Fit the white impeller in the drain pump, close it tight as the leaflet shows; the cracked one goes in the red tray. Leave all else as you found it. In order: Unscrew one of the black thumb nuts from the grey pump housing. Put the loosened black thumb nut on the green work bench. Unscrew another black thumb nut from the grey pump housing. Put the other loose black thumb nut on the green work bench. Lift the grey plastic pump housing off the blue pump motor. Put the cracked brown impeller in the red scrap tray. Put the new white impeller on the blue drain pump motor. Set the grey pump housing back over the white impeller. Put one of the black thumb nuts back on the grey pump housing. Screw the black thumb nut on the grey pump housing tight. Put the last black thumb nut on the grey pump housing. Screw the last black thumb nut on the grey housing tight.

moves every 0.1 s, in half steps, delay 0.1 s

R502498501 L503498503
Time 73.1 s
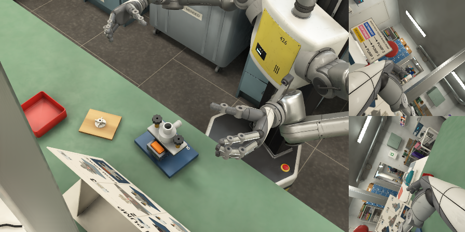C554 R473698486523488403406524475104t509490633i525612635m507613635r489613631e515750603 L535661365401484498496512599103t509510633i525388635m506387635r489387631e665653378

B505500500
L503498500 B516500500
B527500500
B531500500
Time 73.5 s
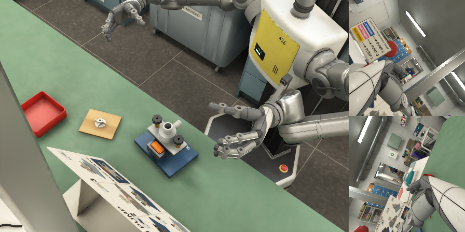C554 R470697485523488403406524475104t509490633i525612635m507613635r489613631e513750602 L533660364401484498496512599103t509510633i525388635m506387635r489387631e662653377

B526500500
hold
hold
hold
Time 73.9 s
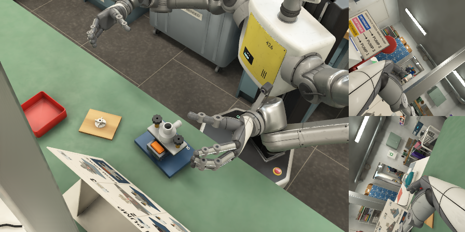C554 R460699480523488403406525475104t509490633i525612635m507613635r489613631e504750597 L523662359401485498496512599103t509510633i525388635m506387635r489387631e653653372

hold
hold
hold
hold
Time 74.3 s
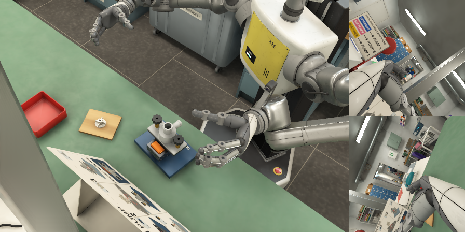C554 R461698480523488403406524475104t509490633i525612635m507613635r489613631e504750597 L524661359401484498496512599103t509510633i525388635m506387635r489387631e653653372

hold
hold
hold
hold
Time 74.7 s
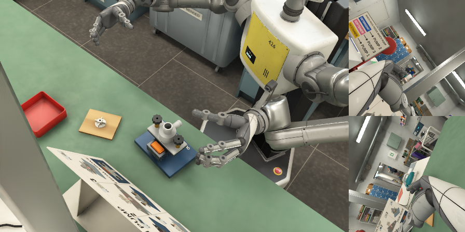C554 R462698481523488403406524475104t509490633i525612635m507613635r489613631e504750597 L524661360401484498496512599103t509510633i525388635m506387635r489387631e654653372

Ri499500500m500498500
Ri497500500m499479498r500489501
Ri494500500m498453484r499455493
Ri493500500m500442458r499437468
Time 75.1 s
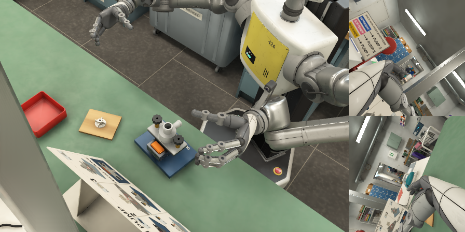C554 R461698480523488403406524475099t509490633i523612635m506598634r489605632e504750597 L524661359401484498496512599103t509510633i525388635m506387635r489387631e654653372

Rm501459454r500448443
Rm502483468r500477450
Rr501495477
Rm500499493r501499493
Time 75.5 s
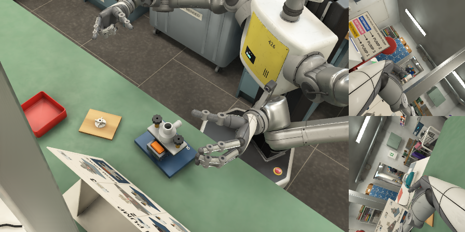C554 R461698481523488403406524475073t509490633i517611635m506547586r488543575e504750597 L524661359401484498496512599103t509510633i525388635m506387635r489387631e654653372

Rt500502501i499500500m500500495r501500497
R509498492505498504500t501506501i499496501 L511506494
R517500478512496508500t501509501i499493501 L523516480
R527500463518492513500t501510500i500490500 L536528465
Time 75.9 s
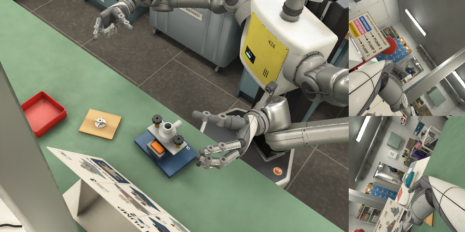C554 R462698479524491403406523475068t509493634i516608636m507547581r489543571e504750597 L525662359401484498496513599103t509510633i525388635m506387635r489387631e654654372

R536502449524490518500i500490500 L546540453
R540502442528490519500i500491499 L544538456
R541502440530490521500t500502499i500491500 L533528468
R541502443530488521500t501506500i500490500 L519516485
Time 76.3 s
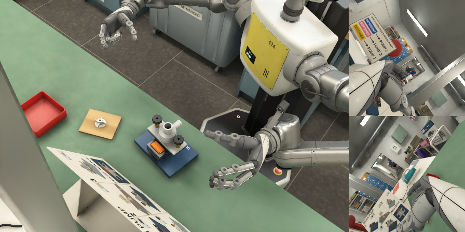C554 R469700468530511405406517472052t511502634i516594635m507547580r489543571e497742593 L533670350401484498496512599103t509510633i525388635m506387635r489387631e664671364

R540502445530488521500t501509500i500490500 L511506496e508540488
R540502445530488521500t502510500i500489500 L507498501e504508498
R541502443530490521500t501510500i500495500 Le502496501
R541502440530490521500t501510500i500495500
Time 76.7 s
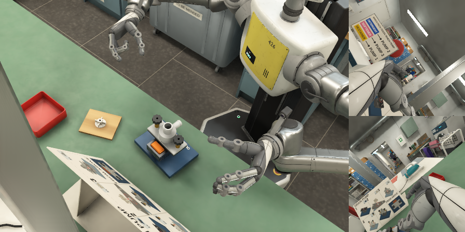C554 R478702456535535413406509466036t512512634i516582636m507547580r489543571e490731583 L534671348401484498496512599103t509510633i525388635m506387635r489387631e666683360

R541502440530488521500t501509500i500496500
R540502442530488521500t499499500i500498500 L503498503
R543502442528488519500t500510498i502485497m500500498r500500499
R543502442527490521500t500499500i500499500m500501500r500501500
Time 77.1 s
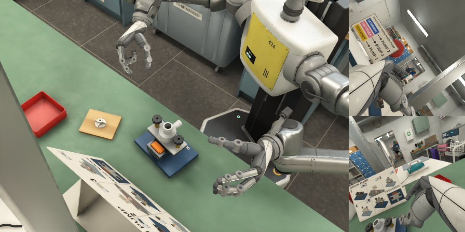C554 R486704444535557426408504460027t513519634i516578636m507547580r489543571e483719568 L534671348401484498496512599103t509510633i525388635m506387635r489387631e666683360

R543502442528490522500t501503500m500500501r500500501
R543502442530488521500t500500501m500500501r500500501
R544504440530488521500e500450405
R543504439528490519500
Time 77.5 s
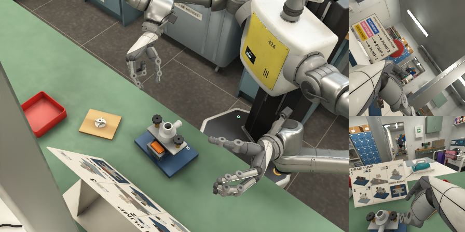C554 R494706431531576443412500453023t514523634i516577636m507547580r489543572e481707550 L535671348401484498496512599103t509510633i525388635m506387635r489387631e666683360

R543504439527490521500
R544504440528488522500
R546504442528488522500
R544504440527490521500
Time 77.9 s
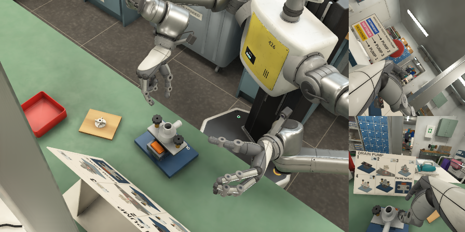C554 R503708418522590463416498445022t514524634i516577636m507547580r489543572e483696530 L534671348401484498496512599103t509510633i525388635m506387635r489387631e666683360

R544506440527490521500
R544506440528490519500
R544506440527490521500
R543512442527488521500
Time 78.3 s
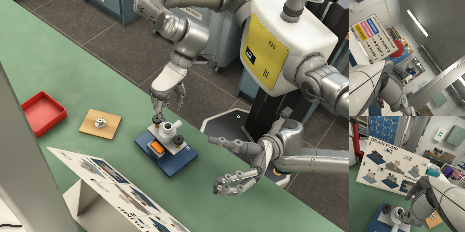C554 R511710406511598484421499439022t514524634i516577636m507547580r489543572e491685510 L535671348401484498496512599103t509510633i525388635m506387635r489387631e666683360

R542524446525490519500e559484414
R530532462517494514500
R513538485506496508500
R502528501
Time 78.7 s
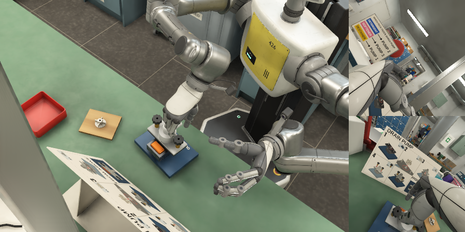C554 R518715396500600501425500434022t514524634i516577636m507547580r489543572e502681493 L535671348401484498496512599103t509510633i525388635m506387635r489387631e666682360

R498514506
R500504503
hold
hold
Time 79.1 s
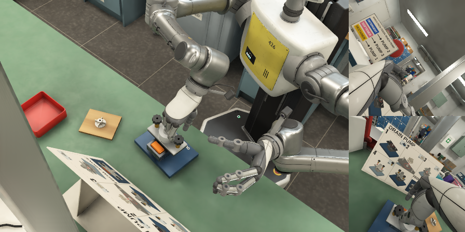C554 R517719397500600500425500433022t514524634i516577636m507547580r489543572e502682493 L534671348401484498496512599103t509510633i525388635m506387635r489387631e666682360

hold
hold
R502496504
hold
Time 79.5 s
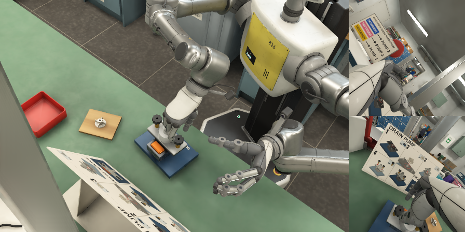C554 R517719396500600500425500433022t514524634i516577636m507547580r489543572e502683493 L535671348401484498496512599103t509510633i525388635m506387635r489387631e666683360

R503494505 L506494505
hold
hold
R502498504
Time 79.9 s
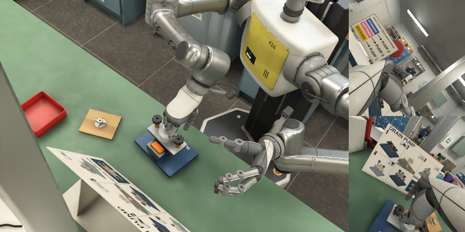C554 R518718397500600500425500433022t514524634i516577636m507547580r489543572e502682493 L535671348401484498496512599103t509510633i525388635m506387635r489387631e667684359

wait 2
R502510504
R502528504
R502536504
R500532503
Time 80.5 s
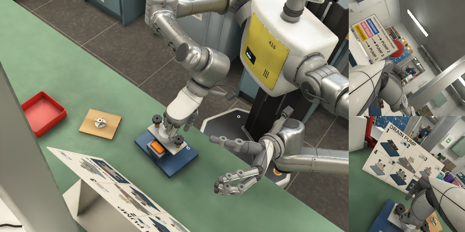C554 R518721397499600500426500433022t514524634i516577636m507547580r489543572e501684493 L535671348401484498496512599103t509510633i525388635m506387635r489387631e667684359

R500526503
R502522504
R501512520
R499502541
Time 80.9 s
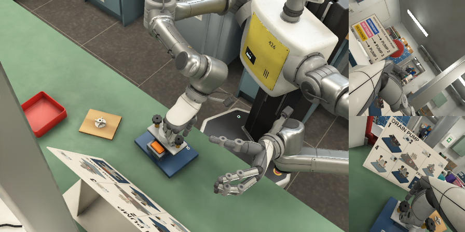C554 R518727397500600500426500433022t514524634i516577636m507547580r489543572e500687493 L535671348401484498496512599103t509510633i525388635m506387635r489387631e667684359

R516498522
R538498477e526506461
R529498448501500498500
R493498447i502492499
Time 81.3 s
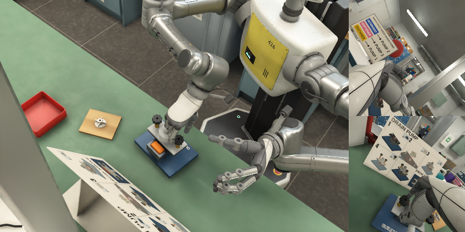C554 R520728399500600500425499434025t514524634i515584636m507547580r489543572e500687494 L534671349401484499497513599103t509510633i525388635m506387635r489387631e667684359

R456498486
R441498534i500499500
R470498559
R510498556t501506499 L499496507
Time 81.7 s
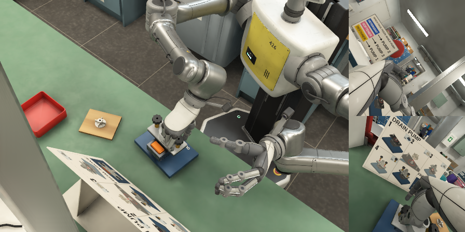C554 R515728395500600501425501433027t513519635i517577635m507547580r489543572e500688493 L535671348401484498496512599103t509510633i525388635m506387635r489387631e667683359

R549498516
R562496469
R533498447t500499500i500499500
R492498448i502493499
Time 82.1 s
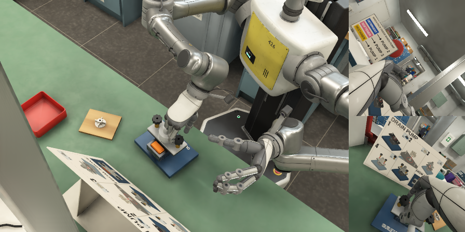C554 R520728399500600500425500434025t514525634i515584636m507547580r489543572e500687494 L535671349401484498496512599103t509510633i525388635m506387635r489387631e667684359

R455496488e497514500
R441496534i500499500
R470498559
R510498556t501506500i499500500
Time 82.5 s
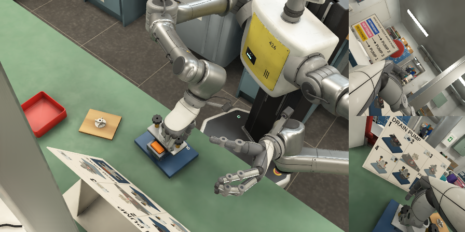C554 R515728395500600501425501433027t513518634i517577635m507547580r489543572e500688493 L535671348401484498496512599103t509510633i525388635m506387635r489387631e667683360

R548498518
R560498470t500501500
R533498447
R492498448i502493500
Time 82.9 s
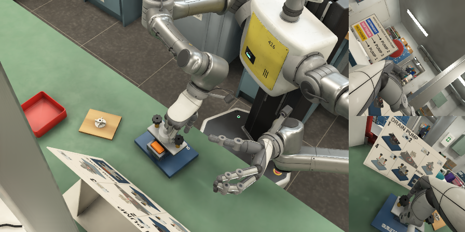C554 R520728399500600500425500434025t514524634i514584636m507547580r489543572e500687494 L535671349401484498496512599103t509510633i525388635m506387635r489387631e667684359

R455496488
R441498534e469514536
R470498559e463512545
R510498556e477502533
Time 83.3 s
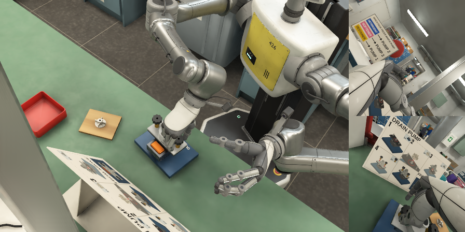C554 R515728395500600501425501433027t513519635i516578636m507547580r489543572e500688493 L535671348401484498496512599103t509510633i525388635m506387635r489387631e667683360

R548498518e505498494
R560498470
R533498447
R492500448
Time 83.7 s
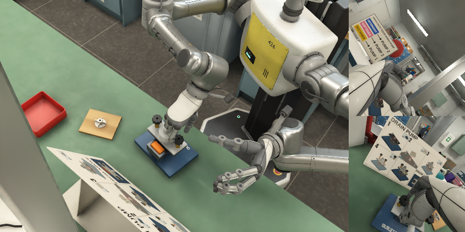C554 R520728399500600500425500434026t514524634i515584636m507547580r489543572e500687494 L535671349401484498496512599103t509510633i525388635m506387635r489387631e667684359

R455498488
R443496535
R470496559
R510498556
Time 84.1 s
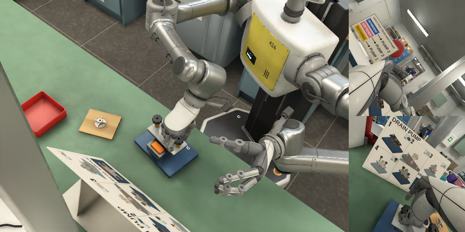C554 R515728395500600501425501433027t513519635i516578636m507547580r489543572e500688493 L535671348401484498496512599103t509510633i525388635m506387635r489387631e667683360

R548498518
R560496470e534500452
R533498447
R492500448
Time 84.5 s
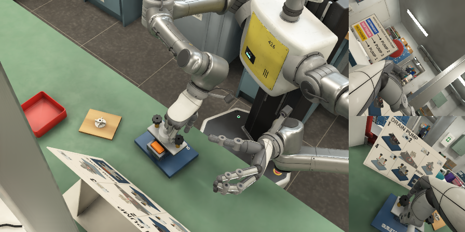C554 R520728399500600500425500434026t514524634i515584636m507547580r489543572e500687494 L535671349401484498496512599103t509510633i525388635m506387635r489387631e667684359

R455498488
R441496534
R470496559
R510498556
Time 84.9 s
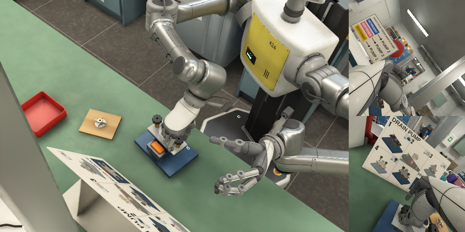C554 R515728395500600501425501433027t513518635i516578636m507547580r489543572e501688493 L535671348401484498496512599103t509510633i525388635m506387635r489387631e667683360

R548498518
R560498470
R533498447
R492498448e526510464
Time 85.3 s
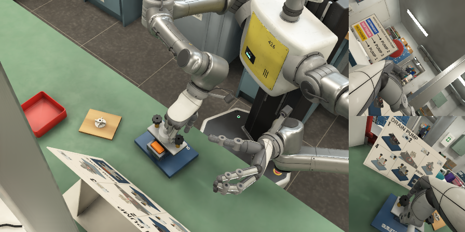C554 R520728399500600500425500434026t514524634i515584636m507547580r489543572e500686494 L535671349401484498496512599103t509510633i525388635m506387635r489387631e667684359

R455496488e496514502
R441498534e470514535
R470498559
R508498558
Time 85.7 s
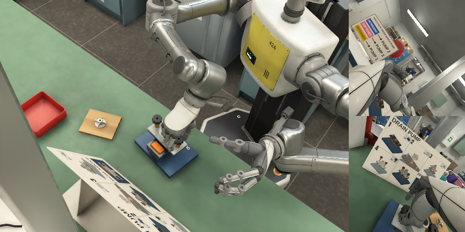C554 R515728395500600501425501433027t513518635i516578636m507547580r489543572e501688493 L535671348401484498496512599103t509510633i525388635m506387635r489387631e667683360

R547498519
R560498473
R548498460
R530500478
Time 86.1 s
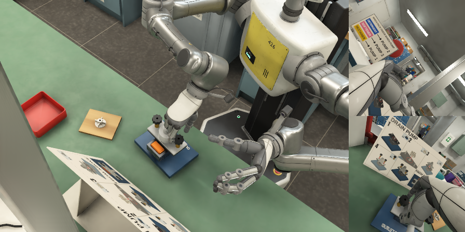C554 R520727399500600500425500434026t514524634i515584636m507547580r489543572e500687494 L535671349401484498496512599103t509510633i525388635m506387635r489387631e667684359

Ri500495499
Ri500499500
hold
hold
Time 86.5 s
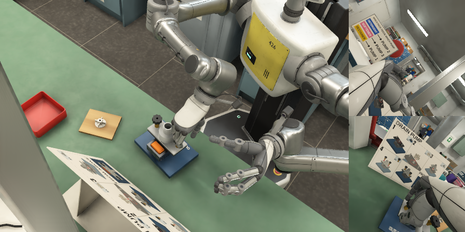C554 R524728396500600500425500434022t514524634i516577635m507547580r489543572e502686491 L535671349401484498496512599103t509510633i525388635m506387635r489387631e667683360

hold
hold
R500498503
hold
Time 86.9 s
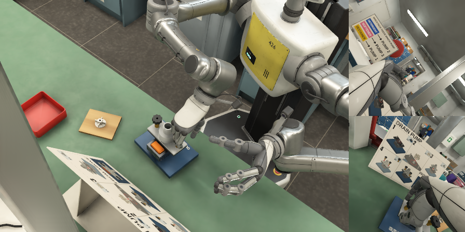C554 R524728396500600500425500433022t514524634i517578636m507547580r489543572e502687491 L535671348401484498496512599103t509510633i525388635m506387635r489387631e667683359

hold
R480498483
R458498472
R443500501
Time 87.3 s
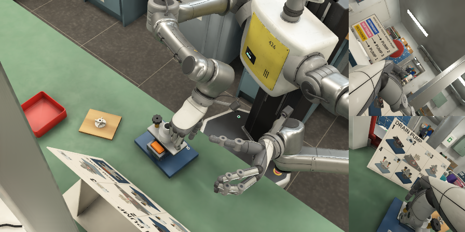C554 R521728394500600500425500433022t514524634i517578636m507547580r489543572e503687490 L535671348401484498496512599103t509510633i525388635m506387635r489387631e667683359

R448500542e463514545
R479498561499500502500e466512542
R520498550t501506500
R554498505
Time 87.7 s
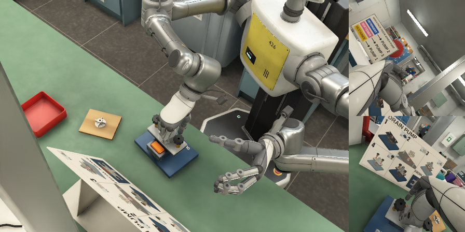C554 R514728401500600500425500433023t514523634i517578636m507547580r489543572e498688496 L535671349401484499497512599103t509510633i525388635m506387635r489387631e667683360

R557498462
R523498446
R479498458t500499500i501494499
R446498504
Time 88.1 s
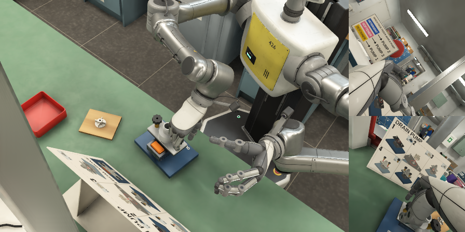C554 R521728393500600501426500433022t514524634i516578636m507547580r489543572e503687490 L535671348401484498496512599103t509510633i525388635m506387635r489387631e667684359

R445498545i500500499
R479498561i500501500
R522498548t501506499
R554498505e513500482
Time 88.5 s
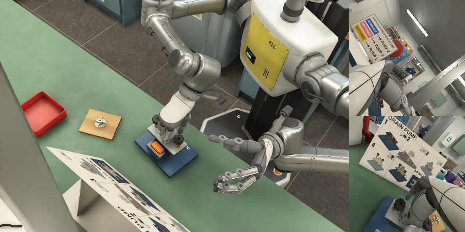C554 R514728401500600500426500433024t514522635i517578635m507547580r489543572e498687496 L534671349401484499497513599103t509510633i525388635m506387635r489387631e667683360

R556496464t500501500e535502451
R520498446i500497500
R479500458i501493499
R448498502i500498500
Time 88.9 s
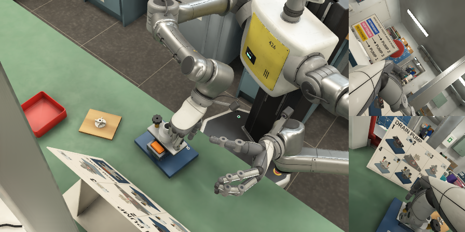C554 R521728393500600501426500433022t514524634i516579636m507547580r489543572e503687490 L535671348401484498496512599103t509510633i525388635m506387635r489387631e667684359

R448498545
R479496564
R520498550t501506499
R553498503
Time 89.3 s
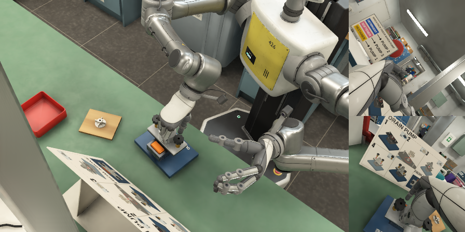C554 R514728401500600500425500433023t514523634i516578636m507547580r489543572e498688496 L534671349401484499497513599103t509510633i525388635m506387635r489387631e667683360

R555498461t500501500
R522498445t500499500e536506449
R479498458i501494499
R446498504
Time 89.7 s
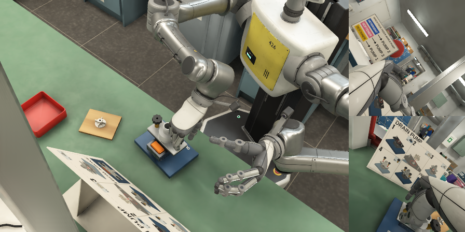C554 R521728393500600501426500433022t514524634i516578636m507547580r489543572e503687490 L535671348401484498496512599103t509510633i525388635m506387635r489387631e667684359

R444498546
R479498564i500501500
R520500550t501506500
R553498503
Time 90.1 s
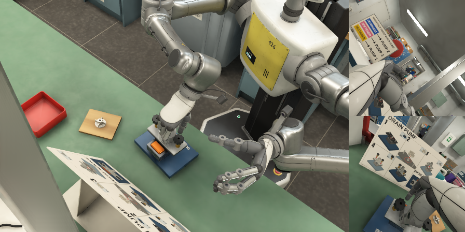C554 R514728401500600500426500433023t514523634i517578635m507547580r489543572e498688497 L534671349401484499497513599103t509510633i525388635m506387635r489387631e667683360

R555496461t500501500
R522498445i500497500e536506449
R479498458i501493500
R446498504i500498500
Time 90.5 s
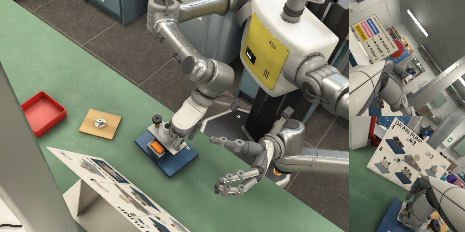C554 R521728393500600501426500433022t514524634i516579635m507547580r489543572e503687490 L535671348401484498496512599103t509510633i525388635m506387635r489387631e667684359

R445498545
R477498563
R520500550t501506499
R553498506t500502500
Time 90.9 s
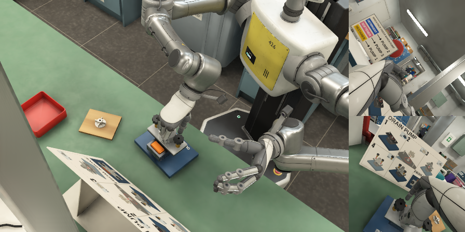C554 R514728401500600500425500433023t514523634i516577635m507547580r489543572e498688496 L534671349401484499497513599103t509510633i525388635m506387635r489387631e667683360

R557496462
R522498445e536506449
R479498458t500499500i501493500
R446498504i500498500
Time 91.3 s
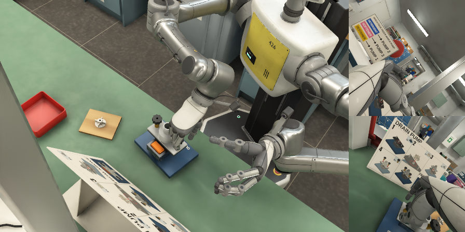C554 R521727393500600501426500433022t514524634i516578635m507547580r489543572e503686490 L535671348401484498496512599103t509510633i525388635m506387635r489387631e667684359

R445498545
R477498563
R520500550t501506500
R553498503
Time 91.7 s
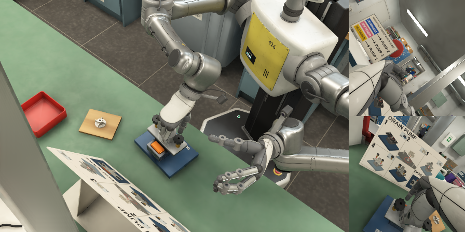C554 R514727401500600500425500433023t514522634i516577635m507547580r489543572e498688496 L534671349401484499497513599103t509510633i525388635m506387635r489387631e667683360

R557496462t500501500
R522498445i501498500
R476500458e518512473
R445498502e485518514
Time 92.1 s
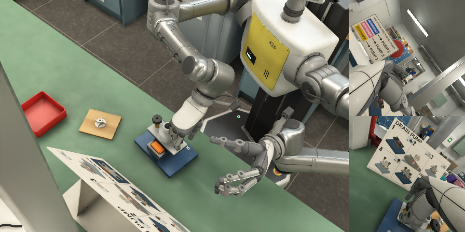C554 R521727393500600501426500433022t514524634i516578636m507547580r489543572e503686490 L535671348401484498496512599103t509510633i525388635m506387635r489387631e667684359

R445498545
R483496562
R526500549
R556498503
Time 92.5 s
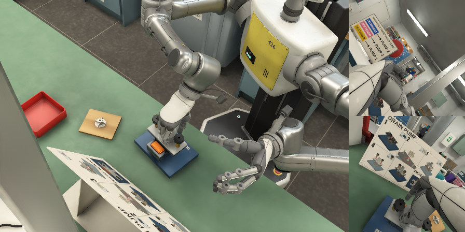C554 R514727401500600500426500433022t514523634i517578636m507547580r489543572e498688496 L534671349401484499497513599103t509510633i525388635m506387635r489387631e667683360

R554498465
R519498469
R478500494i500496499
R468498509
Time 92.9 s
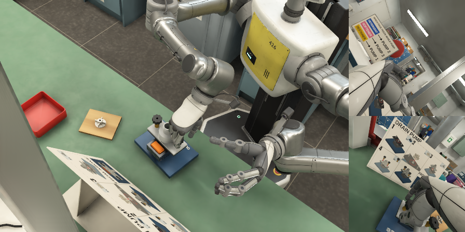C554 R521727396500600501426500433022t514524634i517578636m507547580r489543572e502686492 L535671348401484498496512599103t509510633i525388635m506387635r489387631e667683359

R482496508
Ri500501500
hold
hold
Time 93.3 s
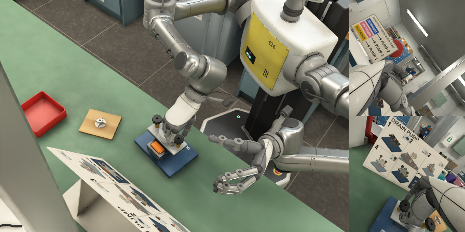C554 R518727397500600500426500433022t514524634i517577635m507547580r489543572e500687494 L535671348401484498496512599103t509510633i525388635m506387635r489387631e667683360

hold
hold
hold
Rt501504500i500498500
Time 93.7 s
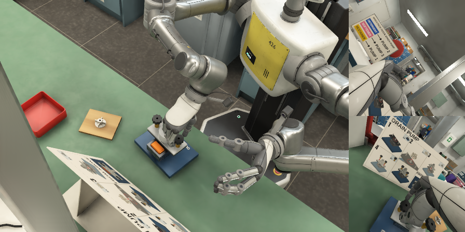C554 R518727397500600500426500433022t514524634i517578635m507547580r489543572e500687493 L535671348401484498496512599103t509510633i525388635m506387635r489387631e667683360

Rt501505500i500496500
Rt501505500
Rt501504500i500496500
Rt501504500i500496500
Rt500499500i500496500
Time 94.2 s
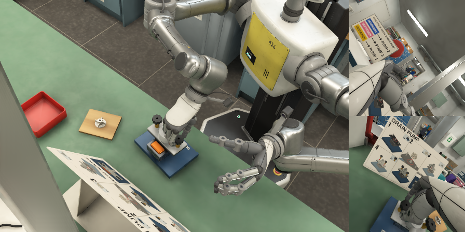C554 R518727397500600500426500433015t515529634i517574635m507547580r489543572e500687493 L535671348401484498496512599103t509510633i525388635m506387635r489387631e667683359

Rt500503499i500498499
Rt501510498i501492498m500500498r500500498
Rt502517495i502487496m500500496r500500497
Rt502517495i502485496r500500497
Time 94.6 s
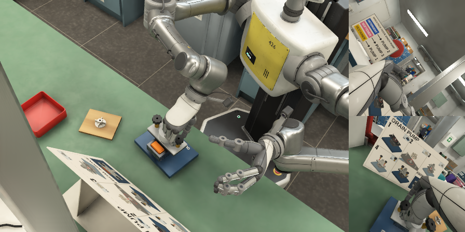C554 R518727397500600500426500433013t515530634i517572635m507547580r489544571e500687493 L535671348401484498496512599103t509510633i525388635m506387635r489387631e667683360

R500498503500492500500t501517495i501484496m500500497r500500497
R500494503500480500500t501515496m500500497r500500497
R500490503500476500500t501515496m500500497r500500497
R502490504498482499500t501516495i503484495m500500497r500500497
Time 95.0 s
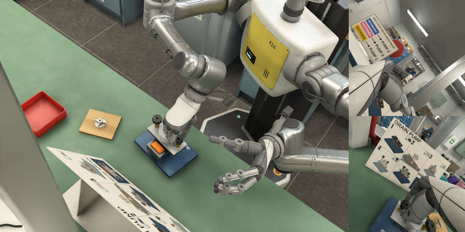C554 R518727397500600501430500429011t515532634i516572635m507547575r489544567e500687495 L535671348401484498496512599103t509510633i525388635m506387635r489387631e667683360

R502488504t501516495m500500497r500501497
R502482504499504502500t501516495m500500497r500501497
R502476501499514502500t501516496m500500497r500501497
R502476501500520500500t500513497i501487497m500501497e516488482
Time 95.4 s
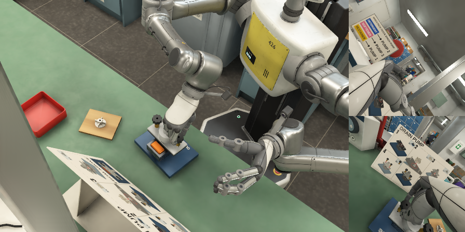C554 R518725397500600500435500424012t515531634i517571635m507547571r489544563e499687496 L535671348401484498496512599103t509510633i525388635m506387635r489387631e667683359

R500480503500520500500t500508498i500493498r500501498
R502488504500512500500t500507499i500495499m500501499r500502499
R502494504500506500500t500507498
Rt500507498i501493498
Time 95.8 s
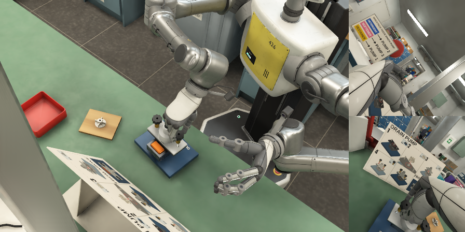C554 R518721397500600500426500433013t515531634i516572635m507548568r489546561e501684494 L535671348401484498496512599103t509510633i525388635m506387635r489387631e667683360

Rt500507498
Rt500507498
Rt500507499
R502484504t500507499
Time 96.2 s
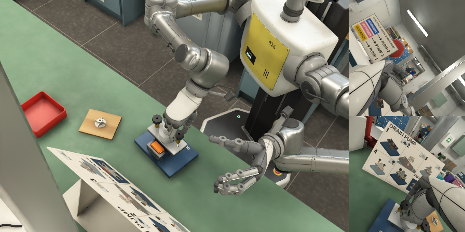C554 R518721397500600500425500433013t515531634i516572635m507548568r489547560e501684493 L535671348401484498496512599103t509510633i525388635m506387635r489387631e667683360

R502458504t500507499m500500501
R488444516t500507498i501494499
R467446541t500507498
R446464565499500502500t500507498
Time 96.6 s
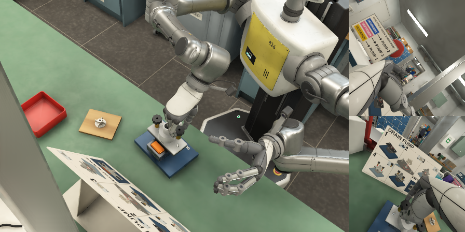C554 R517714398500600500425500433013t515531634i516572635m507548569r489547560e502680494 L535671348401484498496512599103t509510633i525388635m506387635r489387631e667683359

R432482578t499508498i501492498
R429494582t499509498i501490498m500500499e454516577
R431498583502500501500t500511497i502488497e459518578
R432502581t500513497i502487497e463520579
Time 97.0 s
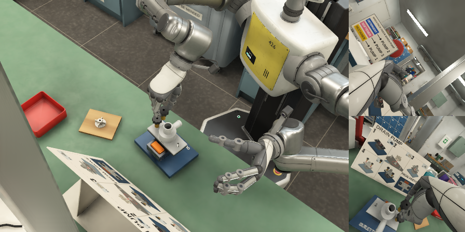C554 R504710412499600499425499433013t515531634i517572635m507548569r489547560e493680510 L535671349401484499497512599103t509510633i525388635m506387635r489387631e667683359

R433506580500500503500t500515496i502486496
R441528568t500516495i502484495
R458562548t500513496i502487496
R478588528t499512497i501489497
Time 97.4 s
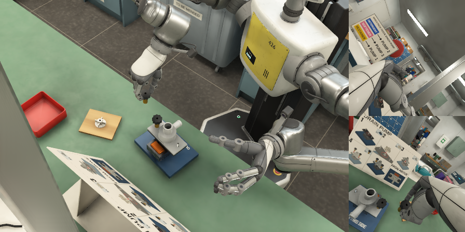C554 R490712428497600499426497433012t515531634i517572635m507548568r489547560e486684527 L535671349401484499497512599103t509510633i525388635m506387635r489387631e667684359

R492600512t499506499i500494499m500501499
R499602504t499507499m500501500
R503600503t499507498
R502586504t499509498i501492498e494558500
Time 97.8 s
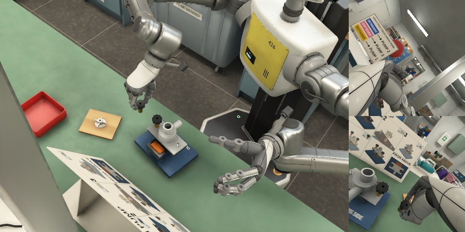C554 R487733431498600499426498433014t515531634i517572635m507549567r489547560e483695532 L535671348401484498496512599103t509510633i525388635m506387635r489387631e667684359

R502562504t499508498
R503540503t499507498i501493498
R502526501t499507498
R502516501t499507498m500499501
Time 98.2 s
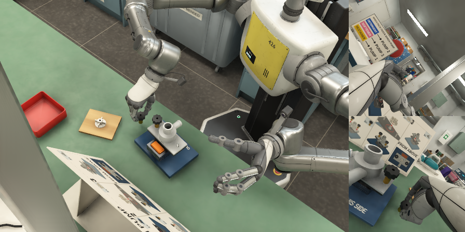C554 R487747432498600499426498433014t515531634i517572635m507549568r489547560e482704533 L535671349401484498496512599103t509510633i525388635m506387635r489387631e667683359

Rt499507498
Rt499507498i501494499
Rt499507499
R500498503t499507499
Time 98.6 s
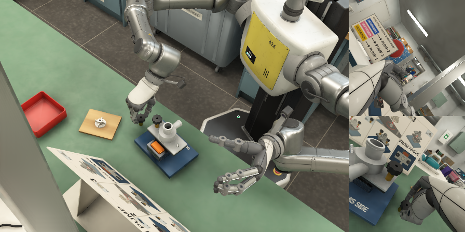C554 R487749431498600499426498433013t515531634i517572635m507548569r489547560e482705533 L535671348401484498496512599103t509510633i525388635m506387635r489387631e667683359

Rt499503499i500496499
R500496503t500500499i500499500
Rt500499500i500501500
hold
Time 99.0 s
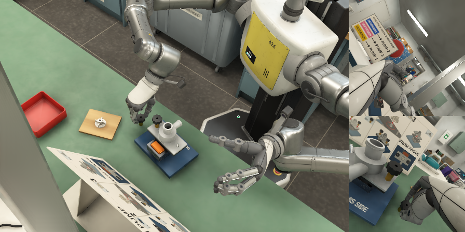C554 R487749432498600499426498433014t515530634i517572635m507548569r489547560e482705533 L535671348401484498496512599103t509510633i525388635m506387635r489387631e667683359

Rt500499500i500501500
Ri500501500
R500484503t500497500i500503500
R500460503t499497500m500500501r500499501
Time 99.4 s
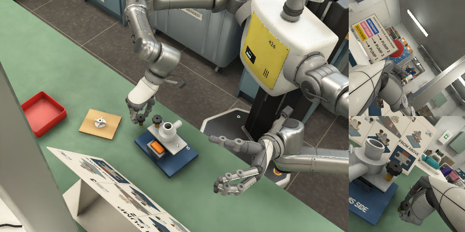C554 R487749432498600499426498433016t515528634i517574635m507548569r489547560e482705533 L535671348401484498496512599103t509510633i525388635m506387635r489387631e667683359

R502432501t500496500m500499506r500498505
R503412503m500499508r500499506
R503398503m500499508r500499506
R503394500i500501500m500500505r500499505
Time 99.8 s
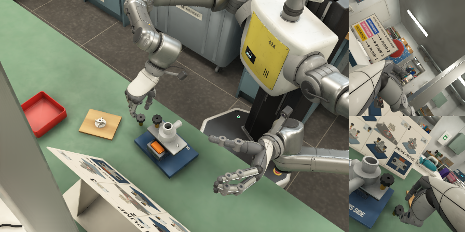C554 R487737431498600499426498433021t514525634i517577635m507547574r489545565e482698532 L535671348401484498496512599103t509510633i525388635m506387635r489387631e667683359

R515404486r500498504
R533422465501500498500m500500502r500499503
R550448445e526472427
R561476433501500498500
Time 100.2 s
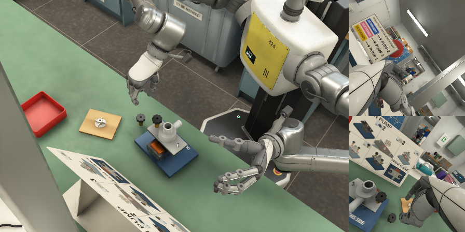C554 R490717428498600499425498433022t514524634i517578635m507547579r489543570e485686527 L535671349401484498496512599103t509510633i525388635m506387635r489387631e667683359

R554502444500500497500
R535516466
R515520489
R504512501
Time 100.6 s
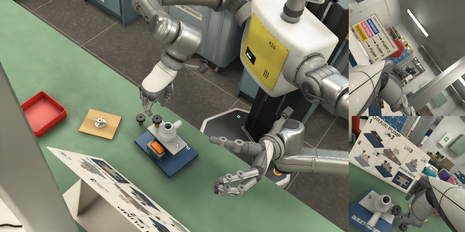C554 R501716416500600500426500433022t514524634i517578635m507547580r489543571e490684514 L535671348401484498496512599103t509510633i525388635m506387635r489387631e667684359

R502504501500500500500
R502500501
hold
hold
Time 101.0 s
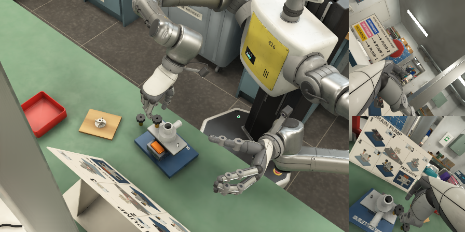C554 R501718416500600500425500433022t514524634i517578635m507547580r489543571e490685513 L535671348401484498496512599103t509510633i525388635m506387635r489387631e667684359

hold
R500516503
R502534501
R502538501
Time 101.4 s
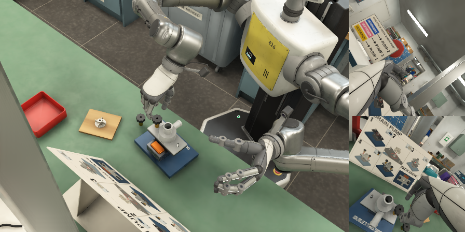C554 R501719416500600500425500433022t514524634i517578635m507547580r489543571e490686513 L535671348401484498496512599103t509510633i525388635m506387635r489387631e667684359

R503532503
R502526504
R501518508
R499508526
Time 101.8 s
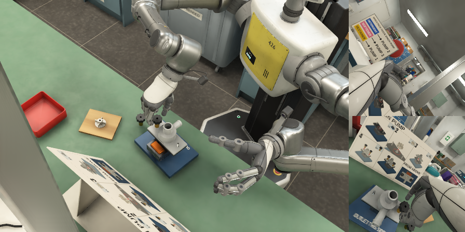C554 R501727415500600500425500433022t514524634i517578635m507547580r489543571e489690513 L535671348401484498496512599103t509510633i525388635m506387635r489387631e667684359

R503502540
R523498510
R539498468
R519498445i501494499
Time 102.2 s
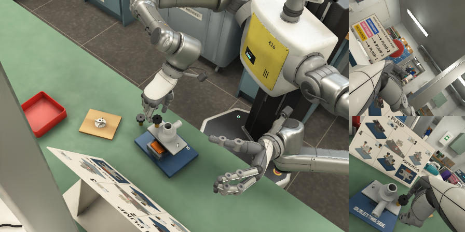C554 R502728419500600500425500434024t514524634i516583636m507547580r489543571e488690516 L535671349401484499497512599103t509510633i525388635m506387635r489387631e667684359

R481498455i501492499
R450498499i500498500e492518509
R446498543e478518544
R479498564
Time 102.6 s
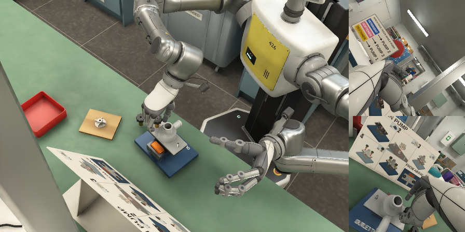C554 R501728411500600501426501433023t514522634i517577635m507547580r489543571e490690510 L535671348401484498496512599103t509510633i525388635m506387635r489387631e667684359

R520498550t501506500
R553498503t500502500
R557498459
R523498443i501497500
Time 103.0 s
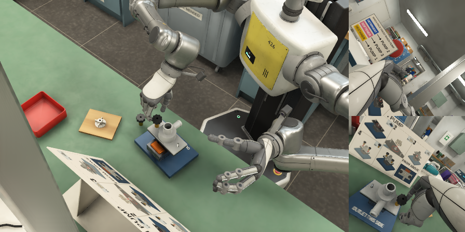C554 R502728420500600500425500434023t514524634i515580636m507547580r489543571e488691516 L534671349401484498496512599103t509510633i525388635m506387635r489387631e667684359

R480498456t500499500i501493500
R448496502i500499500
R446498543
R480498562
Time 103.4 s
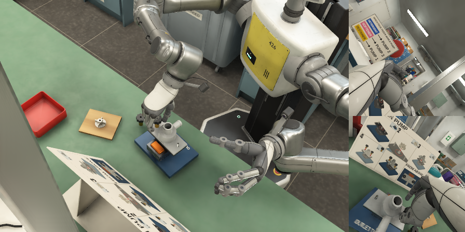C554 R501728411500600501426501433024t514522634i516577636m507547580r489543571e490690510 L535671348401484498496512599103t509510633i525388635m506387635r489387631e667683359

R522498548t501506500e488506529
R553498503e507502480
R555498461t500501500
R523498443
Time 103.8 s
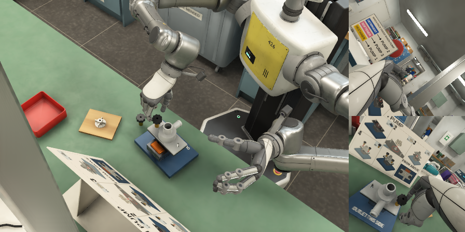C554 R502728420500600500425500434023t514524634i515581636m507547580r489543571e488691516 L534671349401484498496512599103t509510633i525388635m506387635r489387631e667684359

R480498456i501493500
R448498502i500498500
R446498543
R480498562
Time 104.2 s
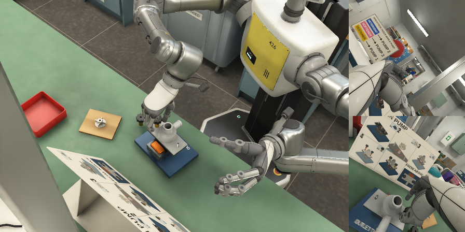C554 R501728411500600501426501433024t514522634i516577636m507547580r489543571e490690510 L535671348401484498496512599103t509510633i525388635m506387635r489387631e667683359

R522498548
R553496503
R555496461
R523498443e523506443
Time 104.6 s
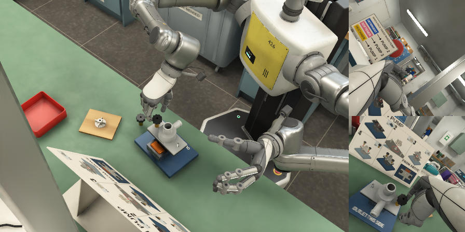C554 R502728420500600500425500434024t514524634i515581636m507547580r489543571e488690516 L534671349401484498496512599103t509510633i525388635m506387635r489387631e667684359

R480498456i502493499
R448498502i500499500
R445498545
R480498562
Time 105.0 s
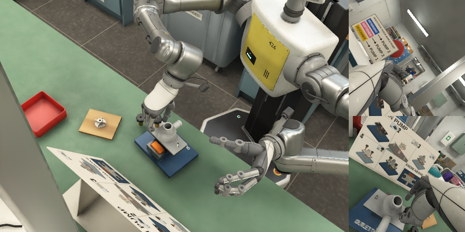C554 R501728411500600501426501433023t514522634i517577635m507547580r489543571e490690510 L535671348401484498496512599103t509510633i525388635m506387635r489387631e667683359

R522498548
R553496503
R555496461
R522498445
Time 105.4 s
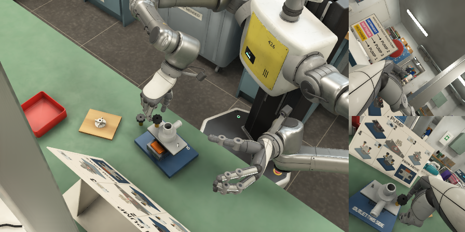C554 R502728420500600500425500434024t514524634i515581636m507547580r489543571e488690516 L534671349401484498496512599103t509510633i525388635m506387635r489387631e667684359

R477498456i502493499
R448498502
R446498543i500499500e478518544
R480498562i499501500
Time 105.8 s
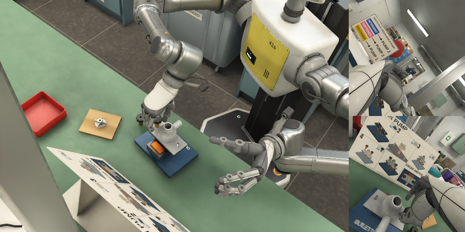C554 R501728411500600501426501433024t514522634i517577635m507547580r489543571e490690510 L535671348401484498496512599103t509510633i525388635m506387635r489387631e667683359

R520500550t501506499
R553498503t500502500
R555498461
R522498445t500499500
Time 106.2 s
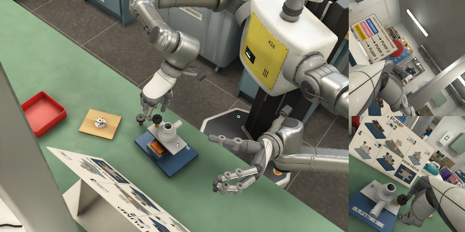C554 R502728420500600500425500434023t514524634i515581636m507547580r489543571e488690516 L534671349401484498496512599103t509510633i525388635m506387635r489387631e667684359

R477498456i502493500
R448496502i501498500
R446498543i500499500
R480498562
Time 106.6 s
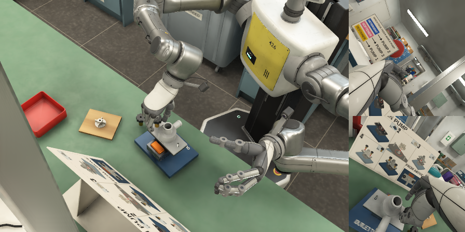C554 R501728411500600501426501433024t514522634i517578636m507547580r489543571e490690510 L535671348401484498496512599103t509510633i525388635m506387635r489387631e667683359

R520500550t501506500
R551498505
R557496465t500501500e521500449
R543498463
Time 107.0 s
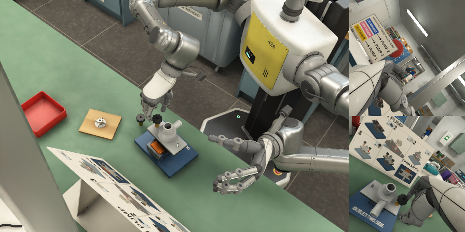C554 R502728420500600500425500434023t514524634i515581636m507547580r489543571e488690517 L534671349401484498496512599103t509510633i525388635m506387635r489387631e667684359

R522498484i502492499
Ri501498500
hold
hold
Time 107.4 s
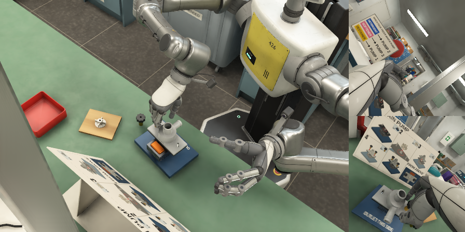C554 R507728414500600501425500433021t514524634i517577635m507547580r489543571e490690510 L535671348401484498496512599103t509510633i525388635m506387635r489387631e667684359

Ri499500500
hold
hold
R479498484
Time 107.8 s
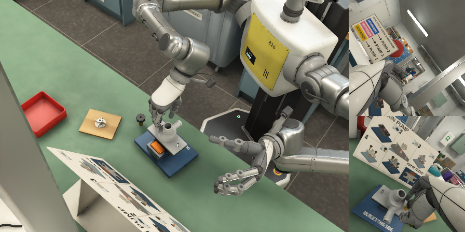C554 R507728414500600500426500433022t514524634i516578636m507547580r489543571e490690510 L535671348401484498496512599103t509510633i525388635m506387635r489387631e667684359

R457498473
R445500500
R449500540
R480498562
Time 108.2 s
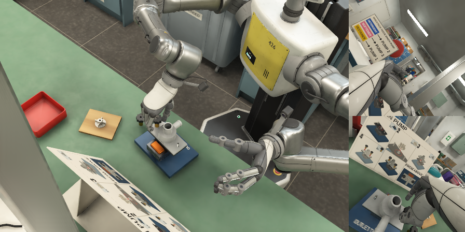C554 R501728411500600501426501433025t514521634i516578636m507547580r489543571e490690510 L535671348401484498496512599103t509510633i525388635m506387635r489387631e667684359

R521500552t501507500
R553498506t500502500
R555498461
R523498443e522506445
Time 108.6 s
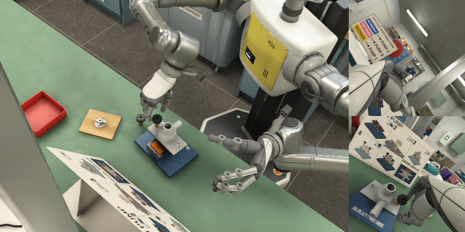C554 R502728420500600500425500434023t514524634i515581636m507547580r489543571e488690516 L534671349401484499497513599103t509510633i525388635m506387635r489387631e667684359

R480498456i502493499
R448498502i501498500
R445498545
R480498562
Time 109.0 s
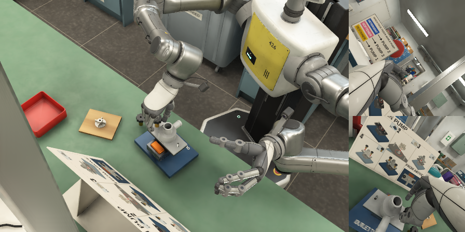C554 R501728411500600501426501433024t514522635i517577635m507547580r489543571e490690510 L535671348401484498496512599103t509510633i525388635m506387635r489387631e667683359

R522500551t501507499
R553498503t500502500
R555496461
R523498443
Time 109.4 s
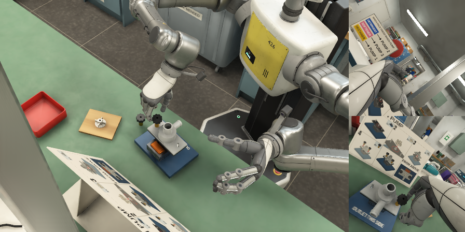C554 R502728420500600500425500434023t514524634i516581636m507547580r489543571e488690516 L534671349401484498496512599103t509510633i525388635m506387635r489387631e667684359

R479498458i501494499
R448498502i500499500
R447500546e478518544
R480500562
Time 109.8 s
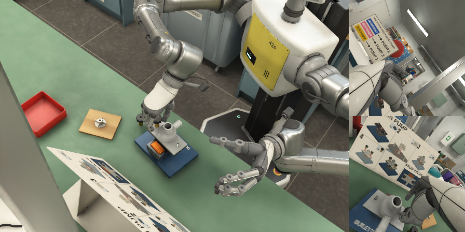C554 R501728411500600501426501433024t514522635i517577635m507547580r489543571e490689510 L535671348401484498496512599103t509510633i525388635m506387635r489387631e667683359

R520500550t501506499
R553498503
R557496462t500500499
R522498445t500499500
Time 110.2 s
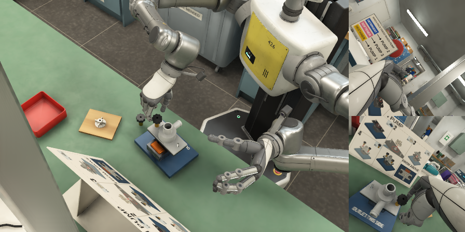C554 R502728420500600500425500434023t514524634i516581636m507547580r489543571e488690516 L534671349401484498496512599103t509510633i525388635m506387635r489387631e667684359

R479498458i501493499
R448498502i500499499
R446498543
R480498562
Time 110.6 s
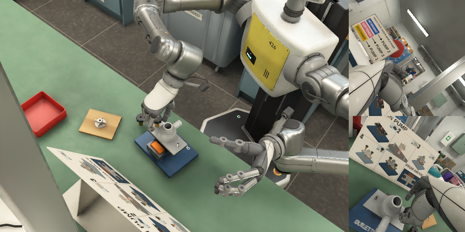C554 R501728411500600501426501433024t514521634i517577635m507547580r489543571e490690510 L535671348401484498496512599103t509510633i525388635m506387635r489387631e667683359

R522500551t501507499
R553500503t501502500e506500484
R555498461e522502445
R523498443
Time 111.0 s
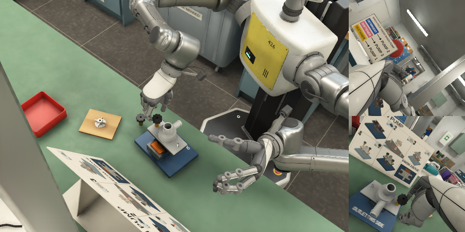C554 R502728420500600500425500434023t514524634i515581635m507547580r489543571e488690516 L534671349401484498496512599103t509510633i525388635m506387635r489387631e667684359

R479498458i501493500
R448496502i500498500
R445498545
R480498562
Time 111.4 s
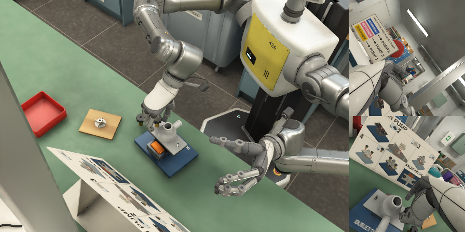C554 R501728411500600501426501433024t514522634i516577635m507547580r489543571e490690510 L535671348401484498496512599103t509510633i525388635m506387635r489387631e667683359

R520498550t501506499i500501500
R553498503
R555498461
R523498443t500499500i501497500
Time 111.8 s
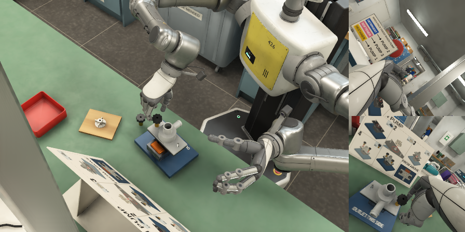C554 R502727420500600500425500434023t514524634i515581635m507547580r489543571e488689516 L534671349401484498496512599103t509510633i525388635m506387635r489387631e667684359

R479498458i501493500
R448498502i500498500e491516513
R445500545e476522546
R480498562e478510550
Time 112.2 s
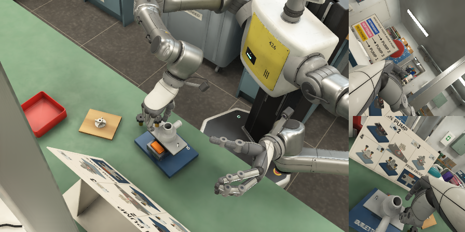C554 R501727411500600501426501433024t514522634i516577635m507547580r489543571e490690510 L535671348401484498496512599103t509510633i525388635m506387635r489387631e667683359

R520500550t501506500
R553498503
R555498461t500501500
R523498443
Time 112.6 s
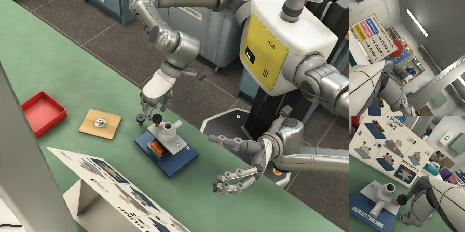C554 R502727420500600500425500434023t514524634i515580636m507547580r489543571e488690516 L534671349401484498496512599103t509510633i525388635m506387635r489387631e667684359

R479498458
R446498504
R445498545
R483496562
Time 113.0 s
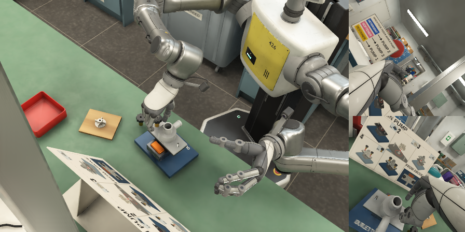C554 R500727411500600501426501433022t514524634i516578635m507547580r489543571e490690510 L535671348401484498496512599103t509510633i525388635m506387635r489387631e667683359

R525498548
R554498502e507502480
R554498465
R520500467
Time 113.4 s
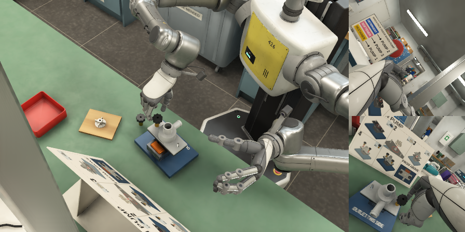C554 R502727419500600500425500433023t514524634i516579635m507547580r489543571e488690516 L535671349401484498496512599103t509510633i525388635m506387635r489387631e667684359

R480500493
R470496511
R484496510
hold
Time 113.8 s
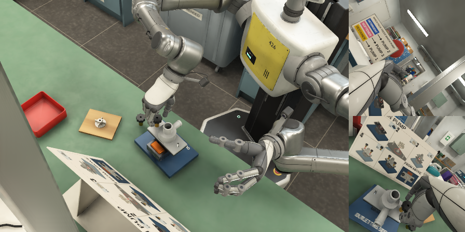C554 R501727415500600501425500433022t514524634i516578635m507547580r489543571e489690513 L535671348401484498497512599103t509510633i525388635m506387635r489387631e667683359

hold
hold
hold
hold
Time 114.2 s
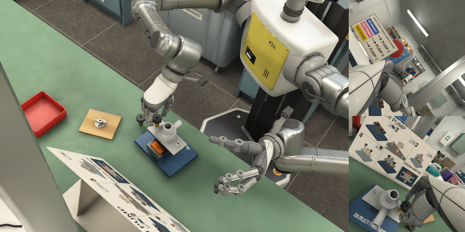C554 R501727415500600501426500433022t514524634i516578635m507547580r489543571e489690513 L535671348401484498496512599103t509510633i525388635m506387635r489387631e667684359

hold
Rt501503500i500497500
Rt501504500i500495500
Rt501504500
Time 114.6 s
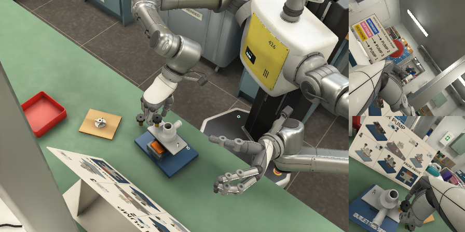C554 R501727415500600500425500433020t514525634i516576635m507547580r489543571e489690513 L535671348401484498496512599103t509510633i525388635m506387635r489387631e667683359

Rt501504500i500495500
Ri500495500
Rt501503500i500495500
Ri500497499
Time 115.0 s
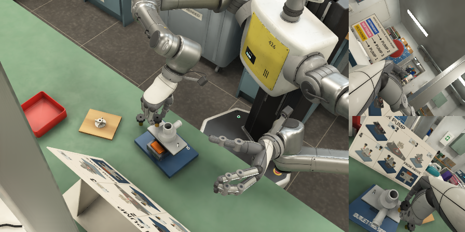C554 R501727415500600500425500433014t515529634i516572636m507547580r489543571e489690513 L535671348401484498496512599103t509510633i525388635m506387635r489387631e667683359

Rt500509498i501491497m500500498r500500498
Rt501515496i502485495m500500496r500500497
Rt501517495i502484495r500500497
R500496503500492500500t501517495m500500496r500500497
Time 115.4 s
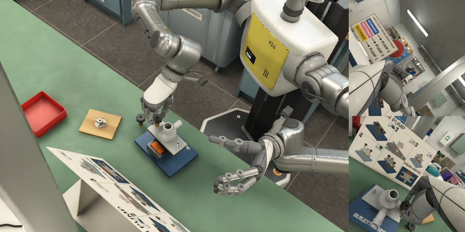C554 R501727415500600500425500433012t515530634i516570635m507547577r489544569e489690513 L535671348401484498496512599103t509510633i525388635m506387635r489387631e667683359

R500494503500480500500t501517495m500500497r500500497
R500492503500476500500t501516495i503484495m500500497r500500497
R502490504498480499500t501516495m500500497r500501497
R502486504498492499500t501516495m500500497r500501497
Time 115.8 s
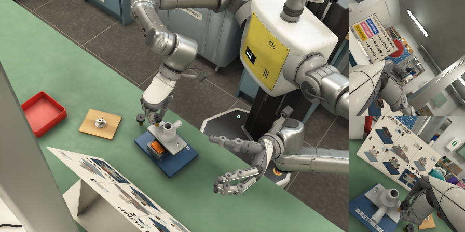C554 R501726415500600501435500424012t515530634i517570635m507547573r489544565e488691515 L535671348401484498496512599103t509510633i525388635m506387635r489387631e667684359

R500480503499506502500t501516496m500500497r500501497
R502476501500514500500t501516496m500500497r500501497
R503476503500520500500t501516496m500501497
R502482504500520500500t501516495r500501499
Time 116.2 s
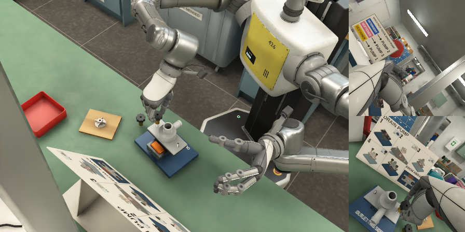C554 R501723415500600500431500427012t515530634i517570635m507547569r489545561e488689515 L535671348401484498496512599103t509510633i525388635m506387635r489387631e667684359

R500488503500512500500t501517495m500501499r500501499
R500494503500506500500t501517495
Rt501516495
Rt501516495
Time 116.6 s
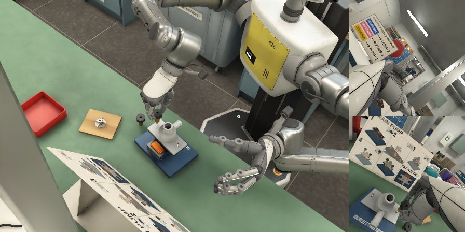C554 R501721415500600500426500433012t515530634i517570635m507548568r489546560e490686513 L535671348401484498496512599103t509510633i525388635m506387635r489387631e667683359

Rt501516496
Rt501516496
R501496517t501516496
R501492541t501517495
R499494571500500503500t501517495
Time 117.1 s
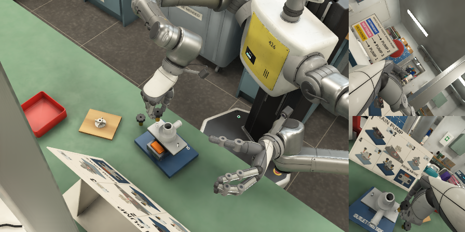C554 R501721417500600500426500433013t515530634i517570635m507548568r489546560e489686514 L535671348401484498496512599103t509510633i525388635m506387635r489387631e667683359

R497500595t501517495e475508574
R497524595502500501500t501516495e475522574
R498560572503500500500t501516495e479540558
R499590544t501516495e484554534
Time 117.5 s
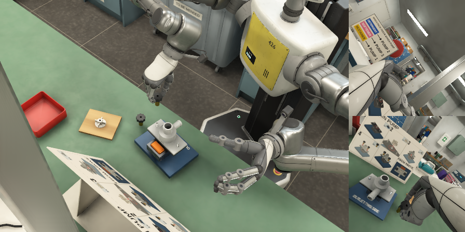C554 R501724435498600500426498433012t515530634i517570635m507548568r489546560e485687528 L535671349401484499497512599103t509510633i525388635m506387635r489387631e667684359

R500604518t501516496
R503592505t501516496
R503570503t501516496
R502546504t502517496
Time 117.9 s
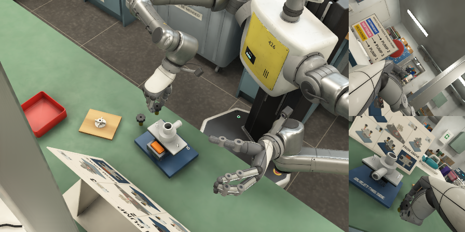C554 R501744438499600501426500433013t515530634i517570635m507548568r489546560e482698533 L535671348401484498496512599103t509510633i525388635m506387635r489387631e667684359

R502530504t502517495
R502518504t502517495
Rt502516495
Rt502516495
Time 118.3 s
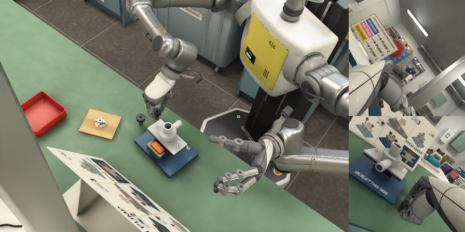C554 R501749438498600501426500433012t515531634i517570635m507548568r489546560e482702534 L535671348401484498496512599103t509510633i525388635m506387635r489387631e667684359

Rt502516495
Rt502516496
Rt502516496 Lm500501500
Rt502516496 Li497500500m499516499r500509501
Rt502516496 Li494500500m498543486r499540495
Rt502516496 Li493500500m500558462r500566467
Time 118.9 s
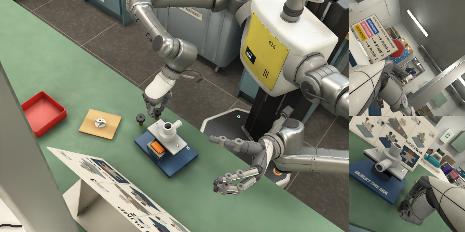C554 R501749438499600501426500433012t515530634i517570635m507548568r489546560e482702534 L535671348401484498496512599101t509510633i523387635m506398635r489393632e667684359

Rt502516496 Li495500500m501545450r500555446
Rt502516495 Li497500500m502520462r502526452
Rt502517495 Lr501503474
Rt502517495 Lm500501495r501500491
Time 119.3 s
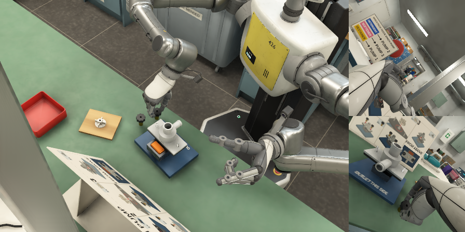C554 R501749438499600501426500433012t515530634i517570635m507548568r489546560e482702534 L535671348401484498496512599074t509510633i517388634m506452583r489457578e667684359

Rt502516496 Lr500500495
Rt501508498i501492498 Lt501495501i500503501m500500499
R500498503t500500499i500499500 Lt501491501i500507501r500500499
Rt500499500i500501500 L499506513498502496500t502489500i500509500
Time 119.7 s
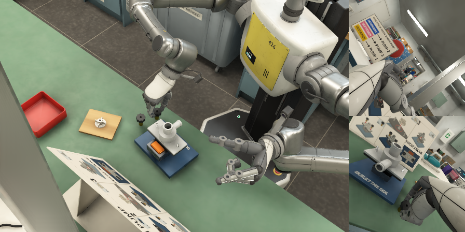C554 R501749438499600501426500433013t515530634i517570635m507548568r489546560e482702534 L535671348401484498496512599069t509507634i516391635m506453581r489457571e667684359

L495520527499508489500t502490500i500510500
R500496503t500500501i500501500 L489534546499514480500t502491500i500509500
Rt500499500i500501500 L484546561497518473500t502490500i500510500
R502484501t499496500i500504500 L481554568497520470500t502490500i500511500
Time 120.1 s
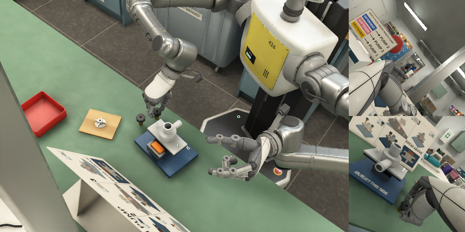C554 R501749438499600501426500433016t515528634i517572635m507548568r489546560e482702534 L533677355400494505505513599049t511494634i516404636m506453580r489457571e667685359

R500460503 L478558571497520470500t502489500i500510500
R502436504497504500500i500503500m500499504r500499503 L478558571495522469500t502490500i500510500
R502424507491512498500i500502500m500499507r500498506 L477558573496522468500t501489499i501511499m500500499r500500499
R503428508485520495500m500498508r500498508 L478558571496522468500t500503500i500501500m501500500r500499500e456394541
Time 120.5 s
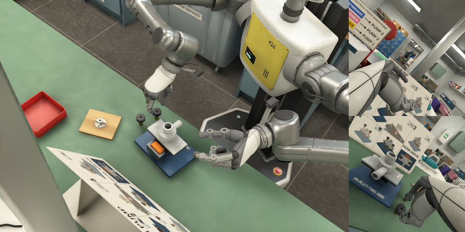C554 R501740438499600500424499435021t514524634i517576635m507547570r489545562e482698534 L528690370403515520522513597029t513481634i517417636m506453580r489457571e664676362

R504448511482526493500i499501500m499500507r500498507 L477558573496522468500t499503500i499500500m501500500r500499500e441378555
R504466511481528491500m499500505r500499505 L475556571496522468500t500501500m500500501r500500501e433392556
R504476511480530493500 L474560570495522466500t501484498i501517497m500500498r500500498e428422543
R505480510480530493500 L475558568496522468500t500499500i500501500m499500500r500501500e429444533
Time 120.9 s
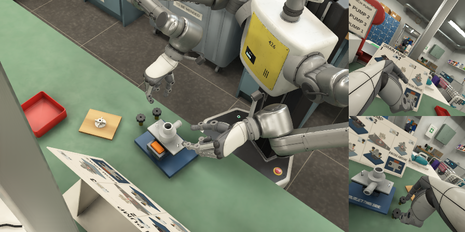C554 R501730440503599487413496450022t514524634i516578635m507546579r489543570e482693536 L523704385413537533539509592028t513481634i516420635m507453580r489456572e654654371

R508484509480530493500m500501501r500500501 L478556568496520468500t500502500e427454529
R506486511480530493500 L480548560497518473500t499506501i499491501e435468523
R505486512480530493500 L485534545497514479500e450482515
R506486511481528491500 L492520527498508487500i500499500
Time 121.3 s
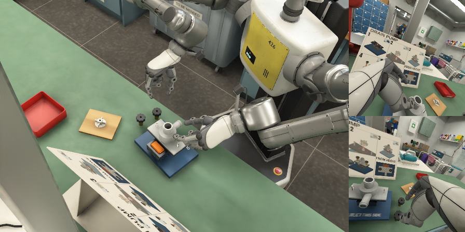C554 R502727441503596471404494472022t514524634i516578635m507547580r489543571e482694536 L519717398428554543552502585026t514479634i516420635m506453580r489457571e639644378

R509486511481528491500 L498506514500504494500
R509488511481530494500e501488498
R508488509481530494500e503470503 L500498503
R505488510484524494500e506468502 L502498501
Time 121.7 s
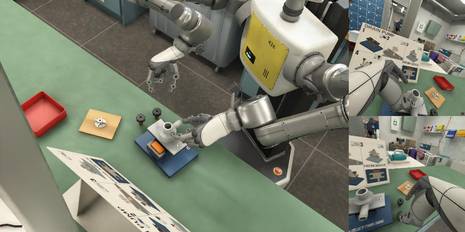C554 R504724442500590457400497493022t514524634i516578635m507547580r489543571e482693536 L518719401431557545555500584027t514479634i516419635m506453580r489457571e636643379

R503490508488518495500e503478503
R503494505494510498500e503484500
R502496504497506497500
R500498503498502499500
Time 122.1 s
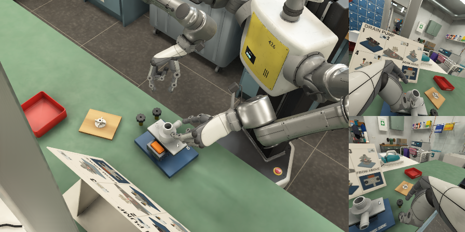C554 R504723442498587450400500505022t514524634i516578635m507547580r489543571e483688537 L518719401431557545555500584027t514479634i516419635m506453580r489457571e636643379

hold
hold
hold
L491510511
L480522517
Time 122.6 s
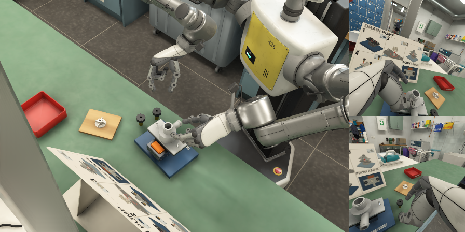C554 R504723442498587450400500505022t514524634i516578635m507547580r489543571e483688537 L518719401431557545555500584027t514479634i516419635m506453580r489457571e636643379

L472528520
L472528520
R503498503 L477524517e451516492
L484520515e466524484
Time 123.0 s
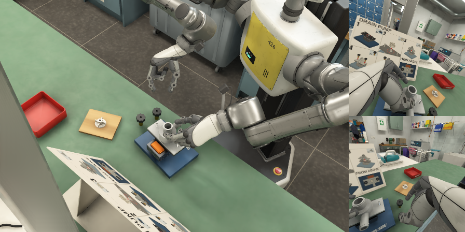C554 R504723443498587450400500505022t514524634i516578635m507547580r489543571e483688537 L512725405431557545555500584027t514479634i516419635m506453580r489457571e625643379

L492510509e479518487
Le490508494
hold
hold
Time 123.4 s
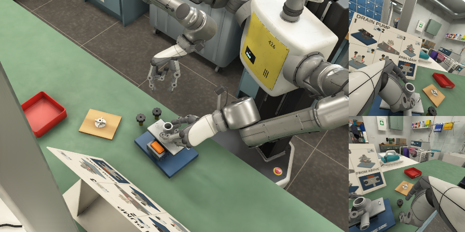C554 R504722442498587450400500505022t514524634i516578635m507547580r489543571e483687537 L510727406431557545554500584027t514479634i516419635m506453580r489457571e621646377

Rt500501500i500499500 Lt500498500i500502500
Rt500503500i500497500 Lt501495500i500505500
Rt501510498i501490498m500500498r500501498
Rt499500500i500499500m500500501r500501500 Lt501496500i500505500
Rt500498500m500500501 Lt501496500i500505500
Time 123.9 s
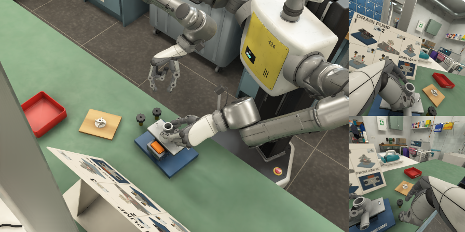C554 R504723442498587450400500505013t515530633i517572634m507547579r489544570e483687537 L510727406431557545555500584020t514475634i517423636m506453580r489457571e621646377

Ri499504501r500500501 Li500505500
Lt501496500i500505500
Lt501496500i500505500
Lt501496500i500506500
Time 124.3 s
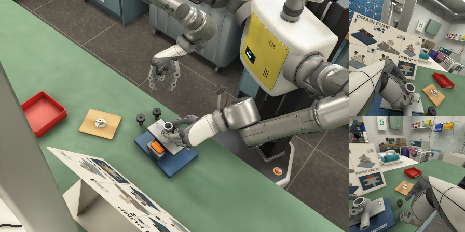C554 R504723442498587450400500505019t515526634i516576635m507547580r489544571e483687537 L510727406431557545555500584014t515471634i517428636m506453580r489457571e621646377

Lt500496499i500505498
Lt501489497i502513496m500500497r500499498
Lt502481494i503520493r500500497
Lt502479493i503520493m500500496r500500497
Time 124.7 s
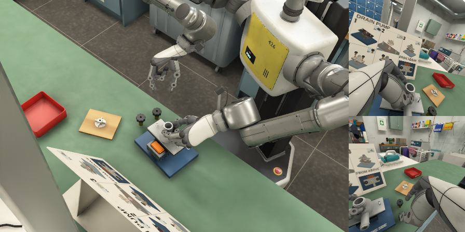C554 R504723442498587450400500505019t515526634i516576635m507547580r489544571e483687537 L510727406431557545555500584012t515470634i517431635m506453578r489456570e621646377

L500496503t502479494i503521493m500500497r500500497
L500492503t502479494m500500497r500500497
L502478504t502479494m500500497r500500497
L503466503t502479494m500500497r500500497
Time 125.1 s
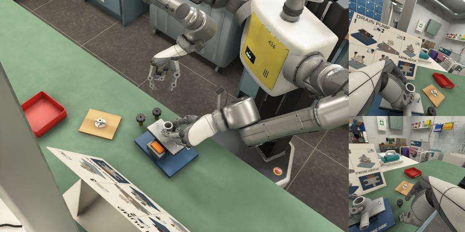C554 R504723442498587450400500505019t515526634i516576635m507547580r489544571e483687537 L510726406431557545555500584011t515469634i517431635m506453574r489457566e621646377

L503456503t502479494m500500497r500499497
L504452498t502479494m500500497r500499497
L520450480t502479494m500500497
R501498498 L540452460t502479494m500499497r500499498
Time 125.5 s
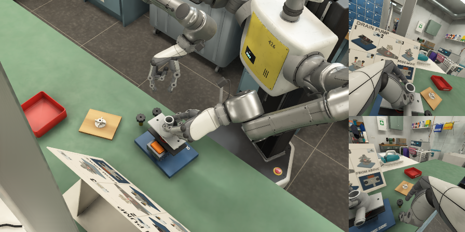C554 R504723443498587450400500505019t515526634i516576635m507547580r489544571e483687537 L511718405431557545555500584011t515469634i517431635m507453571r489456562e626642380

R506496481 L560468441t502479494
R510496458 L567488429t502479493r500499499
R511494433 L567520426t502479493r500498499e579542473
R513494415 L565544429t502479493e562544474
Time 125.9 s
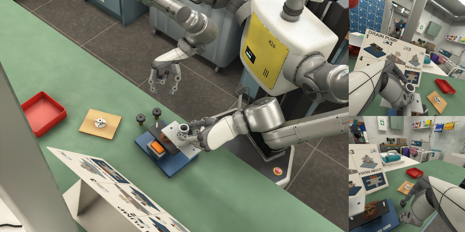C554 R505722437498587450400501505019t515526634i516576635m507547580r489544571e484687532 L523713392431557545555500584011t515469634i517431635m507452568r489454561e645645377

R512492410 L559564438t502480494e548550470
R514492411 L553568448498500499500t502480494e536552468
R514492414 L541558462t502480494e526546473
R514496422 L528538474t502480494
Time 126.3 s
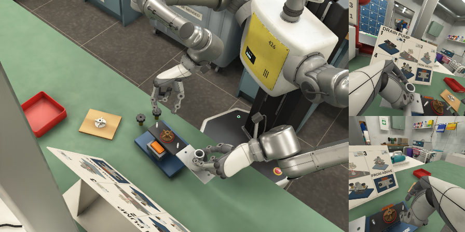C554 R507721417498587451400501505019t515526634i516576635m507547580r489544571e489686516 L534726379431557545554500584011t515469634i517431635m507452568r489453560e657656371

R511508448 L516518488t502480494
R504516477 L508504497t502480494
R500514497 Lt502480494
R500506503 Lt502480494
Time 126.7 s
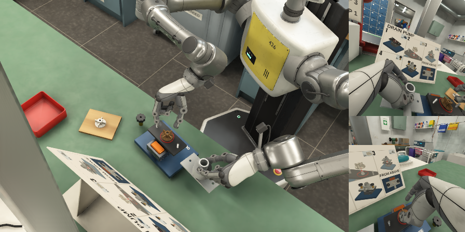C554 R509723407498587451400500505019t515526634i516576635m507547580r489544571e493687506 L537730376431557545555500584011t515469634i517431635m507452568r489453560e660660368

Lt502480494
Lt502480494
Lt502480494
Lt502480494
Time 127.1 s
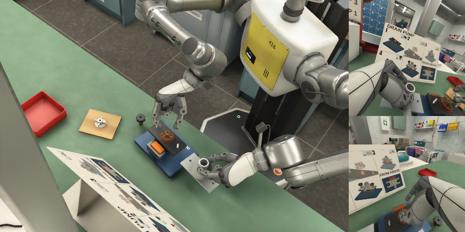C554 R509724407498587450400500505019t515526634i516576635m507547580r489544571e493687505 L537730376431557545555500584011t515469634i517431635m507452568r489453560e660660369

R500502503 Lt502479494
R502520501 Lt502479494
R502540501 Lt502479494
R503548503 Lt502479493
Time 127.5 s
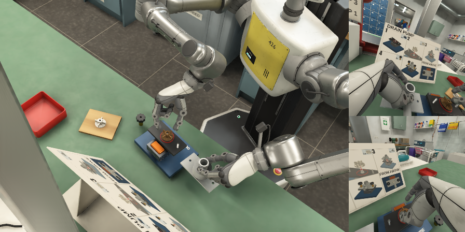C554 R509727407498587450400500505019t515526634i516576635m507547580r489544571e493688505 L537730377431557545555500584011t515469634i517431635m507452568r489453560e660660369

R502540504 Lt502479493
R500522503 Lt502479493
Lt502480493
Lt502480494
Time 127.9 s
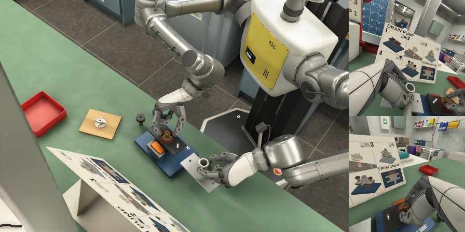C554 R509734407498587450400500505019t515526634i516576635m507547580r489544571e492693505 L537730377431557545555500584011t515469634i517431635m507452568r489453560e660660369

Lt502480494
Rt500500501i500498500 Lt502479494
Rt500504501i500495500 Lt502479494
Ri500495500 Lt502479494
Rt501506500i500495500 Lt502479494
Rt501505500i500495500 Lt502479493
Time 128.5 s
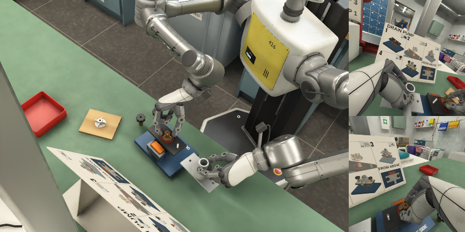C554 R509734407498587450400500505014t515529635i516572636m507547580r489544571e492693505 L537730377431557545555500584011t515469634i517431635m507452568r489453560e660660369

Rt501505500i500495500 Lt502479493
Rt501505500i501494500 Lt502479493
Rt501503500i501494500 Lt502480494
Ri500498499 Lt502480494
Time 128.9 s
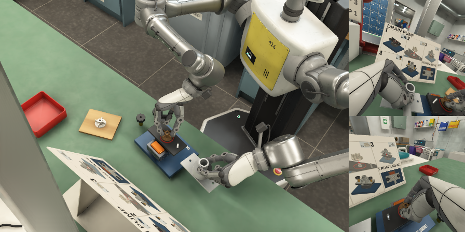C554 R509734407498587450400500505007t516534635i517567636m507547580r489544571e492693505 L537730377431557545555500584011t515469634i517431635m507452568r489453560e660660369

Rt501508497i501493497m500500499r500500499 Lt502480494
Rt502515495i502487495m500500496r500500497 Lt502479494
Rt502519493i503483494 Lt502479494
Rt501518494m500500497r500500497 Lt502479493
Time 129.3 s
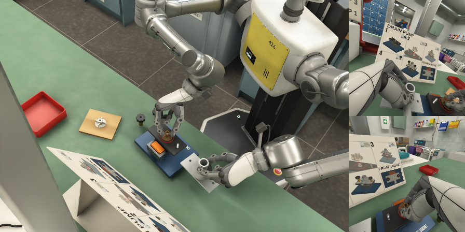C554 R509734407498587450400500505004t516535634i517565635m507547578r489544569e492693505 L537730376431557545555500584011t515469634i517431635m507452568r489453560e660660369

R502494504t502517495m500500497r500500497 Lt502479493
R500492506t502517495m500500497r500500497 Lt502479493
R499490504t502517495m500500497r500500497 Lt502479494
R500488503t502517495m500500497r500501497 Lt502480494
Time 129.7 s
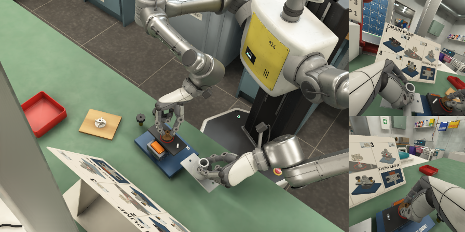C554 R509733407498587450400500505004t516535634i518564635m507547574r489544566e492692505 L537730377431557545555500584011t515469634i517431635m507452568r489453560e660660369

R500474503t502518494i501485495m500500497r500501497 Lt502480493
R496462505t502517494m500500497r500501497 Lt502479493
R475460510t502517494m500500497 Lt502479493
R450466515500502500500t502516495i503484494m500501497r500501498e488498526 Lt502479494
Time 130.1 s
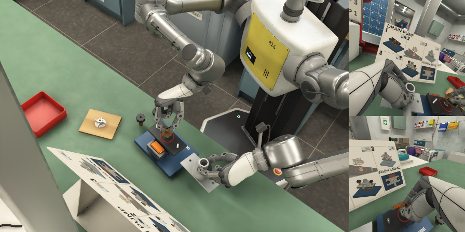C554 R508728407498587450400500505004t516536634i517565635m507548570r489545562e492690505 L537730377431557545555500584011t515469634i517431635m507452568r489453560e660660369

R422482522t502516495e479508543 L500498503t502479494
R403498527500502500500t502516495 Lt502479494
R393506529499504502500t501516495r500501500 Lt502479493
R394508530t502516495 Lt502479493
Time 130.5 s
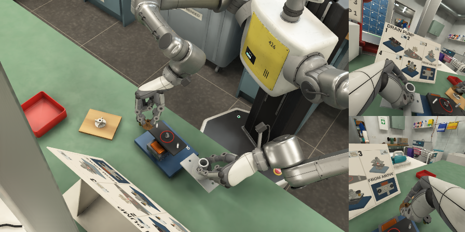C554 R491725411497587451400500507004t516536634i517565635m507549568r489546560e489690514 L536730377431557545555500584011t515469634i517431635m507452568r489453560e660660369

R397508530499504502500t502516494 Lt502479493
R396506529t502516494 Lt502479494
R396506529500504500500t502516494 Lt502479494
R396506529t502516495 Lt502479494
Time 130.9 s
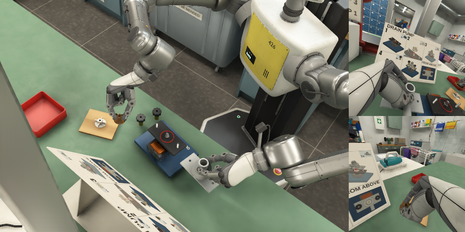C554 R469727417496587451400500509004t516536634i518564635m507549568r489547560e485692525 L536730377431557545555500584011t515469634i517431635m507452568r489453560e660661369

R394506530499504502500 Lt502479493
R396506529 Lt502479493
R396506529499504502500 Lt503479493
R396508529 Lt502479493
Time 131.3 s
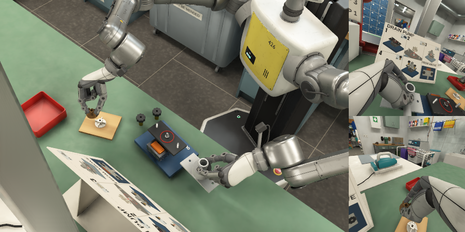C554 R446729423495587451401500511004t516536634i518564635m507549568r489547560e483695531 L536730377431557545555500584011t515469634i517431636m507452568r489453560e660661368

R394506527497504500500 Lt502479493
R394506527497504500500e499520492 Lt503479493
R396506529499504502500e502522486 Lt503479493
R398510528499504502500 Lt503480494
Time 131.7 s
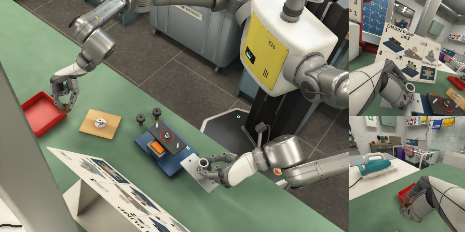C554 R424731428494587451401501513004t516536634i518564635m507549568r489547560e482698532 L536730377431557545554500584011t515469634i517431636m507452568r489453560e660661369

R407520525 Lt503480494
R421532521497504503500 Lt503480494
R453540512 Lt503479493
R483540507 Lt503479493
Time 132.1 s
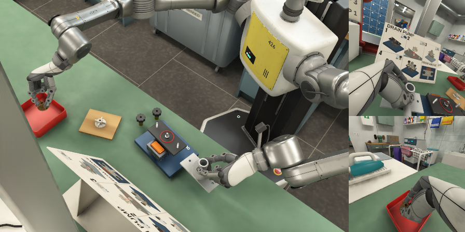C554 R405736433493587451401501515004t516536634i518564635m507549568r489547560e483702527 L536730377431557545554500584011t515469634i517431636m507452568r489453560e660661368

R502526501
R504510501
hold
hold
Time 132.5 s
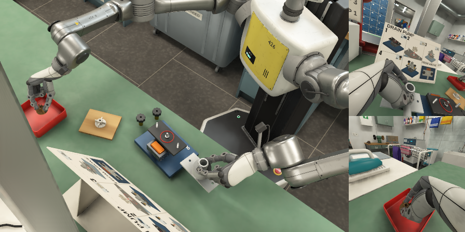C554 R404741433492587450401500516004t516536634i518564635m507549568r489547560e483705527 L536730377431557545555500584011t515469634i517431636m507452568r489453560e660661368

hold
R500500506500508500500
R501502508500514500500
R503518508500514500500
R502536507500512500500
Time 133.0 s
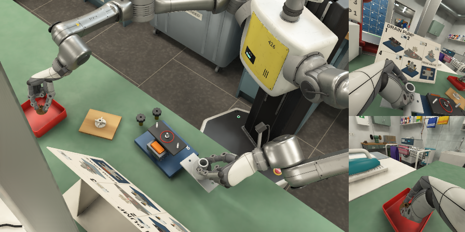C554 R404742434490587451402500520004t516536634i518564635m507549568r489547560e483704526 L536730377431557545555500584011t515469634i517431636m507452568r489453560e660661368

R500546506
R502544504
R502534504
R502522504
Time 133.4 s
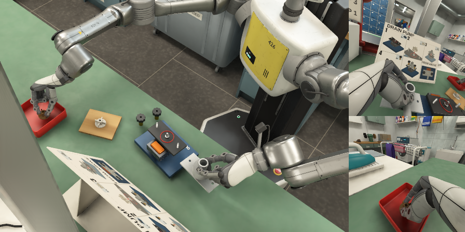C554 R404751434487587452403500526004t516536634i518564635m507549568r489547560e483708526 L536730376431557545555500584011t515469634i517431636m507452568r489453560e660661368

R502510504
hold
hold
Rt502512497i501488496
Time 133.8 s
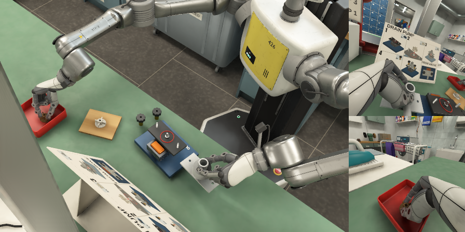C554 R404754434487587452403500526004t516536634i518564635m507549568r489547560e483710526 L536730377431557545555500584011t515469634i517431636m507452568r489453560e660661368

R503496503t501504499i501496499
Rt500500499i500501500
Rt500500499
R500496503t500499500
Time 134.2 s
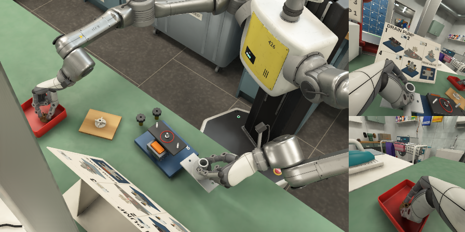C554 R404754434487587452403500526006t516535634i518566635m507548568r489547560e483710526 L536730377431557545555500584011t515469634i517431636m507452568r489453560e660661368

R500492503i500500499
R502468504t500497500i500503500
R505442504t499494500i500508500m500499503r500499503
R520422501500492500500t499492500i499510500m500500505r500497506
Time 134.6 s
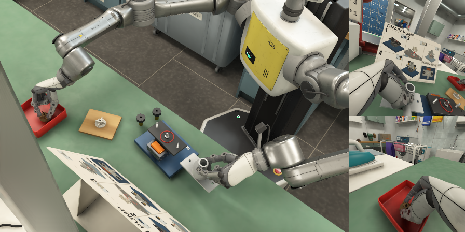C554 R404751434487587452403500526009t516533634i517567635m507548568r489547560e483708526 L536730376431557545555500584011t515469634i517431636m507452568r489453560e660661368

R538420499500482500500t499495500i499506500m500498508r500497507
R557444499500472500500m500499508r500498507
R571476498500466500500m500500506
R579496497500462500500m500500502r500500503e492524549
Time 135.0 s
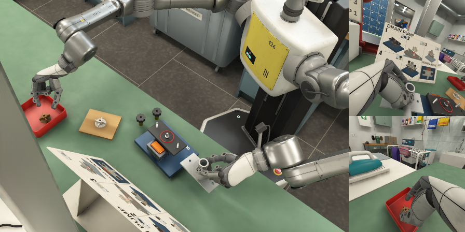C554 R411737433492587451401500515019t515526634i517576635m507546576r489544568e482702532 L536730377431557545555500584011t515469634i517431636m507452568r489453560e660661368

R581500496500460497500m500500502
R581502496500460497500
R581502496498460499500
R581500496498460499500
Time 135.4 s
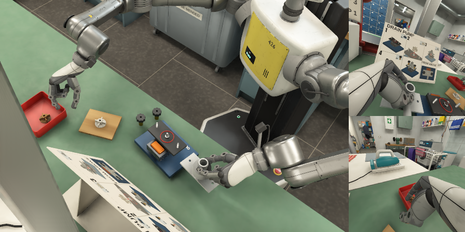C554 R428737432506587451401499488019t515526634i517576635m507546579r489543571e481706542 L536730377431557545555500584011t515469634i517431636m507452568r489453560e660661368

R579502494500460497500
R579508494500462497500
R572514496498464499500
R549526498498476499500
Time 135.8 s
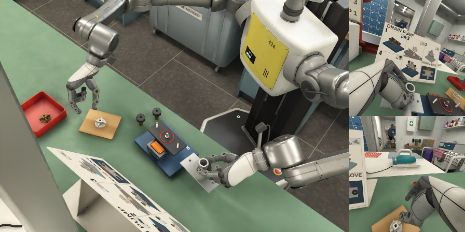C554 R445738430519587454408500461019t515526634i517576635m507547580r489544571e481710547 L536730377431557545555500584011t515469634i517431636m507452568r489453560e660661368

R523534501500488497500
R507526501
R502512501
hold
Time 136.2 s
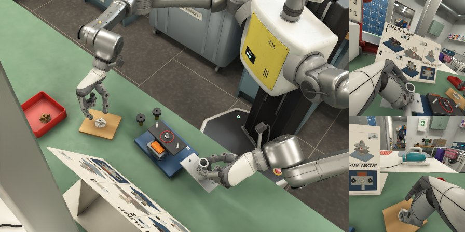C554 R451743430524587457413500451019t515526634i517576635m507547580r489544571e481714549 L536730377431557545555500584011t515469634i517431636m507452568r489453560e660661368

hold
hold
R503518503500498500500
R505538504500496500500
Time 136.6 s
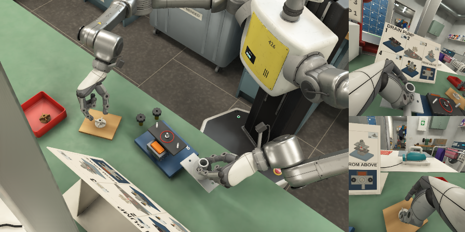C554 R451744430525587457413500451019t515526634i517576635m507547580r489544571e481715548 L536730377431557545555500584011t515469634i517431636m507452568r489453560e660661368

R503544503
R500534503
R500518503
R503506503
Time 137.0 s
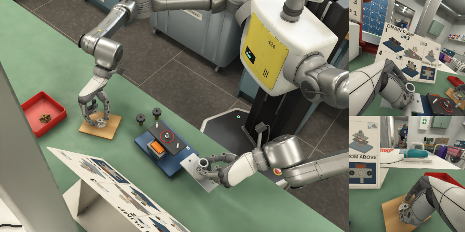C554 R451752430526587457414501450019t515526634i517576635m507547580r489544571e481719549 L536730377431557545555500584011t515469634i517431636m507452568r489453560e660661368

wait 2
Ri500499500
Rt501504500i500496500
hold
Ri500496500
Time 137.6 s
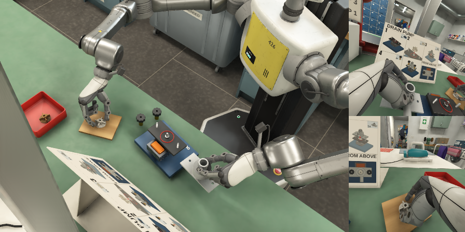C554 R452753430525587457414500450018t515527634i517575635m507547580r489544571e481719549 L536730377431557545555500584011t515469634i517431636m507452568r489453560e660661368

Rt501503500i500496500
Ri500496500
Rt500503500i500496500
Ri500495500
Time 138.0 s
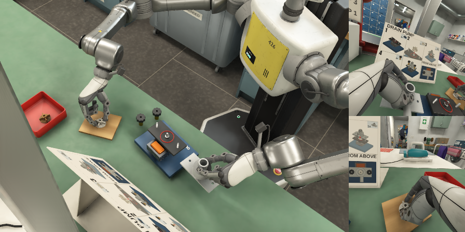C554 R452753430525587457414500450011t515531634i517570635m507547580r489544571e481719549 L536730377431557545555500584011t515469634i517431636m507452568r489453560e660661368

Rt500503500i500495500
Rt500503501i500495500
Rt500501500i500498499
Rt500505499i501494498m500500499r500500499
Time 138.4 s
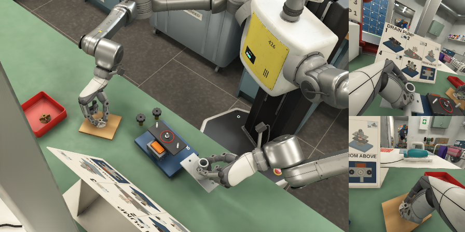C554 R452753430525587457414500450007t516533634i517566636m507547580r489544571e481719549 L536730377431557545555500584011t515469634i517431636m507452568r489453560e660661368

Rt501510496i502490496m500500496r500500497
Rt501512496i502489496
Rt501513496i502488496m500500496r500500497
R500494503t501512497m500500497r500500497
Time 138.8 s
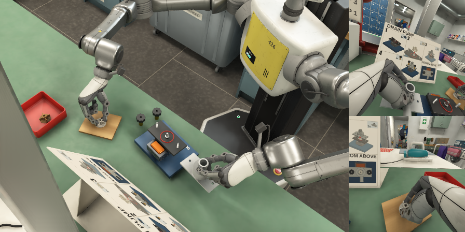C554 R452753430525587457414501450005t516534634i517564635m507547577r489544569e481719549 L536730377431557545555500584011t515469634i517431636m507452568r489453560e660661368

R500490503t501512497m500500497r500500497
R500476503t501513496i502488496m500500497r500500497
R502460504t501513496i502487496m500500497r500501497
R502436504t501513496m500500497r500501497
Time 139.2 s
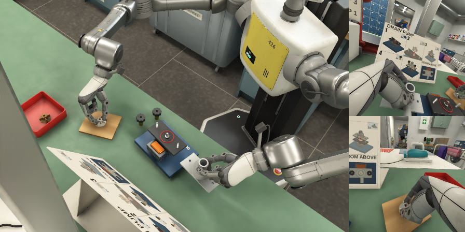C554 R451751430526587457414501450005t516534634i517564635m507547573r489544565e481718549 L536730377431557545555500584011t515469634i517431636m507452568r489453560e660661368

R503414503t501513496m500500497r500501497
R510402498500502500500t501514496i502486495m500501497r500501498
R521404494500506500500t501514496
R547418485500512500500t501514496r500502499
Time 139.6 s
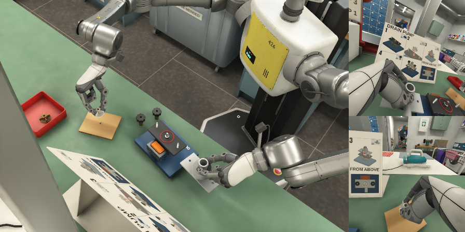C554 R452735430525587457413500450005t516534634i518564635m507547569r489545561e481710548 L536730377431557545555500584011t515469634i517431636m507452568r489453560e660661368

R572438478500520500500t501515495i502485494m500501499
R589464471502524501500t501516495i502484494
R595484466502526501500t501516495e507468453
R600494465500526500500t501516495i502485495
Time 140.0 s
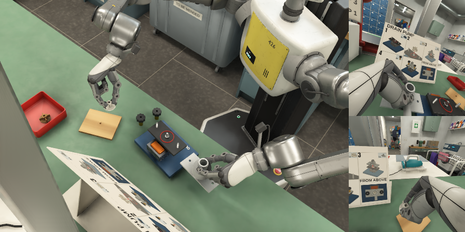C554 R465722425519587454408500462005t516534634i517563635m507549568r489547560e481698543 L536730377431557545555500584011t515469634i517431636m507452568r489453560e660661368

R600498465500528500500t501516495
R600498465500528500500t502516495
R601498466500528500500t502516495
R601498466503528500500t502516495
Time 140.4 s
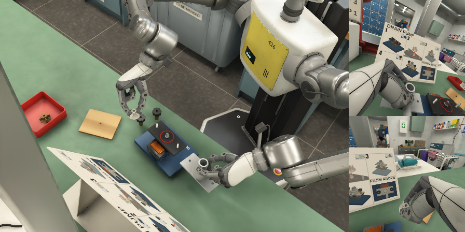C554 R485722417509586450402500481005t516535634i517564635m507549567r489547560e484692530 L536730377431557545555500584011t515469634i517431636m507452568r489453560e660661368

R598500466503528500500t502516495
R586510468503524500500t502516495
R568520477500518500500t502516495
R539530489500510500500t502516495
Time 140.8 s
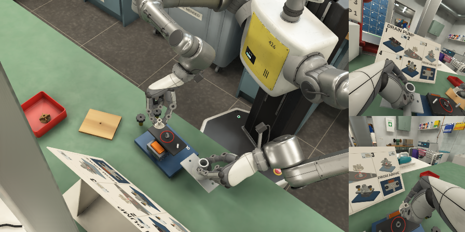C554 R504722409500587450400500500005t516535634i517564635m507549567r489547560e491686511 L537730376431557545555500584011t515469634i517431636m507452568r489453560e660660368

R514532499t502516495
R502520504t502516495
R500508503t502516495
Rt501516495
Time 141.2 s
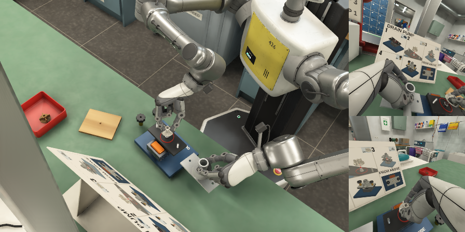C554 R509728407497587450400500505005t516535634i517564635m507549567r489547560e493688506 L536730377431557545555500584011t515469634i517431636m507452568r489453560e660660369

Rt501516495
Rt501516495
Rt501516495
Rt501516495
R503502503502502501500t501516495
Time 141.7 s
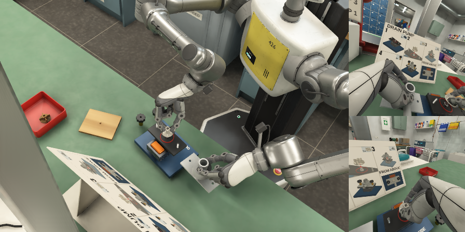C554 R509729407498587450400500505005t516535634i517564635m507549567r489547560e493688506 L536730377431557545555500584011t515469634i517431636m507452568r489453560e660660368

R504506501502502504500t501516495
R504508498502502504500t501516495
R502510501t501516495
R500510503t501516495
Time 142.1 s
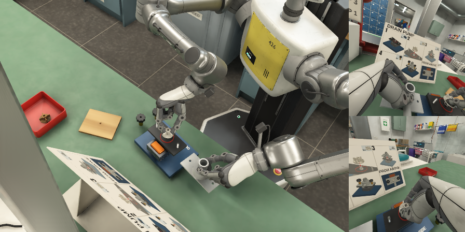C554 R509730406495587451400498506005t516535634i517564635m507549567r489547560e493688504 L537730376431557545555500584011t515469634i517431636m507452568r489453560e660660368

R499510504t501515495
R500510503t501515495
R503510503t501515495
R503508503t501515495e498514499
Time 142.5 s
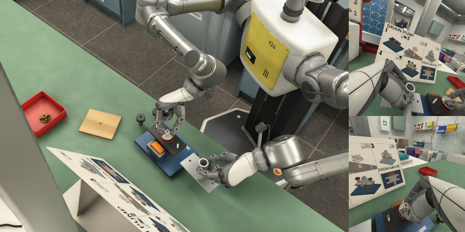C554 R509733407495587451400498506005t516535633i517564635m507549567r489547560e493690504 L536730377431557545555500584011t515469634i517431636m507452568r489453560e660660368

R500506503t501515495i503484494e498514499
R500504503t501515495
R500502503t501515495
Rt501515495
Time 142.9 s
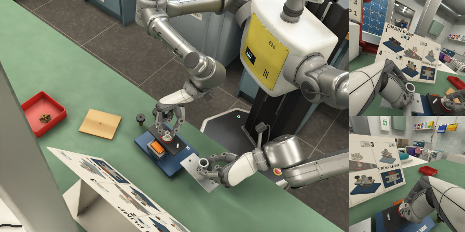C554 R509734407495587451400498506005t516535633i518564635m507549567r489547560e493691504 L536730377431557545555500584011t515469634i517431636m507452568r489453560e660660369

Rt501515495
Rt501515495
Rt501515495
Rt501511497i502488496
Rt500504499i500496499
R502498504t500499500i500501500
hold
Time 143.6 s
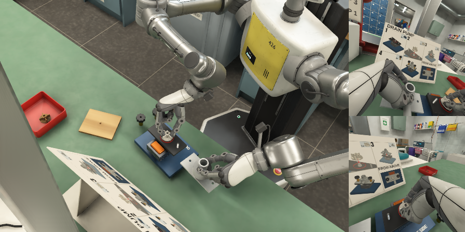C554 R509734407495587451400498506006t516534633i518565636m507549567r489547560e493691504 L536730377431557545555500584011t515469634i517431636m507452568r489453560e660661369

R502498501t500499500
Ri500500499
R500492503t500497500i500503500
R502472504t499492500i499509500m500499503r500499503
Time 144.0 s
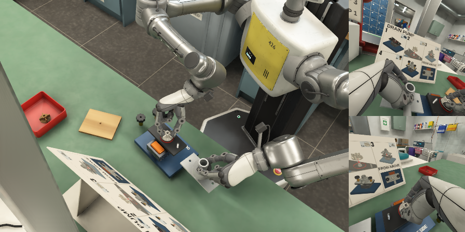C554 R509734407495587451400498506008t516533633i518566635m507549567r489547560e493691504 L536730376431557545555500584011t515469634i517431636m507452568r489453560e660661369

R500452506502498501500t499490500i499512500m500499505r500497506
R498444517506490502500i499508500m499500507r500497507
R497452531510482504500t499498500m499500507r500498507
R493474542516474506500t500500501m500500506
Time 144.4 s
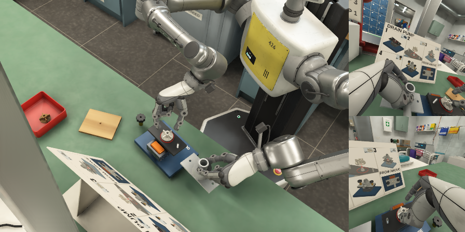C554 R509725409496589454400497501023t514523633i517577635m507548574r489544567e493686505 L537730376431557545555500584011t515469634i517431636m507452568r489453560e660660369

R492494546519472506500m500500502r500500503 L500494506
R493504547519470506500m500500502 L491480513
R493506547519470506500m500500502r500500501 L479462527
R492508549519470506500 L466442542
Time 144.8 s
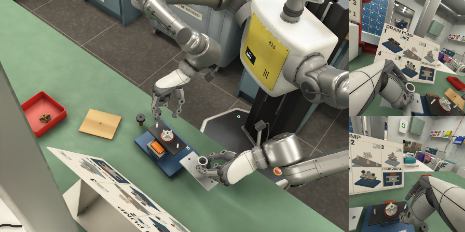C554 R508725418501594465402493480023t514524634i517578635m507548578r489543571e490683515 L535728378431557545555500584011t515469634i517431636m507452568r489453560e659659369

R492508549520472504500m500500502 L457432553500498500500
R493508547520472504500 L450434560
R495508546520470504500 L446444565
R495508546519470506500 L441466568502500501500
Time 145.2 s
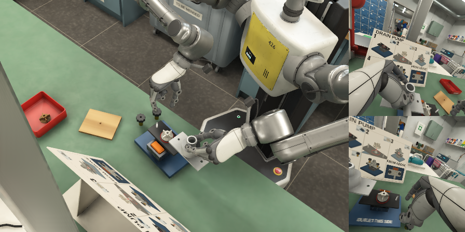C554 R506727428503598480409494460022t514524634i517578635m507547580r489543571e487682525 L525715389431558544554500584011t515469634i517431636m507452568r489453560e649645379

R493508544519470506500 L438486571503498500500e411468529
R493508544519472506500e490510539 L441508568e416498499
R494508543517474504500 L452524559e427524474
R497506534513480503500 L474530533e448532468
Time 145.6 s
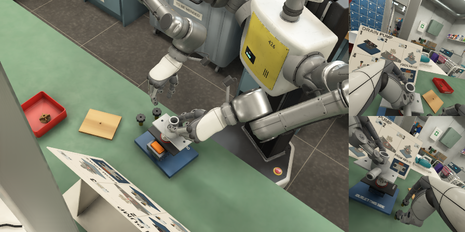C554 R505729438501600494420497441022t514524634i517578635m507547580r489543571e485683533 L513714403431558544553498585011t515469634i517431636m507452568r489453560e633637386

R499502523509486502500 L494528513
R502500513507492501500 L503516503
R502498507 L504506501
hold
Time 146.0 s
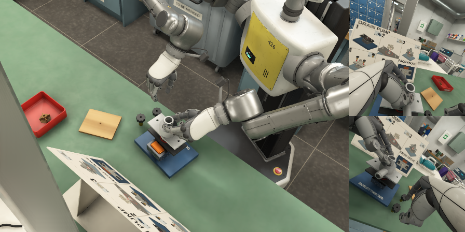C554 R504730442500600500425500433022t514524634i517578635m507547580r489543571e484683537 L511719406431557544553498585011t515469634i517431636m507452568r489453560e626641381

L502498501502500501500
hold
hold
hold
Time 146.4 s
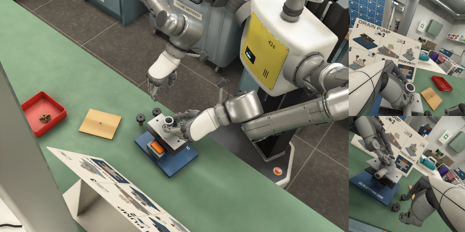C554 R504730442500600500425500433022t514524634i517578635m507547580r489543571e484683537 L510719406431557545553498585011t515469634i517431636m507452568r489453560e626642381

hold
L500498503
hold
L502498501
L502498501
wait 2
L502500504
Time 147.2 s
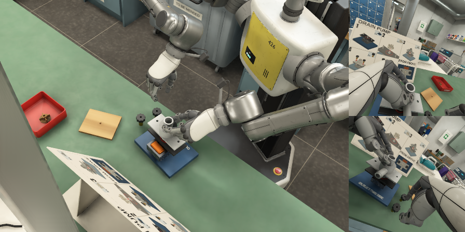C554 R504730442500600500425500433022t514524634i517578635m507547580r489543571e484683537 L510720405431556545553498585011t515469634i517431636m507452568r489453560e626642380

L502506504498500499500
L502508504
L500510503
L500510503
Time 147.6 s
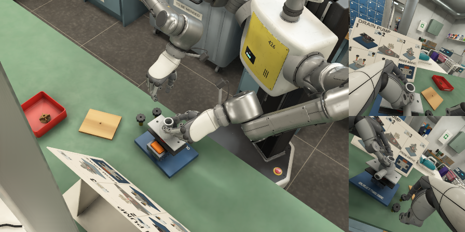C554 R504730442500600500425500433022t514524634i517578635m507547580r489543571e484683537 L510721406431557544553498585011t515469634i517431636m507452568r489453560e625642381

L502510501
L503510503e491512489
L503508503
L502508501
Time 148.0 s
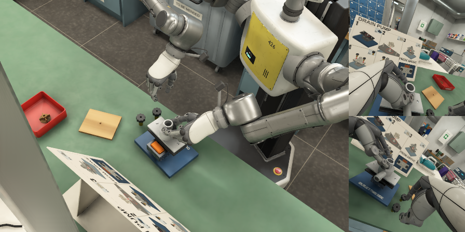C554 R504730442500600500425500433022t514524634i517578635m507547580r489543571e484683537 L510724406431557544553498585011t515469634i517431636m507452568r489453560e623644379

L500510503
L502510504
L502508504
L502508501
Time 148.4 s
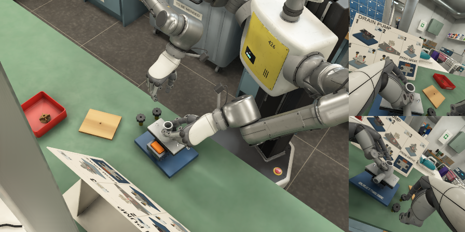C554 R504730442500600500425500433022t514524634i517578635m507547580r489543571e484683537 L510726406431557544553498585011t515469634i517431636m507452568r489453560e622645378

L502506501
hold
L503502503
hold
hold
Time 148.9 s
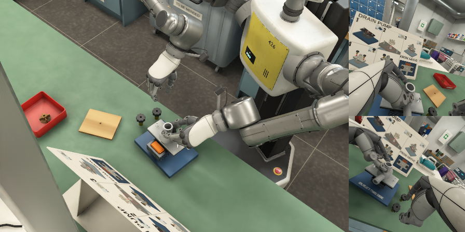C554 R504730442500600500425500433022t514524634i517578635m507547580r489543571e484683537 L510727406431557544553498585011t515468634i518430636m507452568r489453560e621646378

L500500503t503485496i501515496
R500502500 L500498503t501496499i500504499
R491518489 Lt500501500i500499500e498506496
R479534479
R482540481 Lt500501500
R492538493 Li500499500
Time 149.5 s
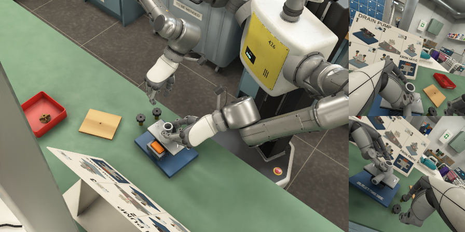C554 R502734440500600501425501433022t514524634i517578635m507547580r489543571e484686536 L510727406431557544553498585014t515470634i517428636m507452568r489453560e621647377

R499524502 L503496503499500502500t500503500i501497500
R502510501 L506492502t499507500i500492500m500501504r500502504
L514476496t498509500i499492500m500500506r500501505
L526458485t499506500m500500506r500501506
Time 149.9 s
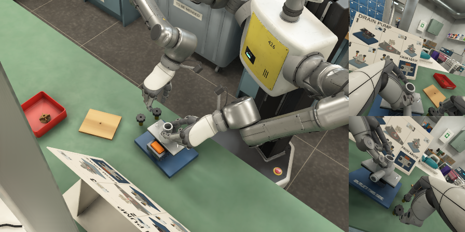C554 R500739438500600500425501433022t514524634i517578635m507547580r489543571e483689535 L511727406431557544553499585019t515474634i518425636m507452569r489454561e621646377

L542446470t500502500m500500506r500501506
L552448458m500501505
L561464439m500501505r500502504e599510493
L564482426m500500502e595516495
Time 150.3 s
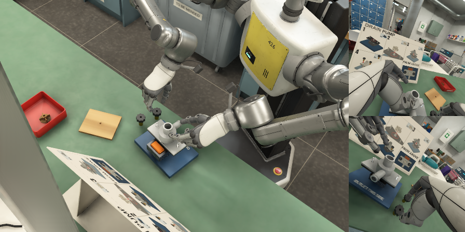C554 R501739438500600500425500433022t514524634i517578635m507547580r489543571e483689535 L518718399431557544553499585027t514479634i517419636m507453577r489455569e638645377

R500500503 L568494419m500500502e591522499
L570496420m500500501e588528502
L570494423e585534500
L567494426e579542497
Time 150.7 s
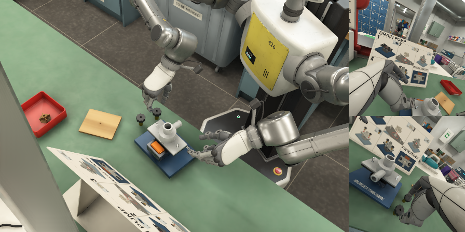C554 R501740438500600500425500433022t514524634i517578635m507547580r489543571e483689535 L532716383430556544553499585026t514479634i517419636m507453580r489457571e658650376

L552498440e562542496
L537500458
L518498479
L509498492
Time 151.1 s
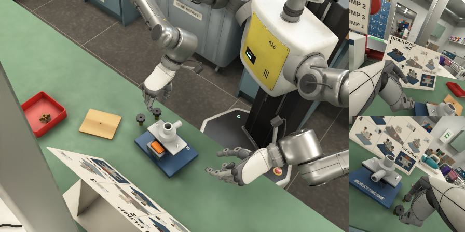C554 R501739438500600500425500433022t514524634i517578635m507547580r489543571e483689535 L542715370430556545553499585026t514479634i517419636m507453580r489457571e672659375

hold
hold
hold
R502512504
R502528504
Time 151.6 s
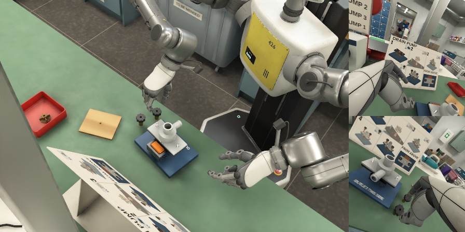C554 R501739438500600500425500433022t514524634i517578635m507547580r489543571e483689535 L543715369431557544553499585026t514479634i517419636m507453580r489457571e674660375

R502536504
R500534503
R500528503
R500522503
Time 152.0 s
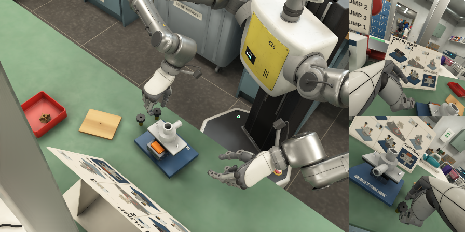C554 R501746439500600500425500433022t514524634i517578635m507547580r489543571e483693535 L543715369431557544553499585026t514479634i517419636m507453580r489457571e674660375

R502512504
hold
hold
hold
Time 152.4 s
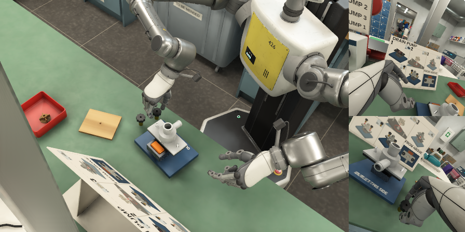C554 R501749439500600500425500433022t514524634i517578635m507547580r489543571e482694535 L543715369431557544553499585026t514479634i517419636m507453580r489457571e674660375

Rt501504500i500497500
Rt501506500i500495500
hold
Rt501505500i500495500
Rt501505500i500495500
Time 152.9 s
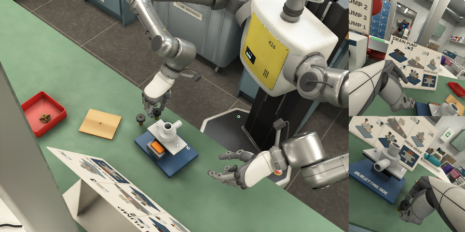C554 R501749439500600500425500433015t515529634i517573636m507547580r489543571e482694535 L543715369431557544553499585026t514479634i517419636m507453580r489457571e674660375

Rt500501500i500499500
Rt500505498i500494498m500500499r500500499
Rt501511497i501489497m500500496r500500497
Rt501515496i502486496
R502498501t501514496m500500497r500500497
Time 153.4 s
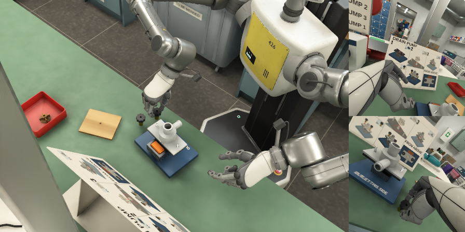C554 R501749439500600500425500433013t515531634i516571635m507548578r489543569e482694535 L543715369431557544553499585026t514479634i517419636m507453580r489457571e674660375

R502496501t501515496i502486496m500500497r500500497
R500494503t501514496m500500497r500500497
R500480503t501514496m500500497r500500497
R500460503t501514496m500500497r500501497
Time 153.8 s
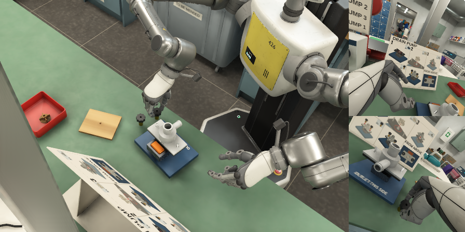C554 R501749439500600500425501433012t515531634i517571635m507548574r489543565e482694535 L543715369431557544553499585026t514479634i517419636m507453580r489457571e674660375

R502434501t501514496m500500497r500501497
R502412501t501514496m500500497r500501497
R501400498t501514496m500500497r500501498
R502398489t501514496m500501497
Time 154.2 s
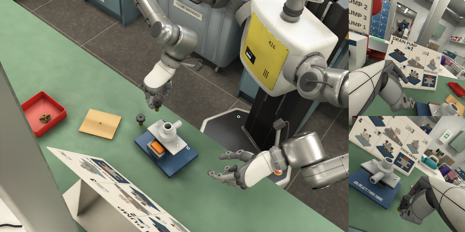C554 R501734439500600500425500433012t515531634i517571635m507548570r489545562e484687536 L543715369431557544553499585026t514479634i517419636m507453580r489457571e674660375

R502416464t501514496r500502499
R502444433t501514496
R504472413t501514496
R504490410t501514496
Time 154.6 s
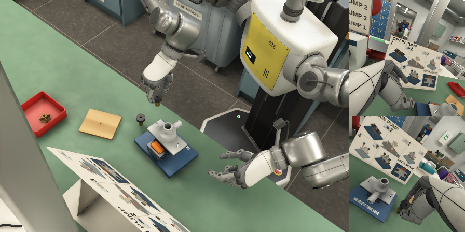C554 R501719428501600501425501433012t515531634i517571635m507549568r489547560e487678528 L543715369431557544553499585026t514479634i517419636m507453580r489457571e674660375

R502506430t501514496
R503518463t501514496
R501522490t501514496
R502514501t501514496
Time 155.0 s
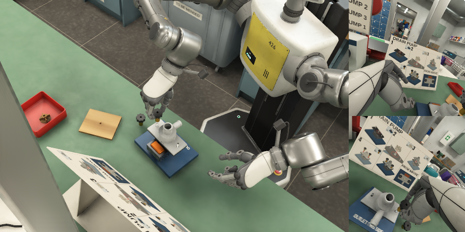C554 R501721416501600501425501433012t515531634i517571635m507549568r489547560e491678515 L543715369431557544553499585026t514479634i517419636m507453580r489457571e674659375

R502506501t501514496
R502500501t501514496
Rt501514496
Rt501514496
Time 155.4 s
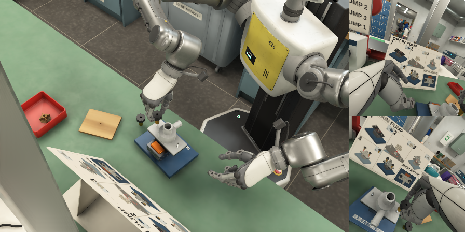C554 R501723416500600500425500433012t515531634i517571635m507549568r489547560e491680515 L543715369431557544553499585026t514479634i517419636m507453580r489457571e674659375

R502498504t500514496
R502500504499500502500t500514496
R503502505497500503500t500514496
R503506505499500504500t500514496
R502508504t500514496
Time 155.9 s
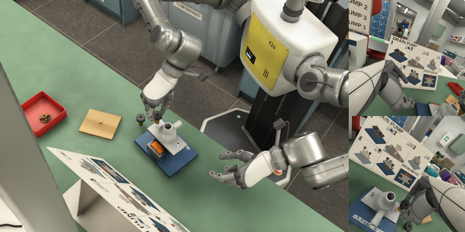C554 R501723416499600500425499433012t515531634i517571635m507549568r489547560e491680515 L543715369431557544553499585026t514479634i517419636m507453580r489457571e674659375

R500510503499500502500t500514496
R500510503t500514496
R502508504t500514496
R502508504t500514496
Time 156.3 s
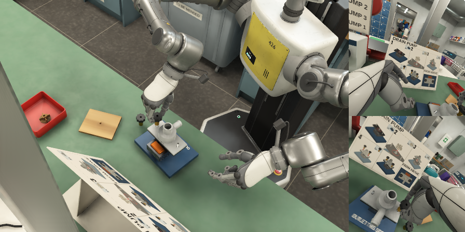C554 R501725416498600499425498433012t515531634i517571635m507549568r489547560e490681516 L543715369431557544553499585026t514479634i517419636m507453580r489457571e674660375

R502510501t500514496
R502508501t500514496
R500504503t500513496
Rt500514496
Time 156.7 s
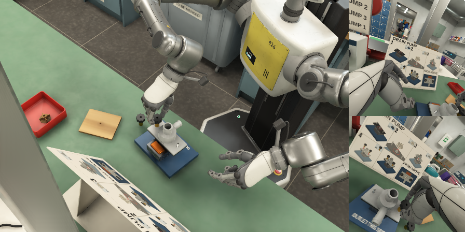C554 R501728416498600499425498433012t515531634i517571635m507549568r489547560e490682515 L543715369431557544553499585026t514479634i517419636m507453580r489457571e674660375

Rt500513496
Rt500513497
Rt500507498i501492498
Rt500501500i500499500
Rt500499500i500501500
hold
Rt500499500i500501500
Rt500499500
Rt499496500i500504500
Rt499495500i500505500m500499505r500498505
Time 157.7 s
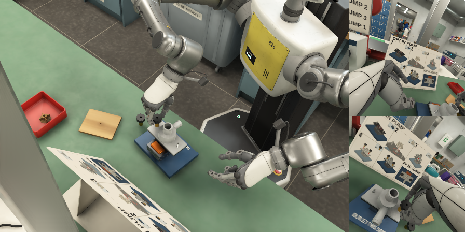C554 R501728416498600499425498433016t515529634i516574635m507549568r489547560e490682515 L543715369431557544553499585026t514479634i517419636m507453580r489457571e674660375

Ri500503500m500498508
Rm500498508r500499506
R510496501t500499500m500500506r500499506
R532496496501500496500m500500505r500499505
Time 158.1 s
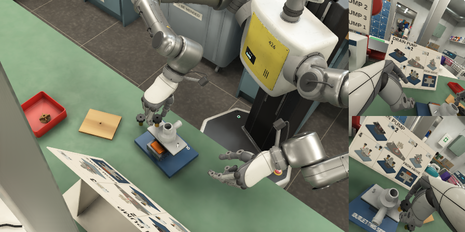C554 R501728416498600499425498433021t514525634i516578635m507547575r489545566e490682515 L543715369431557544553499585026t514479634i517419636m507453580r489457571e674660375

R529496506m500500502
R492496533m500500502r500499502
R456496539
R443498511501500498500i499494499
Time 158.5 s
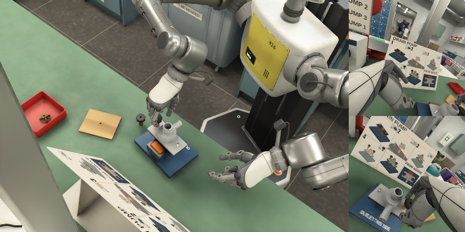C554 R504727417499600500426499433024t514524634i517583636m507547579r489544571e490681516 L543715368431557544553499585026t514479634i517419636m507453580r489457571e674659375

R467498471i499495499 L500496506
R513498442i500499500
R548498454e522502445
R559498496 L504498501500500500500
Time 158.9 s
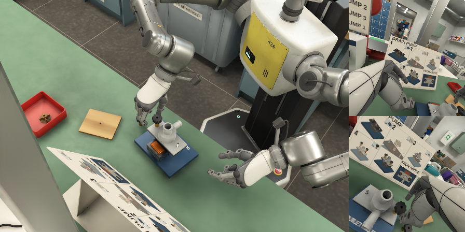C554 R498727414501600501426501433028t513518635i516577635m507547580r489543571e490682514 L543715369431557544553499585026t514479634i517419636m507453580r489457571e674660375

R534500540t501506500
R487498563t500501500
R455498548
R442500508
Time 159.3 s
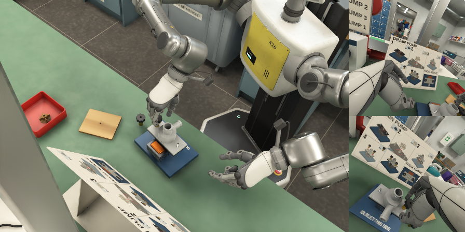C554 R504727417500600500426499433024t514525634i517583636m507547580r489543571e490682516 L543715369431557544553499585026t514479634i517419636m507453580r489457571e673659376

R468498467i499495499
R515498444i500499500
R548498457 L504498498
R559498496
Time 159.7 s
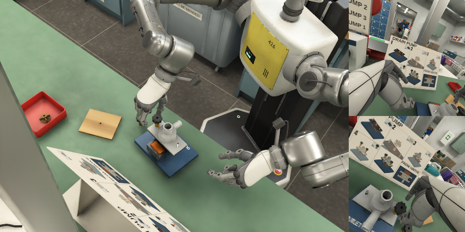C554 R498728414501600501426501433029t513517635i516577635m507547580r489543571e490683514 L543715369431557544553499585026t514479634i517419636m507453580r489457571e673659375

R535498539t501506500
R487498563t500502500
R455498548
R444500510t500499500
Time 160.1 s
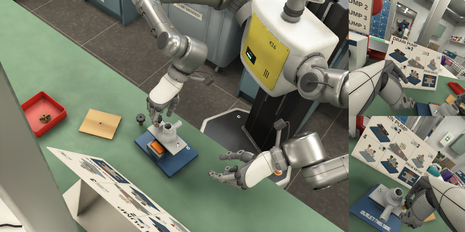C554 R504727417499600500426499433024t514525634i517583636m507547580r489543571e490681516 L543715369431557544553499585026t514479634i517419636m507453580r489457571e673659376

R468498467i499495499
R513498442i500499500
R548498457
R559498496t501507499e509500481
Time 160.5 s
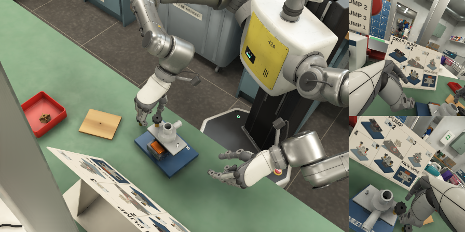C554 R498728414501600501426501433029t513517635i516577635m507547580r489543571e490682514 L543715369431557544553499585026t514479634i517419636m507453580r489457571e674659375

R534500537t501506499
R487498563t500502500
R454498550
R444500510t500499500
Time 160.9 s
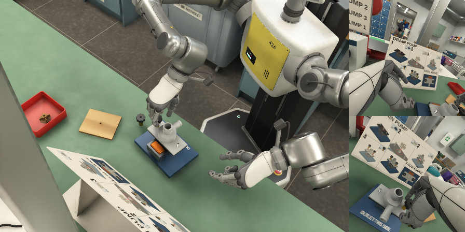C554 R504727417500600500426499433024t514524634i517583636m507547580r489543571e490682516 L543715369431557544553499585026t514479634i517419636m507453580r489457571e674659376

R469498468i499496499
R515498444
R548498457
R559498496t501507500i500501500
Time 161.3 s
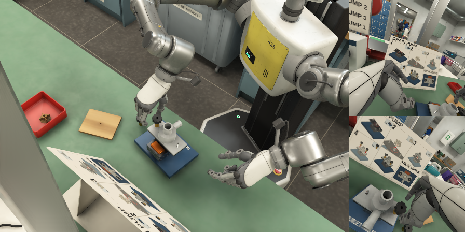C554 R498728414501600501426501433028t513517634i516577635m507547580r489543571e490683514 L543715369431557544553499585026t514479634i517419636m507453580r489457571e674659375

R534498537t501506500
R487496563t500502500
R454498550
R444500510t500499500i499494500
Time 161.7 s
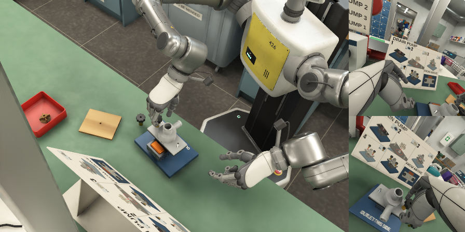C554 R504727417499600500426499433024t514525634i517583636m507547580r489543571e490681516 L543715369431557544553499585026t514479634i517419636m507453580r489457571e674659376

R468498467i500495500
R513498442i500498500
R548498457
R561498497t501507499
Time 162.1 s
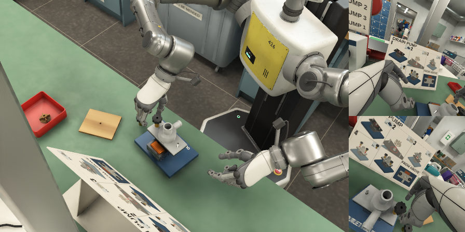C554 R498728414501600501426501433029t513517635i516577636m507547580r489543571e490683514 L543715369431557544553499585026t514479634i517419636m507453580r489457571e674659375

R534500537t501506499i500501500
R487498563t500502500e477510551
R455498548
R442500508t500499500i499494499
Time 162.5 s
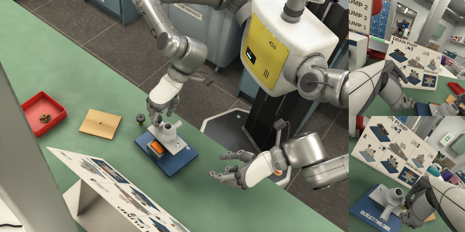C554 R504728417499600500426499433024t514524634i517584636m507547580r489543571e490682516 L544715369431557544553499585026t514479634i517419636m507453580r489457571e674659376

R468498467i500495499
R515500444i500498500
R548498457
R559498496t501507500i500501500
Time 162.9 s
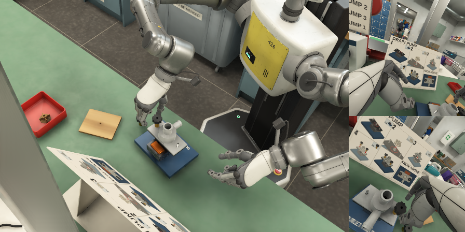C554 R498728414501600501426501433029t513517634i516577635m507547580r489543571e490683514 L543715369431557544553499585026t514479634i517419636m507453580r489457571e674659375

R535498539t501506500
R487498563t500502500
R454498550
R442500508t500499500i499494500
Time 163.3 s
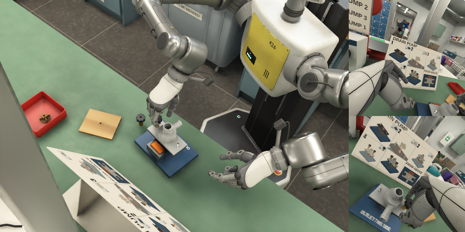C554 R504728417499600500426499433024t514524634i517583636m507547580r489543571e490682516 L543715369431557544553499585026t514479634i517419636m507453580r489457571e674659376

R468498467i500495500
R513498445i500498500
R539498449
R529498470t501507500
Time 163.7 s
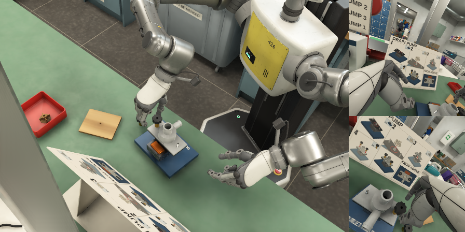C554 R498728414501600501426501433029t513517635i516577636m507547580r489543571e490683514 L543715369431557544553499585026t514479634i517419636m507453580r489457571e674659375

R509498489t502508499
R500498503t501503500
hold
hold
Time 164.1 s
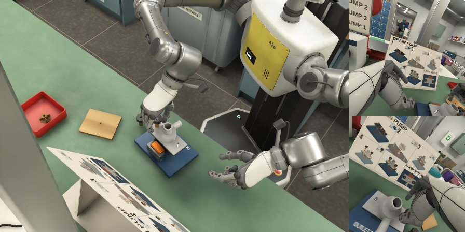C554 R501728410500600501426500433022t514523634i516577635m507547580r489543571e492682510 L543715369431557544553499585026t514479634i517419636m507453580r489457571e673659376

hold
R523500523
R536500544
R508498560
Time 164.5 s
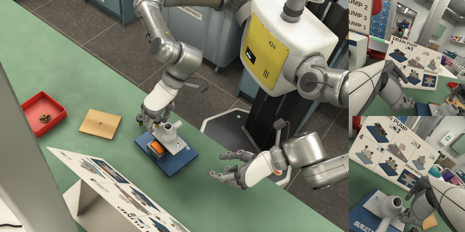C554 R503728411500600500425500433022t514524634i516577635m507547580r489543571e492682510 L543715369431557544553499585026t514479634i517419636m507453580r489457571e674659376

R467496559t500500499
R444500525t500499500
R451500484t500499500
R494498449e515512452
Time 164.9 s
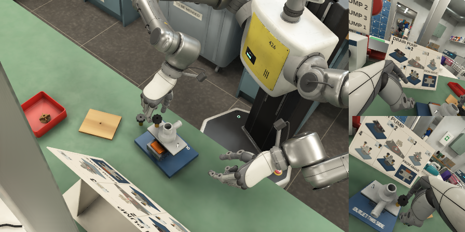C554 R499728420500600500426500433022t514524634i516579636m507547580r489543571e488682519 L543715369431557544553499585026t514479634i517419636m507453580r489457571e674659376

R537498445 L504500498
R560496480
R550498522t502508499
R507498556
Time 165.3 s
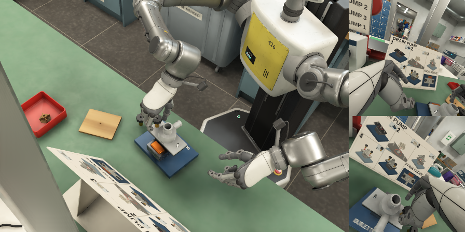C554 R503728411500600501426501433024t514521634i516577635m507547580r489543571e492683511 L543715369431557544553499585026t514479634i517419636m507453580r489457571e674659376

R466498561t500501500
R445498527
R453498483
R494498449
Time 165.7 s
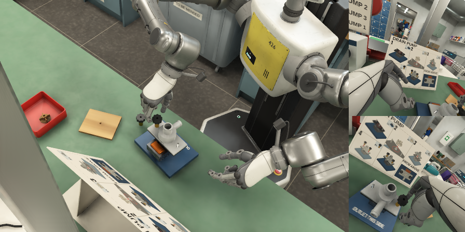C554 R499728420500600500426500433022t514524634i516579636m507547580r489543571e488683519 L543715369431557544553499585026t514479634i517419636m507453580r489457571e674659376

R537500445
R558498479
R550498522t502508499
R507498556t501502500
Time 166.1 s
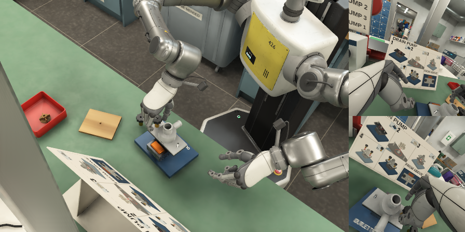C554 R503728411500600501426501433024t514522634i516577635m507547580r489543571e492682511 L543715369431557544553499585026t514479634i517419636m507453580r489457571e674659376

R466496561
R445500527i499498500
R452500485i499493499
R494498449i500498500
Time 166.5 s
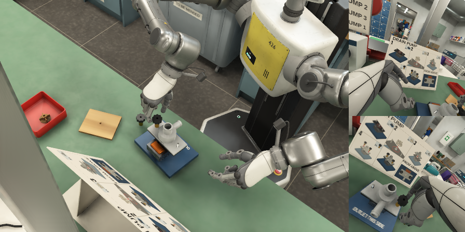C554 R499728420500600500426500433022t514524634i516579636m507547580r489543571e488682519 L543715369431557544553499585026t514479634i517419636m507453580r489457571e674659376

R537498445e523508437
R558496479i500501500e515500465
R550498522t501508499
R507498556t500502500
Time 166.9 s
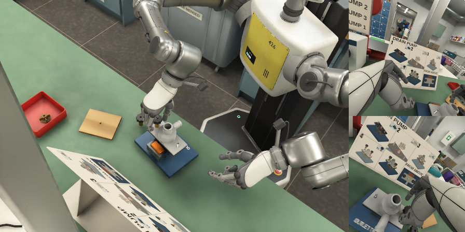C554 R503728411500600501426501433024t514522635i516577636m507547580r489543571e492683511 L543715369431557544553499585026t514479634i517419636m507453580r489457571e674659375

R466498561
R444500525
R452498482i500492499
R495498451i500497500
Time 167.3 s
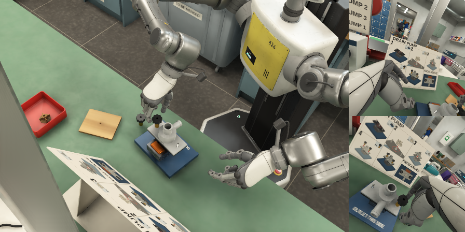C554 R499728420500600500426500433023t514524635i516580636m507547580r489543571e488683519 L543715369431557544553499585026t514479634i517419636m507453580r489457571e673659376

R539498446i500499500
R558498479
R550498522t501508499
R507498556t501502499
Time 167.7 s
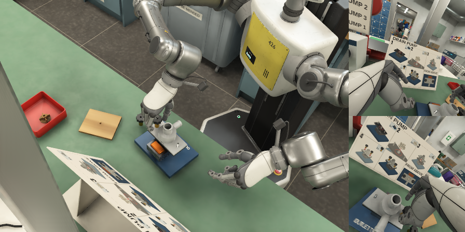C554 R503728411500600501426501433024t514522635i516577635m507547580r489543571e492682511 L543715369431557544553499585026t514479634i517419636m507453580r489457571e674659376

R465498562
R442500527t500499500
R452498485i500493499
R495498451i500498500
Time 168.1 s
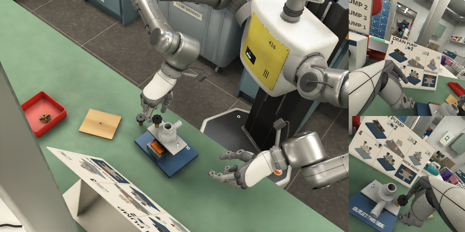C554 R499728420500600500426500433022t514524634i516579636m507547580r489543571e488683519 L543715369431557544553499585026t514479634i517419636m507453580r489457571e673659376

R539498443
R558498479e515500465
R550498522t501508499
R507498556t501503500
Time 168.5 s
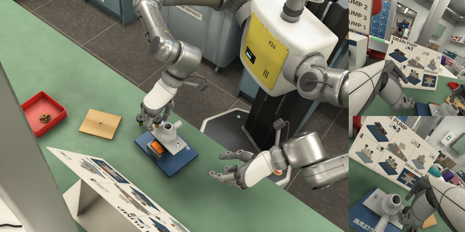C554 R503728411500600501426501433024t514522634i516577636m507547580r489543571e492682511 L543715369431557544553499585026t514479634i517419636m507453580r489457571e674659375

R466496561t500501500
R442500527i499498499
R451500484t500499500i499493499
R495498451
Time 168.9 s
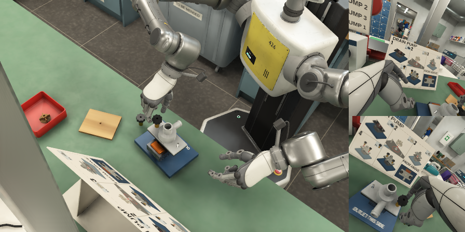C554 R499728420500600500426500433022t514524634i516579636m507547580r489543571e488683519 L543715369431557544553499585026t514479634i517419636m507453580r489457571e673659376

R539498446
R561496479i501500500
R551498521t501508499i500501500
R507498556
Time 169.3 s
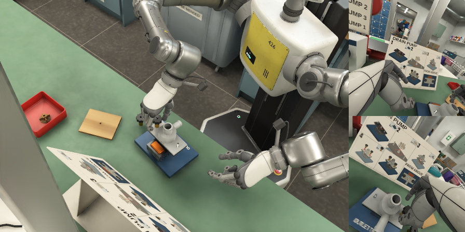C554 R503728411500600501426501433024t514521634i516577635m507547580r489543571e492682511 L543715369431557544553499585026t514479634i517419636m507453580r489457571e674659375

R463498561t500501500
R442498527i499498500
R449498485i499492499
R494498452i500498500
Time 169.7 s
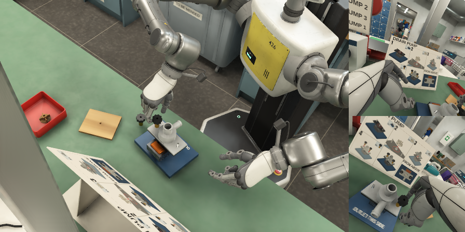C554 R499728420500600500426500433023t514524634i516580636m507547580r489543571e488682519 L543715369431557544553499585026t514479634i517419636m507453580r489457571e673659376

R534500445500498500500
R537498482499486502500e504510483
R514498523499474502500t501508499e484520528
R497500534497478500500
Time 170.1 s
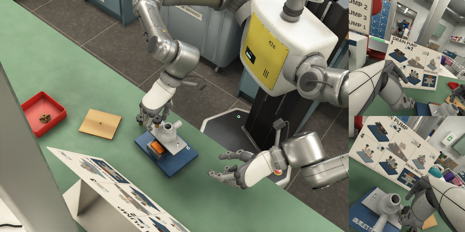C554 R501728412500600501428501430025t514521634i516578636m507547580r489543571e491683512 L543715369431557544553499585026t514479634i517419636m507453580r489457571e674659375

R494498522t500501500
R500498506500498500500
hold
hold
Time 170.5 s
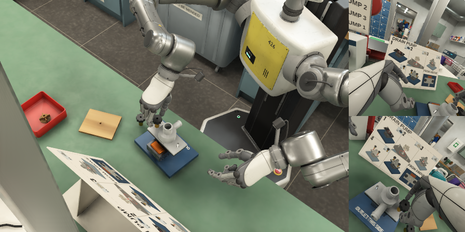C554 R501728416500600500436500423022t514524634i516578636m507547580r489543571e488685518 L543715369431557544553499585026t514479634i517419636m507453580r489457571e674659376

hold
hold
hold
Rt500503500i500496500
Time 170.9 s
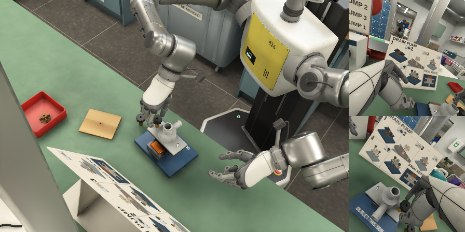C554 R501728416500600500436500424022t514524634i516578636m507547580r489543571e488685518 L543715369431557544553499585026t514479634i517419636m507453580r489457571e674659376

Rt501504500i500494500
Rt501504500i500494500
R502498504t501504500i500494500
Ri500494500
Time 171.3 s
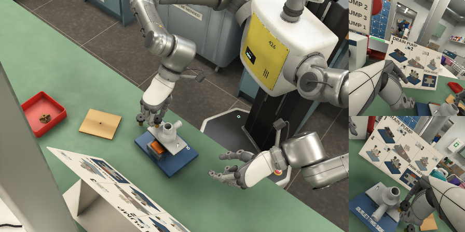C554 R501729416500600500436500424016t515528634i516573636m507547580r489543571e488685518 L543715369431557544553499585026t514479634i517419636m507453580r489457571e674659376

Rt500501500i500498499
Rt501516496i503482494m500500498r500501498
Rt503532488i506468486m500500496r500500497
Rt505542480i508459478r500500497
Rt505541481i508460479m500500497r500500497
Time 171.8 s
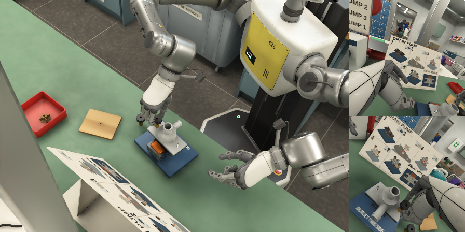C554 R501729416500600500436500424012t515530634i516570635m507547578r489544570e488685518 L543715369431557544553499585026t514479634i517419636m507453580r489457571e674659376

R500496503500512500500t505541481i509459479m500500497r500500497
R500496503500534500500t504540481i508458478m500500497r500500497
R500498503500552500500t504540481m500500497r500500497
R502498501500560500500t505541480m500500497r500501497
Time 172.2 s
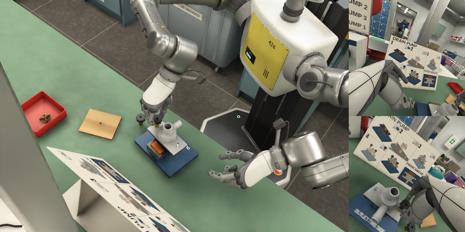C554 R501729416500600500428500431011t515531634i517570635m507547574r489543566e489684516 L543715369431557544553499585026t514479634i517419636m507453580r489457571e674659376

R502498501500562500500t504540481m500500497r500501497
R502498501502560501500t505541480m500500497r500501497
R502498501502548501500t505541480m500501497r500501498
Rt505541480
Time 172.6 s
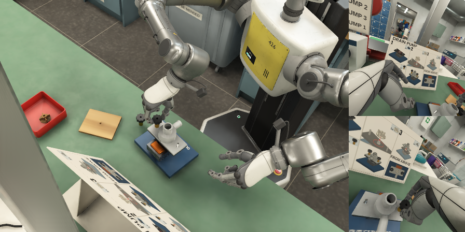C554 R501729416501600500406501467011t515531634i518569635m507547570r489545562e495679507 L543715369431557544553499585026t514479634i517419636m507453580r489457571e673659376

Rt505541480m500501498r500502499
Rt505541480
Rt505541480
R502496501t502522493i502477492
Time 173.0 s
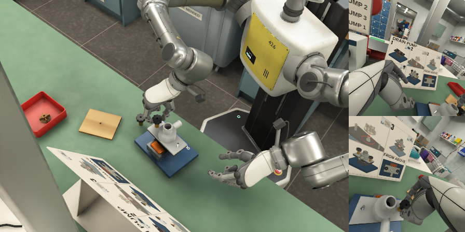C554 R501729416500600500403500476011t515531634i518569635m507548567r489547560e496678504 L543715369431557544553499585026t514479634i517419636m507453580r489457571e673659376

Rt500499500i500499500m500500501r500499500
R502494501i500501500
hold
R502496504t500501500i500501500
Rt500500499
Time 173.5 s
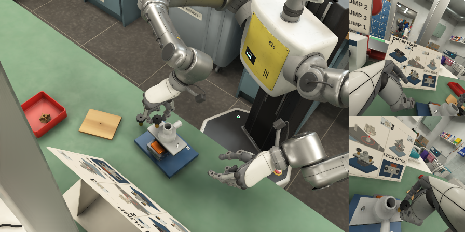C554 R501728416500600501403500477015t515529634i518572636m507548568r489546560e496678504 L543715369431557544553499585026t514479634i517419636m507453580r489457571e674659376

Rt499496500i500504500r500500501
Rt499493500i500508500m500499505r500498505
R502484504t499495500i499507500m500500506r500497507
R502462504t500498500i499503500m499500506r500498507
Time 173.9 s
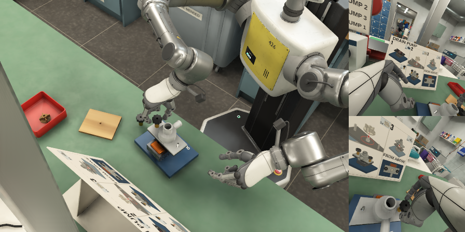C554 R501728416500600501403500477022t514524634i518578636m507548571r489544563e496678504 L543715369431557544553499585026t514479634i517419636m507453580r489457571e673659376

R494450510500494500500i499499500m499500506r500500506
R481456525499480502500i499498500m500499505
R471472536500470500500m500499504
R466488542500466500500m500500502
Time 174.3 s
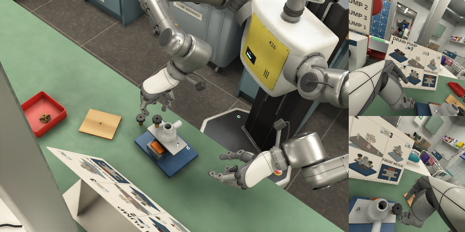C554 R498719419499600500405499468023t514523634i517578636m507547578r489544571e496674508 L543715369431557544553499585026t514479634i517419636m507453580r489457571e673659376

R466498539500466500500
R467504538498466499500
R469516539498466499500
R469534539500466500500
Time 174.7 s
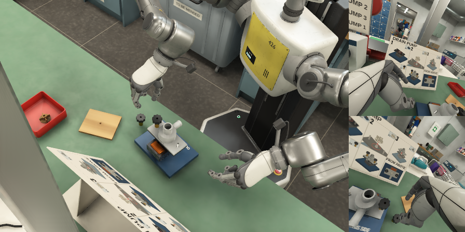C554 R491719426500600500416500446023t514523634i516578636m507547580r489544571e489677522 L543715369431557544553499585026t514479634i517419636m507453580r489457571e674659375

R474556533500474500500e474558549
R484578518498486499500e481560525
R496578507e488552508
R500558503
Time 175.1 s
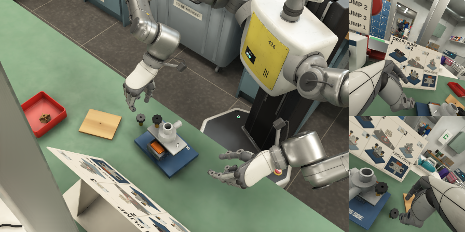C554 R487733431500600500426500433023t514523634i516578636m507547580r489544571e484687533 L543715369431557544553499585026t514479634i517419636m507453580r489457571e674659375

R503534503500500500500
R502514504
hold
R500500503
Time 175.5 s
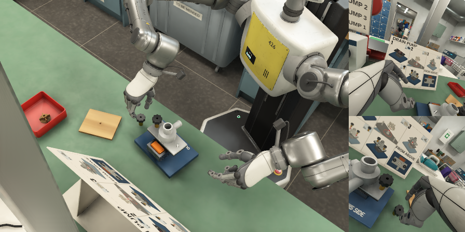C554 R487739431500600500426500433023t514523634i516578636m507547580r489544571e483692533 L543715369431557544553499585026t514479634i517419636m507453580r489457571e674659376

hold
hold
hold
R502512504
R502526504
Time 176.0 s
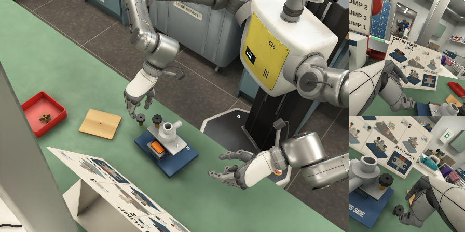C554 R487740431500600500426500433023t514523634i516578636m507547580r489544571e483692533 L543715369431557544553499585026t514479634i517419636m507453580r489457571e674659376

R502534504
R503532503
R503528503
R503524503
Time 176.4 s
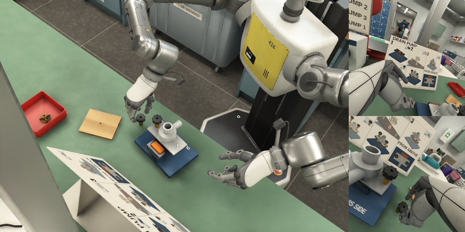C554 R487747432500600500426500433023t514523634i516578636m507547580r489544571e483695533 L543715369431557544553499585026t514479634i517419636m507453580r489457571e674659375

R500512503
hold
R500498503
hold
Rt500501500i500498500
Rt501504500i500494500
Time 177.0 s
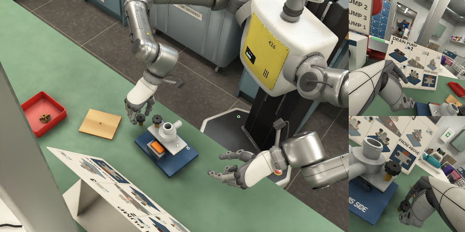C554 R487749432500600500426500433023t514523634i516578636m507547580r489544571e482697533 L543715369431557544553499585026t514479634i517419636m507453580r489457571e674659376

hold
Rt501504501i500494500
Rt501503501i500494500
Rt501504500i500494500
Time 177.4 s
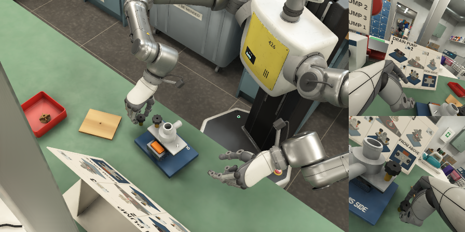C554 R487749432500600500426500433016t515527634i517572636m507547580r489544571e482697533 L543715369431557544553499585026t514479634i517419636m507453580r489457571e674659376

Ri500496499
Rt501509497i501492497m500500499r500500499
Rt501514496i502486495m500500496r500500497
Rt501515496i502485496
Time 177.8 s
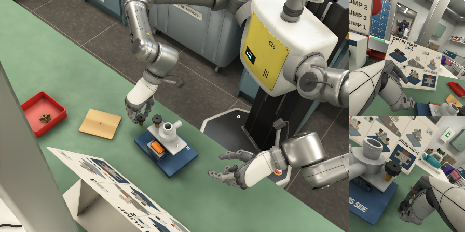C554 R487749432500600500426500433014t515528634i516570636m507547580r489544571e482697533 L543715369431557544553499585026t514479634i517419636m507453580r489457571e674659376

Rt501515496i502486496m500500497r500500497
R502494501t501515496m500500497r500500497
R502488501t501514497m500500497r500500497
R500466503t501514497m500500497r500500497
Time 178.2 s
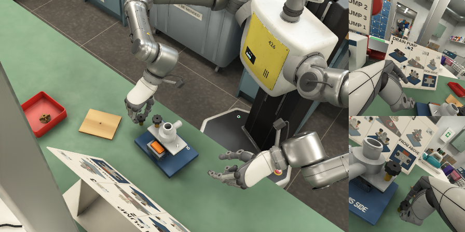C554 R487749432500600500426500433013t515529634i517570635m507547575r489544567e482697533 L543715369431557544553499585026t514479634i517419636m507453580r489457571e674659376

R500440503t501514497m500500497r500501497
R502414504t501515496m500500497r500501497
R503398500t501515496m500500497r500501497
R505394485t501514496m500500497
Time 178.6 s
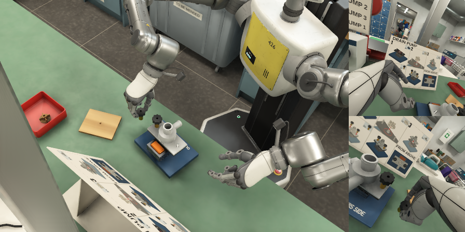C554 R487738431500600500426500433013t515529634i517569635m507548571r489545563e483691533 L543715369431557544553499585026t514479634i517419636m507453580r489457571e674659376

R510404464t501514497m500501498r500501499
R520436435t501514497m500501498r499502499
R528468410t501514497
R538490401t501515496
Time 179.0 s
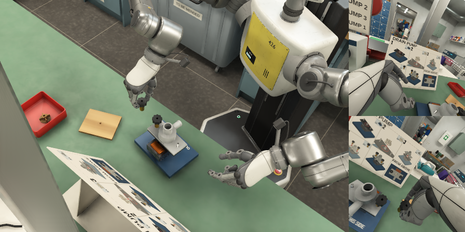C554 R489720424500600500426500433014t515529634i517569635m507548568r489546561e487681525 L543715369431557544553499585026t514479634i517419636m507453580r489457571e674659375

R549496404t501515496
R567498420t501514496
R584500440t501514496
R598500461t500514496
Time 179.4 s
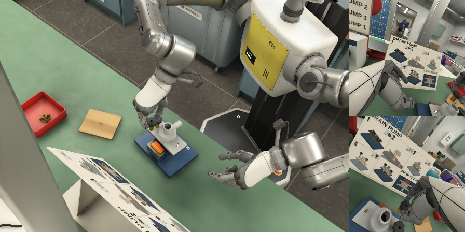C554 R499718404501600501426501433014t515529634i517570635m507549567r488547560e496678505 L543715369431557544553499585026t514479634i517419636m507453580r489457571e674659376

R596504478t500514497
R566514491t500514497e518508470
R531522498t500514497
R509518502t500515496
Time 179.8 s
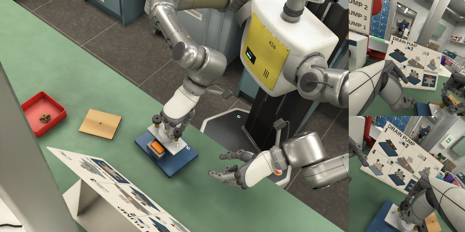C554 R517720397500600500426500433014t515529634i517569635m507548567r488547560e502677495 L544715369431557544553499585026t514479634i517419636m507453580r489457571e673659376

R503508503t500515496
Rt500515496
Rt500514496
Rt500514496
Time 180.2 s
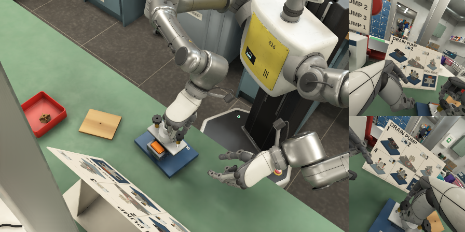C554 R517723397500600500426500433014t515529634i517570635m507548567r488547560e502678495 L543715369431557544553499585026t514479634i517419636m507453580r489457571e673659376

Rt500514496
Rt500514497
R503502503502500501500t500514497
R503504503t500514497
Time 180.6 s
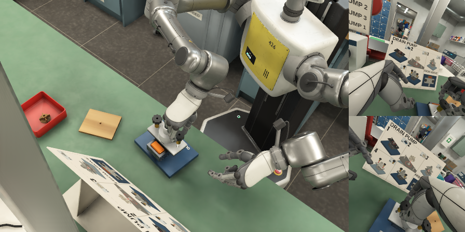C554 R517723397500600500426500433014t515529634i517569635m507548567r488547560e502678495 L543715369431557544553499585026t514479634i517419636m507453580r489457571e673659376

R502506501t500515496
R500508503t500515496
R500510503t500515496
R502510504t500514496
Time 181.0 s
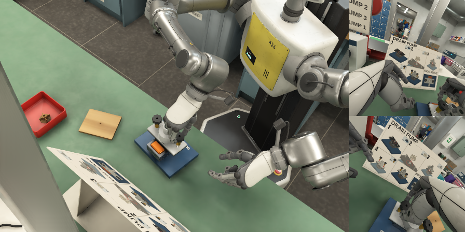C554 R518725397499600501426500433014t515529634i517570635m507548567r488547560e502679494 L543715369431557544553499585026t514479634i517419636m507453580r489457571e673659376

R502510504t500514496
R500510503t500514496
R500508503t500514497
R503504503t500514497
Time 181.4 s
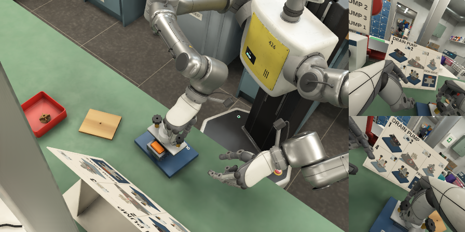C554 R518727397499600501426500433014t515529634i517569635m507548567r488547560e502680494 L543715369431557544553499585026t514479634i517419636m507453580r489457571e673659376

R503500503t500514497
Rt500514496
Rt500514496
Rt500510497i502489497
Rt500503499i501496499
Rt500499500i500501500
hold
Rt500499500
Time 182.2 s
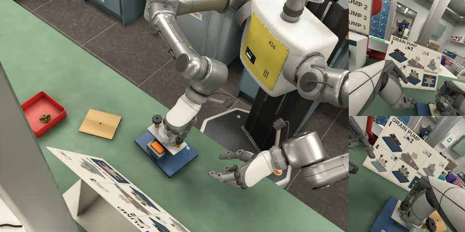C554 R518728397499600501426500433016t515528634i516572636m507548567r488547560e502680494 L543715369431557544553499585026t514479634i517419636m507453580r489457571e673659376

Rt500499500i500501500
Rt499497500i500503500
Rt499495500i500507499m500499504r500499503
Rt499496500i500505500m500499506r501497507
Rt500498500m500500507r501497507
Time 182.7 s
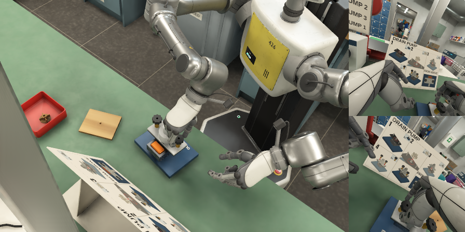C554 R518728397499600501426500433022t514524634i516577635m507548570r489546562e502680494 L543715369431557544553499585026t514479634i517419636m507453580r489457571e673659376

R503498503m500500507r500498507
R523496501m500500506
R537494503498500499500m500500502r500500503
R510496525i500499500m500500502
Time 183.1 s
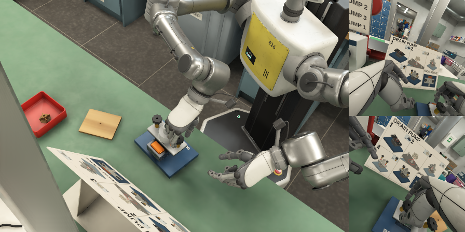C554 R521728397500600501426500433023t514523634i516578636m507547578r489543570e502680493 L543715369431557544553499585026t514479634i517419636m507453580r489457571e673659376

R468498543
R442498524i499496499m500500502
R451498486i499492499
R494500452i500498499
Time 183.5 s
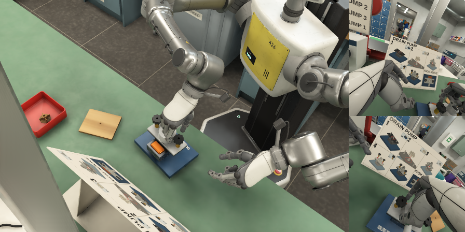C554 R514727400500600500426500433023t514523634i516578635m507547580r489544571e499680498 L543715369431557544553499585026t514479634i517419636m507453580r489457571e673659376

R539500443
R559498477i500501500
R550500522t502508500
R505498558e473504535
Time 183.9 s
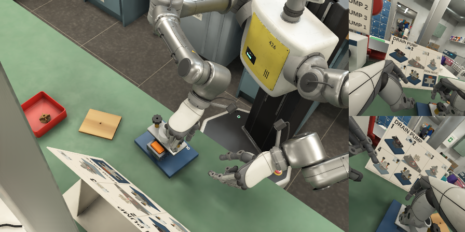C554 R521728393500600501426501433024t514522634i516577635m507547580r489544571e505680491 L544715368431557544553499585026t514479634i517419636m507453580r489457571e674659376

R465496562t500501500
R445498527
R453498483i500493500
R495500451i500498500
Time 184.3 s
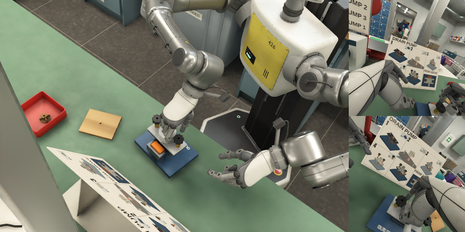C554 R514727401500600500426500433023t514524634i516579635m507547580r489544571e499681498 L543715369431557544553499585026t514479634i517419636m507453580r489457571e673659376

R537500445
R558498479
R550498522t501508499
R507498556t501502500
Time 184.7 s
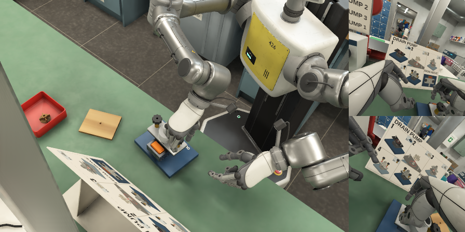C554 R521728393500600501426501433023t514523634i516577635m507547580r489544571e504681491 L544715368431557544553499585026t514479634i517419636m507453580r489457571e674659376

R465496562
R442498527
R451498484i499493499
R495500451i500498500
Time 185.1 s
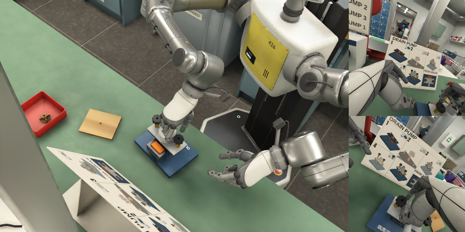C554 R514727401500600500426500433023t514524634i516578635m507547580r489544571e499680499 L543715369431557544553499585026t514479634i517419636m507453580r489457571e673659376

R540500445
R560498480e526502464
R550498522t501508499
R505498555t500502500
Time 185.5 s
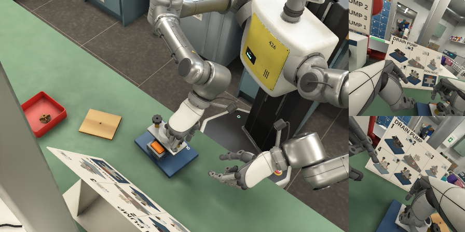C554 R521728393500600501426501433023t514523634i516577636m507547580r489544571e504680491 L544715368431557544553499585026t514479634i517419636m507453580r489457571e674659376

R463498561
R445498527
R453498483
R495498451
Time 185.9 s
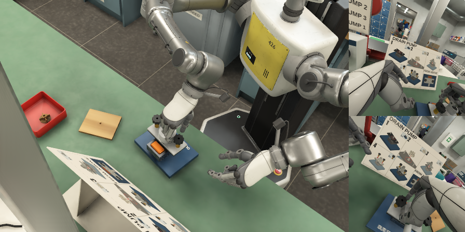C554 R514727401500600500426500433023t514524634i516578636m507547580r489544571e499680498 L543715369431557544553499585026t514479634i517419636m507453580r489457571e673659376

R537500445
R558498479
R550498522t502508499
R507498556t501502500
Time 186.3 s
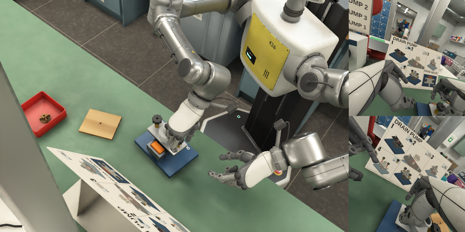C554 R521728393500600501426501433023t514523634i516578636m507547580r489544571e504680491 L544715368431557544553499585026t514479634i517419636m507453580r489457571e674659376

R465498562
R442498527e474516530
R452498485i499493499
R495500451
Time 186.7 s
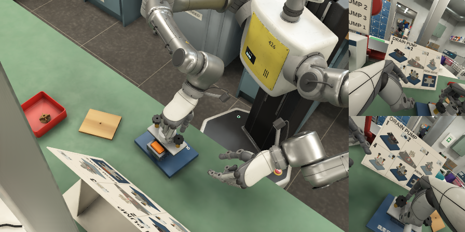C554 R514727401500600500426500433023t514524634i516578636m507547580r489544571e499680498 L543715369431557544553499585026t514479634i517419636m507453580r489457571e673659376

R540500445i500499500
R558498479i500501500
R550498522t501508499
R507498556t500502499
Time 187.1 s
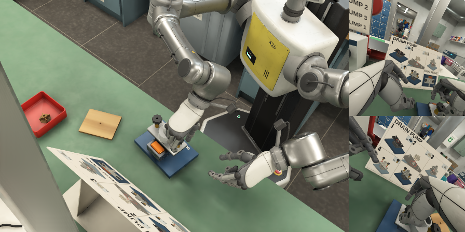C554 R521728393500600501426501433023t514523635i516578635m507547580r489544571e504681491 L544715368431557544553499585026t514479634i517419636m507453580r489457571e674659376

R463496561
R442498527t500499500i500498500
R453498483i500493499
R495500451
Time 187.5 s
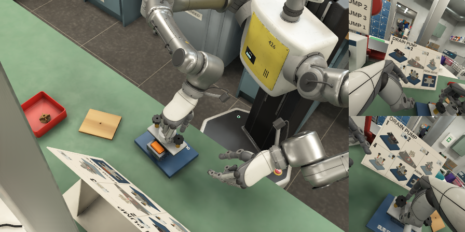C554 R514728401500600500426500433023t514524634i516579636m507547580r489544571e499680499 L543715369431557544553499585026t514479634i517419636m507453580r489457571e673659376

R537500445i500499500
R558498479
R550498522t502508499e501500498
R507498556
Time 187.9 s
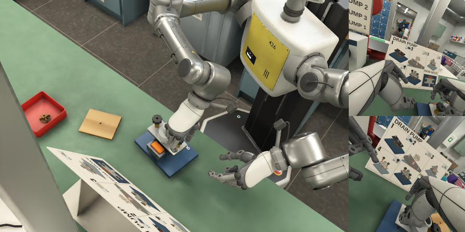C554 R521728393500600501426501433024t514523634i516577635m507547580r489544571e504680491 L544715368431557544553499585026t514479634i517419636m507453580r489457571e674659376

R463498561t500501500
R445498527
R453498483
R495498451
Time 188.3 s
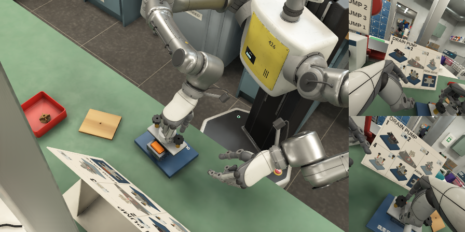C554 R514728401500600500426500433022t514524634i517578636m507547580r489544571e499681498 L543715369431557544553499585026t514479634i517419636m507453580r489457571e673659376

R533500444
R537498461
R517498483t502509499
hold
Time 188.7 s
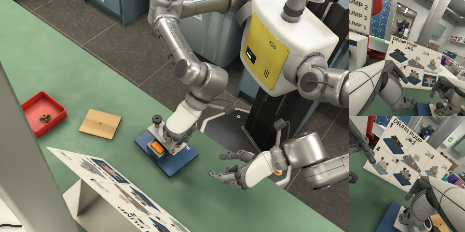C554 R518728391500600501426501433024t514522634i517578636m507547580r489544571e505681490 L544715369431557544553499585026t514479634i517419636m507453580r489457571e673659376

Rt500501500
hold
hold
R521500521t500499500
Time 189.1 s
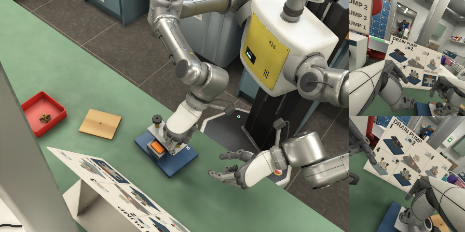C554 R518728391500600500426500433022t514524634i517578636m507547580r489544571e505681490 L543715369431557544553499585026t514479634i517419636m507453580r489457571e673659376

R534500543
R507498559
R469496557
R446498525
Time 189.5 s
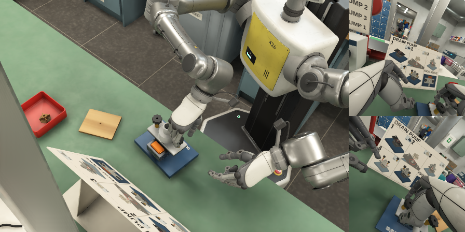C554 R521728399500600499426499433026t514523634i517583636m507547580r489544571e502680494 L544715369431557544553499585026t514479634i517419636m507453580r489457571e673659376

R452498485i499493499
R494498452e525516456
R537500445i499500500
R558500479i500501500
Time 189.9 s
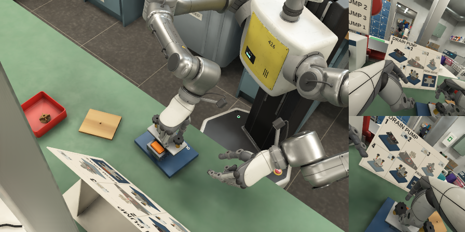C554 R515728395501600501426501433029t513517634i516577635m507547580r489544571e501681495 L543715369431557544553499585026t514479634i517419636m507453580r489457571e673659376

R550498522t501508499
R508496555
R466496561t500501500
R445498527
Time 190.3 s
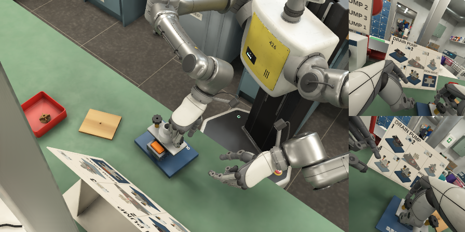C554 R521728399500600500426499433025t514524634i517583636m507547580r489544571e502680494 L544715369431557544553499585026t514479634i517419636m507453580r489457571e673659376

R452500485i500493499
R495500451i500497500
R537500445i500499500
R558496479
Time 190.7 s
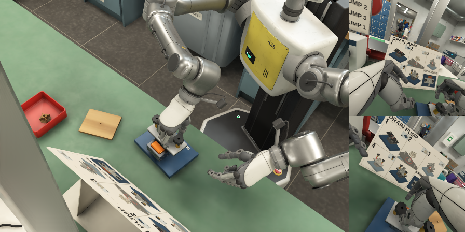C554 R515728395501600501426501433029t513517635i516577635m507547580r489544571e501681495 L543715369431557544553499585026t514479634i517419636m507453580r489457571e673659376

R550498522t501508499
R507498556t501503500
R463498561t500501500
R444498525t500499500
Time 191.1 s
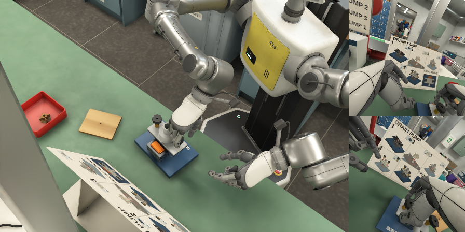C554 R521728399500600500426499433024t514525634i517583636m507547580r489544571e502680494 L544715369431557544553499585026t514479634i517419636m507453580r489457571e673659376

R453498483t500499500i500493499
R495498451i500498500e525516456
R539500446
R560498480
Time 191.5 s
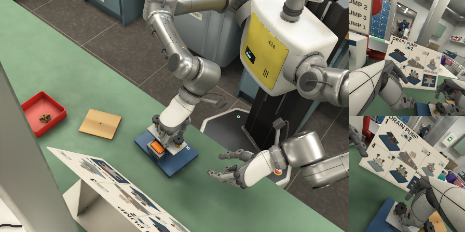C554 R515728395501600501426501433029t513517634i516577635m507547580r489544571e501681495 L543715369431557544553499585026t514479634i517419636m507453580r489457571e673659376

R550498522t502508500
R507496556t501503500
R463498561t500501500
R442500527t500499500i499499500
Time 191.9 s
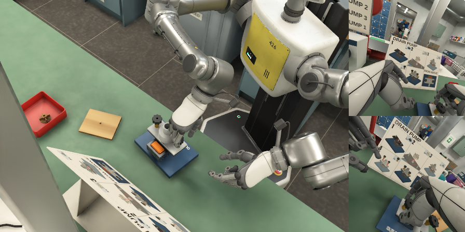C554 R521728399500600500426499433024t514525634i517583636m507547580r489544571e502680494 L544715369431557544553499585026t514479634i517419636m507453580r489457571e673659376

R452500485i499493499
R495498451i500498500
R540498445
R560498480
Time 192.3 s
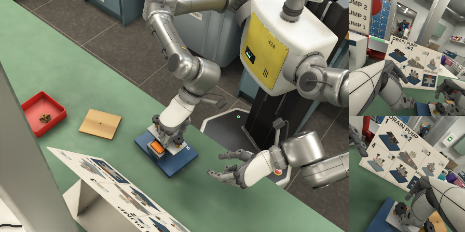C554 R515728395501600501426501433029t513517635i516577636m507547580r489544571e501681495 L543715369431557544553499585026t514479634i517419636m507453580r489457571e673659376

R548498524t501508499
R505498555t501503500
R463496561t500501500
R444498525i499499499e475516529
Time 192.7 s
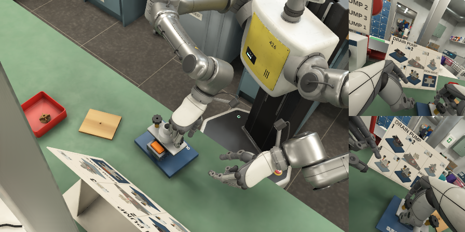C554 R521728399500600500426499433024t514524634i517583636m507547580r489544571e502680494 L544715369431557544553499585026t514479634i517419636m507453580r489457571e673659376

R452498485t500499500i499493499
R495500451i500498500
R539500446
R560498480
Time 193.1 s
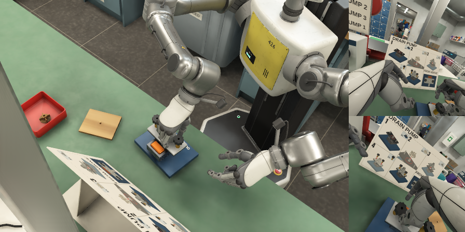C554 R515728395501600501426501433029t513517635i516577636m507547580r489544571e501682495 L543715369431557544553499585026t514479634i517419636m507453580r489457571e673659376

R550498522t501508499
R507496556t501503500
R463496561t500501500i500501500
R442498527i499499499
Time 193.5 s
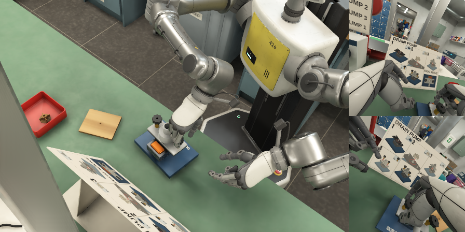C554 R521728399500600500426499433025t514524634i517583636m507547580r489544571e502680494 L544715369431557544553499585026t514479634i517419636m507453580r489457571e673659376

R452500485i499493499
R495500451
R537500445i500499500
R558496479
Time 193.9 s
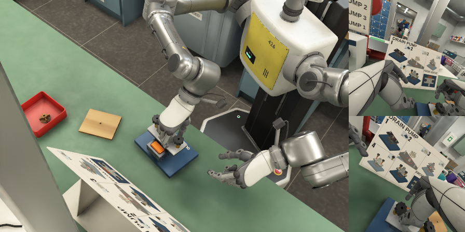C554 R515728395501600501426501433029t513517635i516577635m507547580r489544571e501681495 L543715369431557544553499585026t514479634i517419636m507453580r489457571e673659376

R550496522t501508499e501500498
R507498556
R467498562498498499500t500501500
R466500524500486500500t500499500i499499500
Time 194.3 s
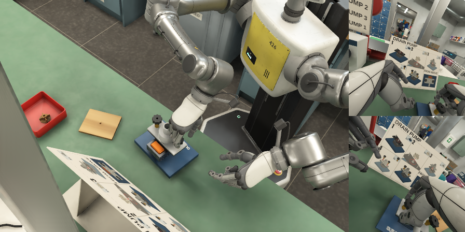C554 R521728398500600499426499432024t514524634i518582636m507547580r489544571e502681494 L544715369431557544553499585026t514479634i517419636m507453580r489457571e673659376

R482500490501476498500i498492499
R503498476500480500500i500495499
R505498485500490500500i500499500
hold
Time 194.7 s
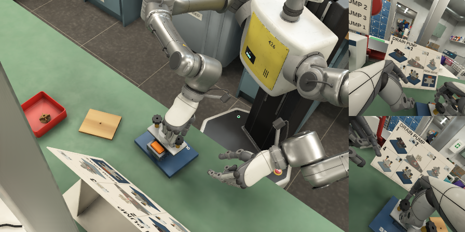C554 R518729397500600500435500424022t514524634i516577635m507547580r489544571e499683497 L543715369431557544553499585026t514479634i517419636m507453580r489457571e673659376

hold
hold
hold
Rt500501500i500498500
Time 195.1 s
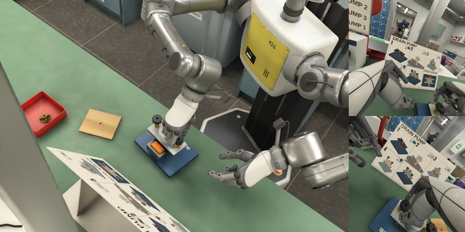C554 R518728397500600500436500423023t514523634i516578636m507547580r489544571e499683497 L543715369431557544553499585026t514479634i517419636m507453580r489457571e673659376

Rt501504500i500495500
Ri500495500
Rt501504500i500494500
Rt501503500i500494500
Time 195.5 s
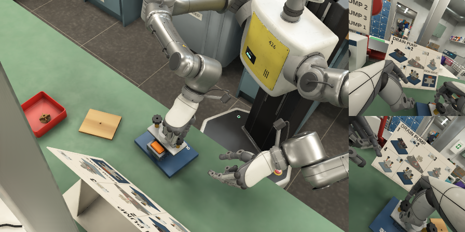C554 R518729397500600500436500423017t515527634i516573636m507547580r489544571e499683497 L543715369431557544553499585026t514479634i517419636m507453580r489457571e673659376

Rt501503501i500497500
Rt501503500i500500499
Rt500507498i501489497
Rt502524492i504473490m500500497r500500498
Rt504537484i508459481r500500497
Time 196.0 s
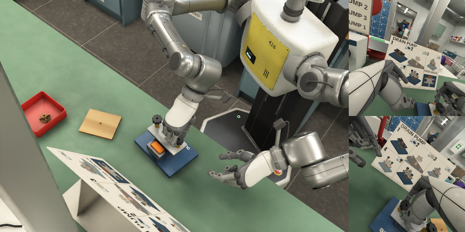C554 R518729397500600500436500423013t515530634i516571635m507548580r489544571e499683497 L543715369431557544553499585026t514479634i517419636m507453580r489457571e673659376

R503498503500504500500t505541481i509458478m500500496r500500497
R502498504500522500500t505541481i509458478m500500497r500500497
R502498504500544500500t505540481m500500497r500500497
R502498501502558501500t505540481m500500497r500500497
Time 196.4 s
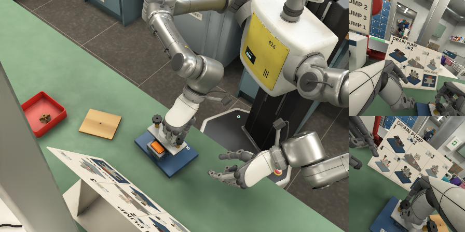C554 R517729397501600500428500431011t515531634i516569635m507548575r489544567e500682496 L543715369431557544553499585026t514479634i517419636m507453580r489457571e673659376

R502498501502562501500t504540481m500500497r500501497
R503498503500562500500t504540481m500500497r500501497
R503498503499558502500t505540481m500500497r500501497
R502498504500538503500t505540481m500500497
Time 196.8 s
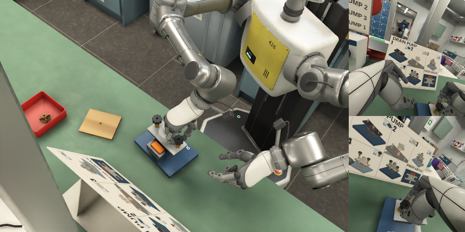C554 R517729397501600500406501466011t515531634i517569635m507548572r489545563e507678488 L543715369431557544553499585026t514479634i517419636m507453580r489457571e673659376

Rt505540481m500500497r500501498
Rt505540481m500501498
Rt505540481r500502499
Rt503531487i505467485r500501500
R502496504t501511497i501488497r500499500
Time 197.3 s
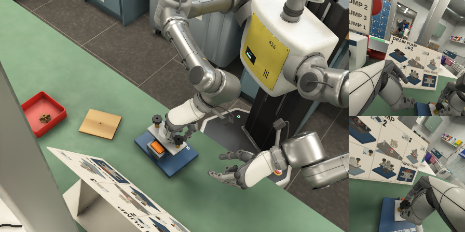C554 R517729397499600500403499476012t515531634i518569635m507549568r489547560e511677485 L543715369431557544553499585026t514479634i517419636m507453580r489457571e673659376

R502494504t500499500i500501500m500499501
hold
Ri500501500
Rt500500499
Rt500498500i500502500
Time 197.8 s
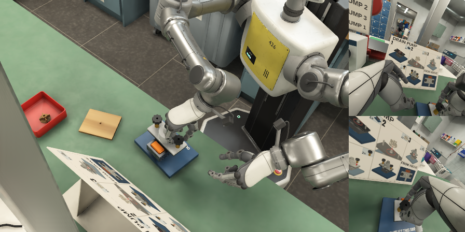C554 R518728397499600500403500477015t515529634i518572636m507548569r489545560e511677485 L543715369431557544553499585026t514479634i517419636m507453580r489457571e673659376

Rt499493500i499506500m500500503r500499503
R500494503i499508499m500500506r500499506
R502474501t500497500i499504499m499500507r500500507e511480499
R502450504498500499500i499500500m499500506r500499506e513462506
R500436516488498495500m500499505r500499505
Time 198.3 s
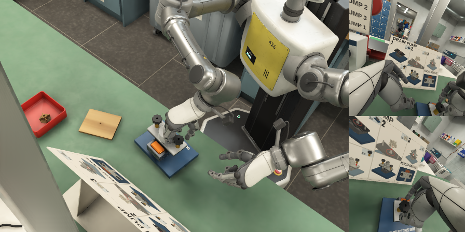C554 R517726397500600500403500477024t514523634i517579635m507548575r489544566e512675485 L543715369431557544553499585026t514479634i517419636m507453580r489457571e673659376

R496436529478496492500
R493450539471494491500m500500502
R493466542469494489500
R494476540468494488500
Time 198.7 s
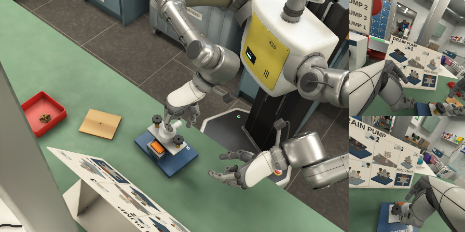C554 R517714401504599487403501475023t514523634i516578636m507547579r489543571e506669495 L543715369431557544553499585026t514479634i517419636m507453580r489457571e673659376

R494480540468494488500
R494480540465492488500
R496482541465492488500
R494482543468494488500
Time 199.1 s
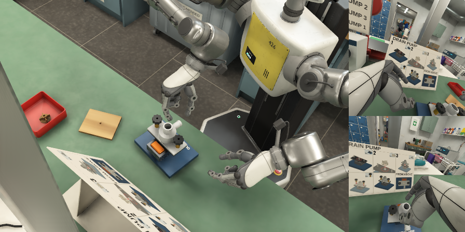C554 R516710408512592464405501470023t514523634i516578636m507547580r489543571e495672511 L543715369431557544553499585026t514479634i517419636m507453580r489457571e674659376

R494482540468494488500
R494482537468492488500
R495486536469492489500
R497488531475496492500
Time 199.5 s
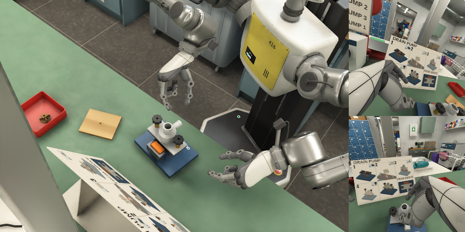C554 R515706415521580444406501465023t514523634i516578636m507547580r489543571e487679527 L543715369431557544553499585026t514479634i517419636m507453580r489457571e674659375

R499490523484496494500
R499494513491498498500
R500498506
hold
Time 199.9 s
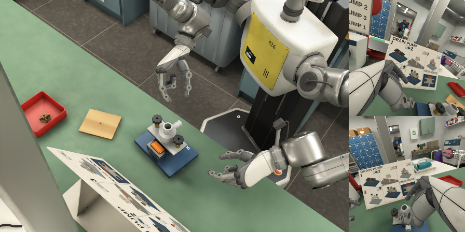C554 R515704419526571435407500463023t514523634i516578636m507547580r489543571e484684536 L543715369431557544553499585026t514479634i517419636m507453580r489457571e674659375

hold
hold
hold
hold
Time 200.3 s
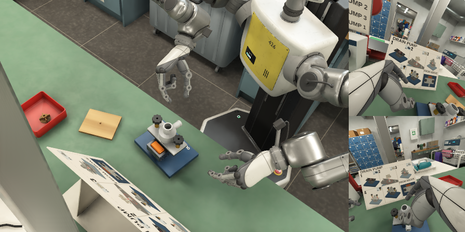C554 R515704419526571435407500463023t514523634i516578636m507547580r489543571e484684536 L543715369431557544553499585026t514479634i517419636m507453580r489457571e674659375

hold
hold
hold
hold
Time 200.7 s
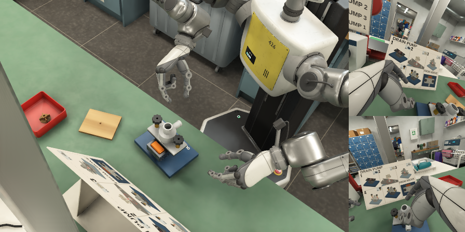C554 R515704419526571435407500463023t514523634i516578636m507547580r489543571e484684536 L543715369431557544553499585026t514479634i517419636m507453580r489457571e674659375

done
